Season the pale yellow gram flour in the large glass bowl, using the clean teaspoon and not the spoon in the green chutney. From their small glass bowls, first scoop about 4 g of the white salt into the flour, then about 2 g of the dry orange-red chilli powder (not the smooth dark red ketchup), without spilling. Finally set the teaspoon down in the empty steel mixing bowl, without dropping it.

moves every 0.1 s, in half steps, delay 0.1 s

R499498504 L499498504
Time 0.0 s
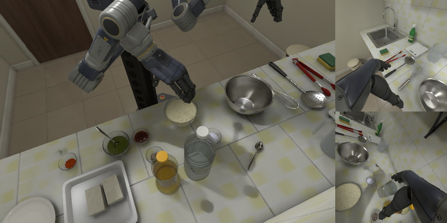C555 R497609348500600500592500461096t515488623i521606624m504606625r487607622l472604602e422614372 L597619449497585448401489487096t515512623i521394624m504394625r487393622l472396602e510616459

R499494504 L499494504
R499482504e500484500 L499484504e500484500
R499466504e500470500 L499468504e498470499
R497454503e503458499 L499456504e500460500
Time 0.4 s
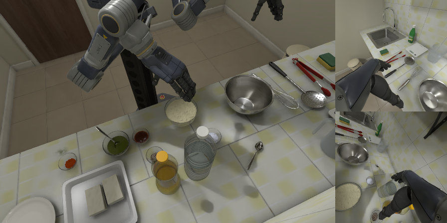C555 R497606348500600500592500461096t515488623i521606624m504606625r487607622l472604602e422612372 L597616449497585448401489487096t515512623i521394624m504394625r487393622l472396602e510614459

R497446503e503452497 L497446503e504452501
R499448504e503452499 L499448504e502452501
R501454504e503456499 L499454504e500456500
R499456502e500458500 L499456504e500458500
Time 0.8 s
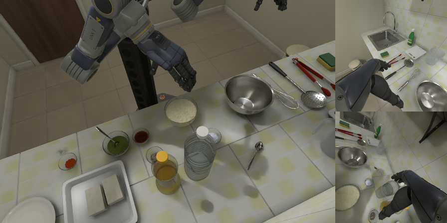C555 R497596348500600500592500461096t515488623i521606624m504606625r487607622l472604602e423602371 L597605449497585448401489487096t515512623i521394624m504394625r487393622l472396602e511604459

R499456502e500458500 L499456502e500458500
R499454504e500458500 L499456504e500456500
R498454506e500458500 L499456504e500456500
R499462504e499462502 L499462504e498462499
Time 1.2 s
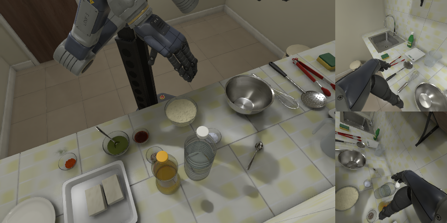C555 R497585348500600500592500461096t515488623i521606624m504606625r487607622l472604602e423590371 L597594449497585448401489487096t515512623i521394624m504394625r487393622l472396602e511592459

R499476504e497474503 L499476504e496472501
Re502490501
hold
hold
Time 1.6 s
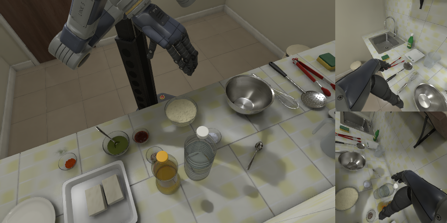C555 R497582348500600500592500461096t515488623i521606624m504606625r487607622l472604602e422587372 L597592449497585448401489487096t515512623i521394624m504394625r487393622l472396602e510589459

hold
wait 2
Rr500497501
Ri501500500m501500500r500476499l501488505
Ri502500500m502500500r501442481l504457504
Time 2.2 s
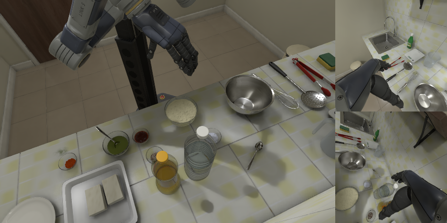C555 R497582348500600500592500461096t515488623i521606624m504606625r487604622l472604603e422587372 L597591449497585448401489487096t515512623i521394624m504394625r487393622l472396602e510589459

Ri502500500r502442455l507438480
Rr502465451l505452456
Rr501491470l502481458
Rr501499490l500499480
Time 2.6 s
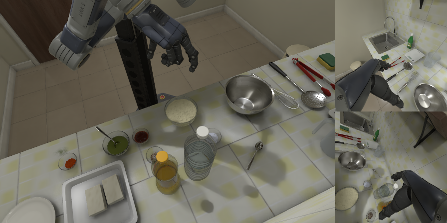C555 R497582348500600500592500461096t515488623i523605624m506606625r489541580l478540583e422587372 L597591449497585448401489487096t515512623i521394624m504394625r487393622l472396602e510589459

hold
Rr500501495l501501496
Lr500504501
Rr500500498l501500498 Li501500500m501500500r500524499l501512505
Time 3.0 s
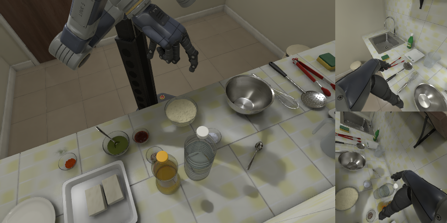C555 R497582348500600500592500461096t515488623i523606624m506606625r490540567l479539561e422587372 L597591449497585448401489487096t515512623i521394624m504394625r487393622l472396602e510589459

Rr500500499 Li502500500m502500500r501557481l505543504
Li502500500r502558455l507562480
Lr503535451l505548456
Lr501510470l502519459
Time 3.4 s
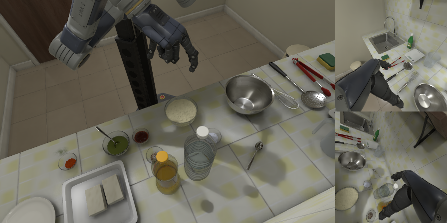C555 R497582348500600500592500461096t515488623i523606624m506606625r490540566l479539560e422587372 L597591449497585448401489487096t515512623i523395624m506394625r489451600l477442604e510589459

Lr501501490l500501478
Ll500498494
R499502504t500505501i500495501m500495500 Lt500495501i500509501m500506500r500499496l501499496
R505514506497500501500 L497504501500498506500t500488501i500515501m500512500r500499496
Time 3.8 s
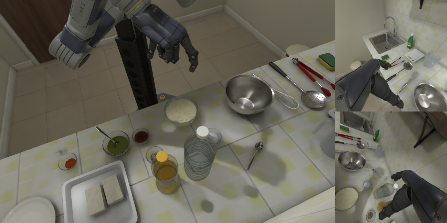C555 R497582348500600500592500461096t515488623i523605624m506606625r490540566l479539560e422587372 L597591449497585448401489487096t515512623i523395624m506394625r490460570l478461562e510589459

R515530507496500501500t500504501m500495500 L496512501500496513500t500488501i501513500m500512500
R528554511493500502500 L496522499500494519500t500487500i501511500m500512500
R536574511491500503500e505542506 L494530498502494526500t500488500i500512500m500512500
R542584513488500505500e506544506 L493534496503492530500t500488500i500512500m500512500
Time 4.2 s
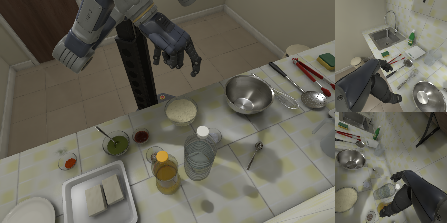C555 R501591349498600497592500461092t515493624i523600625m506600625r490540566l479539560e423594372 L596595448489585448404478484069t515496624i524413625m506410625r490460566l479461559e512587459

R543586516488500505500e510548507 L493534496503492532500t500488500i500512500m500512500
R543588516488500505500e514550509 L492536498503492532500t500489500i500512500m500512500
R541588515488500505500e516550509 L490536497503492532500t500490500i500512500m500512500
R541588515489500503500e518548510 L491536495503492532500t500491500i500505500m500512500
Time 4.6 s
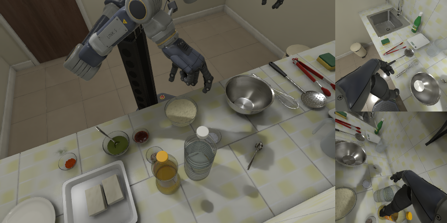C555 R510609351495599489592501460092t515493624i523600625m506600625r490540566l479539560e425601374 L594602447474582449412458478042t515483624i524428625m506424625r490460566l479461559e516585459

R544588514489500503500e520546510 L491536495503492532500t500491500i500504500m500505500
R544588514486500504500e522544511 L492538498503490532500t500497500m500504500
R542588513486500504500e524542512 L492538498503490532500t500496500e525478506
R541590515488500505500e526542512 L492538498503492532500t500497499i500503499m500503499r500500499e524468505
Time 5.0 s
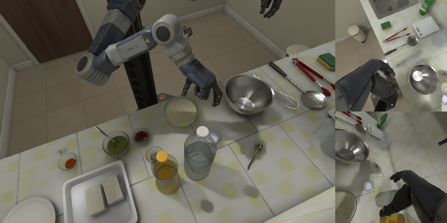C555 R519628353491598480592500460092t515493624i523600625m506600625r490540566l479539560e430611376 L592610445458575448426439472024t515473625i524435626m506434625r490460566l479461559e521583460

R542588513488500505500e530540511 L491536495501492532500t500499500i500501500m501501500e527470508
R541588511489500503500e529538513 L489538495503492532500t500499500e532478512
R537586507491500503500 L490538497503492532500i500499500m500499500e536488513
R530580497493500502500 L490538497503492532500e537490516
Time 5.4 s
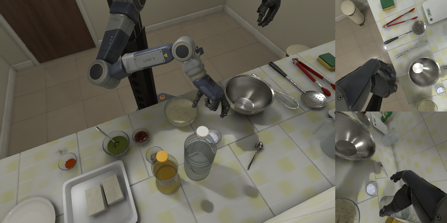C555 R529648355488595472592500460092t515493624i523600625m506600625r490540566l479539560e436620379 L590619443444563446446423466020t515471624i524436625m507436625r490460566l479461559e527577462

R521574486494500500500 L490540497503492532500e538492518
R513568477 L491538495503492532500
R508556475 L490536497503492532500
R504540480 L490536499501492530500
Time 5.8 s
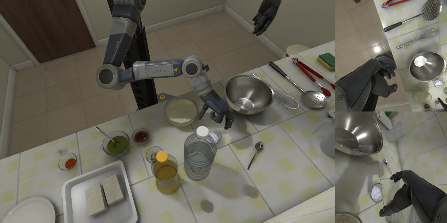C555 R534665351487594468592500460092t515493624i523600625m506600625r490540566l479539560e439627381 L588627442433549444469413462020t515471624i524436625m506435625r490460566l479461559e535576466

R502524488 L492532500500492525500
L494522500500494519500
L494514500501496511500
L495504503501498504500
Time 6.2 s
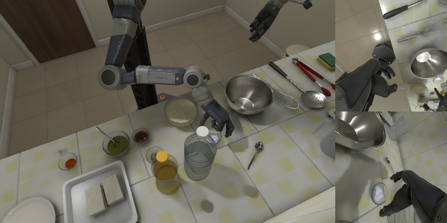C555 R535672348487594468592500460092t515493624i523600625m506600625r490540566l479539560e440628383 L586634441428535440489409460020t515471624i524436625m506435625r490460566l479461559e543581470

hold
hold
hold
hold
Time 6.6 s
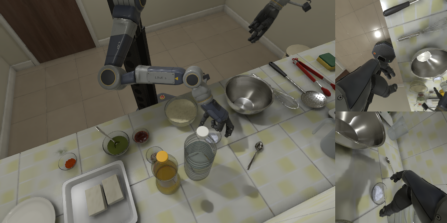C555 R535672348487594468592499460092t515493624i523600625m506600625r490540566l479539560e440628383 L586634440428534440491409459020t515471624i524436625m506435625r490460566l479461559e543581470

hold
R499498504
R498496506 L498498506
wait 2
R499506502t500501500i500499500m500499500
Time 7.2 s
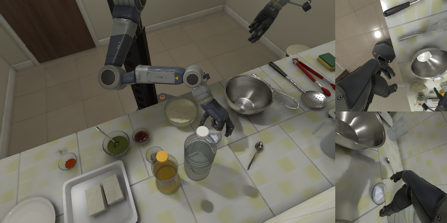C555 R535671348487594468592499460092t515493624i523600625m506600625r490540566l479539560e440628383 L586634441428535440491409459020t515471624i524436625m506435625r490460566l479461559e543581470

R499516502t500504501i500498501m500498500l500500499 L497500503
R499526502t500501500i501500500m501500500
R497534501i501500500e503504509
R497540501
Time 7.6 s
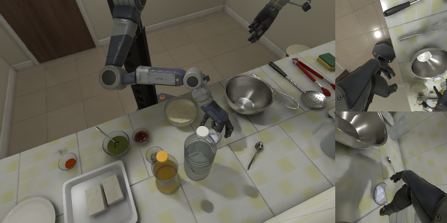C555 R535675348487594468592499460089t515496625i523599626m506599625r490540566l479539559e440630384 L586634441428535440491409459020t515471624i524436625m506435625r490460566l479461559e542581470

R497538501
R499530504l500500501
R499518502 L499498504
hold
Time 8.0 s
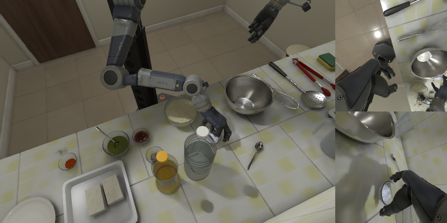C555 R535684348487594468592500460090t515494624i524600626m507600625r490540566l479539560e440632387 L586634441428534440491409459020t515471624i524436625m506435625r490460566l479461559e543580470

hold
hold
Rt500508500i500492500m500492500
Rt500512500i500489500m500488500
Rt500511500i500490500m500488500
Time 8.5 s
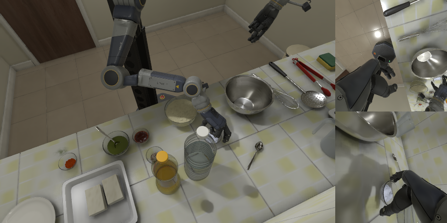C555 R535684348487594468592500460086t515497625i524597626m507598625r490540566l479539560e440632387 L586634441428535440491409459020t515471624i524436625m506435625r490460566l479461559e543580470

Rt500510500i500490500m500489500
Rt500501500i500502500m499500500l500500499
Rt500505500i499502500m499499499r500500498l500500498
Rt500510500i499500500m500497499r500500497l501500497
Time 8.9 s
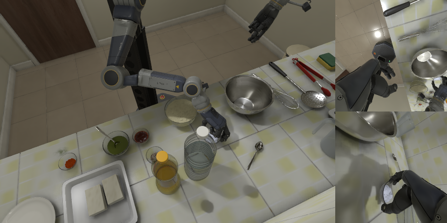C555 R535684348487594468592500460069t516505625i524588626m506589626r490540566l478539559e440632387 L586634441428535440491409459020t515471624i524436625m506435625r490460566l479461559e543580470

Rt499509500r500500497
Rt499510500i500495500m500491500r500500497l501501497
Ri500494500r500500497
Rt499510500r500500497l500500498
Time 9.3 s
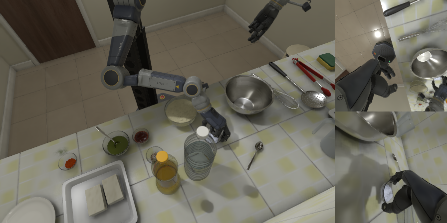C555 R535684348487594468592500460066t515507625i523587626m506590625r490540562l479539556e440632387 L586634441428535440491409459020t515471624i524436625m506435625r490460566l479461559e543580470

Ri500496500m500491499r500501497l500500498
Rt500511500l500501498
hold
Rm500492499r500501498l500501498
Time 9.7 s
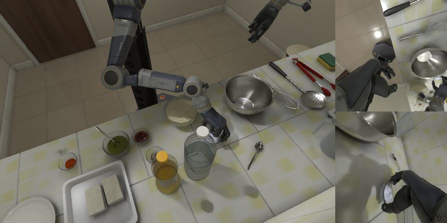C555 R535684348487594468592500460066t515507625i524586626m506589625r490541559l479540553e440632387 L586634441428535440491409459020t515471624i524436625m506435625r490460566l479461559e543580470

R499488504
R496474505
R496458507r499501499l500501499
R496448507
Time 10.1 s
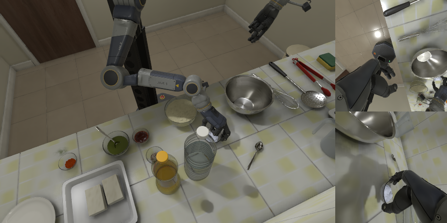C555 R535681348487594468592500460066t515507625i524586626m506589625r490542557l478541552e439631386 L586634441428535440491409459020t515471624i524436625m506435625r490460566l479461559e543580470

R496452507
R498464508
R499480504
hold
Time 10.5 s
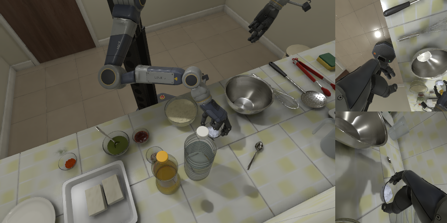C555 R534673349487594468592499460066t515507625i524586626m506589625r489542556l478542551e439629385 L586634441428534440491409459020t515471624i524436625m506435625r490460566l479461559e543580470

hold
R499498504
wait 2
R497492516e502494494
R497484530
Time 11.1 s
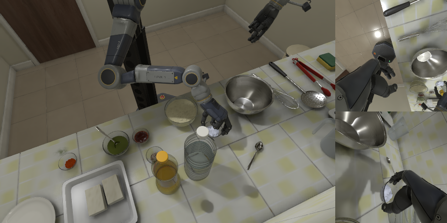C555 R535672349487594468592499460066t515507625i524586626m506589625r489542556l478542551e439629384 L586634441428535440491409459020t515471624i524436625m506435625r490460566l479461559e543580470

R495474551
R495468570
R496466580
R495470584
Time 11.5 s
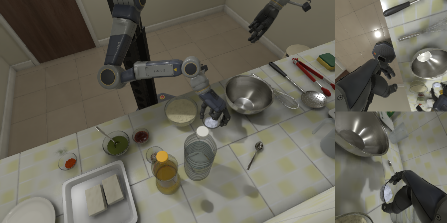C555 R534667359487594468592499461066t515507625i524586626m506589625r489542556l478542551e438630386 L586634441428535440491409459020t515471624i524436625m506435625r490460566l479461559e543580470

R494480588e514514509
R493490590e516516509
R490498591
R490504591
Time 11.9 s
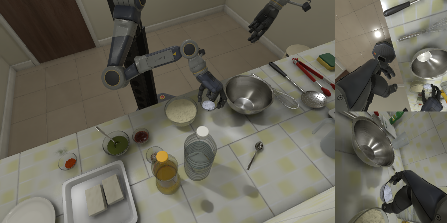C555 R533663378487594468592499460066t515507625i524586626m506589625r489542556l478542551e440633388 L586634441428534440491409459020t515471624i524436625m506435625r490460566l479461559e543580470

R492516586
R496530579
R499546569
R499558556
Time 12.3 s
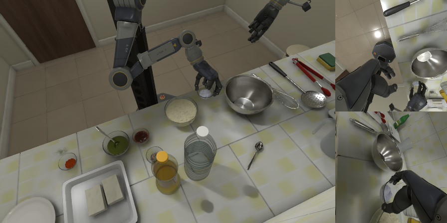C555 R532667396487594468592499460066t515507625i524586626m506589625r489542556l478542551e444638393 L586634441428535440491409459020t515471624i524436625m506435625r490460566l479461559e543580470

R500560540
R499554525
R498544514
R498532506
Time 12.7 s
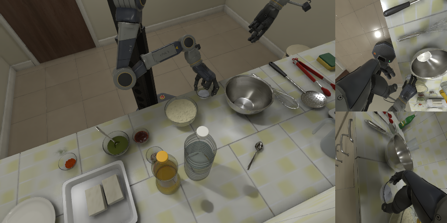C555 R532681405487594468592499460066t515507625i524586626m506589625r489542556l478542551e444640396 L586634441428535440491409459020t515471624i524436625m506435625r490460566l479461559e543580470

R499518502
R497508501i498497500m501492499
hold
R499500504t500509500i499497500m501494500
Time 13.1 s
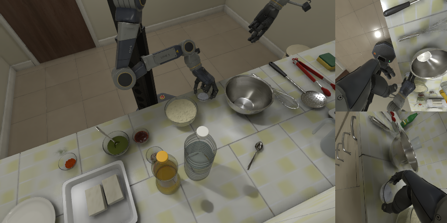C555 R532685405487594468592499460066t515507625i523586626m507589625r489542556l478542551e444640396 L586634441428535440491409459020t515471624i524436625m506435625r490460566l479461559e543580470

Rt500503500i501499500m500498500
R499500502t500499500i501501500m499501500
Rt500498500i501502500m499502500
Rt500497500i500504500m500503500
Rt500496500i500505500m500504500
Rt500491500i500510500m500508500r500500503l501498502
Rt500492500r500499504l500499503
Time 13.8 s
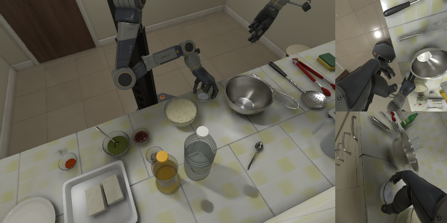C555 R532685405487594468592499460076t515502625i524592626m506594625r489542556l478542551e444640396 L586634441428534440491409459020t515471624i524436625m506435625r490460566l479461559e543580470

Rr500500505l501498505
Rt500498500r500500504l500499503
Rr500500503l501498503
Rr500500502l501499503
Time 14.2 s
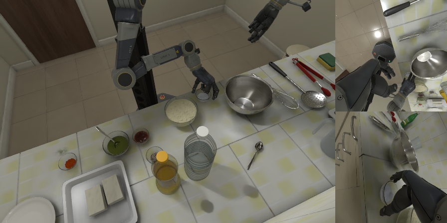C555 R532685405487594468592499460090t515494625i524599626m506599625r490542562l478539556e444640396 L586634441428535440491409459020t515471624i524436625m506435625r490460566l479461559e543580470

R497496503r500500502
R497478503
R499456502r500499501l500500501
R499436502r500499501
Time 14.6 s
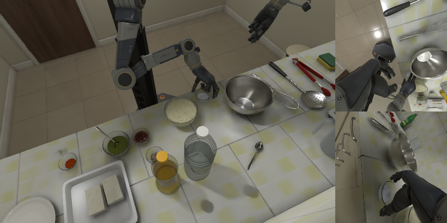C555 R532682406487594468592499460090t515494625i524599626m506599625r490542564l479539559e444640396 L586634441428534440491409459020t515471624i524436625m506435625r490460566l479461559e543580470

R499426504
R497432503r500499501
R497446501
R497470501
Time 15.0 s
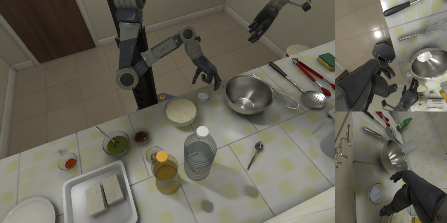C555 R532666406487594469592499461090t515494625i524599626m506599625r490540566l479539559e448642397 L586634441428534440491409459020t515471624i524436625m506435625r490460566l479461559e543580470

hold
R499498502
hold
hold
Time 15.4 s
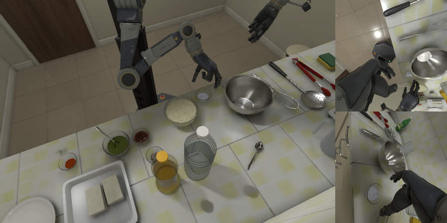C555 R532665405487594468592499460090t515494625i524599626m506599625r490540566l479539559e449642398 L586634441428534440491409459020t515471624i524436625m506435625r490460566l479461559e543580470

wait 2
Ri499501500m500499500
Rt500498500i497503500m499486498
Rt500496499i494505499m498459483
Rt500495498i493505498m500450461
Rm501466456
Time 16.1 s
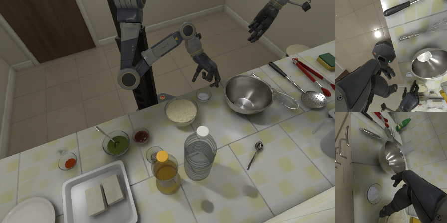C555 R532665405487594468592499460079t515492624i519603625m504567615r490540566l479539559e449642398 L586634441428535440491409459020t515471624i524436625m506435625r490460566l479461559e543580470

Rt500497499m502487470
hold
Rm500499495
hold
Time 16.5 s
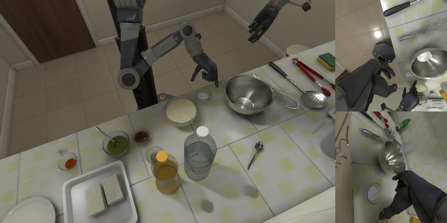C555 R532665405487594468592499460071t515488623i516604624m506544575r490540566l479539559e449642398 L586634441428534440491409459020t515471624i524436625m506435625r490460566l479461559e543580470

hold
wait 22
R502494488t500514502i499492501
R507490471502502501500t500518502i499488501
R514484448503504499500t500515501i499489500
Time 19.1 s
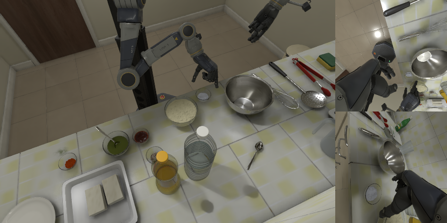C555 R532664403487594468592500460060t515495624i515598626m506544574r490540566l479539559e449642397 L586634441428534440491409459020t515471624i524436625m506435625r490460566l479461559e543580470

R519480426503504499500t500511500i500494499
R521476412503506499500t500512499i500492499
R524472409503506497500t500513500i500489500 L497500503
R525472407503506497500t500511500i500489500e514472462 L484502503502502501500
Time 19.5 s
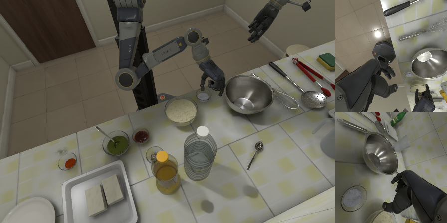C555 R538659384486595472590500456034t515515624i515583625m506544574r490540566l479539559e450640393 L586634441428535440491409459020t515471624i524436625m506435625r490460566l479461559e542580470

R527474408503506497500t500509500i500488500e516468457 L469504505e477492487
R532480410503506497500t500508500i500488500e523468459 L446510506503504499500e458480474
R539488414503506497500t500508500i500488500e531470461 L426514508504506499500e441472469
R548496419504508495500t501502499i501495499e540468464 L412518508506506500500e434462471
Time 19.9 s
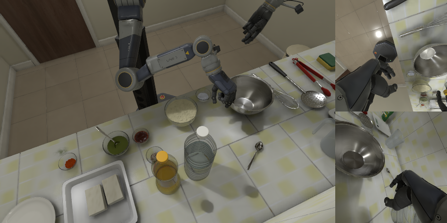C555 R545655364486596476588501452015t515526624i515569626m506543574r490540566l479539559e455632384 L575636442426536443489410457020t515471624i524436625m506435625r490460566l479461559e533576465

R557502424503508497500t500501500i500496500 L407520509509508499500e430454476
R563508425501506496500i500497500 L405520508509508499500e425468479
R565510426501506496500t500505499i500493499m500500499r500500499l500501499 L407520511508508500500e424492481
R564514430503506497500t500501500i500498500m500500501r501500500l500501500 L411520510508508500500e425500485
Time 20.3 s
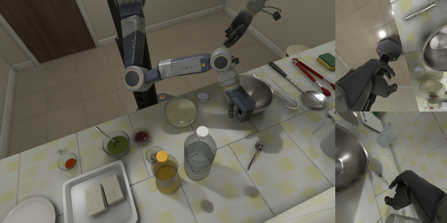C555 R557657348487597479585500448012t515527624i515565626m506543574r490540566l479539559e464627379 L557641443424539448487413453020t515471624i524436625m506435625r490460566l479461559e520570461

R560518435501506496500t500504499i500496499m500500499 L420518509506506500500e434504490
R553530445t500500501i500502501m500500501r500500501 L439512506504504499500e449502495
R545544457499502497500i500502500 L461508505503504499500e467498498
R539552468 L482504505e492500500
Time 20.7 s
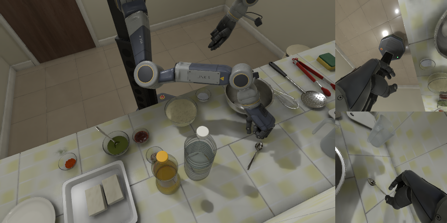C555 R570662334487598482583500445008t515530624i516562625m506543574r490540566l478540559e476620376 L541644444423542452485415450020t515471624i524436625m506435625r490460566l479461559e505570458

R532554477498502499500 Le498504499
R521544486
R511530493
R503514499
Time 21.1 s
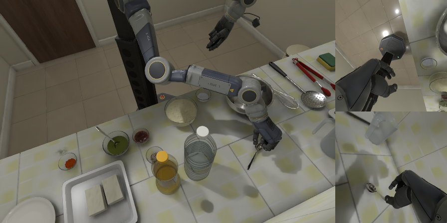C555 R577673329487598482583500444009t515529625i516564625m506543575r490540566l478540559e486618378 L540645445422542453484415450020t515471624i524436625m506435625r490460566l479461559e503570458

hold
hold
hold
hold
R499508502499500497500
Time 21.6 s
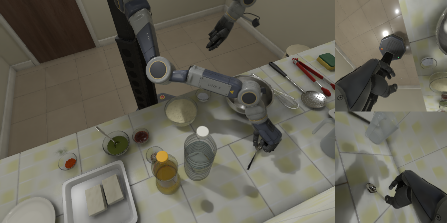C555 R576674329488597481583500444009t515529625i516564625m506543575r490540566l478540559e486618378 L540645445422542453484415450020t515471624i524436625m506435625r490460566l479461559e503570458

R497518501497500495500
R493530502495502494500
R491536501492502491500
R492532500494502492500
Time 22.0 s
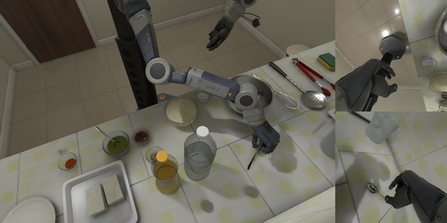C555 R576679328491597479582496443009t515529625i516564625m506543575r490540566l478540559e484622380 L540645445422542453484415450020t515471624i524436625m506435625r490460566l479461559e503570458

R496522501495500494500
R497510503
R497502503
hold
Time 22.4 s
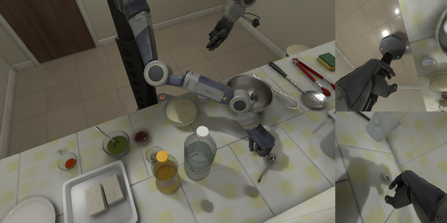C555 R575683328494597477582491443009t515529625i516564625m506543575r490540566l478540559e483624381 L540645445422542453484415450020t515471624i524436625m506435625r490460566l479461559e503570458

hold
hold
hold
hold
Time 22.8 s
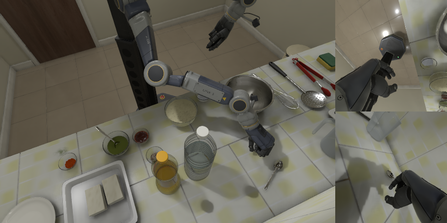C555 R575683328494597477582491443009t515529625i516564625m506543575r490540566l478540559e483624381 L540645445422542453484415450020t515471624i524436625m506435625r490460566l479461559e503570458

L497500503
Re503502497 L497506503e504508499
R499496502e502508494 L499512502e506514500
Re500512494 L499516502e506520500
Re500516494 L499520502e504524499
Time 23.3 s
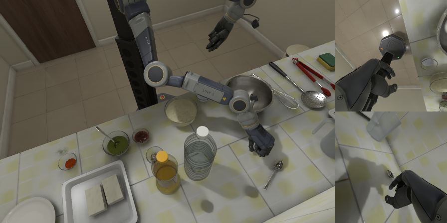C555 R575683328494597477582491443009t515529625i516564625m506543575r490540566l478540559e483625381 L540646445422542453484415450020t515471624i524436625m506435625r490460566l479461559e503571458

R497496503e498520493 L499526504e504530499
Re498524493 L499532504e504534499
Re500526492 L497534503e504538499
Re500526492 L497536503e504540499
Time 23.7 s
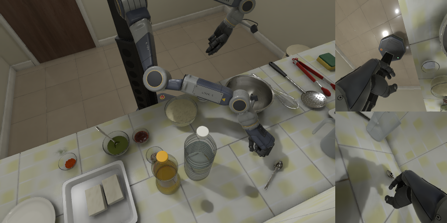C555 R575683328494597477582491443009t515529625i516564625m506543575r490540566l478540559e481631379 L540653445422542453484415450020t515471624i524436625m506435625r490460566l479461559e503579458

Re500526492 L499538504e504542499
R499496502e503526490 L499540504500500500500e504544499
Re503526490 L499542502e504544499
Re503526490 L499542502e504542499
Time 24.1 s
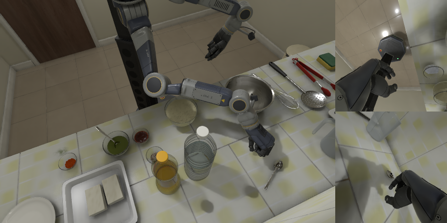C555 R575683328494597477582491443009t515529625i516564625m506543575r490540566l478540559e481636377 L540661445422542453485415450020t515471624i524436625m506435625r490460566l479461559e503586458

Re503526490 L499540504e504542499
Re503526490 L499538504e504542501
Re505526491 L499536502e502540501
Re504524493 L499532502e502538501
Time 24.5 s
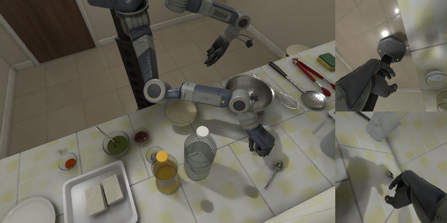C555 R576683328494597476582491443009t515529625i516564625m506543575r490540566l478540559e481644375 L540671445422542453485415450020t515471624i524436625m506435625r490460566l479461559e503597458

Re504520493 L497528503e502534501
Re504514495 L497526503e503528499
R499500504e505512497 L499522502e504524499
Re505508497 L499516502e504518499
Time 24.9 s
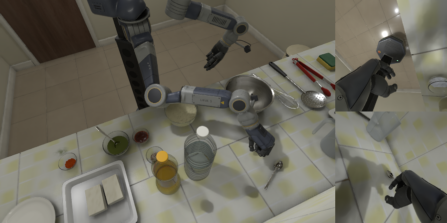C555 R575683328494597477582491443009t515529625i516564625m506543575r490540566l478540559e481647374 L540677445422542453485415450020t515471624i524436625m506435625r490460566l479461559e503602458

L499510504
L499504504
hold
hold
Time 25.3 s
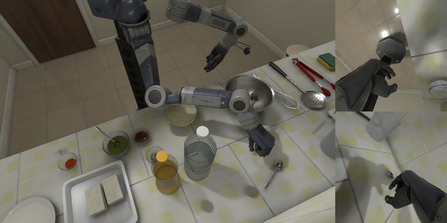C555 R576683328494597477582491443009t515529625i516564625m506543575r490540566l478540559e481648373 L540680445422542453485415450020t515471624i524436625m506435625r490460566l479461559e503605458

R504498493499502497500
R512494481499504497500
R520490469499504497500
R525488460497506495500
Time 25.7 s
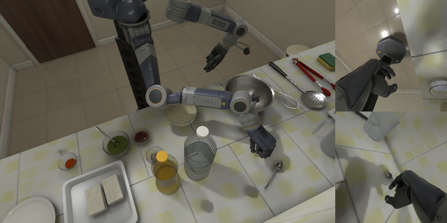C555 R577683326495597476581490442009t515529625i516564625m506543575r490540566l478540559e483647373 L540680445422542453484415450020t515471624i524436625m506435625r490460566l479461559e503605458

R527490454497506495500
R529494455497506495500
R526498458497506495500
R522502463497506495500
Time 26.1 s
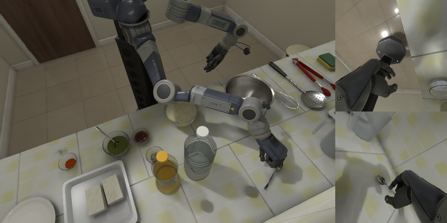C555 R584681314497597475578487438009t515529625i516564625m506543575r490540566l478540559e494640375 L540680445422542453484415450020t515471624i524436625m506435625r490460566l479461559e503605458

R517502472
R512502483497502497500
R504500493
R500498500498502499500
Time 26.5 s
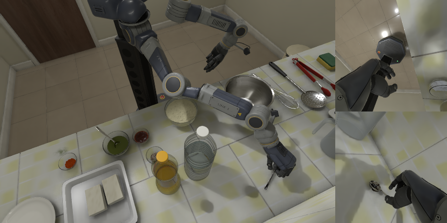C555 R587682308498597475576485437009t515529625i516564625m506543575r490540566l478540559e500636377 L540680445422542453485415450020t515471624i524436625m506435625r490460566l479461559e503605458

hold
hold
hold
hold
hold
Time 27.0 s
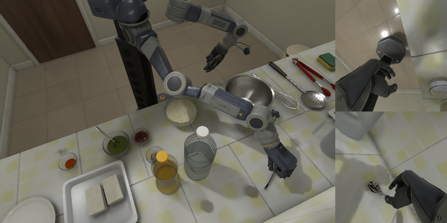C555 R588683308498597474575484436009t515529625i516564625m506543575r490540566l478540559e500636377 L540680445422542453485415450020t515471624i524436625m506435625r490460566l479461559e503605458

R496498505
hold
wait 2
R496504505
R496512507
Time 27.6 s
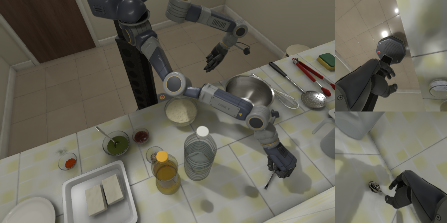C555 R588683308498597474575484436009t515529625i516564625m506543575r490540566l478540559e500636377 L540680445422542453485415450020t515471624i524436625m506435625r490460566l479461559e503605458

R496518507500502500500
R494518505
R497514503
R499508504
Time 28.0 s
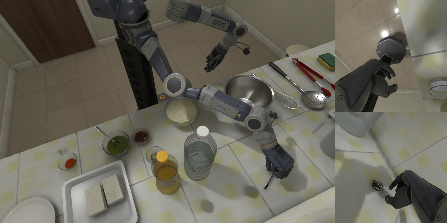C555 R587687308498597474575484435009t515529625i516564625m506543575r490540566l478540559e500638378 L540680445422542453485415450020t515471624i524436625m506435625r490460566l479461559e503605458

R498502506
hold
R497498503
hold
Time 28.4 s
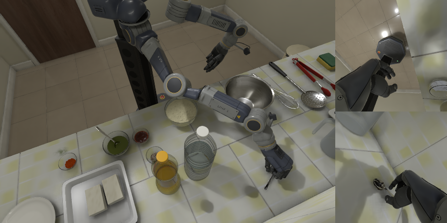C555 R587688309498597474575484435009t515529625i516564625m506543575r490540566l478540559e500638378 L540680445422542453484415450020t515471624i524436625m506435625r490460566l479461559e503605458

hold
Rt500503499
R499500504t500507498i500495499m500500498r500500498l501500499
Rt501508498m500500497r500500497l501500497
Ri501495499m500500497r500500497
Rt500498501i500501501m500500502r500500502l500499502
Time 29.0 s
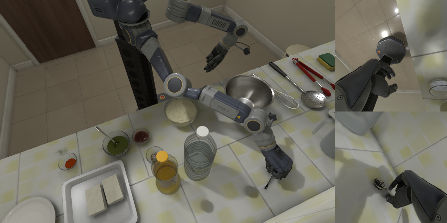C555 R587688308498597474575484435002t515535623i516560624m506543573r490540565l479540558e500638378 L540680445422542453485415450020t515471624i524436625m506435625r490460566l479461559e503605458

Rt500499501i500499501
Rm500500502l500500502
Rt500502501i500496500
Rt499503500i500496500
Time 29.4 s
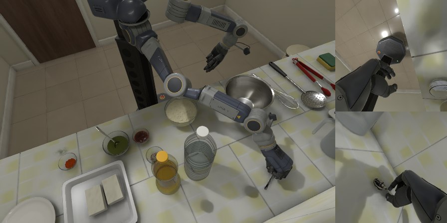C555 R587688309498597474575484435001t515535624i516559625m506543574r490540566l479539560e500638378 L540680445422542453485415450020t515471624i524436625m506435625r490460566l479461559e503605458

Rt499503500i500496500
R497498503t500504500i501495500
Rt500501500i500498499
Rt501505498i501494497m500500498r500500498l500500499
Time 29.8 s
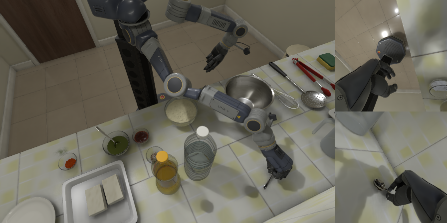C555 R587688309498597474575484435000t515537624i516556626m506543574r490540566l479539559e500638378 L540680445422542453485415450020t515471624i524436625m506435625r490460566l479461559e503605458

Rt501506497i501493497m500500497r500500497l501500497
Rt501507498m500500497r500500497
R497496503m500500497r500500497l501500497
R496490505m500500497r500500497
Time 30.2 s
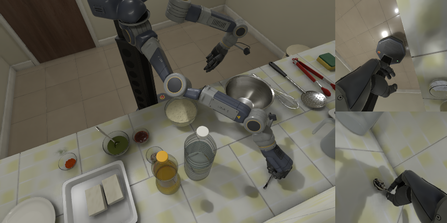C555 R587688308498597474575484435000t515538624i516554625m506544572r490540564l479539557e500638378 L540680445422542453485415450020t515471624i524436625m506435625r490460566l479461559e503605458

R496484505m500500497r500500497l500500498
R496478505
R496472505m500500497r500501498l500501498
R496474505
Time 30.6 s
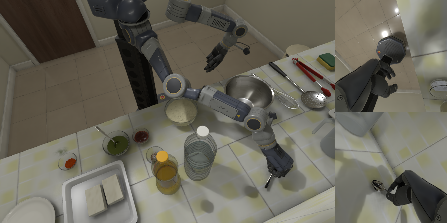C555 R587686309498597474575484436000t515538624i516554625m506544568r490540560l479539554e499638377 L540680445422542453485415450020t515471624i524436625m506435625r490460566l479461559e503605458

R496480505
R496488505t501507498m500501498r499501498l500501499
hold
hold
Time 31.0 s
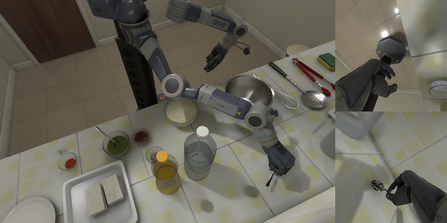C555 R587682309498597474575484435000t515538624i516554625m506544566r490541559l479541553e498637376 L540680445422542453485415450020t515471624i524436625m506435625r490460566l479461559e503605458

hold
R499494504 L499496502
R499484504e503482499 L499486502e504490499
R499470504e503468499 L499472504e504476499
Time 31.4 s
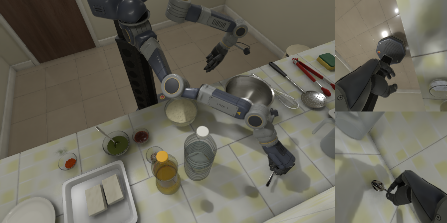C555 R587682309498597474575484435000t515538624i516554625m506545565r490541558l478541552e498636376 L540679445422542453485415450020t515471624i524436625m506435625r490460566l479461559e503604458

R497458503e504460501 L499460504e502466501
R496448505e504456501 L497450503e502458501
R497448503e504456501 L497452503e502458501
R497458503e506460502 L499460502e504464499
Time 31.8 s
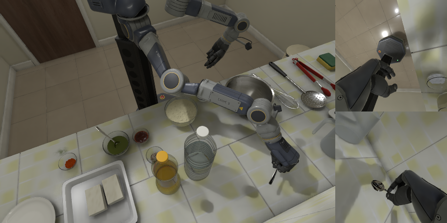C555 R587674309498597474575484435000t515538624i516554625m506545565r490541558l478541552e498630375 L540671445422542453485415450020t515471624i524436625m506435625r490460566l479461559e503597458

R499462504e505460504 L499462502e506464500
R499458504e505458504 L499460502e504462499
R499454504e506456502 L499456504e504460499
R497458503e504458501 L499460504e504464499
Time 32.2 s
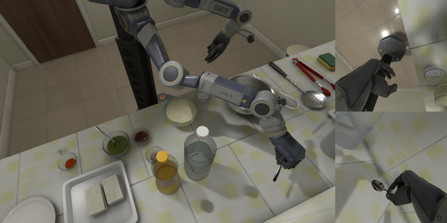C555 R587665309498597474575484435000t515538624i516554625m506545565r490541558l478541552e498621375 L540662444422542453485415450020t515471624i524436625m506435625r490460566l479461559e503588458

R497460503e506460502 L499462504e504466499
R497460503e505462504 L499464502e504466499
R499460504e505460504 L499462502e504464499
R498460506e505460504 L497462503e504464499
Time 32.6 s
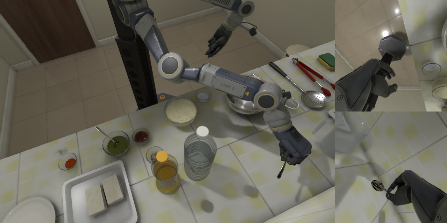C555 R586656309498597474575484435000t515538624i516554625m506545565r490541558l478541552e498612375 L540654445422542453484415450020t515471624i524436625m506435625r490460566l479461559e503580458

R498460506e505458504 L497462503e504462499
R497466503e505458504 L499468504e506464500
R497478503e507470504 L499480504e508478500
hold
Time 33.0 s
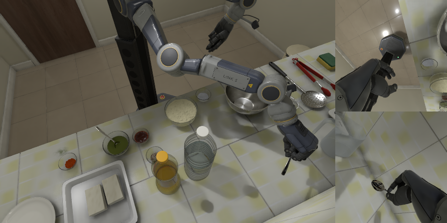C555 R587648309498597474575484435000t515538624i516554625m506545565r490541558l478541552e498604376 L540646445422542453484415450020t515471624i524436625m506435625r490460566l479461559e503571458

hold
hold
hold
hold
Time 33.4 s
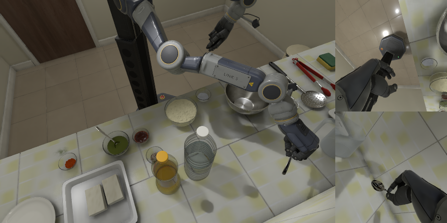C555 R587648309498597474575484435000t515538624i516554625m506545565r490541558l478541552e498603376 L540645444422542453485415450020t515471624i524436625m506435625r490460566l479461559e503570458

R492496512502504501500
R489498522504510499500
R484500533508518500500
R478500543512526502500
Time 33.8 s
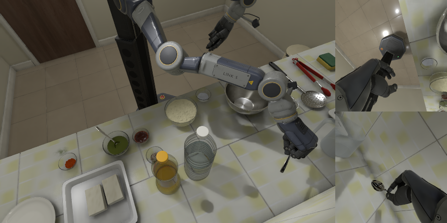C555 R585648312497597477571486431000t515538624i516554625m506545565r490541558l478541552e496604375 L540645445422542453485415450020t515471624i524436625m506435625r490460566l479461559e503570458

R474498550513530500500
R473500554515530500500
R471500554515532500500
R470500556515532500500
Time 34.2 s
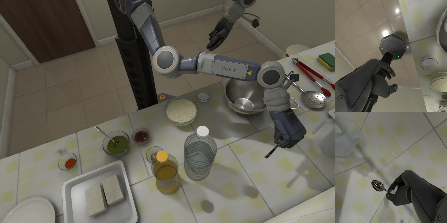C555 R580648321493599486557492418000t515538624i516554625m506545565r490541558l478541552e494607375 L540645445422542453485415450020t515471624i524436625m506435625r490460566l479461559e503570458

R470502556516532503500
R473502554516532503500
R473502554516532501500e505504506
R472500556516532501500e505504506 L499498502
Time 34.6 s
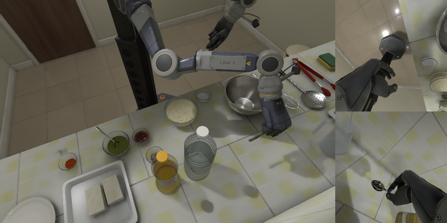C555 R574649333491600499535502406000t515538624i516554625m506545565r490541558l478541552e493610376 L540645445422542453485415450020t515471624i524436625m506435625r490460566l479461559e503570458

R471500554516532503500e506508508 L504498495
R471502554516532503500e506510508 L510496488496500499500
R469502553516532503500 L518494476494498498500
R470502549515532500500 L524492463492496498500
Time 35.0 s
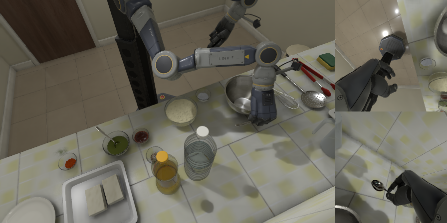C555 R568650344492599512511513402000t515538624i516554625m506545565r490541558l478541552e493613378 L541645443422541453484414451020t515471624i524436625m506435625r490460566l479461559e504570458

R470502543516532501500 L528490456491498495500
R467504538516532501500 L533490454491498495500
R467502534516532501500 L534490452490496497500
R463502530516532503500 L531492453489496496500e534500504
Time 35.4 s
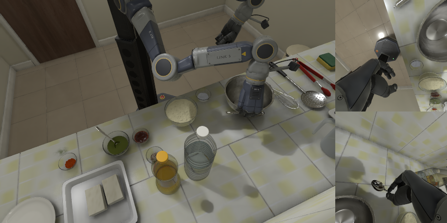C555 R561651355498596526484526405000t515538624i516554625m506545565r490541558l478541552e492618380 L549643432424540449483412456020t515471624i524436625m506435625r490460566l479461559e511571459

R464502529514530502500 L524494451489496495500e526498504
R466502529515530500500e485504495 L516496448491496495500e520502502
R466502529515532500500e470474468 L506502447491496495500
R464502527516532501500e461460456 L496508446490496497500
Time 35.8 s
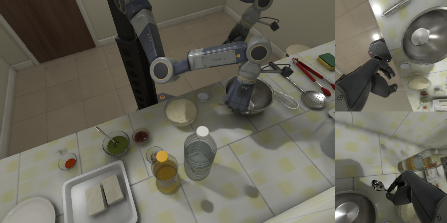C555 R555651360504593535465535413000t515538624i516554625m506545565r490541558l478541552e489620380 L554642421426539444481410462020t515471624i524436625m506435625r490460566l479461559e514571459

R462502528516532501500e461464463 L488510444490498497500
R462502528516532501500e463472472 L488512444491498495500
R464502529516532501500e465480479 L488512444491496495500
R465502531515532500500e466488483 L489510446490496497500
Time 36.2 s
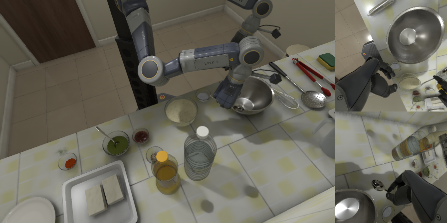C555 R546652367515588545443544431000t515538624i516554625m506545565r490541558l478541552e478612371 L552645406429537440479408468020t515471624i524436625m506435625r490460566l479461559e514574459

R466502529515530500500e466494487 L489510448492496498500
R469502526515526500500e469498492 L490510453493496496500
R477502520510520501500e478500497 L492506466
R485500514506514500500e488502498 L494504479496500499500
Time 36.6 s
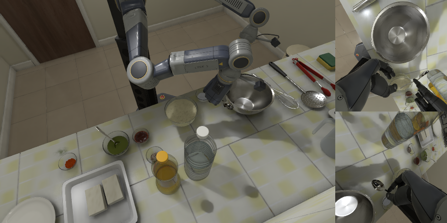C555 R540653373525584549430550450000t515538624i516554625m506545565r490541558l478541552e471612370 L550647395431535437478406473020t515471624i524436625m506435625r490460566l479461559e515577459

R491500510504506501500
L499498502
hold
hold
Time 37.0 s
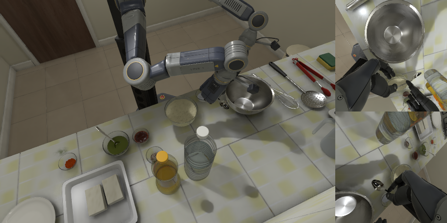C555 R539653374527583550427551454000t515538624i516554625m506545565r490541558l478541552e470612370 L550648393431534436478406474020t515471624i524436625m506435625r490460566l479461559e516578459

hold
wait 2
R499498502
hold
R499498502i501495499r500501500
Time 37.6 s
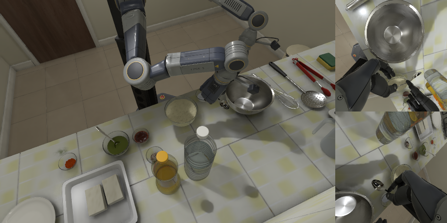C555 R539653374526583550427551454000t515538624i516554625m506545565r490541558l478541552e470612370 L550648393431534436478406474020t515471624i524436625m506435625r490460566l479461559e516578459

hold
hold
Rt501507498i501493498
Rt500504499i501494498 Le494520500
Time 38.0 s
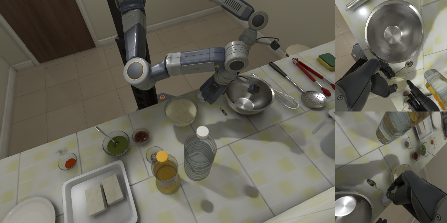C555 R539653374526583550427551454000t516541623i517553625m506545565r490542558l478541552e470612370 L550648393431534436478406474020t515471624i524436625m506435625r490460566l479461559e516578459

Re504500501 Le488540498
Ri501494498 Le485554500
L497500503e493552502
Rt500505498 Le496550505
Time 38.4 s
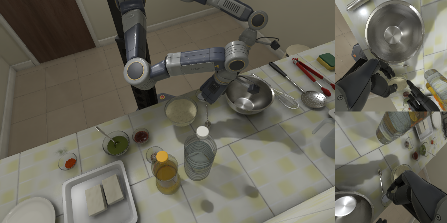C555 R539653374526583550427551454000t515541624i517552625m506545565r490542558l478541552e470612370 L550648393431535436477406473020t515471624i524436625m506435625r490460566l479461559e513584459

Rt500502499i500497499 Le498550508
Rm500499501r500500501l500500501 Le503550509
Rm500499502r500500502l500499502 Le505546512
Rm500499503 Le508544513
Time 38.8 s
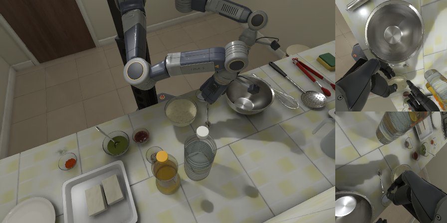C555 R539653374526583550427551454000t515540624i517552625m506544565r490542558l478541553e470613370 L550648393431535437477406473020t515471624i524436625m506435625r490460566l479461559e512595460

Rm500500502 Le512542514
Le514542517
Le517542520
Rr500499501 Le519538521
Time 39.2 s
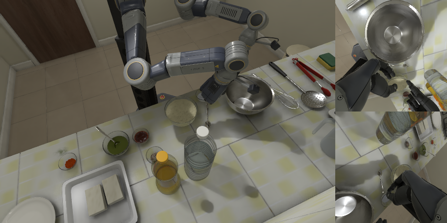C555 R539653374526583550427551454000t515540624i517552625m506544567r490542560l478540554e470613370 L550648393431535436477406473020t515471624i524436625m506435625r490460566l479461559e513604463

Le523534520
Le524532522
Le526530523
Rm500500501 Le528528523
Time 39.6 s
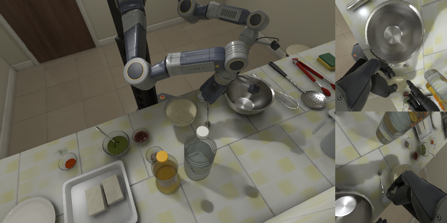C555 R539653374526583550427551454000t515540624i517552625m506544567r490541561l478540554e470612370 L550648393431535437477406473020t515471624i524436625m506435625r490460566l479461559e517613467

Le530524524
Le530520524
Le532518525
Le534514525
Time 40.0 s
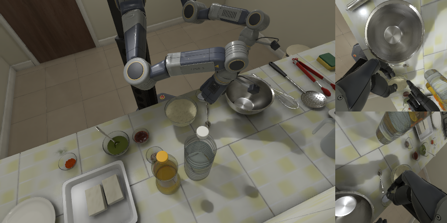C555 R539653374526583550427551454000t515540624i517552625m506544568r490541561l478540554e470613370 L550648393431535436477406473020t515471624i524436625m506435625r490460566l479461559e523618473

Le535510523
Le535508523
Le531504520
hold
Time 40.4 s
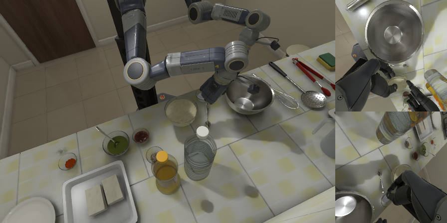C555 R539653374526583550427551454000t515540624i517552625m506544568r490541561l478540554e470613370 L550648393431535436477406473020t515471624i524436625m506435625r490460566l479461559e530622478

hold
hold
R499498502499496497500t500502499i500498499l501500501e499492496 L500496508500502494500
R499498502497488495500t500497500i500503500m500500502r500500502l501500502e494484492 L502494513500504487500
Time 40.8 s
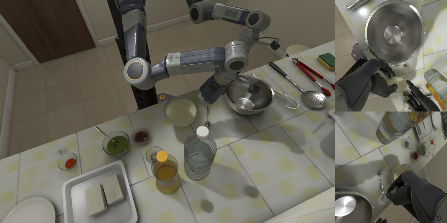C555 R539653374526583550428551453000t515540624i517552625m506544568r490541561l478540554e470612370 L550648393431535437477406474020t515471624i524436625m506435625r490460566l479461559e532622479

R499500504498480493500t500493501i499508501m500500505r500499505l500500502e491478489 L504492522500506479500
R499502504497472491500t500492501i499509500m500500502e488470486 L505490531500510473500
R499502504495468490500i499507500m500500502r500500502l500500502e484462483 L506490533501512469500
R499500502495466490500t500497500m500500502r500500501e484458483 L508488536500512466500
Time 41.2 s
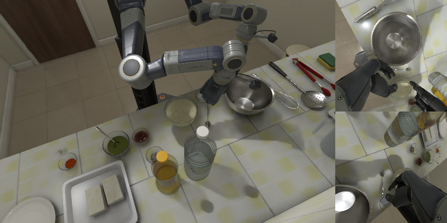C555 R539654374522582552440554441003t515533624i516560625m506544572r490540565l478540557e467608367 L551646398434547441460412475020t515471624i524436625m506435625r490460566l479461559e531625482

R499500504495466488500 L506488535501514465500
R501502504495466488500r500500501l500500501e485488495 L506490535502514465500
R501502504495464488500 L506490535502514465500
R499502502495464488500 L506490535501512465500
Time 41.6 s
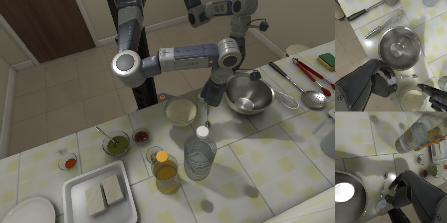C555 R539655374514583554466556424006t515532624i515562625m506544574r490540566l478540558e463602365 L554645406445566448433429481020t515471624i524436625m506435625r490460566l479461559e530631487

R499502504495466488500l501499501 L506490535501512465500
R500502506495466490500 L505490537502514465500
R501502504495466490500 L505490537502514465500
R501502504495466488500 L506490535500512466500
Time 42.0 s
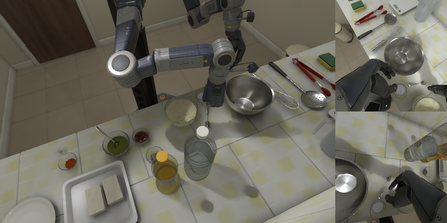C555 R539656374507584554488555417006t515532624i515562625m506544574r490540566l479539559e460602365 L555644413458578453416447486020t515471624i524436625m506435625r490460566l479461559e530635491

R499502504495464488500 L506490535500512466500
R499502504495464488500 L504490535501514465500
R501500504495466488500 L503492537502514465500
R499500504495466488500 L503492537502512465500
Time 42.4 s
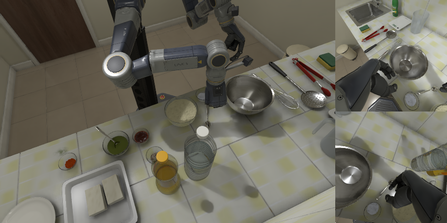C555 R539656374499585552519551416006t515532624i515562625m506544574r490540566l479539559e455604366 L558642421478588457404474496020t515471624i524436625m506435625r490460566l479461559e528641500

R498502506495466488500 L504492535501512465500
R498502506495466488500 L504494533501512465500
R501502504495466488500 L500496527501512465500
R501502504495466488500 L495498517500514466500
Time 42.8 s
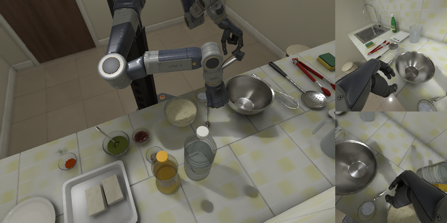C555 R539657375493587548545546423006t515532624i515562625m506544574r490540566l479539559e451606367 L559641428498591459400501506020t515471624i524436625m506435625r490460566l479461559e525646509

R498502506495464488500 L492502506502514467500
R498504506495464490500 L490504497502512465500
R497512510495466490500e484506503 L488506492501512465500
R496522513495466488500e481510507 L486506491501512465500
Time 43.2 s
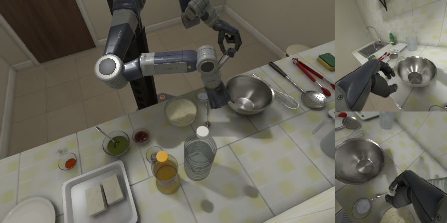C555 R538658375488589543565540435006t515532624i515562625m506544574r490540566l479539559e448607368 L559641427516590460404523515020t515471624i524436625m506435625r490460566l479461559e521649514

R493528515495466488500 L485506493501512465500
R493532517495466488500 L485508493501514465500
R492534518495466488500 L487508494501514465500
R492534518495464488500 L489508495501512465500
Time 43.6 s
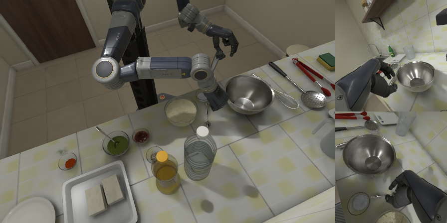C555 R537665378486592537583531454006t515532624i515562625m506544574r490540566l479539559e444611370 L556643425535584458415548524020t515471624i524436625m506435625r490460566l479461559e516652521

R492534518495464488500 L487508494500512466500
R492536518495466488500 L488508492500514466500
R491534516495468490500e488512511 L488508492501512465500
R493530517495470490500e491508508 L487508494501512465500
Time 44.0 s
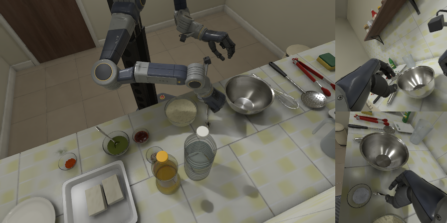C555 R536674381485594530595522477006t515532624i515562625m506544574r490540566l479539559e440616373 L555644423552573454433567532020t515471624i524436625m506435625r490460566l479461559e511654528

R494520513496478492500 L487508494501514465500
R495512509497486495500 L489508495501514465500
R498506506499492497500 L489508495499512464500
R499502504 L489508495500512466500
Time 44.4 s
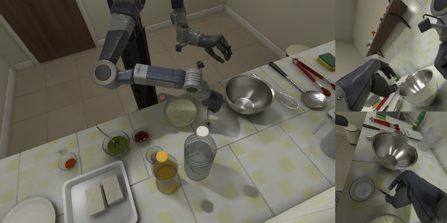C555 R535678383485596525598517491006t515532624i515562625m506544574r490540566l479539559e439617375 L553645420566555448461584538020t515471624i524436625m506435625r490460566l479461559e504654535

L490508493500512466500
L492508493499512468500
L492506498501510477500
L496502501500506485500
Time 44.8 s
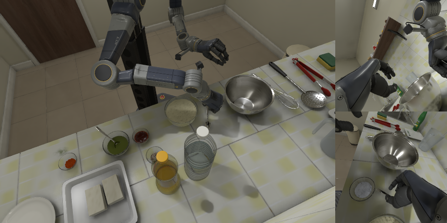C555 R535678383485596525598517491006t515532624i515562625m506544574r490540566l479539559e439617375 L551647418572540443483589541020t515471624i524436625m506435625r490460566l479461559e501654537

L497500501500502492500
hold
hold
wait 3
L499496502
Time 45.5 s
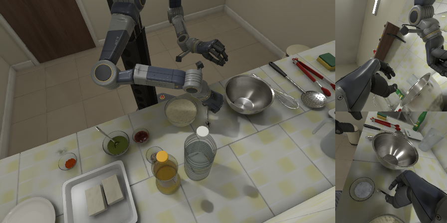C555 R535678383485596525598517491006t515532624i515562625m506544574r490540566l479539559e439617375 L551647418572538442486590542020t515471624i524436625m506435625r490460566l479461559e501654537

hold
hold
hold
R499514504500498500500
R498528506500496500500
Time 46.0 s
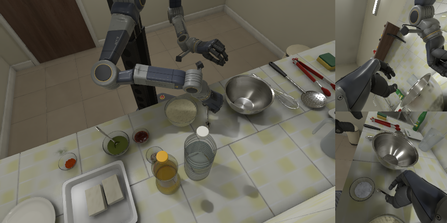C555 R535678383485596525598517491006t515532624i515562625m506544574r490540566l479539559e439617375 L551647418572538442486590542020t515471624i524436625m506435625r490460566l479461559e501654537

R498536506500496500500
R498538506
R503528503501504496500
R508516500502512494500
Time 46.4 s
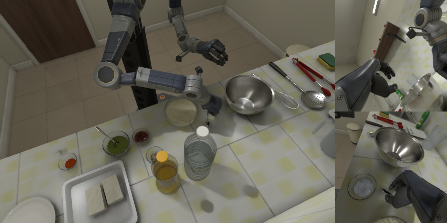C555 R534686383485596525598517493006t515532624i515562625m506544574r490540566l479539559e440621377 L551647418572538442486590542020t515471624i524436625m506435625r490460566l479461559e501654537

R512506495501520490500
R514500496502528488500
R514496494502530486500e482520524
R516496495502530486500e486522525
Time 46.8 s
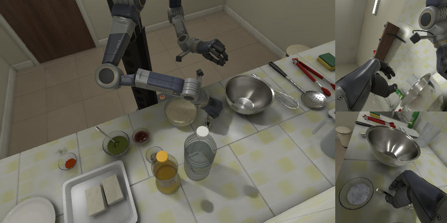C555 R538688383495596528597511480006t515532624i515562625m506544574r490540566l479539559e438625381 L551647418572538442486590542020t515471624i524436625m506435625r490460566l479461559e501654537

R518498497502530486500e489526530
R514500496502528486500
R504500495499520489500
R494500492498510493500
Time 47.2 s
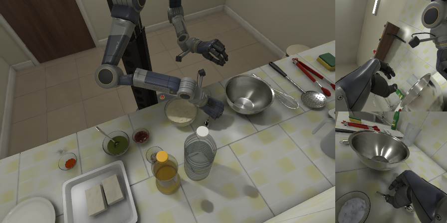C555 R542688381513595529590501457006t515532624i515562625m506544574r490540566l479539559e434632389 L551647418572538442486590542020t515471624i524436625m506435625r490460566l479461559e501654537

R489500488499504496500
R488504486499502497500
R490504486
R491502489
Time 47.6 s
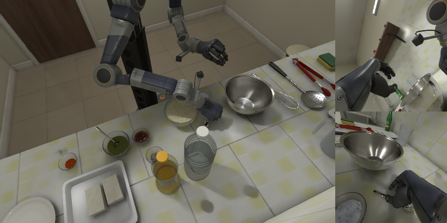C555 R541688378517595528589498454006t515532624i515562625m506544574r490540566l479539559e432632390 L551647418572538442486590542020t515471624i524436625m506435625r490460566l479461559e501654537

hold
hold
Rt498499500
hold
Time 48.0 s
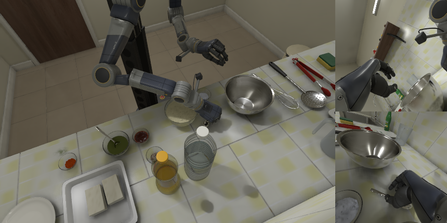C555 R540689377517595528589498454006t516532624i515562625m506544574r490540566l479539559e432631390 L551647418572538442486590542020t515471624i524436625m506435625r490460566l479461559e501654537

hold
R497496503499498497500
R494494505
R491496510499496497500
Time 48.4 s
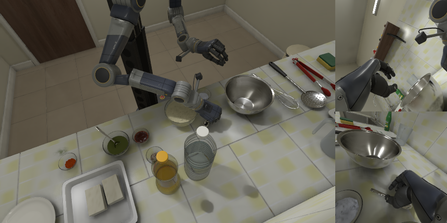C555 R539689377517595528589497455007t515531624i515562625m506544574r490540566l479539559e431631390 L551647418572538442486590542020t515471624i524436625m506435625r490460566l479461559e501654537

R486498512499494496500
R489502509t501500500
R494506506498498499500
hold
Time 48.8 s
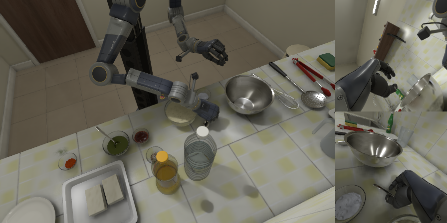C555 R537689378518594528590495457007t514531624i515562625m506544574r490540566l479539559e428630391 L551647418572538442486590542020t515471624i524436625m506435625r490460566l479461559e501654537

hold
Rt500499501 L499500502
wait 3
R502498507501500498500
R503494511t500498500
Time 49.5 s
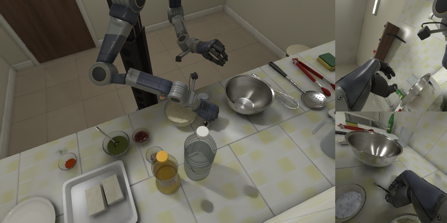C555 R537689378518595527590495458006t515532624i515562625m506544574r490540566l479539559e428630391 L551647418572538442486590542020t515471624i524436625m506435625r490460566l479461559e501654537

R506494514499502497500
R507496517497502495500
R505500512t500501500
R501504504t500501500
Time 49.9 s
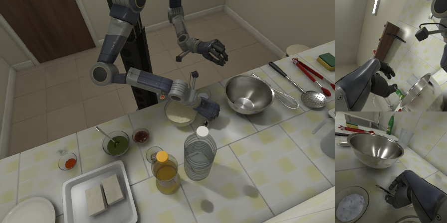C555 R538688380520594526590493457008t515530624i515562625m506544574r490540566l479539559e428632393 L551647418572538442486590542020t515471624i524436625m506435625r490460566l479461559e501654537

hold
hold
Rt500504500i500496500
Rt500505500
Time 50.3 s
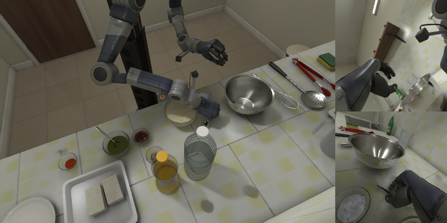C555 R539688381521594526590492457006t515532624i515561625m506544574r490540566l479539559e428632394 L551647418572538442486590542020t515471624i524436625m506435625r490460566l479461559e501654537

Ri501495500
Rt499505500i500495500
Rt499505500i500495500
Rt499505500
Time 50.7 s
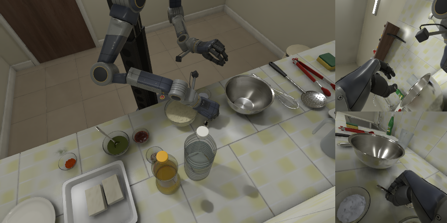C555 R539688381521594526590492457000t516536625i516556626m506544574r490540566l479539559e428632394 L551647418572538442486590542020t515471624i524436625m506435625r490460566l479461559e501654537

Rt500504498i501496498r500500499
Rt500508497i501492497m500500497r500500497l500500498
Ri501493497
Ri501493498m500500497r500500497l501500497
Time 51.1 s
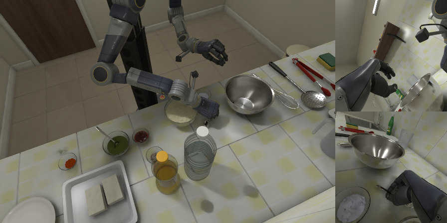C555 R539689381521594526590492457000t516537625i516555625m506544572r490540564l479539558e428632394 L551647418572538442486590542020t515471624i524436625m506435625r490460566l479461559e501654537

R499498504t500508498i501492498m500500497r500500497
R499492504m500500497r500500497l501501498
R499484502t500506498i501494498m500500497r500500497l500500498
R500466500499502502500t500505498i501495498r500501498l500501498 L494500492
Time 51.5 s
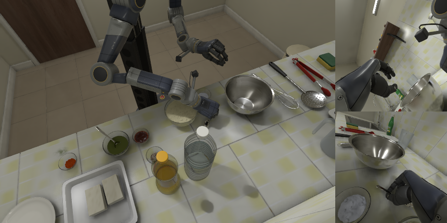C555 R539688381521594526590492457000t516537625i516555626m506544568r490540561l479540555e428632394 L551647418572538442486590542020t515471624i524436625m506435625r490460566l479461559e501654537

R499448502501502503500 L486500477499500502500
R504432501506504506500l500501500 L476498455
R509424499510508509500r500501501l500500501e518476462 L469500438501500503500
R512426495512510514500e531468449 L468502427501500504500
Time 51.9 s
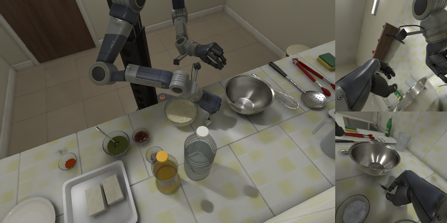C555 R540674380518594529588498453000t515537624i516555626m507544567r490541560l479541554e430629389 L546647408572539442485590542020t515471624i524436625m506435625r490460566l479461559e511653528

R514430494517514520500 L471504424
R516432495518516522500 L479506433501500503500
R516436495518514522500 L491506447
R513450498514512517500 L501506465
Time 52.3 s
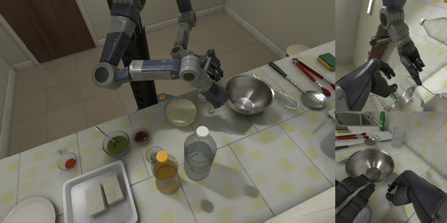C555 R543659378507591540581518445000t515537624i516555626m507544567r490541561l479540555e440621377 L542649393571541443483589542020t515471624i524436625m506435625r490460566l479461559e518649511

R508466500509508511500 L504504480
R504482501
R499492502502500501500t502505499m500500501
hold
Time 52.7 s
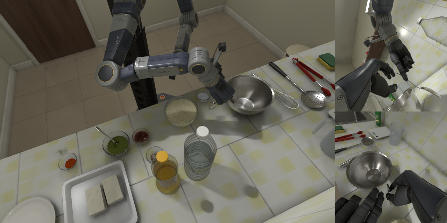C555 R544655378503590544578525443000t515537624i516555626m507544567r490541561l479540555e444617374 L543650390571541443483589542020t515471624i524436625m506435625r490460566l479461559e519648508

R497500501 L499498502
hold
hold
R499498502507502498500 L498496499505502497500
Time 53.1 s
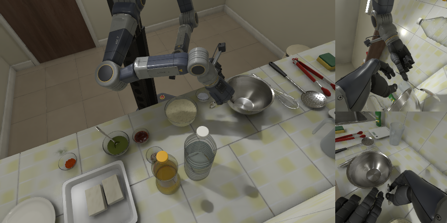C555 R544655378503590544578525443000t516537625i516555625m507544568r490541561l479540555e443617374 L543650390571541443483589542020t515471624i524436625m506435625r490460566l479461559e519648508

R497498501514504494500e489508507 L495490496513504493500
R496500499523506488500 L494484494522506490500e508496500
R495500496528508486500 L492482491529510486500
R495500494532508485500 L490478491530512484500
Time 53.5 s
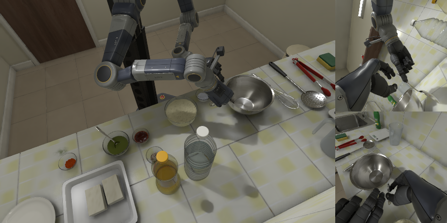C555 R544655378512581558578528444000t516537625i516555625m507544568r490541561l479540555e440621377 L542647388572544446492582557020t515471624i524436625m506435625r490460566l479461559e520647508

R495502496532508485500 L490478491530512484500
R497502497532508485500 L493478489530510484500
R497502497532508485500 L491480489530510484500
R496502499532508485500 L489478488530512484500
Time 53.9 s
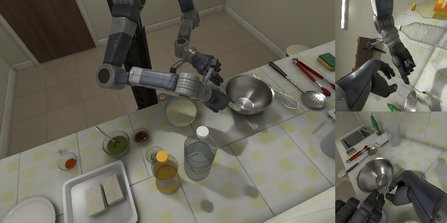C555 R544655377523565573578532446000t516537625i516555625m507544568r490541561l479540555e439627382 L540643386573547450504569572020t515471624i524436625m506435625r490460566l479461559e521647508

R494502498532510485500e499524525 L491478489532512485500
R494502498532510485500 L492480491532512485500
R496502499532508485500 L492484491530512484500
R498502499532508485500 L495490490530512484500
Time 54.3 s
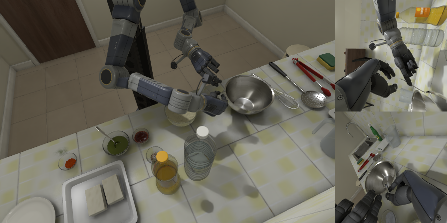C555 R543655377535542584579536450000t516537625i516555625m507544568r490541561l479540555e439633388 L538639383574550455518549585020t515471624i524436625m506435625r490460566l479461559e524644503

R498504499532508485500 L497498491532512485500
R496504499532508485500 L497504491531510487500
R496502501534508485500 L499504491529510486500
R497502501534508485500 L497504491530512484500
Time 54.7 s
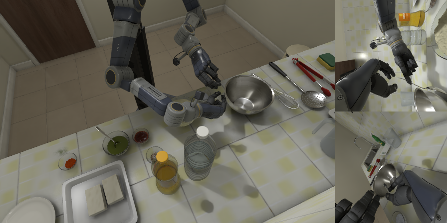C555 R543654376545512589580539455000t516537625i516555625m507544568r490541561l479540555e441640396 L538640380577551461531523592020t515471624i524436625m506435625r490460566l479461559e529638496

R497504503532506485500e510514516 L499504491532512485500
R497504503531508487500 L499504491531512487500
R497504501529508486500 L499506491529510486500
R497502501525506487500 L497504491530510484500
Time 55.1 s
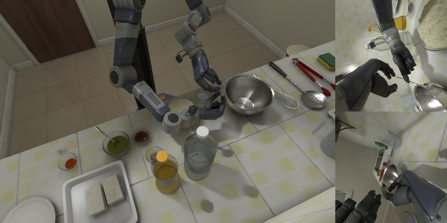C555 R543654376549489586582541459000t516537625i516555625m507544568r490541561l479540555e443642399 L538641378579551466540500592020t515471624i524436625m506435625r490460566l479461559e532633491

R497500503518504491500 L496504492529512486500
R499498504509502497500 L497502495524510489500
R499498502 L499502497517506493500
L498500499
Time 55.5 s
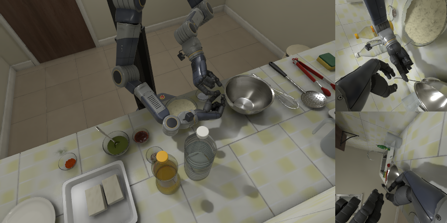C555 R543654376550476583583541461000t516537625i516555625m507544568r490541561l479540555e445645402 L538642376582549470545477586020t515471624i524436625m506435625r490460566l479461559e533626484

hold
L499498504500500500500
hold
hold
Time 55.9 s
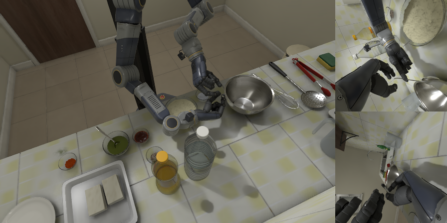C555 R543654376550476583583541461000t516537625i516555625m507544568r490541561l479540555e445644402 L538642376582549471545475586020t515471624i524436625m506435625r490460566l479461559e533625483

L502502501498506499500t500504500i500496500m500496500
L505508497497512497500
R499498504 L508512494495514496500
L511514493494514498500
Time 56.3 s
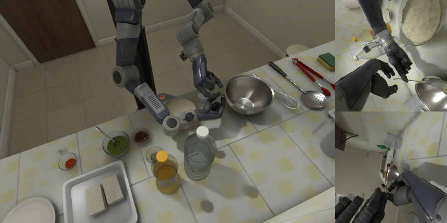C555 R543654375550477583583541461000t516537625i516555625m507544568r490541561l479540555e445644402 L539643374581548466550476583027t515474624i524432625m506432625r490460566l479461559e534626484

L517512493496510499500
L516510495
L514508496
L509504497t500495500i500503500m500504500
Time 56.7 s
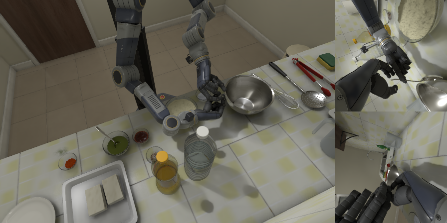C555 R543654376550477583583541461000t516537625i516555625m507544568r490541561l479540555e445644402 L542646372579546460554477581028t515475624i524432625m506431625r490460566l479461559e536627486

L506500502t500494500i500504500
L502498507i500504500m500505500
L501496509t500496500i500504500m500505500
L501496509t500496500i500504500m500505500
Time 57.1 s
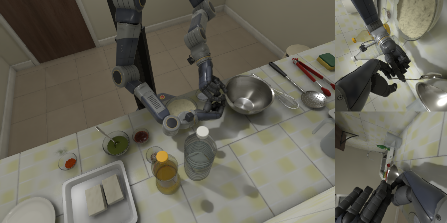C555 R543654376550477583583541461000t516537625i516555625m507544568r490541561l479540555e445644402 L543647372579546460554477581018t515469624i524436625m506436625r490460566l479461559e536627486

L501498509t500496500i500504500m500505500
L502498507t500496500i500504500m500505500
Lt500496500i500504500m500505500
L501498504t500496500i500505500m500505500
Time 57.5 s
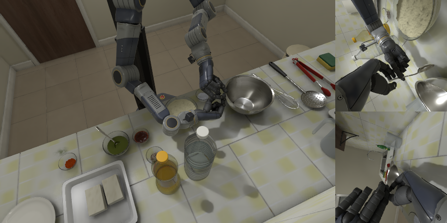C555 R543654376550477583583541461000t516537625i516555625m507544568r490541561l479540555e445644402 L544646373579546460554477581007t515464624i524441625m506443625r490460566l479461559e537627487

Lt500496500i500505500m500505500
Lt500496500i500505500m500505500
Lt500499500m500501500
Lt500493498i499502499m500503498
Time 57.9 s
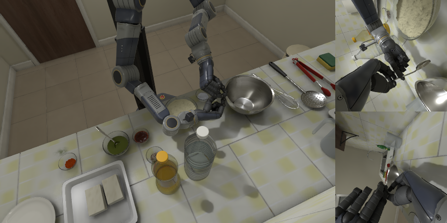C555 R543654376550477583583541461000t516537625i516555626m507544568r490541561l479540555e445644402 L544646373579546460554477581000t515462625i524447626m506447626r490460566l479461559e537627487

Rt501504499i500497499 Lt501487495i498504498m500505496r500500497l500500498
Rt500501500i500499500 Lt501484493i498505497m499507495
Rt500499500i500501500 Lr500500497l500500497
Rt500498500i500502500 Lt502485494i499507497m499509496r500500497
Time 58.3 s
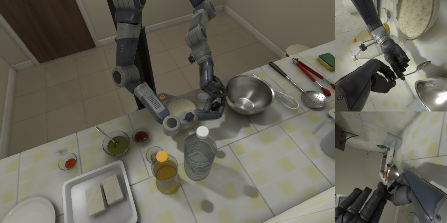C555 R543654376550477583583541461000t516536625i516556626m507544568r490541561l479540555e445644402 L544646373579546460554477581000t515459624i523447625m506447625r490460563l479461557e537627487

Rt500497500i500503500 Ll501499498
Rt500496500i499504500 Lm500508497r500500497l501499498
Rt500497500m500500502r500500502l500500501
Rt500499500m500499503r500499503l500500502 Lt501485495r500500497l500500498
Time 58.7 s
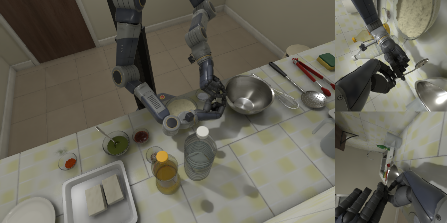C555 R543654376550477583583541461005t516532625i516560626m507544569r490541561l478540555e445644402 L544646373579546460554477581000t516459624i524447625m506448625r491460560l479460554e537627487

Rm500499504
Rt499500500i500501500r500500502l500500502 Lr499499498l500500498
R497498501t499498500i499503500m500500502r500500502
R493498496498500499500t499492500i499508500m500501502 L500496506
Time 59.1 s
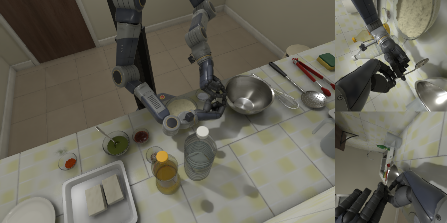C555 R543654375550476583583541461006t515531625i515562626m507543573r491541564l478540558e445644402 L544646373579546460554477581000t516459624i524447625m507448625r490459557l479460552e537627487

R487498490496500501500i500508500r500500502l500500501 L501492511499498502500r500499499l500499499
R478496483487496502500l501499502 L502488515500496506500
R469492480476494503500 L502482520499496510500
R460486486465490506500 L502482526497492516500r500498499
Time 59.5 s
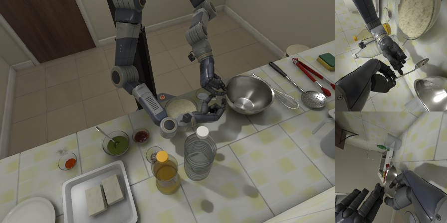C555 R540654372549483585583539460017t515524625i515569626m507544574r491541566l479540559e444643400 L545645375578549461554479582000t516459624i524447625m507448625r490458556l478459551e537628488

R457480491456488507500e468474473 L501482532497486524500
R456476495452486506500 L499482535496480532500
R456476495452486506500 L497486537498476539500e502504507
R456476495452486506500 L495492536498472546500
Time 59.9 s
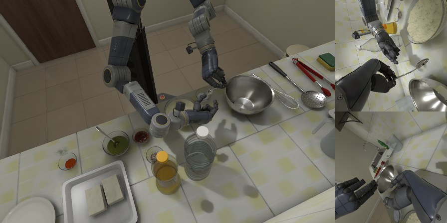C555 R529651369540519590585528456018t515524625i515569626m507544574r491541566l479539560e436637395 L545642383569566470545493589000t516459624i524447625m507448625r490457556l478459551e538630492

R455478496451486508500 L494494534497470549500
R455478496451486508500 L492498531497468549500
R455478496452486506500e465474491 L491500529500466548500
R449482488452486506500 L488504526500466546500
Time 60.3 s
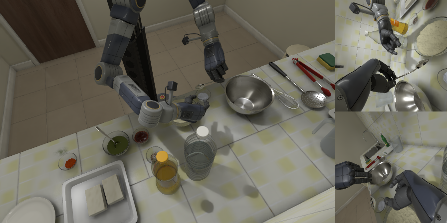C555 R520648368530549582588518457018t515524625i515569626m507544574r491541566l479539560e431634394 L543642389548585482525506597000t516459624i524447625m507448625r490457556l478459551e536632492

R441488480452486506500 L487506521500466546500
R433494473452486506500e475488507 L488508519502466547500
R429498467451486508500e491508516 L488510519502464547500
R427500465451486508500e507522523 L486510519503464545500
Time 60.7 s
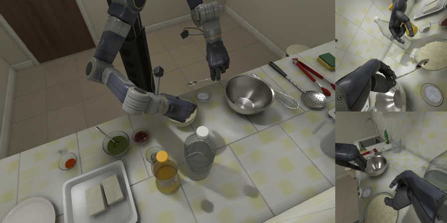C555 R506648361520577561592507461018t515524625i515569626m507544574r491541566l479539560e423630394 L539644394519598491496509599000t516459624i524447625m507448625r490457556l478459551e534633492

R431500466454488507500e513528525 L485510516505464544500
R443500474463490505500e515522519 L483512514507462544500
R459502483474492504500e512516514 L481514513508462542500
R477500493486496504500e507508504 L481512513508462542500
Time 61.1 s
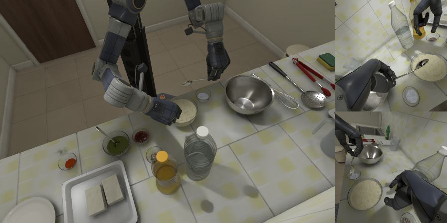C555 R492649353512593536595500468018t515524625i515569626m507544574r491541566l479539560e425635400 L535647397486599496467499594000t516459624i524447625m507448625r490457556l478459551e530635492

R492500500 L483512516508460542500
L483510516510460541500
L483510516513460540500
L484510518513458538500
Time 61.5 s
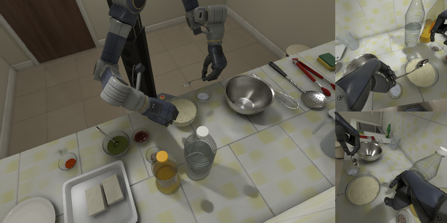C555 R490649352510594532595500469018t515524625i515569626m507544574r491541566l479539560e426636401 L530650399457590494443478580000t516459624i524447625m507448625r490457556l478459551e527636491

L483508520514458536500
L483508520516458536500
L483508520518458537500
L483508520518458537500
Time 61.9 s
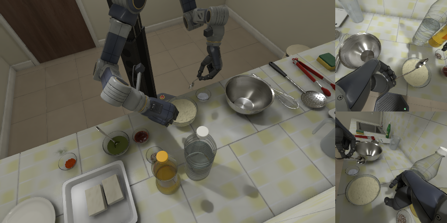C555 R490649352510594532595500469018t515524625i515569626m507544574r491541566l479539560e426636401 L525652403434574485431449551000t516459624i524447625m507448625r490457556l478459551e523638492

L485508522518458535500
L484506524522458532500
L484506524524458531500
L484506524526458531500
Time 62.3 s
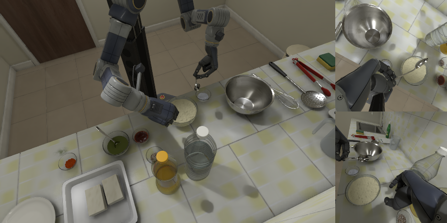C555 R491649352510594532595500469018t515524625i515569626m507544574r491541566l479539560e426636401 L522653406425561474434428523000t516459624i524447625m507448625r490457556l478459551e520639492

L484506524526458531500
L485506527525460527500
L486506531526460525500
L487506534528462523500
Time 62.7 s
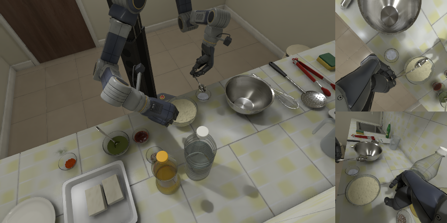C555 R491649352510594532595500469018t515524625i515569626m507544574r491541566l479539560e426636401 L518654411423550461450414489000t516459624i524446625m507448625r490457556l478459551e517641493

L487508534528464523500
L487510534529464522500
L489508534529466520500e513506519
L490506531526470518500e539506529
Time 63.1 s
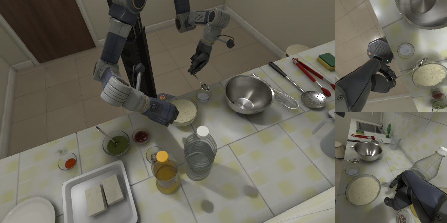C555 R490649352510594532595500469018t515524625i515569626m507544574r491541566l479539560e426636401 L516656418428548449475414455000t516459624i524446625m507448625r490457556l478459551e516643495

L491506529522474515500e541506530
L493504521515482511500t500485494i498506498m499508496e527504521
L496502513508488507500e513500510
L496502507505494504500e507500504
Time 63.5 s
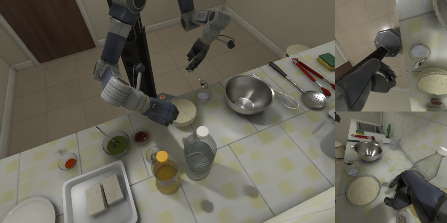C555 R491649352510594532595500469018t515524625i515569626m507544574r491541566l479539560e426636401 L515657422432548445490419442000t516459624i524446625m506448625r490457556l478459551e521644500

L496500505
hold
hold
hold
L502500501504506495500e520490496
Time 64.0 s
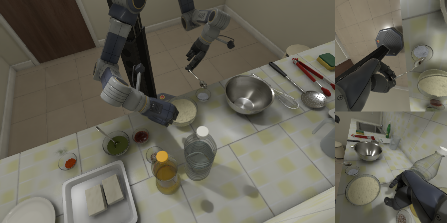C555 R490649352510594532595500469018t515524625i515569626m507544574r491541566l479539560e426636401 L514658423432548444491420441000t516459624i524446625m506448625r490457556l478459551e522644500

L502502501509512490500e543478490
L506504500514516488500e557466484
L508506500517518484500e563458478
L508506500520518483500e559450472
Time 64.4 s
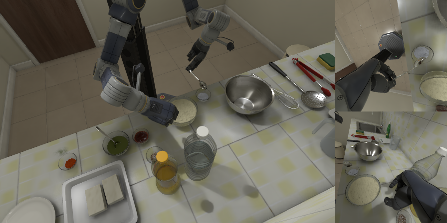C555 R490649352510594532595500469018t515524625i515569626m507544574r491541566l479539560e426636401 L515659423432556453482425437000t516459624i524446625m506448625r490457556l478459551e530639498

L506506500520520483500e550446467
L506504500520520483500e540444464
L506504500520520483500e531442461
L506506500520520483500e521440458
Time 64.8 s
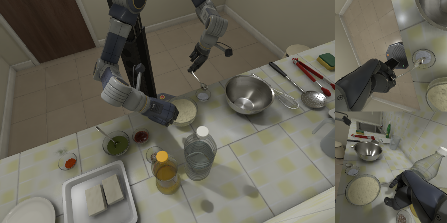C555 R491649352510594532595500469018t515524625i515569626m507544574r491541566l479539560e426636401 L517661423434570473463439430000t516459624i524446625m506448625r490457556l478459551e541628492

L506506500519518485500e511444459
L504504499515516486500e503452463
L502502501512512489500
L501500503506506494500e499478483
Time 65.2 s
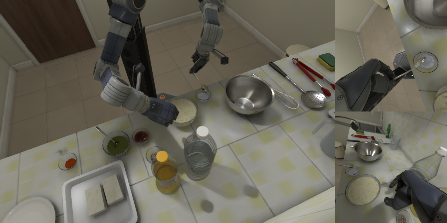C555 R491649352510594532595500469018t515524625i515569626m507544574r491541566l479539560e426636401 L519663423441580492447454429000t516459624i524446625m506448625r490457556l478459551e544617484

hold
hold
hold
L499510502500500500500
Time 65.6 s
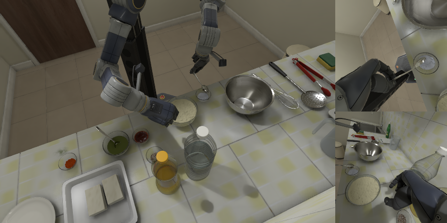C555 R490649352510594532595500469018t515524625i515569626m507544574r491541566l479539560e426636401 L519663423443582496444458429000t516459624i524446625m506448625r490457556l478459551e544614482

L499520502501500498500
L499530504501500496500
L499534504
L497534503498498499500
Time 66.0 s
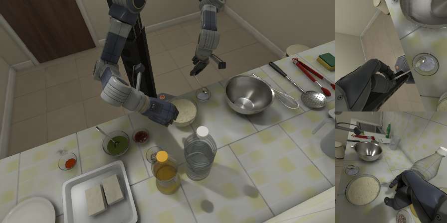C555 R490649352510594532595500469018t515524625i515569626m507544574r491541566l479539560e426636401 L520667423444583497443459429000t516459624i524446625m506448625r490457556l478459551e543615482

L495530503493494502500t499486494i498508497m499507496
L492520500486490506500
L489512496480486511500
L487508496479484514500
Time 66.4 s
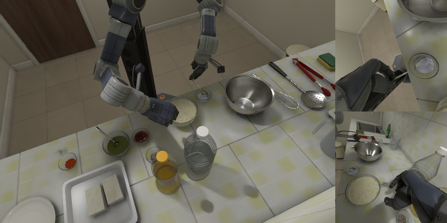C555 R490649352510594532595500469018t515524625i515569626m507544574r491541566l479539560e426636401 L518674422442580488449452429000t515459624i523446625m506448625r490457556l478459551e543621487

L486506498478484516500
L488504498478484516500
L492502500480484517500
L492502500480484517500
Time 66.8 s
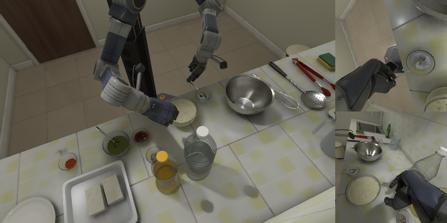C555 R491649352510594532595500469018t515524625i515569626m507544574r491541566l479539560e426636401 L516675420436571470462437432000t515459624i523446625m506448625r490457556l478459551e544627494

L492502500478486516500e501528542
L494502500478486516500
L495504503478486516500
L494504505476486516500
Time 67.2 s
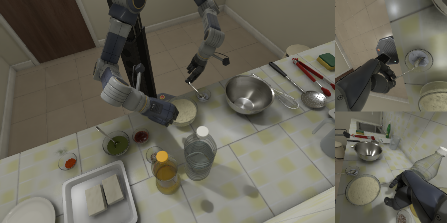C555 R490649352510594532595500469018t515524625i515569626m507544574r491541566l479539560e426636401 L514675419432557453478424439000t515459624i523446625m506448625r490457556l478459551e544633503

L494504505477486514500
L494506505477486514500
L494506505475486513500
L492506504475486513500
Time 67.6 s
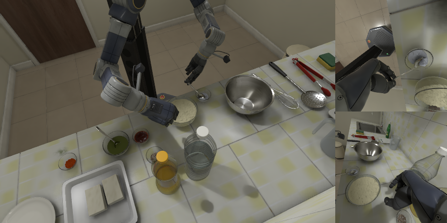C555 R490649352510594532595500469018t515524625i515569626m507544574r491541566l479539560e426636401 L513676419433539437494412452000t515459624i523446625m506449625r490457556l478459551e539642514

L493504502477486514500m500506497
L493506502477486514500
L492506504475488513500
L492506504474488511500
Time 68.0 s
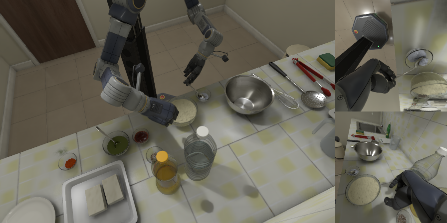C555 R490649352510594532595500469018t515524625i515569626m507544574r491541566l479539560e426636401 L512677418437520425507405469000t515459624i523446625m506448625r490457556l478459551e529648524

L493506502474488511500
L491504501475490507500
L492500504475494499500
L495488509481498486500
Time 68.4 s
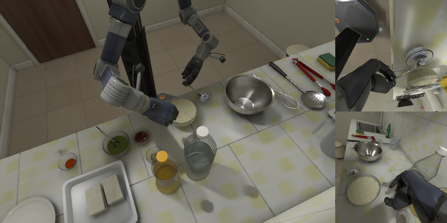C555 R490649352510594532595500469018t515524625i515569626m507544574r491541566l479539560e426636401 L511677418443500418517402489000t515459624i523446625m506448625r490457556l478459551e518652531

L500476513488500477500
L505468516493504475500
L509462519497510476500
L514456523496514478500
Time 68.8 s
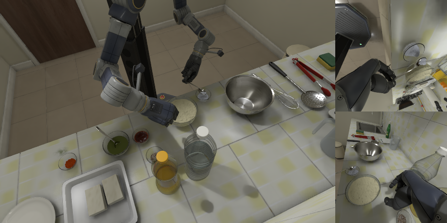C555 R490649352510594532595500469018t515524625i515569626m507544574r491541566l479539560e426636401 L511672420442501419500400499000t515459624i523446625m506448625r490457556l478459551e511654534

L518452524496518480500
L516456522497516484500
L514466517496512486500e530494499
L507480511498508493500e523496501
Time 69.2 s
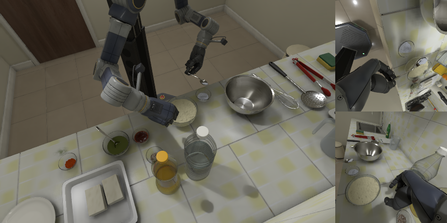C555 R491649352510594532595500469018t515524625i515569626m507544574r491541566l479539560e426636401 L514664425434507425488401502000t515459624i523446625m506448625r490457556l478459551e514653533

hold
hold
L499500502498500499500
hold
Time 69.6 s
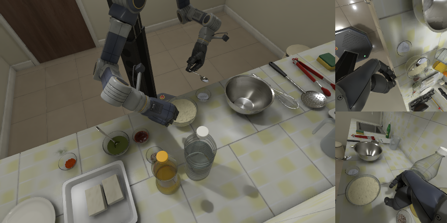C555 R491649352510594532595500469018t515524625i515569626m507544574r491541566l479539560e426636401 L515661426432508428485401503000t515459624i523446625m506448625r490457556l478459551e517653534

hold
hold
hold
hold
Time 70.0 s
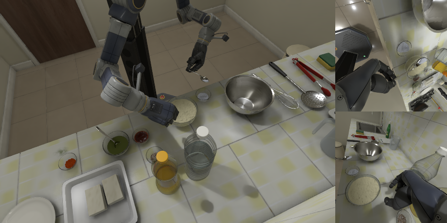C555 R490649352510594532595500469018t515524625i515569626m507544574r491541566l479539560e426636401 L515661426432508428485401504000t515459624i523446625m506448625r490457556l478459551e517653534

L495500496500506500500
L489500488500514500500
L486502477499524497500
L482504469499532497500
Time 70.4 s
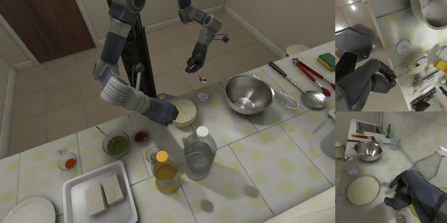C555 R490649352510594532595500469018t515524625i515569626m507544574r491541566l479539560e426636401 L514662424428508431485401504000t515459624i523446625m506448625r490457556l478459551e520652532

L482504463499536497500
L481502459499536497500
L482502457498536499500
L482504457498536499500
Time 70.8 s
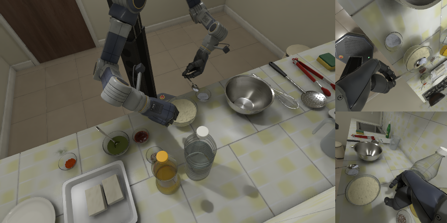C555 R491649352510594532595500469018t515524625i515569626m507544574r491541566l479539560e426636401 L510663417413509452485402509000t515459624i523446625m506448625r490457556l478459551e535645520

L483504455499536497500
L485502455500534494500t499486495m500505498
L492500464500528487500
L503498478500524479500
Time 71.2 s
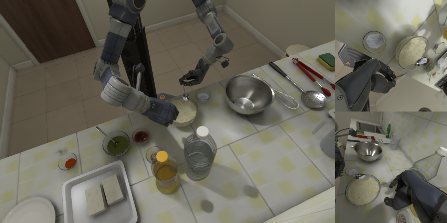C555 R490649352510594532595500469018t515524625i515569626m507544574r491541566l479539560e426636401 L506664407403511478486402513000t515459624i523446625m506448625r490457556l478459551e542634501

L510498488501522471500
L514498496500518466500
L516496497500516466500
L516494497500518466500
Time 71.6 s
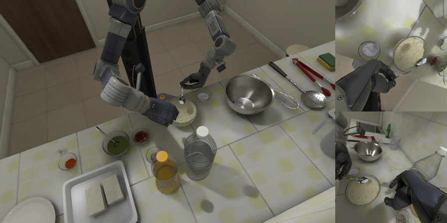C555 R490649352510594532595500469018t515524625i515569626m507544574r491541566l479539560e426636401 L508664404405530494470406517000t515459624i523446625m507448625r490457556l478459551e544625491

R499498502 L514494496501518465500e508458469
L512494495501518465500
L513492493501518465500m499507497
L510492495500518466500
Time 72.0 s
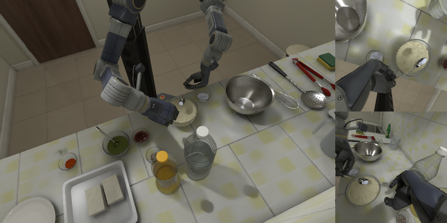C555 R491649352510594532595500469018t515524625i515569626m507544574r491541566l479539560e426636401 L511664403416553507449417522000t515459624i523446625m507448625r490457556l478459551e545617485

L510490495500516466500
L508490496498516466500
L506494495494516467500
L503498497489516467500
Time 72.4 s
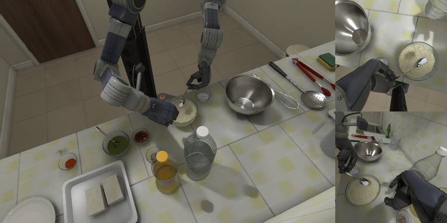C555 R491649352510594532595500469018t515524625i515569626m507544574r491541566l479539560e426636401 L515663401436575517431434531000t515460624i523446625m506448625r490457556l478459551e544610479

L505498497485514468500
L505498497483514467500
L504500499483514467500e510492503
L503498499483514467500
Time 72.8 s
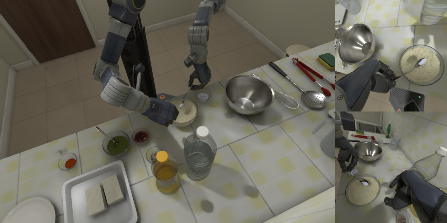C555 R491649352510594532595500469018t515524625i515569626m507544574r491541566l479539560e426636401 L517664400456588515423454544000t515460624i523446625m506448625r490457556l478459551e545609479

L503498499485514468500
L503498499485514468500
L501498496483514467500
L503498499482514469500
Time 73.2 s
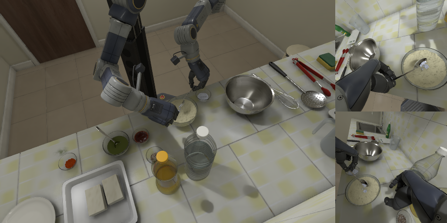C555 R491649352510594532595500469018t515524625i515569626m507544574r491541566l479539560e426636401 L519664398483598506420483558000t515460624i523446625m506448625r490457556l478459551e546608480

L503496499484514470500e501492496
L503496499485514468500
L499496497483514467500
L499498497483514467500
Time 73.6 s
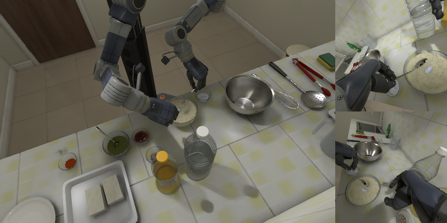C555 R491649352510594532595500469018t515524625i515569626m507544574r491541566l479539560e426636401 L520664397504600496425506566000t515460624i523446625m506448625r490457556l478459551e546607479

L501496498483514467500
L501496498485514468500e495494494
L500496500485514468500
L500496500484512472500
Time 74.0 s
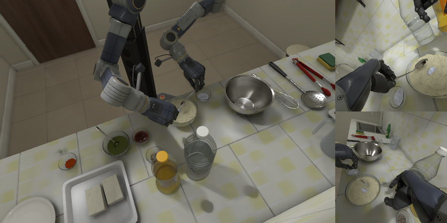C555 R491649352510594532595500469018t515524625i515569626m507544574r491541566l479539560e426636401 L522663395527595482437532571000t515460624i523447625m506448626r490457556l478459551e545606479

L497496501489508480500
L497496501497502491500
L497494503505492504500
L494490506512484514500
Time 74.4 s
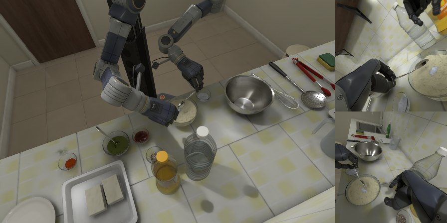C555 R491649352510594532595500469018t515524625i515569626m507544574r491541566l479539560e426636401 L522662394540588473448546572000t515460624i523447625m506448626r490457556l478459551e544607478

L491486510517480520500e488490486
L491486510518478522500e484488483
L491484510520476523500e481490481
L489484509520476523500
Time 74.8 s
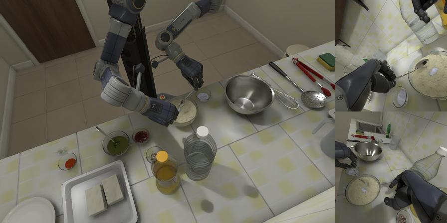C555 R491649352510594532595500469018t515524625i515569626m507544574r491541566l479539560e426636401 L520660396528595491430527566000t515460624i523447625m506448626r490457556l478459551e541605474

L489484507520476523500
L491484508518476522500
L493488515516474522500
L497492522512472521500
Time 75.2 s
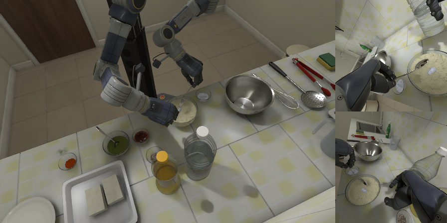C555 R491649352510594532595500469018t515524625i515569626m507544574r491541566l479539560e426636401 L517657398514599507418507556000t515460624i523447625m506448626r490457556l478459551e537604472

L499496529509468518500
L501500536506466514500
L502500540505464512500e505506506
L502500540505464512500e506506506
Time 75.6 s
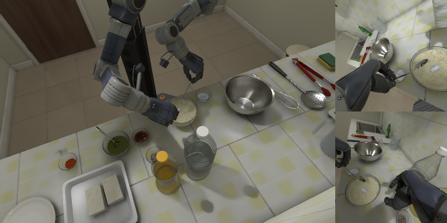C555 R491649352510594532595500469018t515524625i515569626m507544574r491541566l479539560e426636401 L517657404497599516407491535000t515460624i523447625m506448626r490457556l478459551e536605472

L503500537506464514500e503510505
L504500535506464514500e504512508
L503500532505464512500
L501498532505466512500
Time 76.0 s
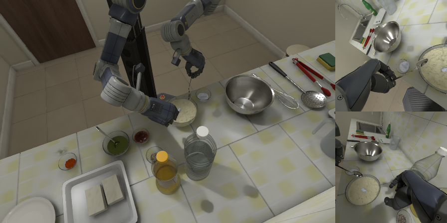C555 R491649352510594532595500469018t515524625i515569626m507544574r491541566l479539560e426636401 L517657412481597516402480505000t515460624i523447625m506448626r490457556l478459551e538608474

L503498530506466514500e508506509
L504498528506464514500e516494509
L502498526504464514500e521484507
L505496525504464514500e525480508
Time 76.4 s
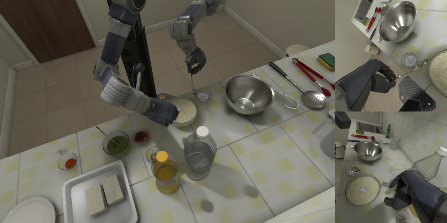C555 R491649352510594532595500469018t515524625i515569626m507544574r491541566l479539560e426636401 L517657418468594513406471481000t515460624i523447625m506448626r490457556l478459551e540608476

L506494523506464514500e525478508
L506494521506464514500e524480510
L507496519504466514500e524480510
L507500517507466513500e524478512
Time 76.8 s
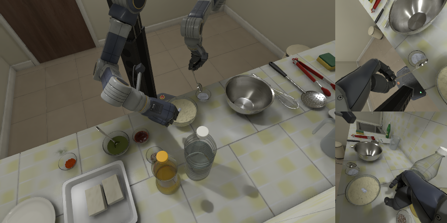C555 R491649352510594532595500469018t515524625i515569626m507544574r491541566l479539560e426636401 L518656422456589506419463455000t515460624i523447625m506448626r490457556l478459551e546605478

L507514513511466512500e510488503
L505528506511470512500e499496496
L502534501510478509500e492498491
L501530498509486505500e485500487
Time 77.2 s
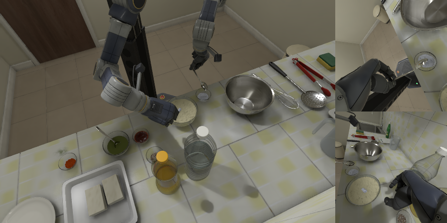C555 R491649352510594532595500469018t515524625i515569626m507544574r491541566l479539560e426636401 L519659423447585500436460434000t515460624i523447625m506448626r490457556l478459551e549602480

L500518500506494502500
L499506502502498501500t501486495i499506498m499508496
hold
hold
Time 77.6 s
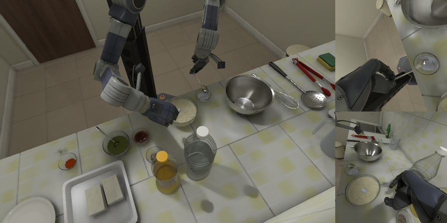C555 R491649352510594532595500469018t515524625i515569626m507544574r491541566l479539560e426636401 L519663423445583500442462428000t515460624i523447625m506448626r490457556l478459551e547602478

L499508504500500500500
L501518504502498501500m500506496
L501528504504496501500
L501532503504494501500
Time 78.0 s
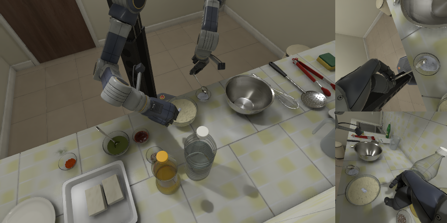C555 R491649352510594532595500469018t515524625i515569626m507544574r491541566l479539560e426636401 L519665423444583501443462427000t515460624i524446625m505449625r490457556l478459551e547603478

L499532502502494501500
L497530503499494502500
L494522500491490508500
L490514497484486512500
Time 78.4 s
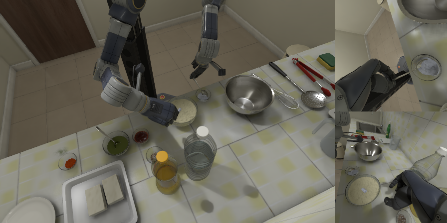C555 R491649352510594532595500469018t515524625i515569626m507544574r491541566l479539560e426636401 L519673423443582499447462424000t515459624i524447625m505448625r490457556l478459551e545607479

L487508496479484514500
L487506496479484514500e526520537
L487506496478484516500
L488504498478484516500
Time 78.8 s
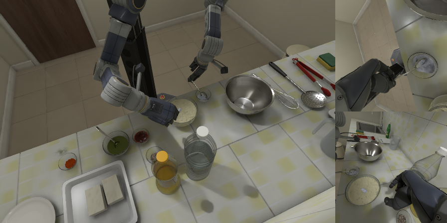C555 R491649352510594532595500469018t515524625i515569626m507544574r491541566l479539560e426636401 L517675421437575482459448425000t515459624i524447625m505448625r490457556l478459551e550611485

L492502500480484517500
L494502500480484517500
L494502500478486516500
L493502502476486516500
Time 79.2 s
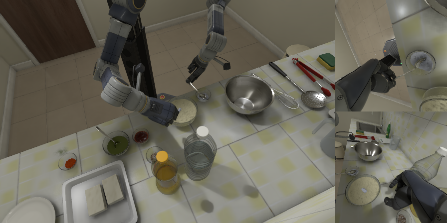C555 R491649352510594532595500469018t515524625i515569626m507544574r491541566l479539560e426636401 L515676419431562463476432430000t515459624i524447625m505448625r490457556l478459551e553618495

L492504504476486516500
L494504505476486516500
L495504503477486514500e494534553
L493506502477486514500
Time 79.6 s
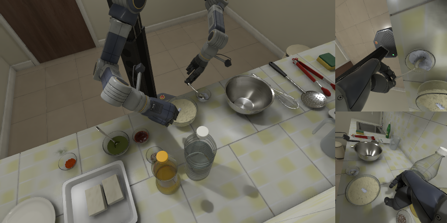C555 R491649352510594532595500469018t515524625i515569626m507544574r491541566l479539560e426636401 L513676418430546446492419442000t515459624i524446625m505448625r490457556l478459551e553627507

L492506504475486513500
L492506504475486513500t499486495i499507497m500507497
L492506504474486515500
L492506504474488515500
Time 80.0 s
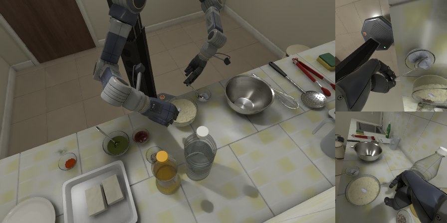C555 R491649352510594532595500469018t515524625i515569626m507544574r491541566l479539560e426636401 L512676418433528432506410458000t515459624i524446625m505448625r490457556l478459551e549635519

L493504502475488513500
L493506502476488511500e461528536
L493506502473490506500
L492502504473492500500
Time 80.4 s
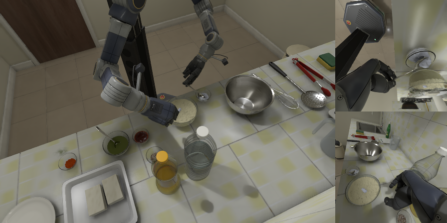C555 R491649352510594532595500469018t515524625i515569626m507544574r491541566l479539560e426636401 L511677417438504421520404479000t515459624i524447625m506448625r490457556l478459551e538645531

L494488506480496490500
L499476510488502479500
L505468516493506475500
L511464520496510474500
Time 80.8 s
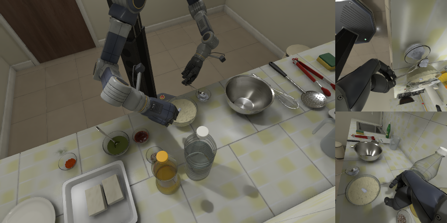C555 R490649352510594532595500469018t515524625i515569626m507544574r491541566l479539560e426636401 L510675418440499420513401492000t515459624i524447625m506448625r490457556l478459551e533647534

L516456524495516475500
L521452527496522480500
L519456525497522484500e546474502
L517464520496516486500
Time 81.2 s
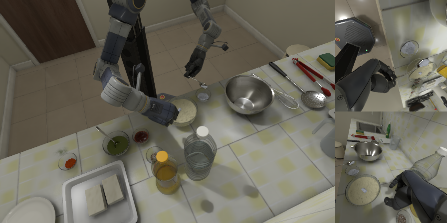C555 R491649352510594532595500469018t515524625i515569626m507544574r491541566l479539560e426636401 L514666423431508428494400495000t515459624i524447625m506448625r490457556l478459551e539644536

L508478513498510493500
hold
hold
L497500501
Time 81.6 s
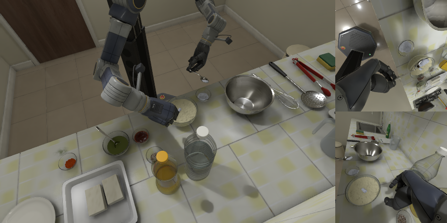C555 R491649352510594532595500469018t515524625i515569626m507544574r491541566l479539560e426636401 L516661426426511433488401497000t515459624i524447625m506448625r490457556l478459551e544641537

hold
Lt501486495
hold
hold
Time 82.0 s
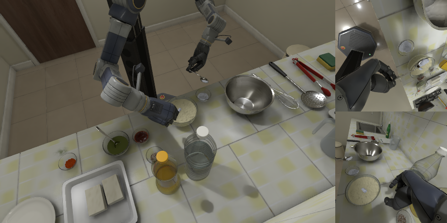C555 R491649352510594532595500469018t515524625i515569626m507544574r491541566l479539560e426636401 L516662426426511433488401497000t515459624i524447625m506448625r490457556l478459551e544641537

L499508504503498499500
L499518504507496498500
L496532505511496497500
L494540506515496498500
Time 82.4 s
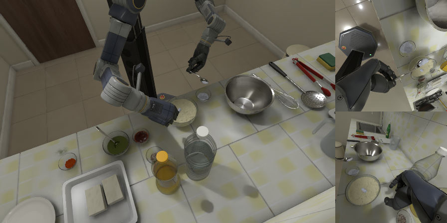C555 R491649352510594532595500469018t515524625i515569626m507544574r491541566l479539560e426636401 L516664426427513432487401494000t515459624i524447625m506448625r490457556l478459551e544641536

L494538506518496497500
L496530505518496495500
L499516504521498494500
L499500502523502493500e537470463
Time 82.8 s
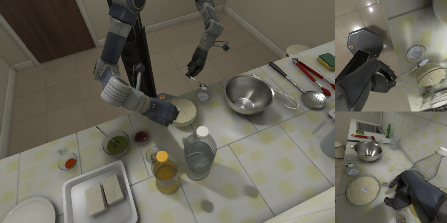C555 R491649352510594532595500469018t515524625i515569626m507544574r491541566l479539560e426636401 L515673427430525433485403480000t515459624i524447625m506448625r490457556l478459551e545640532

L502494501524502491500
L500492500524502489500
L497490501524504489500
L500490500522504490500
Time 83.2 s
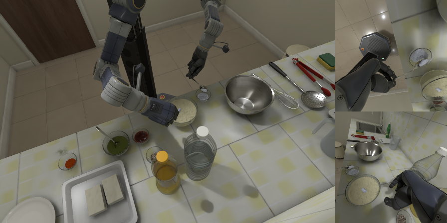C555 R491649352510594532595500469018t515524625i515569626m507544574r491541566l479539560e426636401 L515672426431542440478410462000t515459624i524447625m506448625r490457556l478459551e553633522

L500492500522504490500
L498492499524504491500
L499492497524504491500
L499494497521502492500
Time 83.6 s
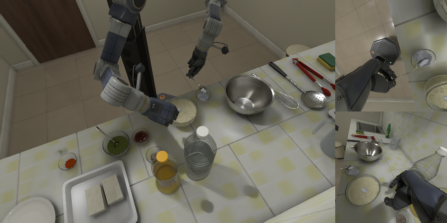C555 R491649352510594532595500469018t515524625i515569626m507544574r491541566l479539560e426636401 L516671426433555450471419450000t515459624i524447625m506448625r490457556l478459551e555628514

L499494497517502493500e507472458
L498496499512502495500
hold
L497498503501500498500
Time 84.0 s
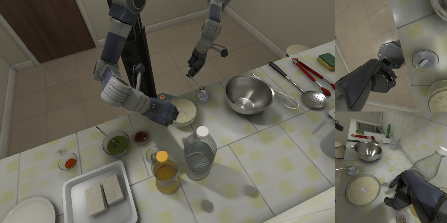C555 R491649352510594532595500469018t515524625i515569626m507544574r491541566l479539560e426636401 L516671426435565459466428440000t515459624i524447625m506448625r490457556l478459551e556622505

L499498504
hold
L499500502500500500500
hold
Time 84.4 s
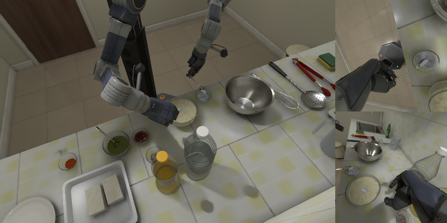C555 R491649352510594532595500469018t515524625i515569626m507544574r491541566l479539560e426636401 L516671426436565460466428439000t515459624i524447625m506448625r490457556l478459551e556622505

hold
hold
hold
hold
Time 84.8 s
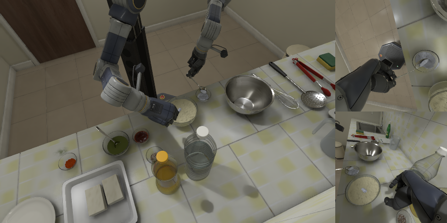C555 R491649352510594532595500469018t515524625i515569626m507544574r491541566l479539560e426636401 L516671426436565460466429439000t515459624i524447625m506448625r490457556l478459551e556622505

L499496502504502499500i497508497
L500492500509504497500
L501488498514504494500
L501486498517506493500
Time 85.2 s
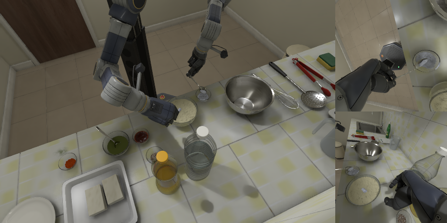C555 R491649352510594532595500469018t515524625i515569626m507544574r491541566l479539560e426636401 L516670426436567463464431437000t515459624i523446625m506448625r490457556l478459551e556620502

L501490498512506495500
L500494500508504496500
L501496503
hold
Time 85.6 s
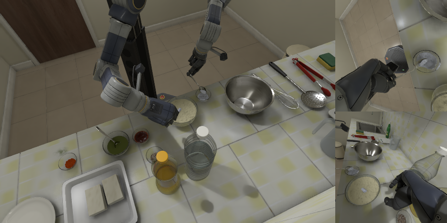C555 R491649352510594532595500469018t515524625i515569626m507544574r491541566l479539560e426636401 L516669425438573472459439432000t515460624i523446625m506448625r490457556l478459551e555616495

hold
L499500504497498501500
L498502506490498505500
L499504510481496509500
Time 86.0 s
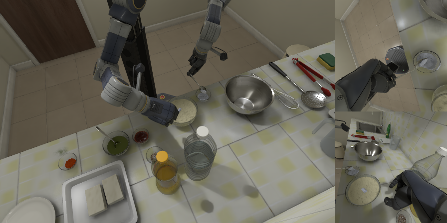C555 R491649352510594532595500469018t515524625i515569626m507544574r491541566l479539560e426636401 L516669425438573472459439432000t515460624i523446625m506448625r490457556l478459551e555616496

L500506513472494510500
L500510513469494513500e505538571
L499510510466494515500e498540573
L500510508466492515500
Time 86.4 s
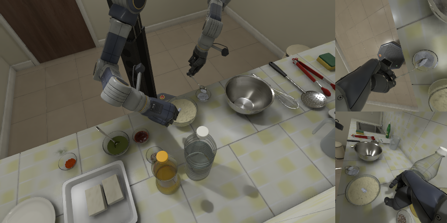C555 R491649352510594532595500469018t515524625i515569626m507544574r491541566l479539560e426636401 L516670426433561457467424444000t515460624i523446625m506448625r490457556l478459551e557624508

L498512508466492515500
L496512507467494513500
L496510505467494513500
L496510505467494513500
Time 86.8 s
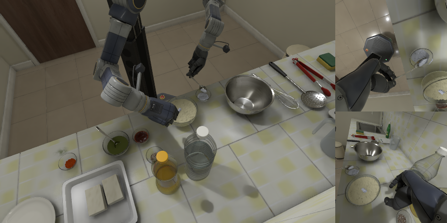C555 R491649352510594532595500469018t515524625i515569626m507544574r491541566l479539560e426636401 L516672427431540440479409464000t515460624i523446625m506448625r490457556l478459551e552634525

L497500503469496511500e459532550
L497486501472498508500
L500468500478502504500
L503454499481506500500
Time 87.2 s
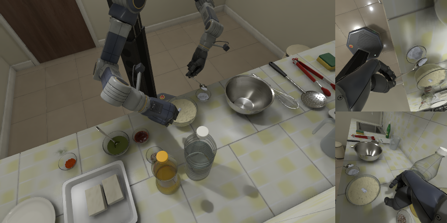C555 R491649352510594532595500469018t515524625i515569626m507544574r491541566l479539560e426636401 L515670426430517431488402487000t515460624i523446625m506448625r490457556l478459551e542642536

L504456499485506500500
L502468501490506499500
L501482503t499486495m500506497
hold
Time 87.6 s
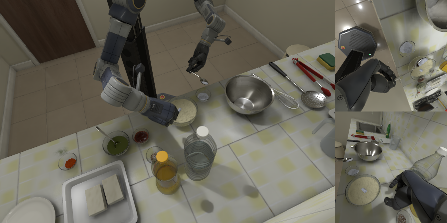C555 R491649352510594532595500469018t515524625i515569626m507544574r491541566l479539560e426636401 L516662426427512432487401497000t515460624i523446625m506448625r490457556l478459551e543642537

hold
hold
hold
hold
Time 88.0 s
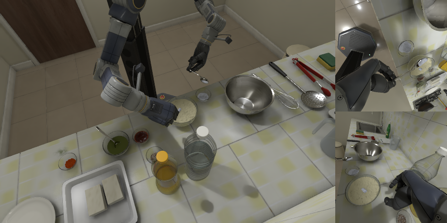C555 R491649352510594532595500469018t515524625i515569626m507544574r491541566l479539560e426636401 L516661426427511433487401497000t515460624i523447625m506448625r490457556l478459551e543642537

L497500501
hold
L499500502
hold
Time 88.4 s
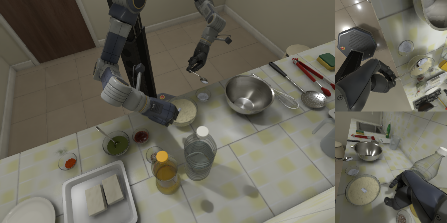C555 R491649352510594532595500469018t515524625i515569626m507544574r491541566l479539560e426636401 L516662426427511433487401497000t515460624i523447625m506448625r490457556l478459551e543642537

hold
L499510504505498497500e509494497
L496522505512496495500
L496532507521496492500
L496538507528496490500
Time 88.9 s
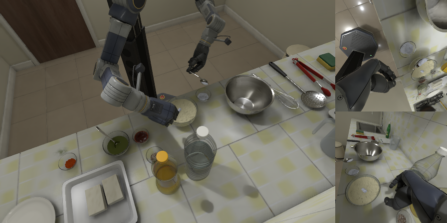C555 R491649352510594532595500469018t515524625i515569626m507544574r491541566l479539560e426636401 L516665426428517432485402491000t515460624i523447625m506448625r490457556l478459551e545640535

L497526503533498489500
L499510502533500487500
L500498500534502485500
L501490498533504487500e538450430
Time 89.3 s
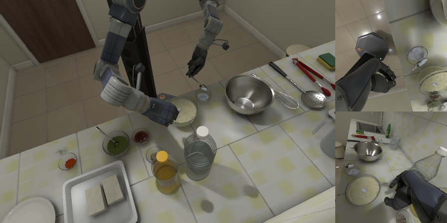C555 R491649352510594532595500469018t515524625i515569626m507544574r491541566l479539560e426636401 L516671427431537437478407470000t515460624i523447625m506448625r490457556l478459551e550636527

L499488497533506489500
L499488496533506487500
L499490496531506487500
L499490496528506490500
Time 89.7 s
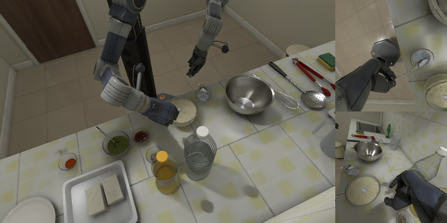C555 R491649352510594532595500469018t515524625i515569626m507544574r491541566l479539560e426636401 L516669426434560454467423446000t515460624i523447625m506448625r490457556l478459551e557623508

L499490496525506493500
L501490496523508494500
L503488497520508498500
L504488495517508499500
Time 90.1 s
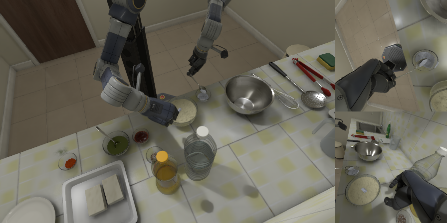C555 R491649352510594532595500469018t515524625i515569626m507544574r491541566l479539560e426636401 L516668425436571470460436435000t515460624i523447625m506448625r490457556l478459551e555617496

L504490495518508497500
L501490496518506497500
L501492496513504498500
L501494498509504499500
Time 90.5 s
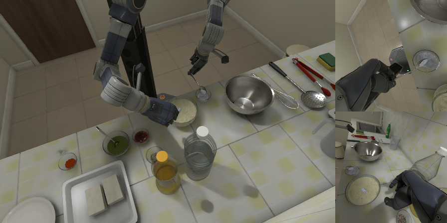C555 R491649352510594532595500469018t515524625i515569626m507544574r491541566l479539560e426636401 L517666424435574482456445429000t515460624i523447625m506448625r490457556l478459551e553613490

hold
hold
L501498504500500500500
L499498502
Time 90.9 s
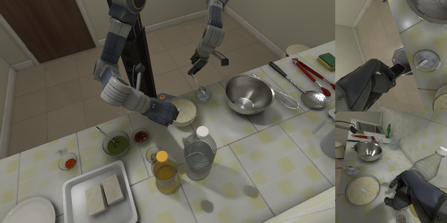C555 R491649352510594532595500469018t515524625i515569626m507544574r491541566l479539560e426636401 L517666424435575486455448428000t515460624i523447625m506448625r490457556l478459551e551611487

hold
hold
hold
hold
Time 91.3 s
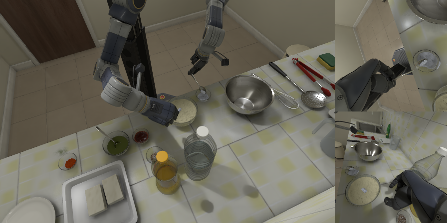C555 R491649352510594532595500469018t515524625i515569626m507544574r491541566l479539560e426636401 L517666423435575487455448428000t515460624i523447625m506448625r490457556l478459551e551611487

hold
L500500506495498503500
L499504510488496505500e517510526
L500506513479494506500
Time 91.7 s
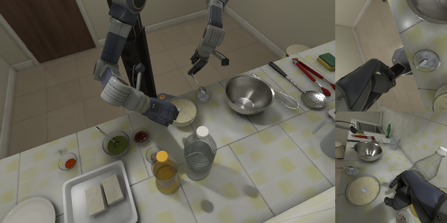C555 R491649352510594532595500469018t515524625i515569626m507544574r491541566l479539560e426636401 L517666424435574484456446429000t515460624i523447625m506448625r490457556l478459551e553612490

L500508515474492511500
L500510515469492511500
L498512514467490511500
L496512513469490511500
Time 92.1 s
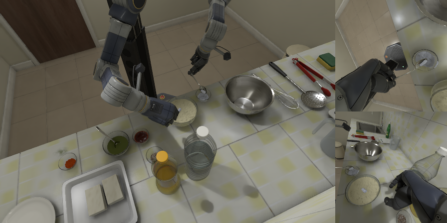C555 R491649352510594532595500469018t515524625i515569626m507544574r491541566l479539560e426636401 L517667425431566468463431437000t515460624i523447625m506448625r490457556l478459551e556618500

L496512513469490511500
L496514511469490511500e488544572
L495514509467490513500e480544569
L496514507467490511500
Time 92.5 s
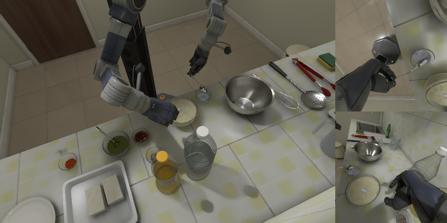C555 R491649352510594532595500469018t515524625i515569626m507544574r491541566l479539560e426636401 L517670427430550449474415453000t515460624i523447625m506448625r490457556l478459551e555629516

L494514506469490511500
L494514506469490511500
L494510505469492511500
L495498503470496508500
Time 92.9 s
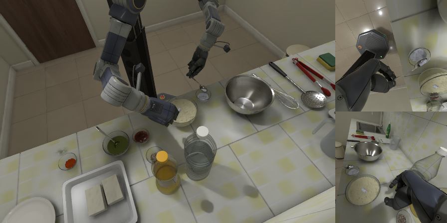C555 R491649352510594532595500469018t515524625i515569626m507544574r491541566l479539560e426636401 L516672427430529434485405473000t515460624i523447625m506448625r490457556l478459551e546639531

L499486502474500504500
L504472501478506504500
L506464502483510501500
L506468502488510498500e514490502
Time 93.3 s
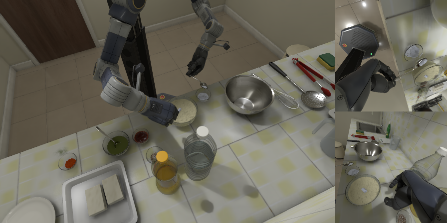C555 R490649352510594532595500469018t515524625i515569626m507544574r491541566l479539560e426636401 L516669426429512430490401493000t515460624i523447625m506448625r490457556l478459551e539644538

L504476501492506500500
L501488503494504500500
hold
L499498502
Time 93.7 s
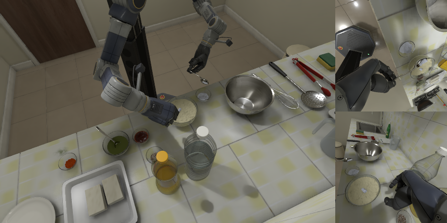C555 R491649352510594532595500469018t515524625i515569626m507544574r491541566l479539560e426636401 L517664426426507434490401501000t515460624i523447625m506448625r490457556l478459551e540643538

hold
hold
L499500504
hold
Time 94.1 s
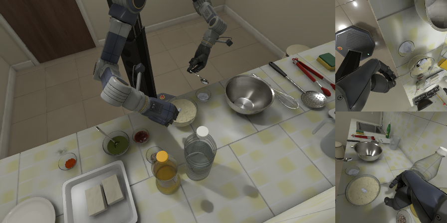C555 R491649352510594532595500469018t515524625i515569626m507544574r491541566l479539560e426636401 L517664426426507434490401501000t515460624i523447625m506448625r490457556l478459551e540643538

Rt500496500i500505501m499499504
Rt500485502i500517502m499503521
Rt500473501i503525501m498523542
Rt501472498i506526498m499553543
Rt501479496i506519496m501552525
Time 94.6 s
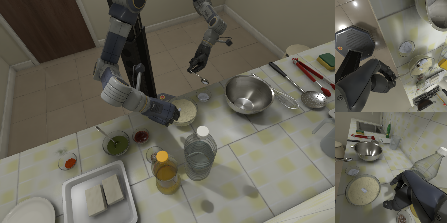C555 R491649352510594532595500469044t514509627i516587628m505548600r491541566l479539560e426636401 L517664426425507434490401501000t515460624i523447625m506448625r490457556l478459551e540643538

Ri505510497m502535507
Rt500495499m501517500 Lt500485494i499507497
hold
hold
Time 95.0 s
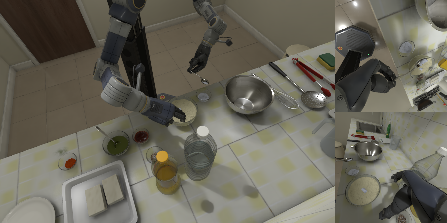C555 R491649352510594532595500469096t515487623i523605624m506604625r491541566l479539560e426636401 L517664426425507434490401501000t515459624i523447625m506448625r490457556l478459551e540643538

hold
L495500494500506500500
L490500484500514500500
L482500471498522499500
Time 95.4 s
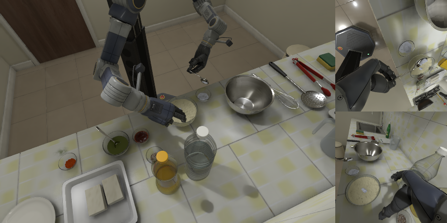C555 R491649352510594532595500469096t515488623i523606624m506606625r491541566l479539560e426636401 L516664425423507436490401501000t515459624i524446625m506448625r490457556l478459551e543642535

L476500461498530499500
L475500452498534499500
L476500449496536499500
L474498448496536499500
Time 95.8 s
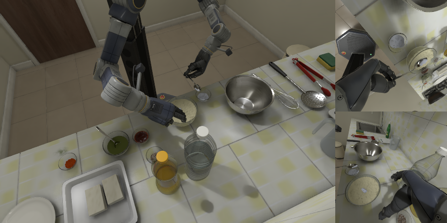C555 R491649352510594532595500469096t515488623i523606624m506606625r491541566l479539560e426636401 L511664416411507456490401504000t515459624i524446625m506448625r490457556l478459551e550634517

L476498449497534497500
L481498452498532493500
L489498461500530487500
L501498475500524479500
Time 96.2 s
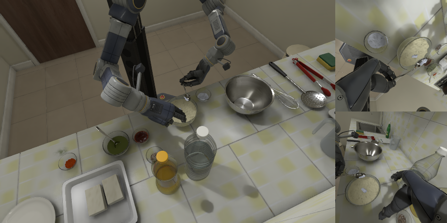C555 R491649352510594532595500469096t515488623i523606624m506606625r491541566l479539560e426636401 L506664406402509480489401509000t515459624i524446625m506448625r490457556l478459551e549624496

L510496488500518473500e505454456
L514496496500518466500t501486495
L517496499501518465500
L514494496501516465500
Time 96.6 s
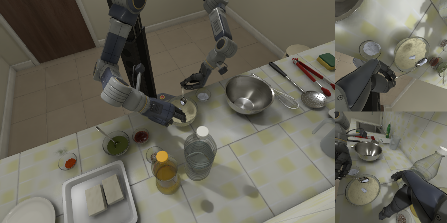C555 R491649352510594532595500469096t515488623i523606624m506606625r491541566l479539560e426636401 L508665403405530496469406512000t515459624i524446625m506448625r490457556l478459551e549615487

L514494496500516466500
L512492495500518466500
L513492493500518466500
L510490495500518466500
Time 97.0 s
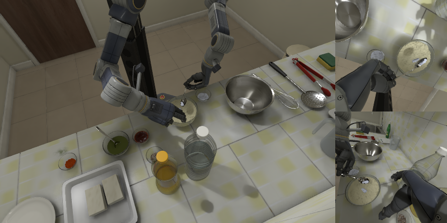C555 R491649352510594532595500469096t515488623i523606624m506606625r491541566l479539560e426636401 L512664402416554508448416517000t515459624i524446625m506448625r490457556l478459551e548607481

L508490494501518465500
L508492494498516466500
L506494495494516467500e493472483
L505496497489514467500
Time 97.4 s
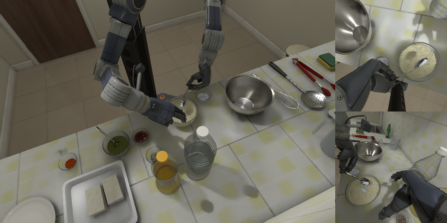C555 R491649352510594532595500469096t515488623i523606624m506606625r491541566l479539560e426636401 L515664401434573517431432525000t515459624i524446625m506448625r490457556l478459551e546600476

L503498499485514468500
L504500499482514469500
L503498497482514469500
L503498497485514468500
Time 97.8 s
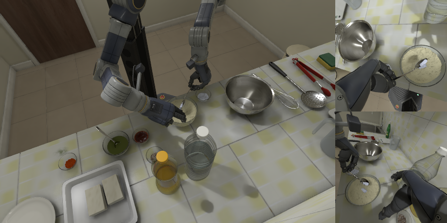C555 R491649352510594532595500469096t515488623i523606624m506606625r491541566l479539560e426636401 L517664400453587515422451538000t515459624i524446625m506448625r490457556l478459551e547599477

L503498499485514468500e500482494
L501498498483514467500
L503496499483514467500
L503496499484514470500
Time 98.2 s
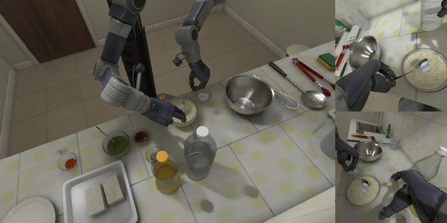C555 R491649352510594532595500469096t515488623i523606624m506606625r491541566l479539560e426636401 L519664398480598506418480553000t515459624i524447625m506448625r490457556l478459551e548595476

L501496498484514470500
L501496498485514468500e489488488
L501496498483514467500
L501496498483514467500
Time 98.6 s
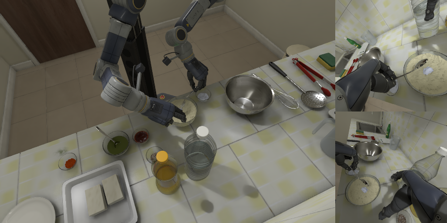C555 R491649352510594532595500469096t515488623i523606624m506606625r491541566l479539560e426636401 L520664397501600497421502561000t515459624i524447625m506448625r490457556l478459551e547593475

L500496500485514468500
L498496499485514468500e483492486
L499496497484512470500
L501496498486512472500
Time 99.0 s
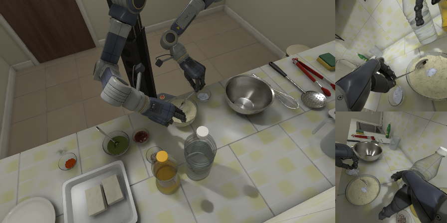C555 R491649352510594532595500469096t515488623i523606624m506606625r491541566l479539560e426636401 L521663395524596484432528568000t515459624i524447625m506448625r490457556l478459551e544592472

L497498501488510477500
L497496503495502488500
L496494505502494501500
L496490505509486511500
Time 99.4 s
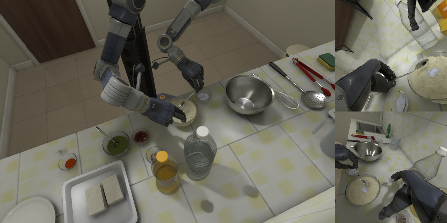C555 R491649352510594532595500469096t515488623i523606624m506606625r491541566l479539560e426636401 L522662394537589475441543568000t515459624i524447625m506448625r490457556l478459551e541592470

L493488508517480518500
L491486510520478523500e492492493
L491486510520476523500e490490493
L489484507518476522500e488494492
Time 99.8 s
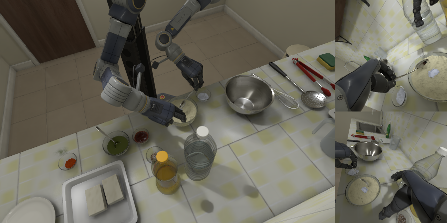C555 R491649352510594532595500469096t515488623i523606624m506606625r491541566l479539560e426636401 L520660396527596491427526563000t515459624i524447625m506448625r490457556l478459551e540591469

L489484507518476524500e488496492
L493484510518476522500
L497486516518476522500
L507490531514474521500
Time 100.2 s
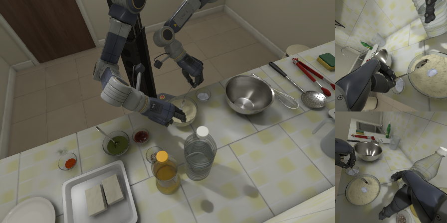C555 R491649352510594532595500469096t515488623i523606624m506606625r491541566l479539560e426636401 L518657398512599507415507552000t515459624i524447625m506448625r490457556l478459551e538590468

L518492550511470520500
L526494565509468518500e540508527
R503498505t500504501i500495501m500496500 L532496573507468517500e549506536
R512500510498500499500m500495500e514510502 L531498575505466516500e550510541
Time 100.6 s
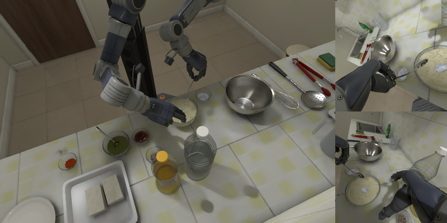C555 R491649352510594532595500469096t515488623i523606624m506606625r491541566l479539560e426636401 L521656408494598516406489532000t515459624i524447625m506448625r490457556l478459551e543592472

R526502518494498500500t500504501m501500500e531522508 L532498573507466517500e547514544
R547506529491498501500m500497500e548532515 L532496571507466517500e544516547
R565510539486498504500e559536520 L533494569507466517500e544502547
R577512547484498505500m500497500e557532524 L534494567507466517500e544482547
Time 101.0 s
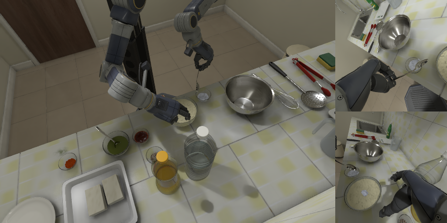C555 R497650355510595529595499470095t515492624i523601625m506603625r491541566l479539560e432641403 L527655423477596517403476506000t515459624i524447625m506448625r490457556l478459551e555595482

R581512550484498503500 L532494566507466517500e543472549
R578512554482498503500 L530494566507468517500e541466550
R572512558480498504500 L532492565507468517500e537478556
R558514568477498507500 L533492561507466517500e534486559
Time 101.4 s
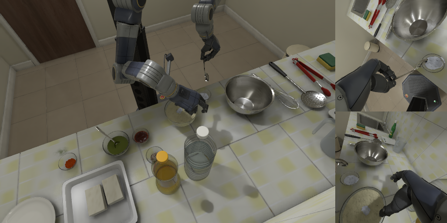C555 R514653365506598517596499471093t515493624i523601625m506600625r491541566l479539560e442646408 L534654437461591514409464481000t515459624i524447625m506448625r490457556l478459551e565589494

R545516579472496508500 L533492561507466517500e530482558
R533518588470496508500 L534490559507468517500e528488565
R526516592469496507500 L533490554506470514500e522498563
R522512584471496506500 L523494541505478510500e512500542
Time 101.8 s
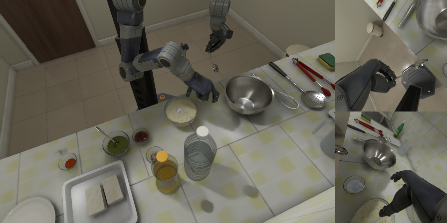C555 R525658383499600495597499474093t515493624i523601625m506600625r491541566l479539560e452653430 L542652451445584505424453454000t515459624i524447625m506448625r490457556l478459551e573586511

R519510573473498506500e562496664 L513496527502486507500e507496525
R515516565477498507500e527476642 L508496515501492504500e505492516
R511528566477498507500e493464630 L502498507501496503500
R509536557479498506500e476458610
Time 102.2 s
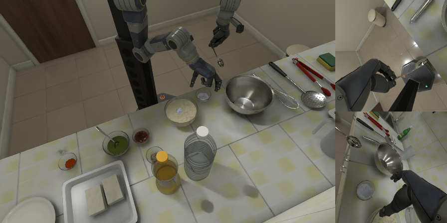C555 R530660396496597478597499476093t515493624i523601625m506600625r491541566l479539560e460652456 L545651456441581501432451446000t515459624i524447625m506448625r490457556l478459551e574586515

R505548539486498506500e472464575 L498498499
R502550520492498504500e480474544
R500542508e487486521
R497528501e493494510
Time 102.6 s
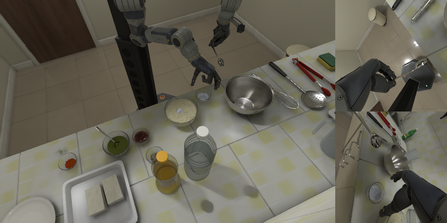C555 R531671405492594467598500478093t515493624i523601625m506600625r491541566l479539560e454643475 L545651456441581501432451446000t515459624i524447625m506448625r490457556l478459551e574585515

Re499500504
R497502501
hold
hold
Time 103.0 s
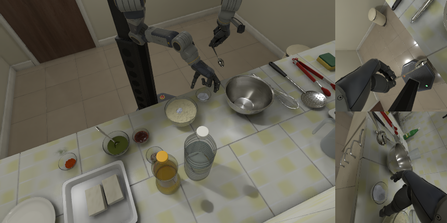C555 R531673405492594467597500478093t515493624i523601625m506600625r491541566l479539560e454643476 L545651456441581501432451446000t515459624i524447625m506448625r490457556l478459551e574586515

hold
hold
hold
R499500497 L498500499
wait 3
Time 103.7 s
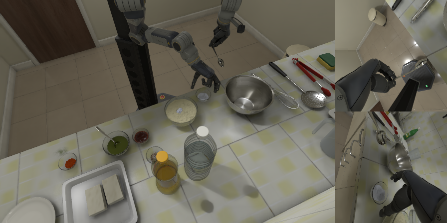C555 R531673405492594467597500478093t515493624i523601625m506600625r491541566l479539560e454643475 L545651455441581501432451446000t515459624i524447625m506448625r490457556l478459551e574586515

R499506502t500502500i500499500m500499500
R499514502
R497526501t500501500
R497534501
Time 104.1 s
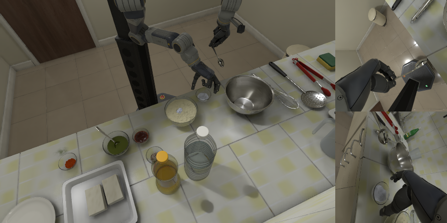C555 R532675405492594467597500478090t515495624i523600625m506600625r491541566l479539560e454643476 L545651455441581501432451446000t515459624i524447625m506448625r490457556l478459551e574586515

R497538501
R497538501
R499530502
R499518502
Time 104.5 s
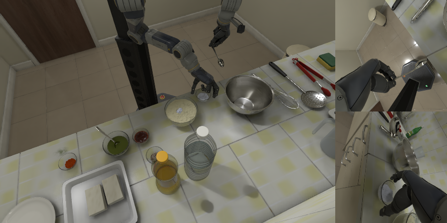C555 R532684405492594467597500478090t515494624i523600625m506599625r491541566l479539560e453642477 L545651455441581501432451446000t515459624i524447625m506448625r490457556l478459551e574586515

R497508501
hold
hold
Rt500504500i500494500m500496500
Rt500512500i500487500m500488500
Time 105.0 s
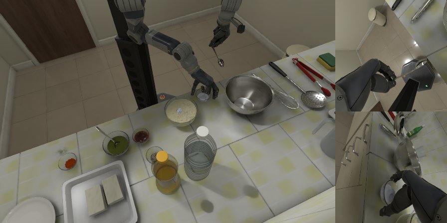C555 R531686405492594467597500478090t515495624i523599625m506599625r491541566l479539560e452642477 L545651455441581501432451446000t515459624i524447625m506448625r490457556l478459551e574586515

Rt500512500i501487500m500488500
Rt500511500i501494500m500488500
Rt500504500i500494500m500495500
Ri500498500m500499500 Li499506498m499507496
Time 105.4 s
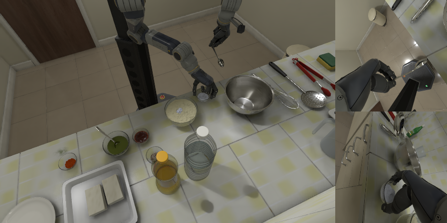C555 R531686405492594467597500478066t516506624i524586625m506587625r491541566l479539560e452642477 L545651455441581501432451446000t515459624i524447625m506448625r490457556l478459551e574586515

Rt499507500i500497500m500498499r500500498l500500498
Rt500512500i499496500m500495499r500500497
Rt500512500i499495500l500500497
Rt500512499i499493500m500493499r499500497
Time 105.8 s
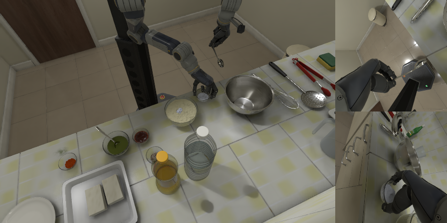C555 R531686405492594467597500478064t515508624i524585625m506588625r491540564l479539558e452642477 L545651455441581501432451446000t515459624i524446625m505448625r490457556l478459551e574586515

Rr499500497l501501498
Rr500500497l501501498 Lm501506497
Rr500500497l500501498
hold
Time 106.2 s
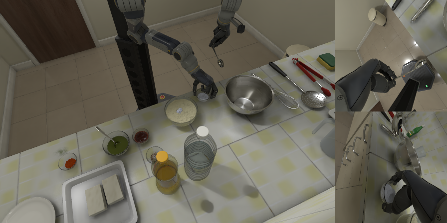C555 R531686405492594467597500478063t515508624i524585625m506587625r490540561l479540555e452642477 L545651455441581501432451446000t515459624i524446625m506448625r490457556l478459551e574586515

R498490499m500493500r500501497l500500498
R498480499 Lm499508496
R498466499t501511500r500501498l500501498
R498454499e509504497
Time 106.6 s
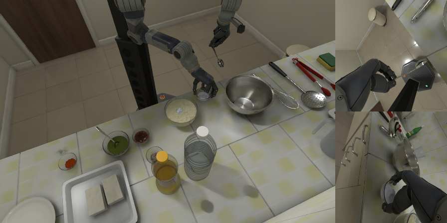C555 R531683405492594467597500478063t515508624i524584625m506587625r490541558l479541553e453642477 L545651455441581501432451446000t516459624i524446625m507448625r490457556l478459551e574586515

R500442492r500501499l500501499e517510484
R502440480e520524462
R506444462e523538434
R508450448t500512500i500494500r499501499l500500499
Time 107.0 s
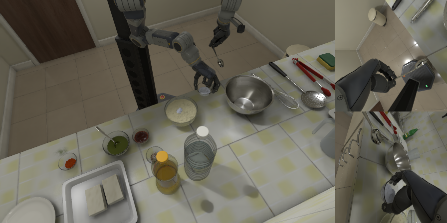C555 R533669400492594466597500478063t516508624i524584625m506587625r490542557l478542551e457647469 L545651456441581501432451446000t516459624i524446625m507448625r490457556l478459551e574586515

R508464433
R507478425
R504490420
R504496420
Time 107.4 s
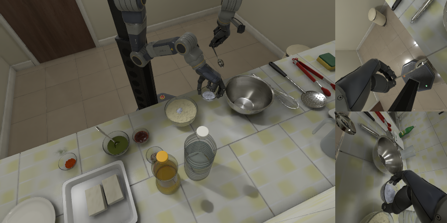C555 R534664384492594467597501478063t516508624i524584625m506587626r490543556l478542551e455654438 L545651455441581501432451446000t516459624i524446625m507448625r490457556l478459551e574586515

R504500420
R504504420
R502514421e487484433
R499522424e489486448
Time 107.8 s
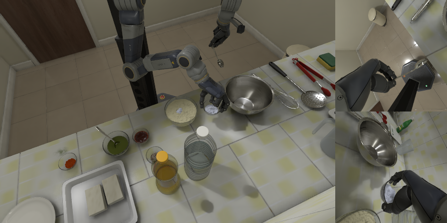C555 R535665368492594467597501478063t516508624i524584625m506587626r490543556l478542551e452652420 L545651455441581501432451446000t516459624i524446625m507448625r490457556l478459551e574586515

R496528425e492488460
R496532432e494488467
R496536444e496490478
R497542461e497496489
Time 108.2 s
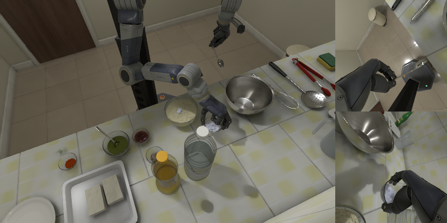C555 R535674351492594467597501478063t516508624i524584625m506587626r490543556l478542551e450648409 L545651455441581501432451446000t516459624i524446625m507448625r490457556l478459551e574586515

R500544481e499502502
R497542495e500506513
R497534501e500504515
R499526504e501504511
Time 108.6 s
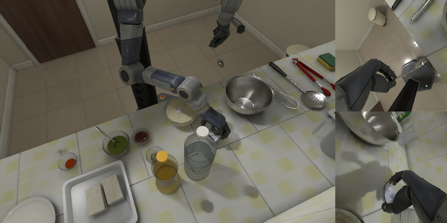C555 R535682348492594467597500478063t516508624i524584625m506587626r490543556l478542551e450649410 L545651455441581501432451446000t516459624i524446625m507448625r490457556l478459551e574586515

R499516504e501502504
R499506502
R499500502
Rt500509500i499496500m500495499 Li498507497m499507497
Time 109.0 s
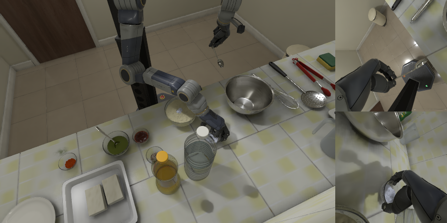C555 R535686348492594467597500478063t516508624i524584625m506587626r490543556l478542551e450649411 L545651455441581501432451446000t516459624i524446625m507448625r490457556l478459551e574586515

Rt500503500i500499500m500498500
Rt500499500i500501500m500501500
Rt500498500i500502500m500502500
Rt500497500i500503500m500503500
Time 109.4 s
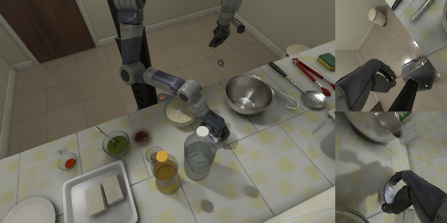C555 R535686348492594467597500478067t516506624i524586625m506589626r490543556l478542551e450649411 L545651455441581501432451446000t516459624i524447625m506448625r490457556l478459551e574586515

Rt500496500i500504500m500504500
Rt500489500i500512500m500511500r500498504l501498504
Rm500509500r500499504l500499503
Rr500498507l501498506
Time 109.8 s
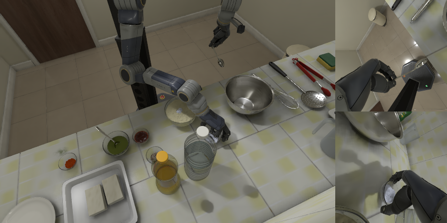C555 R535686348492594467597500478084t515498624i524595626m506597626r490541558l478540553e450649411 L545651455441581501432451446000t516459624i524447625m506448625r490457556l478459551e574586515

Rl500499503
Rr500499505l500500503
Rr500500502l501500502
Rr500500502l501500502
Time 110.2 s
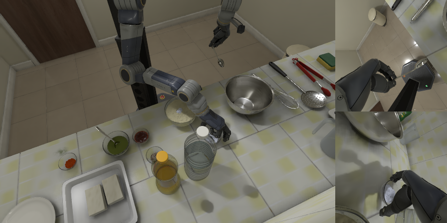C555 R535686348492594467597500478090t515494624i524599625m506600626r490540565l478540557e450649411 L545651455441581501432451446000t516459624i524447625m506448625r490457556l478459551e574586515

hold
Rl500500501
hold
hold
hold
R499498504
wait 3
R497486503t500499500i500502500m500501500
R497472503
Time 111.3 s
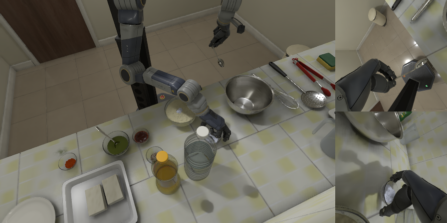C555 R535685348492594467597500478090t515494624i524599625m506600626r490540566l478539559e450649412 L545651455441581501432451446000t516459624i524447625m506448625r490457556l478459551e574586515

R497452503498502499500
R494436505
R482428509500508500500
R466426515500518500500
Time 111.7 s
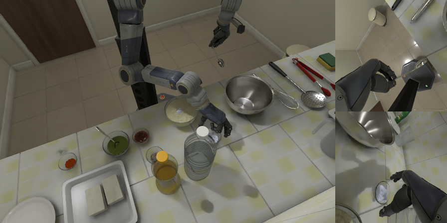C555 R533672349492594466597500475093t515493624i524601625m506600626r490540566l478539559e450649409 L545651455441581501432451446000t516459624i524447625m506448625r490457556l478459551e574586515

R447428521500526500500e493504510
R432432525502532501500
R423444520502536501500
R419458510500538500500
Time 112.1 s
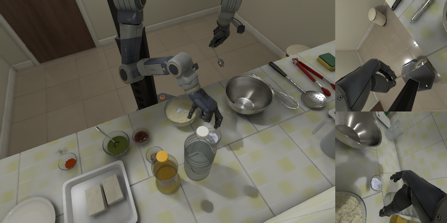C555 R522659352486594469590499457093t515493624i524601625m506600626r490540566l478539559e449650412 L545651455441581501432451446000t516459624i524447625m506448625r490457556l478459551e574586515

R416476499499538502500
R414488492501536503500
R414492488501536503500
R412492485500538500500e514506536
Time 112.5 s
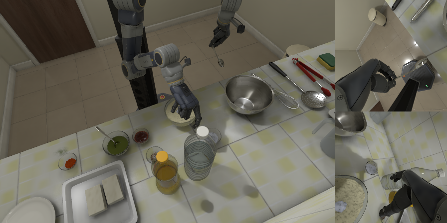C555 R501654351477594475572500431093t515493624i524601625m506600626r490540566l478539559e450653423 L545651455441581501432451446000t516459624i524447625m506448625r490457556l478459551e574586515

R412492485500538500500e521506534
R412494487499536502500
R412494485499536502500
R411494485499538502500e508502502
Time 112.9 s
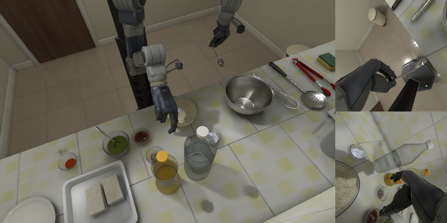C555 R484653348472594481553499415093t515493624i524601625m506600626r490540566l478539559e453653429 L545651455441581501432451446000t516459624i524447625m506448625r490457556l478459551e574586515

R411494483500538500500e505500497
R411494483500536500500e500498492
R404496478500536500500e500498487
R403500474501536498500e498498480
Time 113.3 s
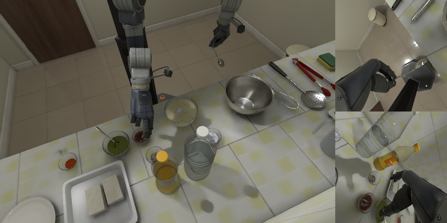C555 R461652344468594492524500403093t515493624i524601625m506600626r490540566l478539559e454654428 L545651455441581501432451446000t516459624i524447625m506448625r490457556l478459551e574586515

R400502471501536498500e497496476
R398502470498536499500e492496472
R400502471498536499500e487494469
R398502470499538497500e491492462
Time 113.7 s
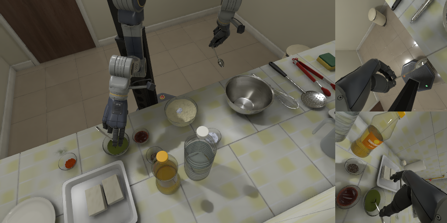C555 R442653338468595499500499400093t515493624i524601625m506600626r490540566l478539559e453653424 L545651455441581501432451446000t516459624i524447625m506448625r490457556l478459551e574586515

R398502470499538497500e490488459
R400502471499536497500
R398502470498534499500e486484456
R400508473498534499500e491484455
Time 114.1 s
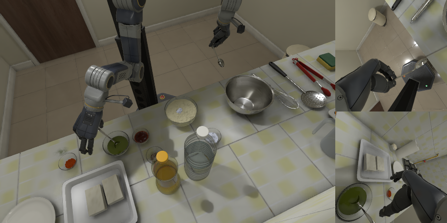C555 R420654331472596508472500404093t515493624i524601625m506600626r490540566l478539559e449650415 L545651455441581501432451446000t516459624i524447625m506448625r490457556l478459551e574586515

R405518475499532497500
R411526476499528497500
R412534479498526499500
R416540482496524499500e494486473
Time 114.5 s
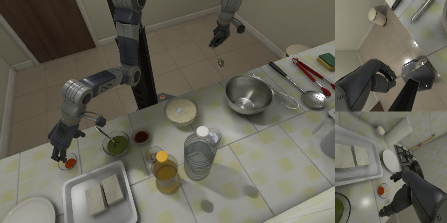C555 R400659326476596514451501413093t515493624i524601625m506600626r490540566l478539559e446647406 L545651455441581501432451446000t516459624i524447625m506448625r490457556l478459551e574586515

R429544484496520499500e497488476
R447542488498514499500e493490483
R464534493498508499500
R484524497
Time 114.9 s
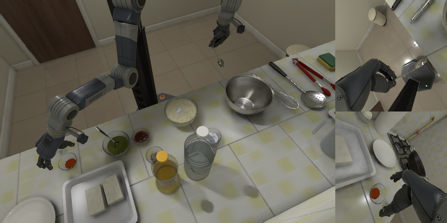C555 R386668322480597516439501421093t515493624i524601625m506600626r490540566l478539559e444644401 L545651455441581501432451446000t516459624i524447625m506448625r490457556l478459551e574586515

R496510501
hold
hold
R499508502t500502500
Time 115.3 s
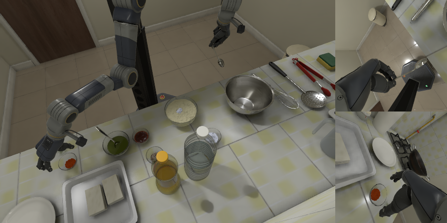C555 R385670322480597516439500421093t515493624i524601625m506600626r490540566l478539559e444644401 L545651455441581501432451446000t516459624i524447625m506448625r490457556l478459551e574586515

R501518503500502500500t500506501i499497501m500498500r500500499
R501532503t500501500i499500500m500501500r501500500
R501540503i500499500m500499500
R503546505
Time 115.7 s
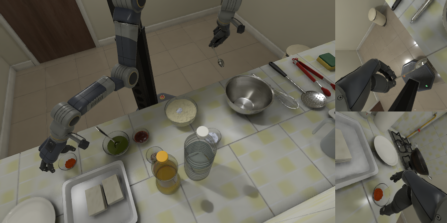C555 R385677322480597516438500421089t515496625i523600626m506600626r491540566l478539559e444644402 L545651455441581501432451446000t516459624i524447625m506448625r490457556l478459551e574586515

R503544503r499500500
R501534503
R499522502
R499512504
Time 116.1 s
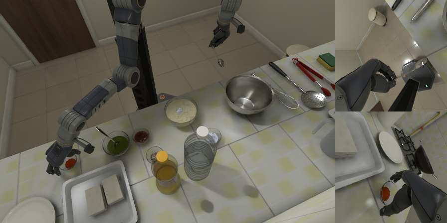C555 R386684322480597516438500421089t515495624i524599626m506599626r490540566l478539559e445645404 L545651455441581501432451446000t516459624i524447625m506448625r490457556l478459551e574586515

hold
hold
Rt500504500i500497500m500496500
Rt500512500i500489500m500489500
Rt500512500i500489500m500489500
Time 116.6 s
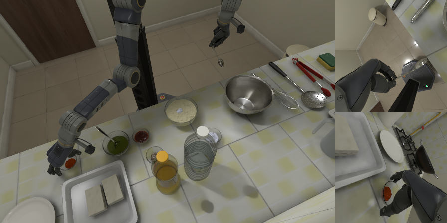C555 R386686322480597516438500421084t515497624i524596626m506597626r490540566l478539559e446646404 L545651455441581501432451446000t516459624i524447625m506448625r490457556l478459551e574586515

Rt499511500i500490500m500488500
Rt500502500i500501500m500499500
Rt500505500i500501500m500498499r500500499l501500499
Rt500510500i499498500m500496499r500500497l501500497
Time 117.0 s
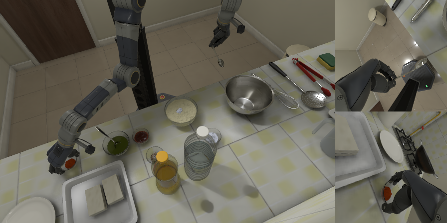C555 R386686322480597516438500421066t515506624i524586626m506588626r490540566l478539559e446646404 L545651455441581501432451446000t516459624i524447625m506448625r490457556l478459551e574586515

Rt500511500m500494499
Rt500510500i500495500m500492500r500500497l501500497
Rt500510499m500491499r500500497
Rl500500498
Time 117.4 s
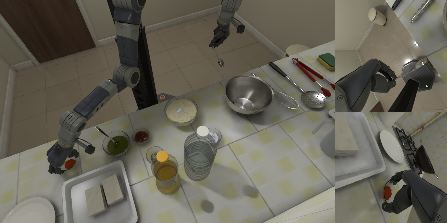C555 R386686322480597516438500421063t516509625i524586626m506588625r490540562l479539556e446646404 L545651455441581501432451446000t516459624i524447625m506448625r490457556l478459551e574586515

Rr500500497l500500498
Rl500501498
R499496502r500501497l500501498
R499488502
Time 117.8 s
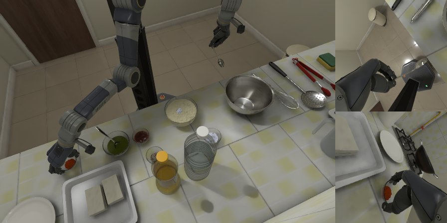C555 R386686322480597516438500421063t516509624i524586626m506588625r490539559l479540553e446646404 L545651455441581501432451446000t516459624i524447625m506448625r490457556l478459551e574586515

R499476502
R501460503r500501499l500501499
R507446504500498500500
R522438509500492500500
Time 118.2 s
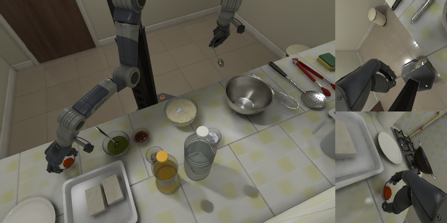C555 R386679322480597516438500421063t516509624i524586626m506588625r490541557l478541552e445645403 L545651455441581501432451446000t516459624i524447625m506448625r490457556l478459551e574586515

R540438514500488500500r500501499
R561442519500482500500
R579446522500476500500
R587458525500472500500r500502499l500500499
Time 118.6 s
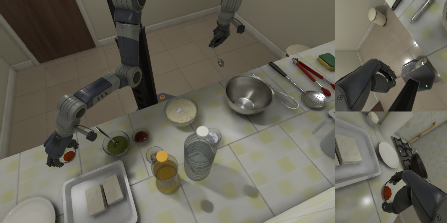C555 R394668324478597514446499416063t516509624i524586626m506588625r490542556l478542551e448647405 L545651455441581501432451446000t516459624i524447625m506448625r490457556l478459551e574586515

R590470526501470498500
R592484527503470499500
R592492529502468501500
R594494529500466500500
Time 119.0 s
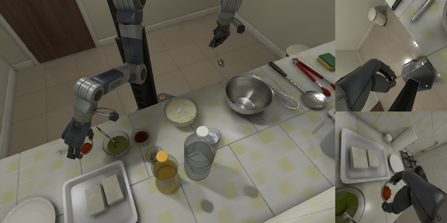C555 R414661329475597509465499406063t516509624i524586626m506588625r490543556l478542551e453650413 L545651455441581501432451446000t516459624i524447625m506448625r490457556l478459551e574586515

R594494529501466498500
R594494529501468498500
R592496529501468498500
R592496529500466500500
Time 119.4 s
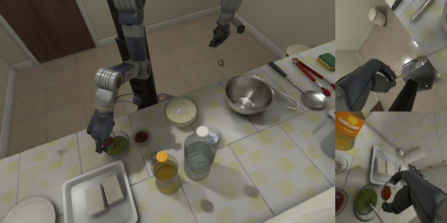C555 R435660334474597502489499401063t516509624i524586626m506588625r490544555l478541551e457653422 L545651455441581501432451446000t516459624i524447625m506448625r490457556l478459551e574586515

R591494530500468500500
R590496534501468498500
R586498539501468498500
R585498543500466500500
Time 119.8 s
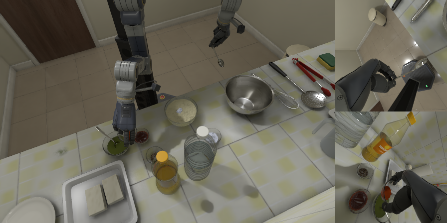C555 R455659340474597496515499401063t516509624i524586626m506588625r490544555l478541551e459654430 L545651455441581501432451446000t516459624i524447625m506448625r490457556l478459551e574586515

R584498545500466500500
R582498546501468498500
R582498546501468498500
R582498546500466500500
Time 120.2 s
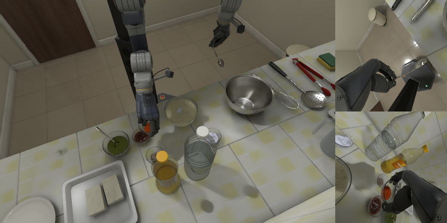C555 R474659349476596489539499408063t516509624i524586626m506588625r490544555l478541551e459654438 L545651455441581501432451446000t516459624i524447625m506448625r490457556l478459551e574586515

R582498546500466500500
R582498546503468499500
R581500548503468499500
R580500554500468500500
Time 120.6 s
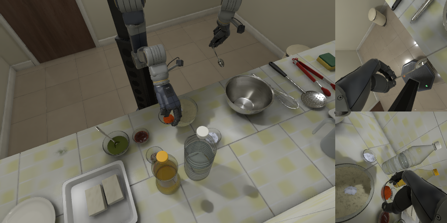C555 R493659359479597484561500421063t516509624i524586626m506588625r490544555l478541551e458654442 L545651455441581501432451446000t516459624i524447625m506448625r490457556l478459551e574586515

R575502563498468499500
R569504574501470498500
R565504581501470498500
R562504582500472500500e489496522 Lt502486495m499508496
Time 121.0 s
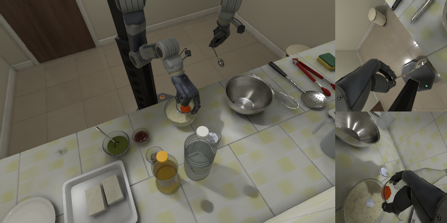C555 R512660374484597479580500439063t516509624i524586626m506588625r490544555l478541551e454654446 L545651455441581501432451446000t516459624i524447625m506448625r490457556l478459551e574586515

R562506584500472500500
R559512581500472500500
R555518580501474498500
R541530571501478498500
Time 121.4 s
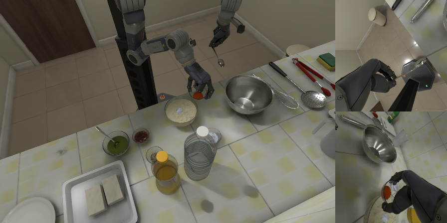C555 R524662390488596476590500456063t516509624i524586626m506588625r490544555l478541551e452653449 L545651455441581501432451446000t516460624i524446625m506448625r490457556l478459551e574586515

R527546561500484500500
R515556547500490500500
R506560535501492498500
R500558519
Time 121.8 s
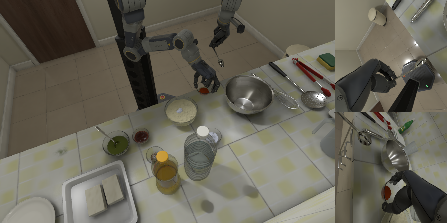C555 R531673404491596475595500468063t516509624i524586626m506588625r490544555l478541551e446650458 L545651455441581501432451446000t516460624i524446625m506448625r490457556l478459551e574586515

R500552508
R497542501500500500500
R497530501
R497518501
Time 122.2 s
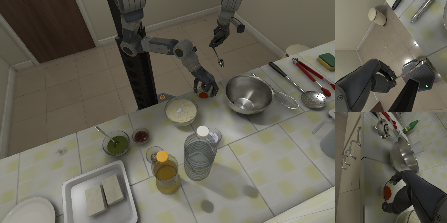C555 R532684405492597475595500469063t516509624i524586626m506588625r490544555l478541551e444648462 L545651455441581501432451446000t516460624i524446625m506448625r490457556l478459551e574586515

R498508499 Lt500486495m500506497
hold
Rt499508500i500497500m500494500
Rt500503500i500499500m500498500
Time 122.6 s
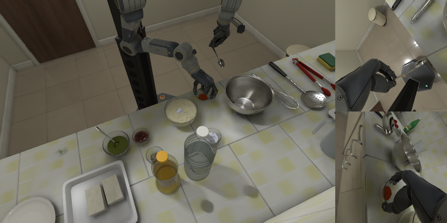C555 R532686405492597475595500469063t516509624i524586626m506588625r490544555l478541551e444648462 L545651455441581501432451446000t516460624i524446625m506448625r490457556l478459551e574586515

Rt500499500i500501500m500501500
Rt500498500i500502500m500502500
Rt500497500i500504500m500503500
Rt500496500i500505500m500504500
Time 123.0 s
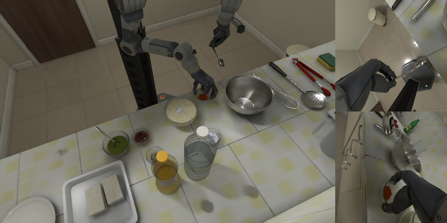C555 R532686405492597475595500469067t516507624i524587626m506590625r490544555l478541551e444648462 L545651455441581501432451446000t516460624i524447625m507448625r490457556l478459551e574586515

Rt500487500i500510500m500511500r500498504l501499503
Rt500489500i500509500m500508500l500499503
Rr500498507l501498506
Rr500499504l500499503
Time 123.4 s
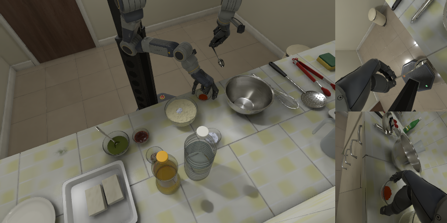C555 R532685405492597475595500469089t516495624i524598626m507600626r490542559l478540553e444648462 L545651455441581501432451446000t516460624i524447625m507448625r490457556l478459551e574586515

Rr500500504
Rr500500502l500500502
Rr500500502
Rr500500502
Rl501500502
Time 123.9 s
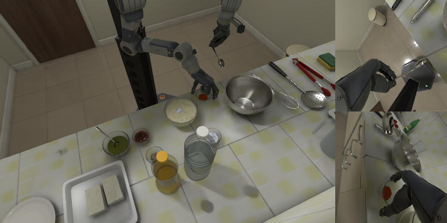C555 R532685405492597475595500469090t516494624i524599626m507600626r490541565l478539558e444648462 L545651455441581501432451446000t516460624i524447625m507448625r490457556l478459551e574586515

Rr500499501
hold
R497500501
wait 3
R497488501t499499501i500501500m500501500
R498474499
R499452497e513508485
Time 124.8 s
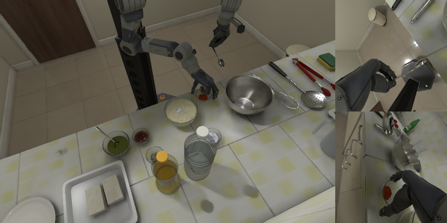C555 R531685405492597475595500469091t515493624i524600626m507600626r490540566l479539559e444648462 L545651455441581501432451446000t516460624i524447625m507448625r490457556l478459551e574586515

R498434493e521514473
R496424478503500499500e529520453
R493424462507500498500e538522432
R485436441516500497500
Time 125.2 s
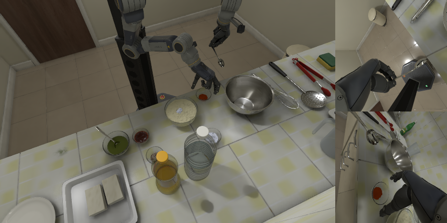C555 R531672403493597476595499469092t515493625i524600626m507601626r490540566l479539559e448651457 L545651456441581501432451446000t516460624i524447625m507448625r490457556l478459551e574586515

R476450423525500493500 L496500499
R469462411530500491500 L490500491500498500500
R465468405533500489500 L483502482502494501500
R460470406533500489500 L468506467504490501500
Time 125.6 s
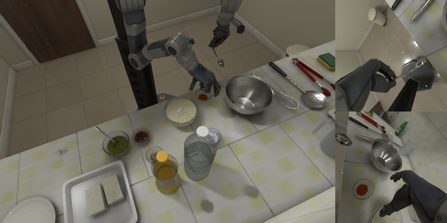C555 R527660388497600492595500469092t515493625i524600626m507601626r490540566l479539559e457654439 L544651455441581500432451445000t516460624i524447625m507448625r490457556l478459551e574586514

R455470410531500489500 L458510453503488503500
R443472421528500490500 L449510442503486503500e474510435
R430476434523500493500 L446510439503484503500e469508432
R421482444516500495500 L446512437501484503500e463512430
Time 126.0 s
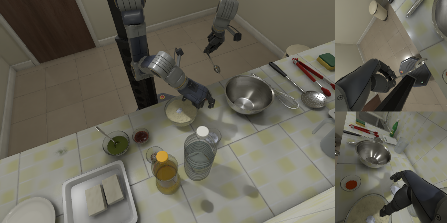C555 R517654369505599515595500469092t515493625i524600626m507601626r490540566l479539559e460652418 L536653444439579498438451438000t516460624i524447625m507448625r490457556l478459551e570588503

R415484450514500494500 L446514439501484503500e460516435
R416484455514500496500e474480454 L450516445503484503500e458514441
R423486459513500498500e466478454 L459520451505486504500
R441488469509500499500e465482464 L472524462506488502500
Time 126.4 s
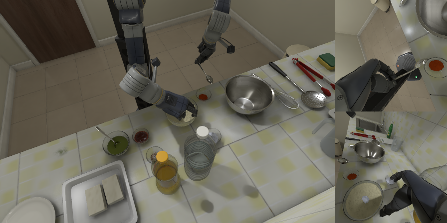C555 R497650356510595528595500469092t515493625i524600626m507601626r490540566l479539559e454647405 L523657429438578492449452429000t516460624i524447625m507448625r490457556l478459551e558592486

R462492482507500498500e469486478 L481526475506490500500
R483496493 L489522488504494499500
R496496501 L495514494503496499500
R501498504 L500506500
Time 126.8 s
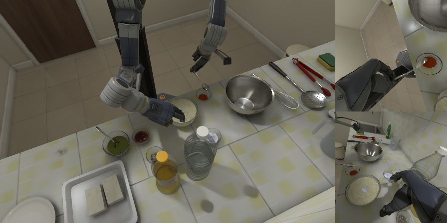C555 R490649352511594533595500469092t515493625i524600626m507601626r490540566l479539559e450645402 L520662423438578492453455424000t516460624i524447625m507448625r490457556l478459551e554594481

hold
hold
hold
hold
hold
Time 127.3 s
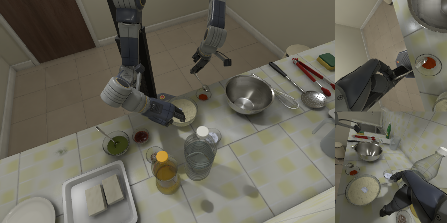C555 R491649352511594533595500469092t515493625i524600626m507601626r490540566l479539559e450645402 L520663423439579492454456423000t516460624i524447625m507448625r490457556l478459551e553595480

L499498504
L498498506
hold
R499498504
hold
R499498504
L499504502
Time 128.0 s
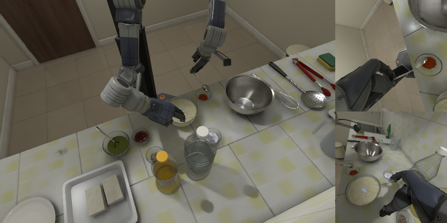C555 R491649352511594533595500469092t515493625i524600626m507601626r490540566l479539559e450645402 L520663423439579492454456423000t516460624i524447625m507448625r490457556l478459551e553595481

L499514504501502498500
L499524504
L497532503499502497500
L497536503
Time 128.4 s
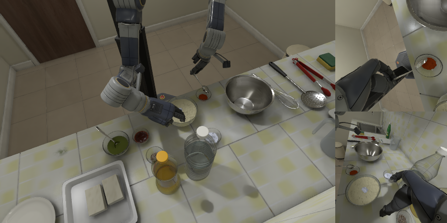C555 R491649352511594533595500469092t515493625i524600626m507601626r490540566l479539559e450645402 L520666423439579493453457423000t516460624i524447625m507448625r490457556l478459551e552596480

L497536503496500499500
L494528500491496501500
L490518499485490508500
L486510498481486513500t500485494i498506498m499507496
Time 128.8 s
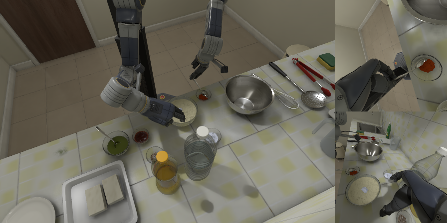C555 R491649352511594533595500469092t515493625i524600626m507601626r490540566l479539559e450645402 L519673423439579490453454425000t516460624i524447625m507448625r490457556l478459551e551600481

L487506496479484514500e526518537
L487506496478484516500e525518539
L489504496478484516500
L490504499476484516500
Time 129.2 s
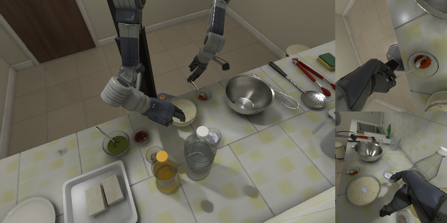C555 R491649352511594533595500469092t515493625i524600626m507601626r490540566l479539559e450645402 L516675421433567469469437429000t516459624i524446625m506448625r490457556l478459551e558606492

L492504500477486514500
L492504500479486514500
L494504500478484516500
L495504503476484516500
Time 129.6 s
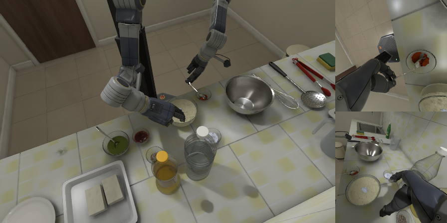C555 R491649352511594533595500469092t515493625i524600626m507601626r490540566l479539559e450645402 L514676419431555453483425437000t516459624i524446625m506448625r490457556l478459551e561611500

L495504503477486514500
L495504503477486514500
L495504503478486516500e493534550
L495504503476488516500
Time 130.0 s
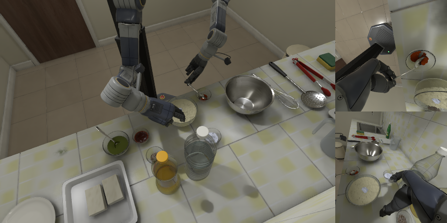C555 R491649352511594533595500469092t515493625i524600626m507601626r490540566l479539559e450645402 L513676418432538437498414450000t516459624i524446626m506448625r490457556l478459551e561620512

L494504505477488514500
L494506505477486514500
L493506502477488514500
L493506502475488513500
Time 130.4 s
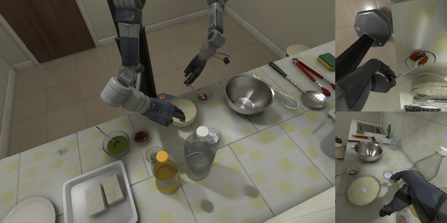C555 R491649352511594533595500469092t515493625i524600626m507601626r490540566l479539559e450645402 L512677418436515425515406468000t516459624i524446626m506448625r490457556l478459551e555631525

L493504502475488513500
L491504503474488511500
L492504506474490504500t500487495i499507497
L493496508477496493500e472520529
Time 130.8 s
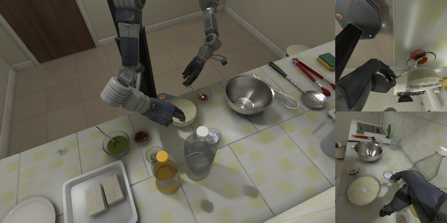C555 R491649352511594533595500469092t515493625i524600626m507601626r490540566l479539559e450645402 L511677418442497419524404486000t516459624i524446626m506448625r490457556l478459551e547639532

L497486510483500482500e495502524
L502476513486502477500e511492520
L507470517491508474500
L514464521495514475500
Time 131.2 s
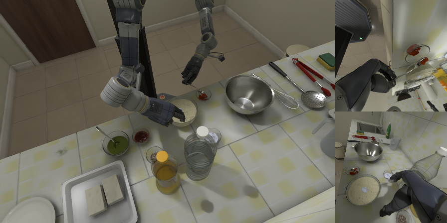C555 R491649352511594533595500469092t515493625i524600626m507601626r490540566l479539559e450645402 L511674419442491419514401500000t516459624i525446625m506448625r490457556l478459551e544640538

L523458526496522480500
L525458527495526482500
L522462524496524486500
L514474515499516491500
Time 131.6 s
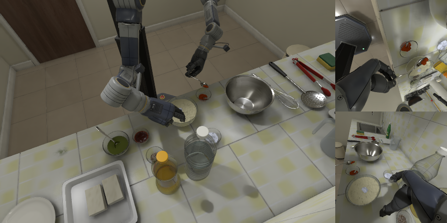C555 R491649352511594533595500469092t515493625i524600626m507601626r490540566l479539559e450645402 L515667425430499429498400503000t516459624i525446625m506448625r490457556l478459551e552634540

L504488508499508496500
hold
hold
hold
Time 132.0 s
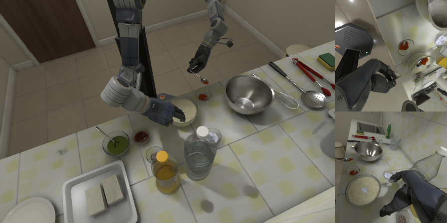C555 R491649352511594533595500469092t515493625i524600626m507601626r490540566l479539559e450645402 L517663427425502434494400504000t516459624i525446625m506448625r490457556l478459551e555632540

hold
hold
L495500496498506499500
L492500487498512499500
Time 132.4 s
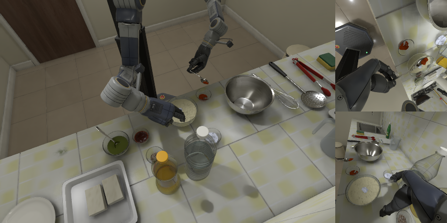C555 R491649352511594533595500469092t515493625i524600626m507601626r490540566l479539559e450645402 L517663426424502435494400504000t516459624i525446625m506448625r490457556l478459551e555632539

L486502477496520499500
L480502469496526499500
L478502462497528497500
L477500459495530496500e509478419
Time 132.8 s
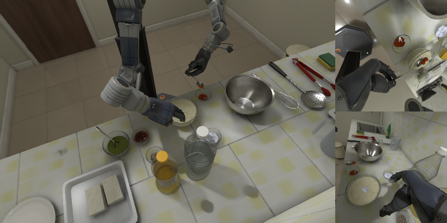C555 R491649352511594533595500469092t515493625i524600626m507601626r490540566l479539559e450645402 L513664422416501446494400507000t516459624i525446625m506448625r490457556l478459551e556631530

L478500457494530498500e504476413
L480502456494530498500e494476410
L478502456495530496500
L480500456495530494500
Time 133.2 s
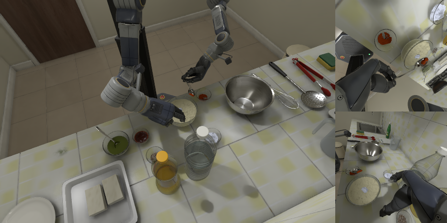C555 R491649352511594533595500469092t515493625i524600626m507601626r490540566l479539559e450645402 L509665413406501467495401512000t516459624i525446625m506448625r490457556l478459551e556626512

L487500462497528491500
L496498472499524483500
L507496485500520475500
L514494494501518469500
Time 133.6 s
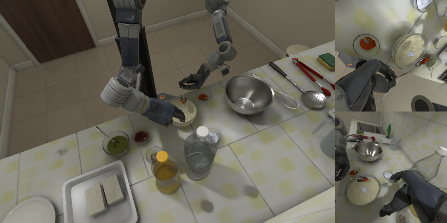C555 R491649352511594533595500469092t515493625i524600626m507601626r490540566l479539559e450645402 L506665404401510490488402515000t516459624i525446625m506448625r490457556l478459551e551616491

L516494497502516465500
L516494497502516465500
L514492496502516465500
L514492496501516465500e494452465
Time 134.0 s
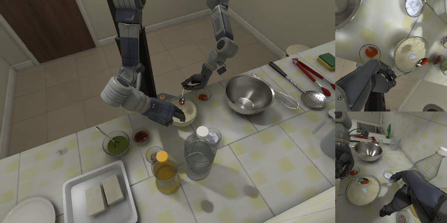C555 R491649352511594533595500469092t515493625i524600626m507601626r490540566l479539559e450645402 L510665403406535503466407517000t516459624i525446625m506448625r490457556l478459551e551607484

L512490495501518465500
L512490495502518465500
L508490494502516465500
L508490494501516465500
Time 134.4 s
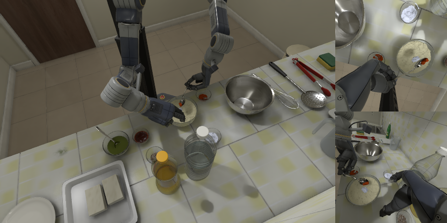C555 R491649352511594533595500469092t515493625i524600626m507601626r490540566l479539559e450645402 L513664402418555514448417521000t516459624i525446625m506448625r490457556l478459551e549600479

L506490495496516465500
L505494497492516466500
L505498497487514467500
L505498497485514468500
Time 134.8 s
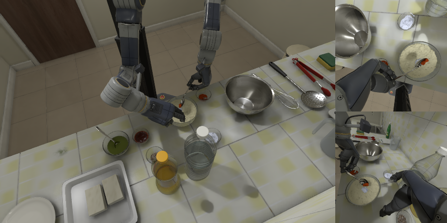C555 R491649352511594533595500469092t515493625i524600626m507601626r490540566l479539559e450645402 L516664400440577521429437531000t516459624i525446625m506448625r490457556l478459551e547593475

L505498497483514467500e503474497
L503498499483514467500
L503498499485514468500
L503496497485514468500
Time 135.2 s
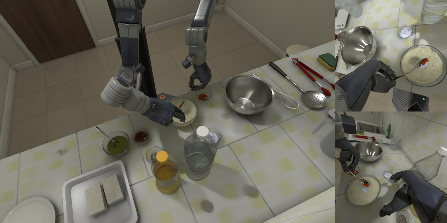C555 R491649352511594533595500469092t515493625i524600626m507601626r490540566l479539559e450646402 L518664399460590516421457544000t516459624i525446625m506448625r490457556l478459551e547588474

L503496497483514467500
L503498499483514467500
L501498498484514470500e488482490
L501496498484514470500
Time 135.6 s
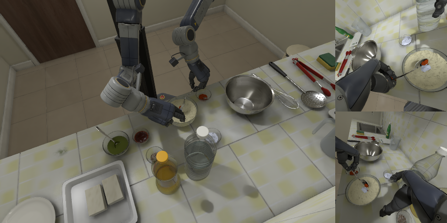C555 R491649352511594533595500469092t515493625i524600626m507601626r490540566l479539559e450646402 L520664398488599507420486558000t515459624i525446625m506448625r490457556l478459551e546584472

L501496498483514467500
L501496498483514467500
L499496497485514468500e476488484
L501496498485514468500
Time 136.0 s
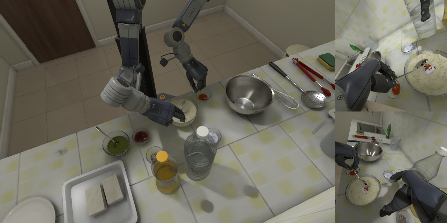C555 R491649352511594533595500469092t515493625i524600626m507601626r490540566l479539559e450646402 L521664396509600496425509566000t515459624i525446625m506448625r490457556l478459551e543582471

L501494498483514467500
L499496502485514468500
L498496499487512473500
L497496501491506482500t501486494i497507497m499506497e489514495
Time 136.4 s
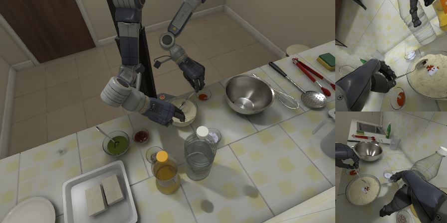C555 R491649352511594533595500469092t515493625i524600626m507601626r490540566l479539559e450645403 L522663395531593482438534571000t515459624i525447625m506448625r490457556l478459551e538581468

L496494505499498496500e503518503
L496492507508488509500
L496490507516480517500
L491488510518478522500
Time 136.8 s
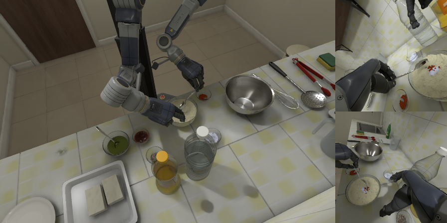C555 R491649352511594533595500469092t515493625i524600626m507601626r490540566l479539559e450645402 L522662395536592482439537570000t515459624i523446625m505448625r490457556l478459551e538584467

L489486509519478525500
L491484508520476523500
L489484507520476523500
L491484510518476522500
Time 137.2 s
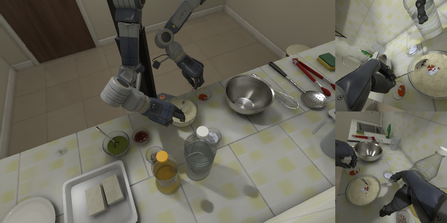C555 R491649352511594533595500469092t515493625i524600626m507601626r490540566l479539559e450645402 L519659397519598503421513560000t515459624i523446625m505448625r490457556l478459551e537584467

L495486515518474522500
L500488521517472520500e493496496
L508492534516470515500
L515494547513468510500e511492505
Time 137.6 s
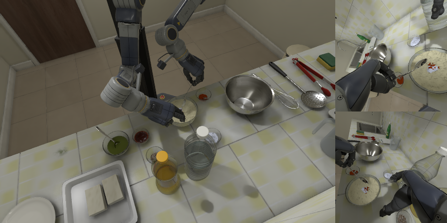C555 R491649352511594533595500469092t515493625i524600626m507601626r490540566l479539559e450645402 L518656401501598518410492543000t515459624i523446625m505448625r490457556l478459551e537584467

L521496555512466508500e517494507
L523494555512464508500e520500510
L523496553514464509500t500486495i499508497
L524496551514466509500
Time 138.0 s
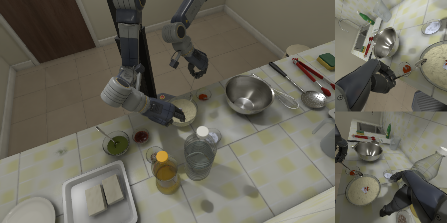C555 R491649352511594533595500469092t515493625i524600626m507601626r490540566l479539559e450645402 L522655412488596526403483517000t515459624i523446625m505448625r490457556l478459551e542583470

L524496549514466509500
L523496547514464509500
L520500544514464509500
L518506537514466509500e513510512
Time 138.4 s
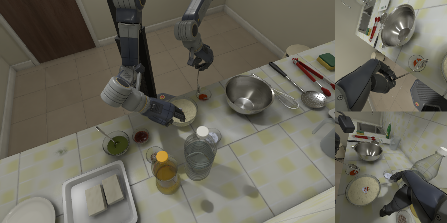C555 R491649352511594533595500469092t515493625i524600626m507601626r490540566l479539559e450645402 L526655421475592531403477492000t515460624i524447625m505448625r490457556l478459551e546585473

L509518524514468509500e496514499
L501530511515470507500
L495532503513478506500
L496524501509486505500
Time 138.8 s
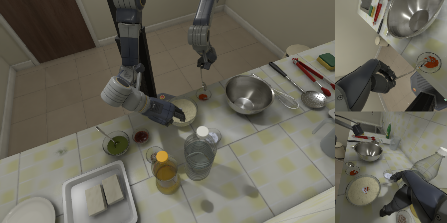C555 R491649352511594533595500469092t515493625i524600626m507601626r490540566l479539559e450645402 L528659426462587533410473466000t515460624i524447625m505448625r490457556l478459551e546589473

hold
L499502504500498500500
hold
hold
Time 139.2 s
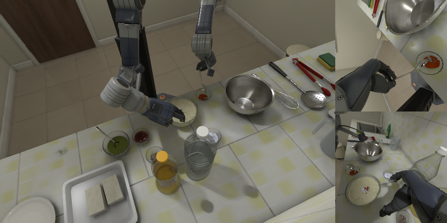C555 R491649352511594533595500469092t515493625i524600626m507601626r490540566l479539559e450645402 L527662426458584534413473459000t515460624i524447625m505448625r490457556l478459551e543592472

hold
hold
L499508502500498500500
L501520504500496500500
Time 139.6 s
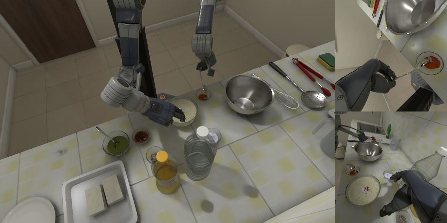C555 R491649352511594533595500469092t515493625i524600626m507601626r490540566l479539559e450645402 L528663426457584533413473458000t515460624i524447625m505448625r490457556l478459551e543592472

L500528506502494501500
L501532504503494499500
L499534504501496498500
L497532503499498496500
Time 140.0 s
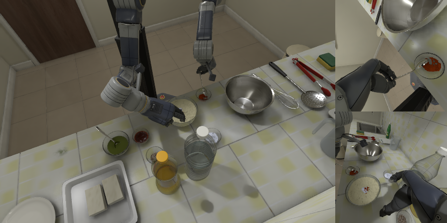C555 R491649352511594533595500469092t515493625i524600626m507601626r490540566l479539559e450645402 L528669426456584533415474454000t515460624i524447625m505448625r490457556l478459551e541596471

L492520504498506493500
L487510502495512490500
L483506501491508495500
L483506501490502505500
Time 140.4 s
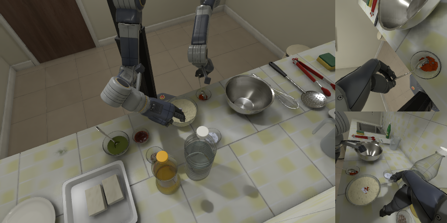C555 R491649352511594533595500469092t515493625i524600626m507601626r490540566l479539559e450645402 L526673426462587532412476460000t515460624i524447625m505448625r490457556l478459551e540598471

L487504502488494513500e522500515
L491504503486488517500e531502522
L492504504485486521500e535506528
L492504506485484522500
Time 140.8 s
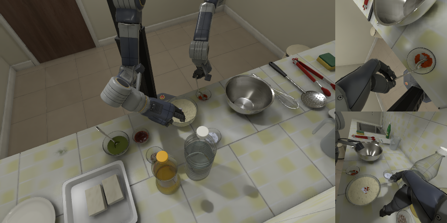C555 R491649352511594533595500469092t515493625i524600626m507601626r490540566l479539559e450645402 L523675426452585523417465457000t515460624i524447625m505448625r490457556l478459551e544598474

L494502506484482524500
L492504504486482525500
L494504505486482525500
L494504505486482525500
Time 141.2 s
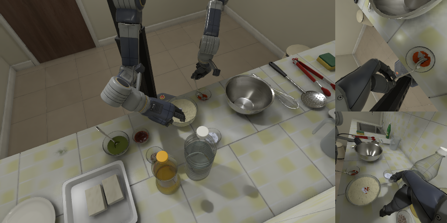C555 R491649352511594533595500469092t515493625i524600626m507601626r490540566l479539559e450645402 L521675425436576506431446452000t515460624i524447625m505448625r490457556l478459551e552602483

L494502505487482523500
L494502505487482523500
L494502505486482525500
L494504505486482525500
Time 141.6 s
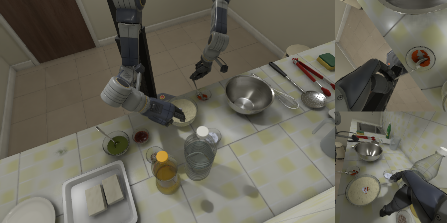C555 R491649352511594533595500469092t515493625i524600626m507601626r490540566l479539559e450645402 L520676425423563489450430450000t515460624i524447625m505448625r490457556l478459551e558608492

L494504505487482523500
L492502504487482523500
L492504504485482522500
L493504502484482524500e501532544
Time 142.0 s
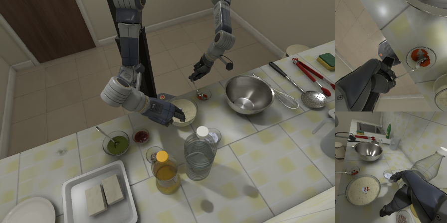C555 R491649352511594533595500469092t515493625i524600626m507601626r490540566l479539559e450645402 L518676425416546472470417452000t515460624i524447625m505448625r490457556l478459551e560615502

L495506503484482524500
L494508505485482522500
L492508504485482522500
L493506502483482522500
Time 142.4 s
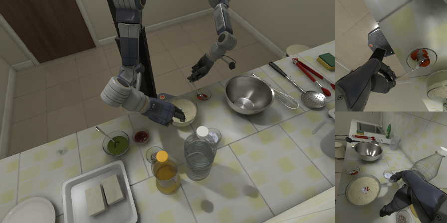C555 R491649352511594533595500469092t515493625i524600626m507601626r490540566l479539559e450645402 L517677424414527456492409460000t515460624i524447625m505448625r490457556l478459551e559623512

L491506501483484522500
L491508501485484522500
L494506500485482522500
L491506501483482522500
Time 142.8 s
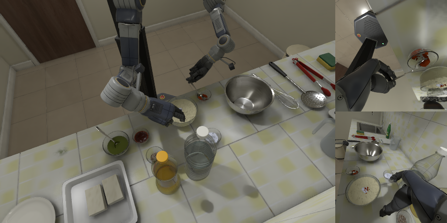C555 R491649352511594533595500469092t515493625i524600626m507601626r490540566l479539559e450645402 L516678423418506443513405472000t515460624i524447625m505448625r490457556l478459551e553632521

L491504501482486517500
L495502503482488511500
L496496505480492502500
L498492508481496494500e487510523
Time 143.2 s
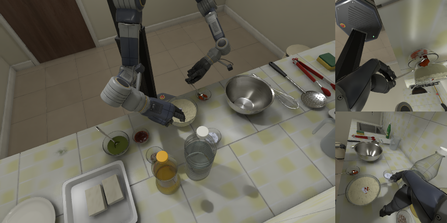C555 R491649352511594533595500469092t515493625i524600626m507601626r490540566l479539559e450645402 L515678423425489435526404487000t515460624i524447625m505448625r490457556l478459551e546640528

L501490509484500483500
L503486509487502473500
L505476510490504472500
L507468511492504472500
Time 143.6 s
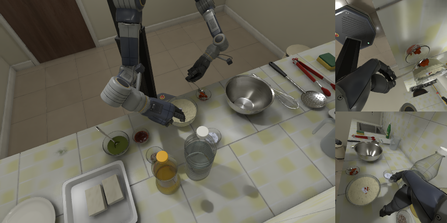C555 R491649352511594533595500469092t515493625i524600626m507601626r490540566l479539559e450645402 L515675424423493437511401498000t515460624i524447625m505448625r490457556l478459551e544641533

L507458513493502477500
L507452513493502481500
L505456510494502486500e519484512
L503464509495502490500e518484510
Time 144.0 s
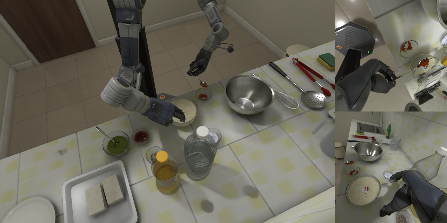C555 R491649352511594533595500469092t515493625i524600626m507601626r490540566l479539559e450645402 L517667426422502438495400503000t515460624i524447625m505448625r490457556l478459551e547639537

L502480507e509492505
L501494504499500497500
hold
hold
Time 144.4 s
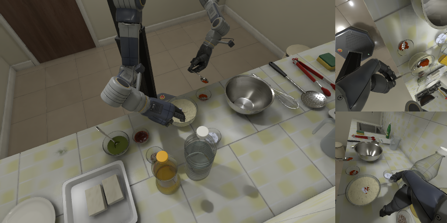C555 R491649352511594533595500469092t515493625i524600626m507601626r490540566l479539559e450645402 L518663427421504438491401505000t515460624i524447625m505448625r490457556l478459551e549637539

hold
hold
hold
L494500494500506500500
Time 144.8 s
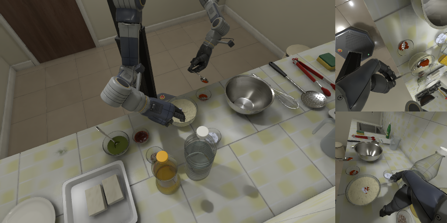C555 R491649352511594533595500469092t515493625i524600626m507601626r490540566l479539559e450645402 L518664427421504438491401505000t515460624i524447625m505448625r490457556l478459551e549637539

L488500484500512500500
L481500473497520501500
L478502462496526501500
L476502457496530499500
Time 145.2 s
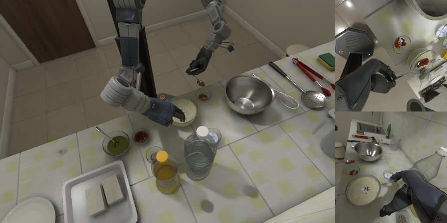C555 R491649352511594533595500469092t515493625i524600626m507601626r490540566l479539559e450645402 L514664423415503448492401507000t515460624i524447625m505448625r490457556l478459551e551635532

L474502454498530499500
L473502452497530501500
L474502450496530501500
L478500451497530497500
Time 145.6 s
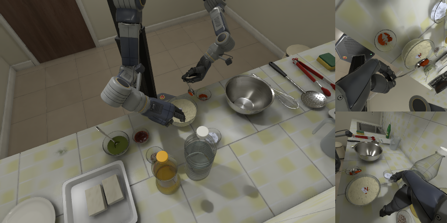C555 R491649352511594533595500469092t515493625i524600626m507601626r490540566l479539559e450645402 L508665411404502472495401511000t515460624i524447625m505448625r490457556l478459551e552628508

L482500457498528493500
L491498468500524485500
L503498482501520477500
L513496493501516469500e504454461
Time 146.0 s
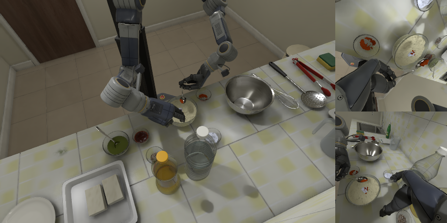C555 R491649352511594533595500469092t515493625i524600626m507601626r490540566l479539559e450645402 L506665404401509489489401512000t515460624i524447625m505448625r490457556l478459551e549621493

L515494498501516465500e508454469
L515492498501516465500e504456468
L514494496502516465500
L512492495502516465500
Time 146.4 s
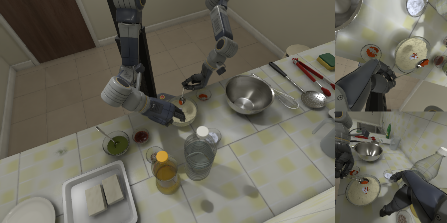C555 R491649352511594533595500469092t515493625i524600626m507601626r490540566l479539559e450645402 L510665403406534502466407514000t515460624i524447625m505448625r490457556l478459551e550612486

L512490495501516465500
L510490495501516465500
L510490495502516465500
L508490494501516465500
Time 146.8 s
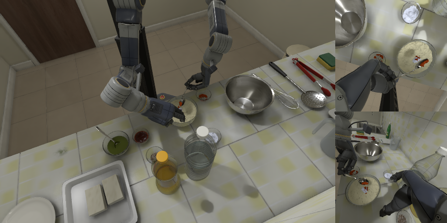C555 R491649352511594533595500469092t515493625i524600626m507601626r490540566l479539559e450645402 L513664402419557513445418518000t515460624i524447625m505448625r490457556l478459551e549603480

L508490496498516466500
L505492497496516467500
L505494497492514466500e495472488
L505498497485514466500
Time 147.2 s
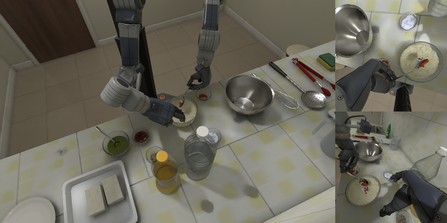C555 R491649352511594533595500469092t515493625i524600626m507601626r490540566l479539559e450645402 L516664401442579521427438529000t515460624i524447625m505448625r490457556l478459551e546595474

L503498497483514467500
L503498499484514470500
L504498499485514468500
L503498497483514467500
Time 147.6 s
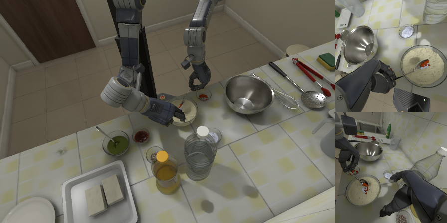C555 R491649352511594533595500469092t515493625i524600626m507601626r490540566l479539559e450646402 L518664399465592515419462544000t515460624i524447625m505448625r490457556l478459551e547592474

L501498496483514467500e494480492
L503498499484514470500
L503498499484514470500
L503496499483514467500
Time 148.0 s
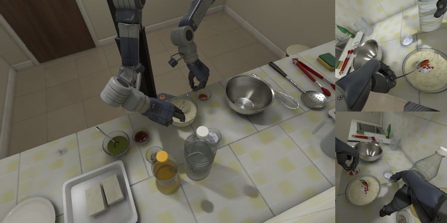C555 R491649352511594533595500469092t515493625i524600626m507601626r490540566l479539559e450645402 L520664398489599506418487556000t515460624i524447625m505448625r490457556l478459551e546588473

L501496498483514467500
L501496498483514467500e483488486
L501496498485514468500
L501496498485514468500
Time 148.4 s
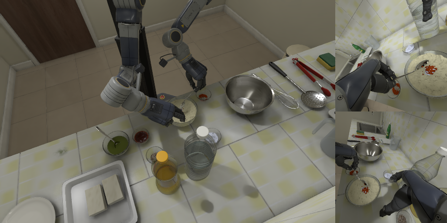C555 R491649352511594533595500469092t515493625i524600626m507601626r490540566l479539559e450645402 L521663396513599493425515564000t515460624i524447625m505448625r490457556l478459551e543586471

L500496500485514468500
L498496499483514467500e479498487
L498496499484512470500
L500494500488510477500
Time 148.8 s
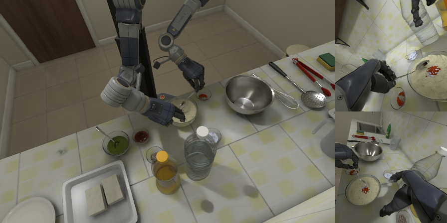C555 R491649352511594533595500469092t515493625i524600626m507601626r490540566l479539559e450645402 L522663395533593481437537568000t515460624i524447625m505448625r490457556l478459551e540586469

L502492501496506486500
L504480501508502496500
L510464501520498504500
L518456502528496511500e518456508
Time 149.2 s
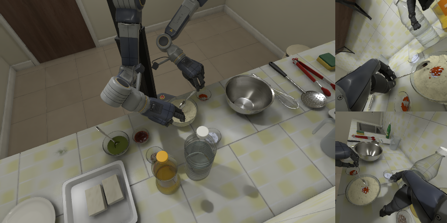C555 R491649352511594533595500469092t515493625i524600626m507601626r490540566l479539559e450645402 L523658394539591483442538572000t515460624i524447625m505448625r490457556l478459551e539583468

L530452503529496513500e521454513
L553456506526500510500e535462523
L576462511524502505500e544470533
L594468515520504502500e545470537
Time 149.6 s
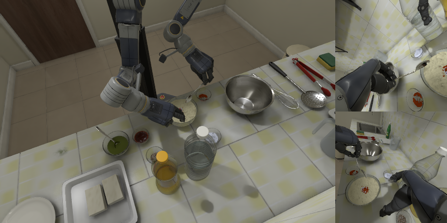C555 R491649352511594533595500469092t515493625i524600626m507601626r490540566l479539559e450645402 L534649396532595503439519577000t515460624i524447625m505448625r490457556l478459551e546574473

R503498505 L600472516518506503500
R512500510497500501500e494502506 L602474517516506503500
R528504519493500502500e491504514 L600476514516504501500
R550508534491500503500e504514526 L598484514515504500500
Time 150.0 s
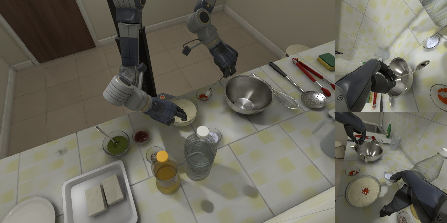C555 R493649353510594531595500469092t515493625i524600626m507601626r490540566l479539559e449645403 L554645399531594513442508581000t515460624i524447625m505448625r490457556l478459551e554570480

R570512545489500503500 L594496515515506500500
R583514551486500504500 L591504516515506500500
R587514556484500503500 L588508515515504500500
R581516563482500505500 L584508514513504500500t501486495i498508497e506512506
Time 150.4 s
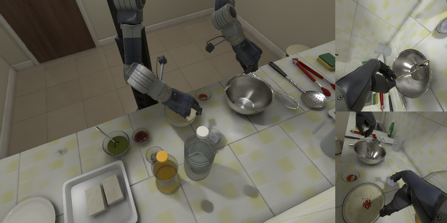C555 R511653364506598521595500469092t515493625i524600626m507601626r490540566l479539559e454650412 L577644402531592524445497583000t515460624i524447625m505448625r490457556l478459551e560572486

R568518569479500506500 L577510514513506500500
R554518584475500507500 L561508513510504501500
R542520595472500508500 L541504509506502500500
R533520602470500509500 L519500506
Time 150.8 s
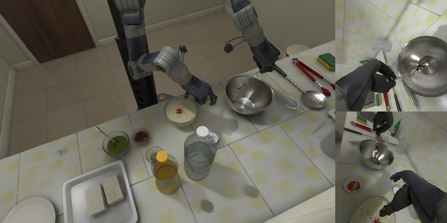C555 R523657378501600506595500469092t515493625i524600626m507601626r490540566l479539559e457653423 L591646404531590530447490584000t515460624i524448625m505448625r490457556l478459551e561574487

R529520603468500509500
R527524596470500509500
R524530585472500508500
R516542562479500506500
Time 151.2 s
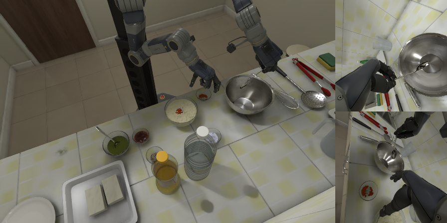C555 R530662398494598483595500469092t515493625i524600626m507601626r490540566l479539559e455653447 L592646404532590530447490584000t515460624i524448625m505448625r490457556l478459551e561575487

R509550538488500505500
R503544518493500502500
R498532506 L499498502
R497516501
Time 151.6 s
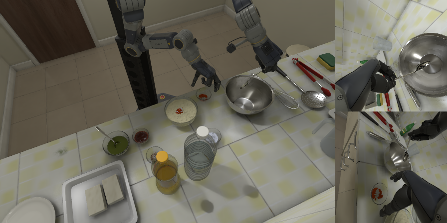C555 R531672405492596475595500469092t515493625i524600626m507601626r490540566l479539559e448649462 L592647404532590530447490584000t515460624i524448625m505448625r490457556l478459551e560575487

hold
hold
R497506501 L496510501501500498500
R497516501t500504501i499499500m500498500r500500499 L494524500503500497500
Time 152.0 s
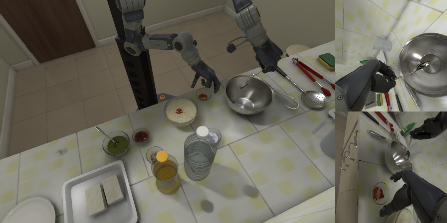C555 R531674405492596475595500469092t515493625i524600626m507601626r490540566l479539559e448648463 L592647404532590531447490584000t515460624i524448625m505448625r490457556l478459551e560576486

R499526504t500501500i500499500m500499500r499500500 L492542498504500495500
R499534504t500503501i500499500m500499500 L492556498504500493500
R499538502t500507501i500497501m500496500r500501498l500500498 L490560497504500493500e477536474
R499538502t500499500i500501500m500499500r500501500l500499500 L490558497502500492500e475530473
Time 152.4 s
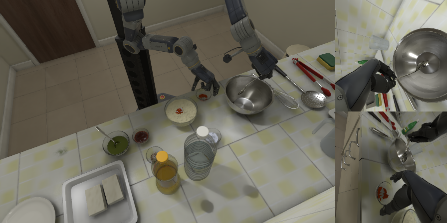C555 R531680405492596475595500469088t515496625i524599626m507599626r490540566l479539559e447647465 L591657403535587533447490584000t515460624i524448625m505448625r490457556l478459551e558581483

R499528504t500503500i500499500m500498500r500500499l500500499 L492550498502500494500
R497518503t500506501i500497500m500497500r500500497l500501498 L494540500502500494500
Rt500508501i500496501m500496500r500500497l501501497 L496526501
R499502502t500494498i500503499m500503500r500500502l500500502 L497518503
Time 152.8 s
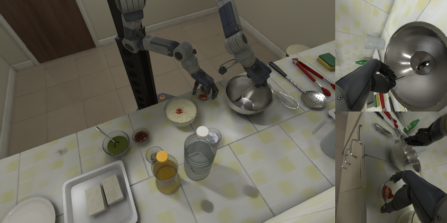C555 R531685405492596475595500469077t515503627i524595627m506595626r490540563l479540557e446647467 L590668402539585535446490584000t515460624i524448625m505448625r490457556l478459551e552588479

Ri500504499r500500502l500500502 L499514504
Rr500500502l500500502 L499514504
Rr500500501 L499510502
L499506502
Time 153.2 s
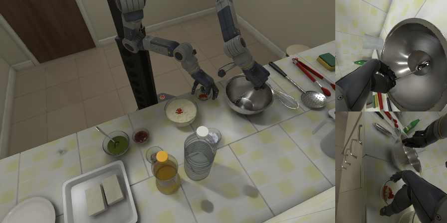C555 R532686405492596475595500469089t515495624i524599626m507599626r490540565l478540559e447647466 L590671403539585535446490584000t515460624i524448625m505448625r490457556l478459551e552590478

Rr500500501 L497504501
hold
hold
Rt500505500i500496500m500496500
Rt500513500i500489500m500488500 L499498504
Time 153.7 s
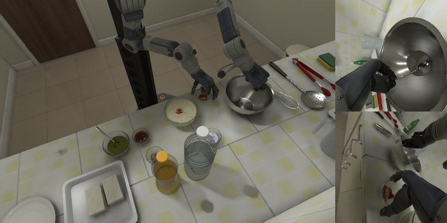C555 R532686405492596475595500469089t515495624i524599626m507599626r490540566l478540559e447647466 L590672402539585535446491584000t515460624i524448625m505448625r490457556l478459551e551591478

Rt500513500i500489500
Rt500511500i500490500m500488500
Rt500505500i500496500m500495500
Rt500499500i500496500m500501500
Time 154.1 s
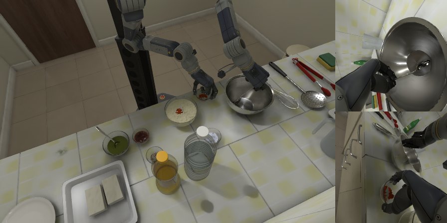C555 R532686405492596475595500469065t515507624i524586626m506587626r490540566l478540559e447647466 L590672402539585535446491584000t515460624i524448625m505448625r490457556l478459551e551591478

Rt500505500i500500499m500499499
Rt500510500i500498500m500496499r500500498l500500499
Rt500514500i500496500m500493499r500500497l501500497
Rr500500497
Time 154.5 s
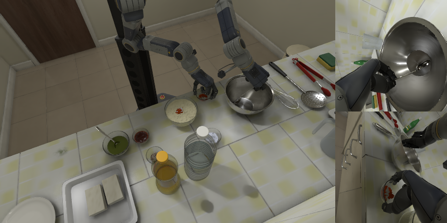C555 R532686405492596475595500469064t515508624i524586625m506588625r490540565l478540558e447647466 L590672402539585535446491584000t515460624i524448625m505448625r490457556l478459551e551591478

Ri499494500m500492499r500500497l501501498
Rr500500497l500500498
Rr500500497l500500498
hold
Rr500501497l500501498
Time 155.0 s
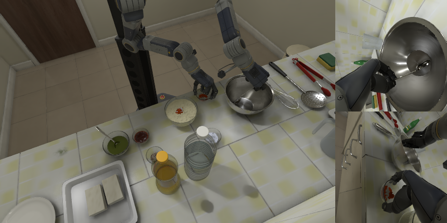C555 R532686405492596475595500469063t515509624i524586625m507588625r490540560l479540554e447647466 L590672402539585535446491584000t515460624i524448625m505448625r490457556l478459551e551591478

Lt502489497i498506498m500505498
Lt501496499i499502499m500502499
Rr500501498l500501498 Lt500501500i500499500m500499500
Lt500502500i500498500m500498500
Lt500503500i500497500m500497500
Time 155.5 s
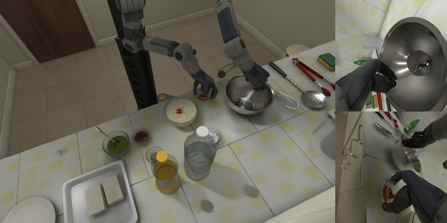C555 R532686405492596475595500469063t515509624i524586625m507588625r490541557l478541552e447647466 L590672402539585535446491584000t515461625i524446625m506446626r490457556l478459551e551591478

Rr499501499 Lt500504500i500496500m500496500
Lt500508500i500491500m500491500r500502504l500500503
Ll500501503
Lr500502507l501502506
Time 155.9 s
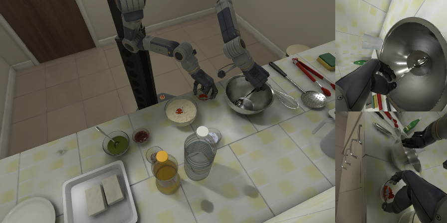C555 R532686405492596475595500469063t515509624i524586625m507588625r490542556l478542551e447647466 L590672402539585535446491584013t515468625i524439625m506439626r490458558l478459553e551591478

Lm501498500r500500504l500501503
Lr500500504l500500503
Ll500500502
L497496501t500503500i500497500m500497500r500500502
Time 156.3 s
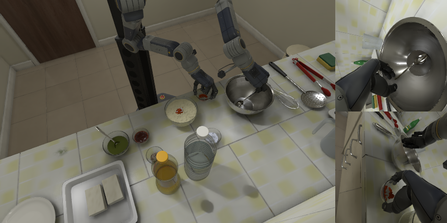C555 R532686405492596475595500469063t515509624i524586625m507588625r490542556l478542551e447647466 L590672402539585535446491584019t515470625i524436625m506436626r490459564l478460557e551591478

R499488504 L496492501r500500502
R497476503 L492486498r500501501l500500501
R497460501e509506490 L489474495r500501501
R499444497e514510481 L485460493
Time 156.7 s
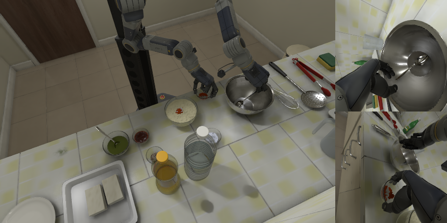C555 R531681405492596475595500469063t515509624i524586625m507588625r490542556l478542551e447647466 L589669401539585535446491584025t515473624i524433625m506433626r490460566l478460559e551589478

R497432484500504500500 L489440496l501501501
R491428470502508501500 L491424501t500503500i500497500m500498500
R479434454502512501500e516518457 L495410511e520442517
R467444439500516500500e524518443 L497406518499498502500i500498500e522434524
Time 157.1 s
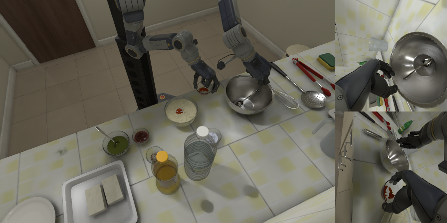C555 R529666398491597476593500464063t515509624i524586625m507588625r490542556l478542551e452650457 L587653401539585535446491584029t515475625i524431625m506432626r490460566l479461560e555579480

R453462429500522500500 L499416537497498501500
R442480423500526500500 L497434558494498500500t500503500i500497500m500496500
R437486420500528500500 L498450581489496501500t500510500i500490500m500489500
R435490421500530500500 L497466597487496502500e546446594
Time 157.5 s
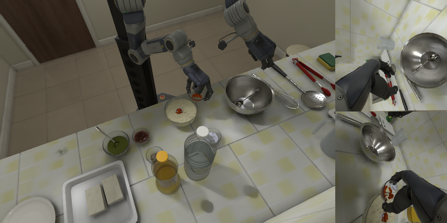C555 R517661381487597478585500447063t515509624i524586625m507588625r490542556l478542551e455653449 L587638412539587531445495583038t515479625i524427625m506426626r490460566l479461560e564566493

R434492423499530502500 L496474606485496502500e540452600
R431492426497530501500 L496478608485496502500e531456604
R427494433498530499500 L496480601485496502500
R422496442500532500500 L496482593487496502500
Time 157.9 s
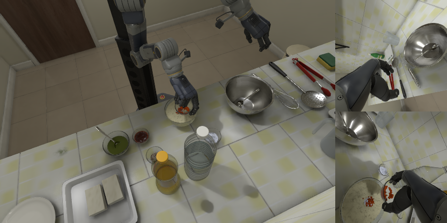C555 R504659367482597481573500431063t515509624i524586625m507588625r490542556l478542551e457654444 L586634432538590522443503582050t514485624i524421625m506420626r490460566l479461560e570558510

R417496449499534502500 L496486572491496503500
R416498455499534502500 L498490547495498503500e500484546
R413498456498532499500 L497494522
R413500456498532499500 L498498506500500500500
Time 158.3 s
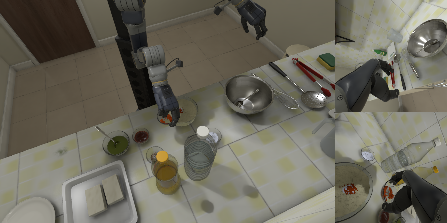C555 R486659356478597486553500415063t515509624i524586625m507588625r490542556l478542551e458654441 L586631445536592517442508581050t514486624i524421625m506420626r490460566l479461560e571553527

R413500456500534500500
R415498457500534500500
R414498459499532502500
R414498461499532502500
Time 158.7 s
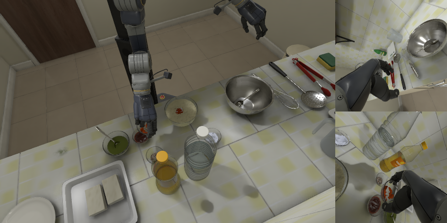C555 R465659345475597493528500404063t515509624i524586625m507588625r490542556l478542551e458654434 L586631445536592517442508581050t514486624i524421625m506420626r490460566l479461560e571553527

R411498462500534500500
R408498465498534499500
R408500471497532501500e482496469
R407502475499532502500
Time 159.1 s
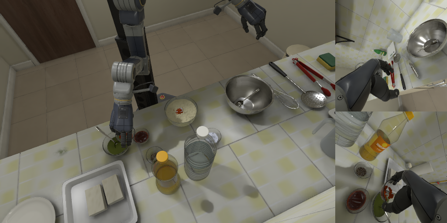C555 R445660337474597499503500400063t515509624i524586625m507588625r490542556l478542551e455653426 L586631445536592517442508581050t514486624i524421625m506420626r490460566l479461560e571553527

R405502477500534500500 L499498504
R405502477500534500500
R407502477499532502500
R407502477497532501500e489488461
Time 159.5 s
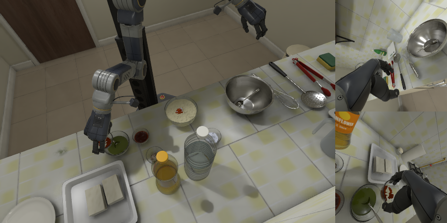C555 R427661332475597506480501402063t515509624i524586625m507588625r490542556l478542551e452652420 L586631445536592517442508581050t514486624i524421625m506420626r490460566l479461560e571553527

R407504477498532499500e490486459
R408506478500532500500
R410514478499530502500
R416524480497526501500
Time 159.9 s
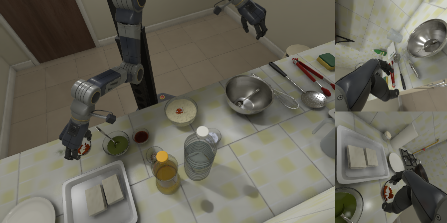C555 R407662327477597511457501410063t515509624i524586625m507588625r490542556l478542551e449649411 L586631445536592517442508581050t514486624i524421625m506420626r490460566l479461560e571553527

R421534484497524501500e492486470
R427542486499522502500e496486472
R443548487499516502500
R457550491499512502500
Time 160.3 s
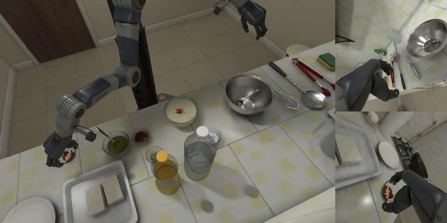C555 R389672323479597516441501419063t515509624i524586625m507588625r490542556l478542551e445645404 L586631445536592517442508581050t514486624i524421625m506420626r490460566l479461560e571553527

R474550496
R489548501498502499500
R497540503
R499530502
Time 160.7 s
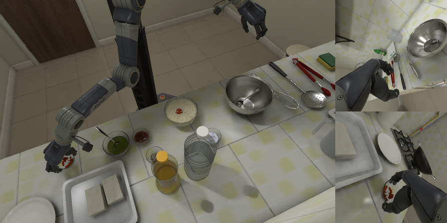C555 R386682322480597516438501421063t515509624i524586625m507588625r490542556l478542551e445645403 L586631445536592517442508581050t514486624i524421625m506420626r490460566l479461560e571553527

R501518503499500502500
R501508503
hold
Rt501509500i500496500m499494500
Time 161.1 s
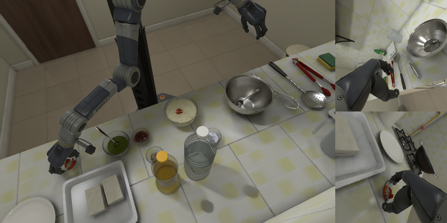C555 R386686322480597516438500421063t515509624i524586625m507588625r490542556l478542551e445645404 L586631445536592517442508581050t514486624i524421625m506420626r490460566l479461560e571553527

R499498504t500503500i500499500m500498500
Rt500499500i500501500m500501500
Rt500498500i500502500m500502500
Rt500497500i500503500m500503500
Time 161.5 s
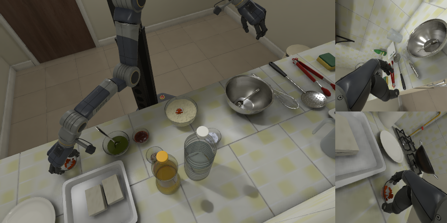C555 R386686322479597516438500421066t515507624i524587625m506589625r490542556l478542551e445646404 L586631445536592517442508581050t514486624i524421625m506420626r490460566l479461560e571553527

Rt500496500i500504500m500504500
Rt500488500i500510500m500511500r500500503l501498502
Ri500510500m500508500r500499504l500499503
Rm500504500r500498507l501498506
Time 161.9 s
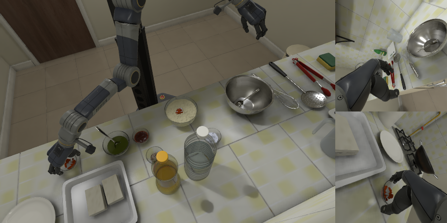C555 R386686322479597516438500421087t515496625i524597626m506599626r490542559l478540553e445646404 L586631445536592517442508581050t514486624i524421625m506420626r490460566l479461560e571553527

Rr500500504
Rr500500503l500500502
Rr500500502l500500502
Rr500500502
Rr500500502
Rl501500501
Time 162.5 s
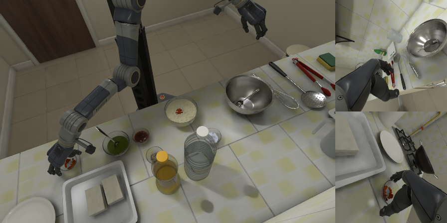C555 R386686322479597516438500421090t515494624i524600625m506599626r490541565l478539559e445646404 L586631445536592517442508581050t514486624i524421625m506420626r490460566l479461560e571553527

R499496502t500499500i500501500m500501500r500499501
R499486502
R499472502
R499452504
R502434507
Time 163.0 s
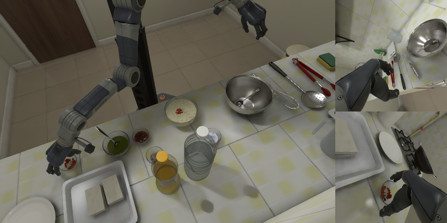C555 R386682322479597516438500421092t515493624i524601625m506600626r490540566l479539559e445645404 L586631445536592517442508581050t514486624i524421625m506420626r490460566l479461560e571553527

R510424514
R523420522
R534418532
R542418540
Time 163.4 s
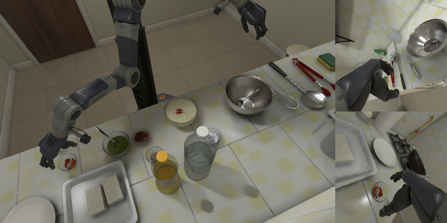C555 R388667324479597515438499421092t515493624i524601625m506600626r490540566l479539559e446645403 L586631445536592517442508581050t514486624i524421625m506420626r490460566l479461560e571553527

R543422543
R540428540e501500498
R530446530
R519464521
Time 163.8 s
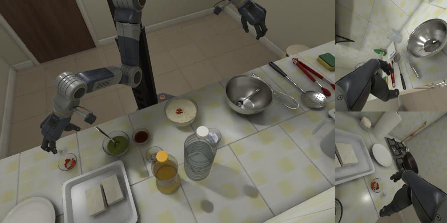C555 R399649333479597515439499421092t515493624i524601625m506600626r490540566l479539559e447645403 L586631445536592517442508581050t514486624i524421625m506420626r490460566l479461560e571553527

R510482509
hold
hold
hold
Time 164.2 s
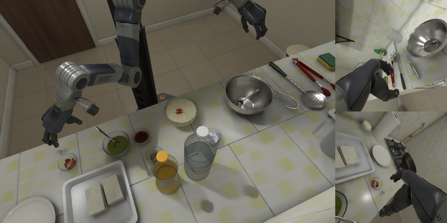C555 R401646334479597516438500421092t515493624i524601625m506600626r490540566l479539559e447645403 L586631445536592517442508581050t514486624i524421625m506420626r490460566l479461560e571553527

hold
hold
hold
hold
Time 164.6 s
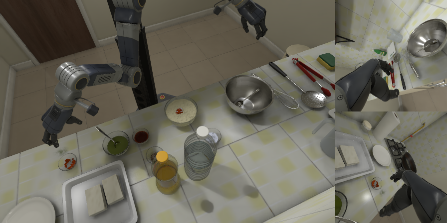C555 R401646334479597516438500421092t515493624i524601625m506600626r490540566l479539559e447645403 L586631445536592517442508581050t514486624i524421625m506420626r490460566l479461560e571553527

hold
R499498504
hold
hold
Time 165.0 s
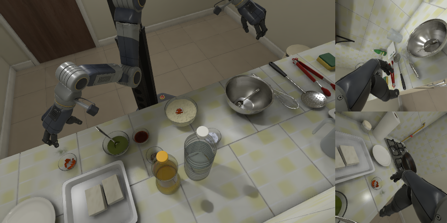C555 R401646334479597516438500421092t515493624i524601625m506600626r490540566l479539559e447645403 L586631445536592517442508581050t514486624i524421625m506420626r490460566l479461560e571553527

done
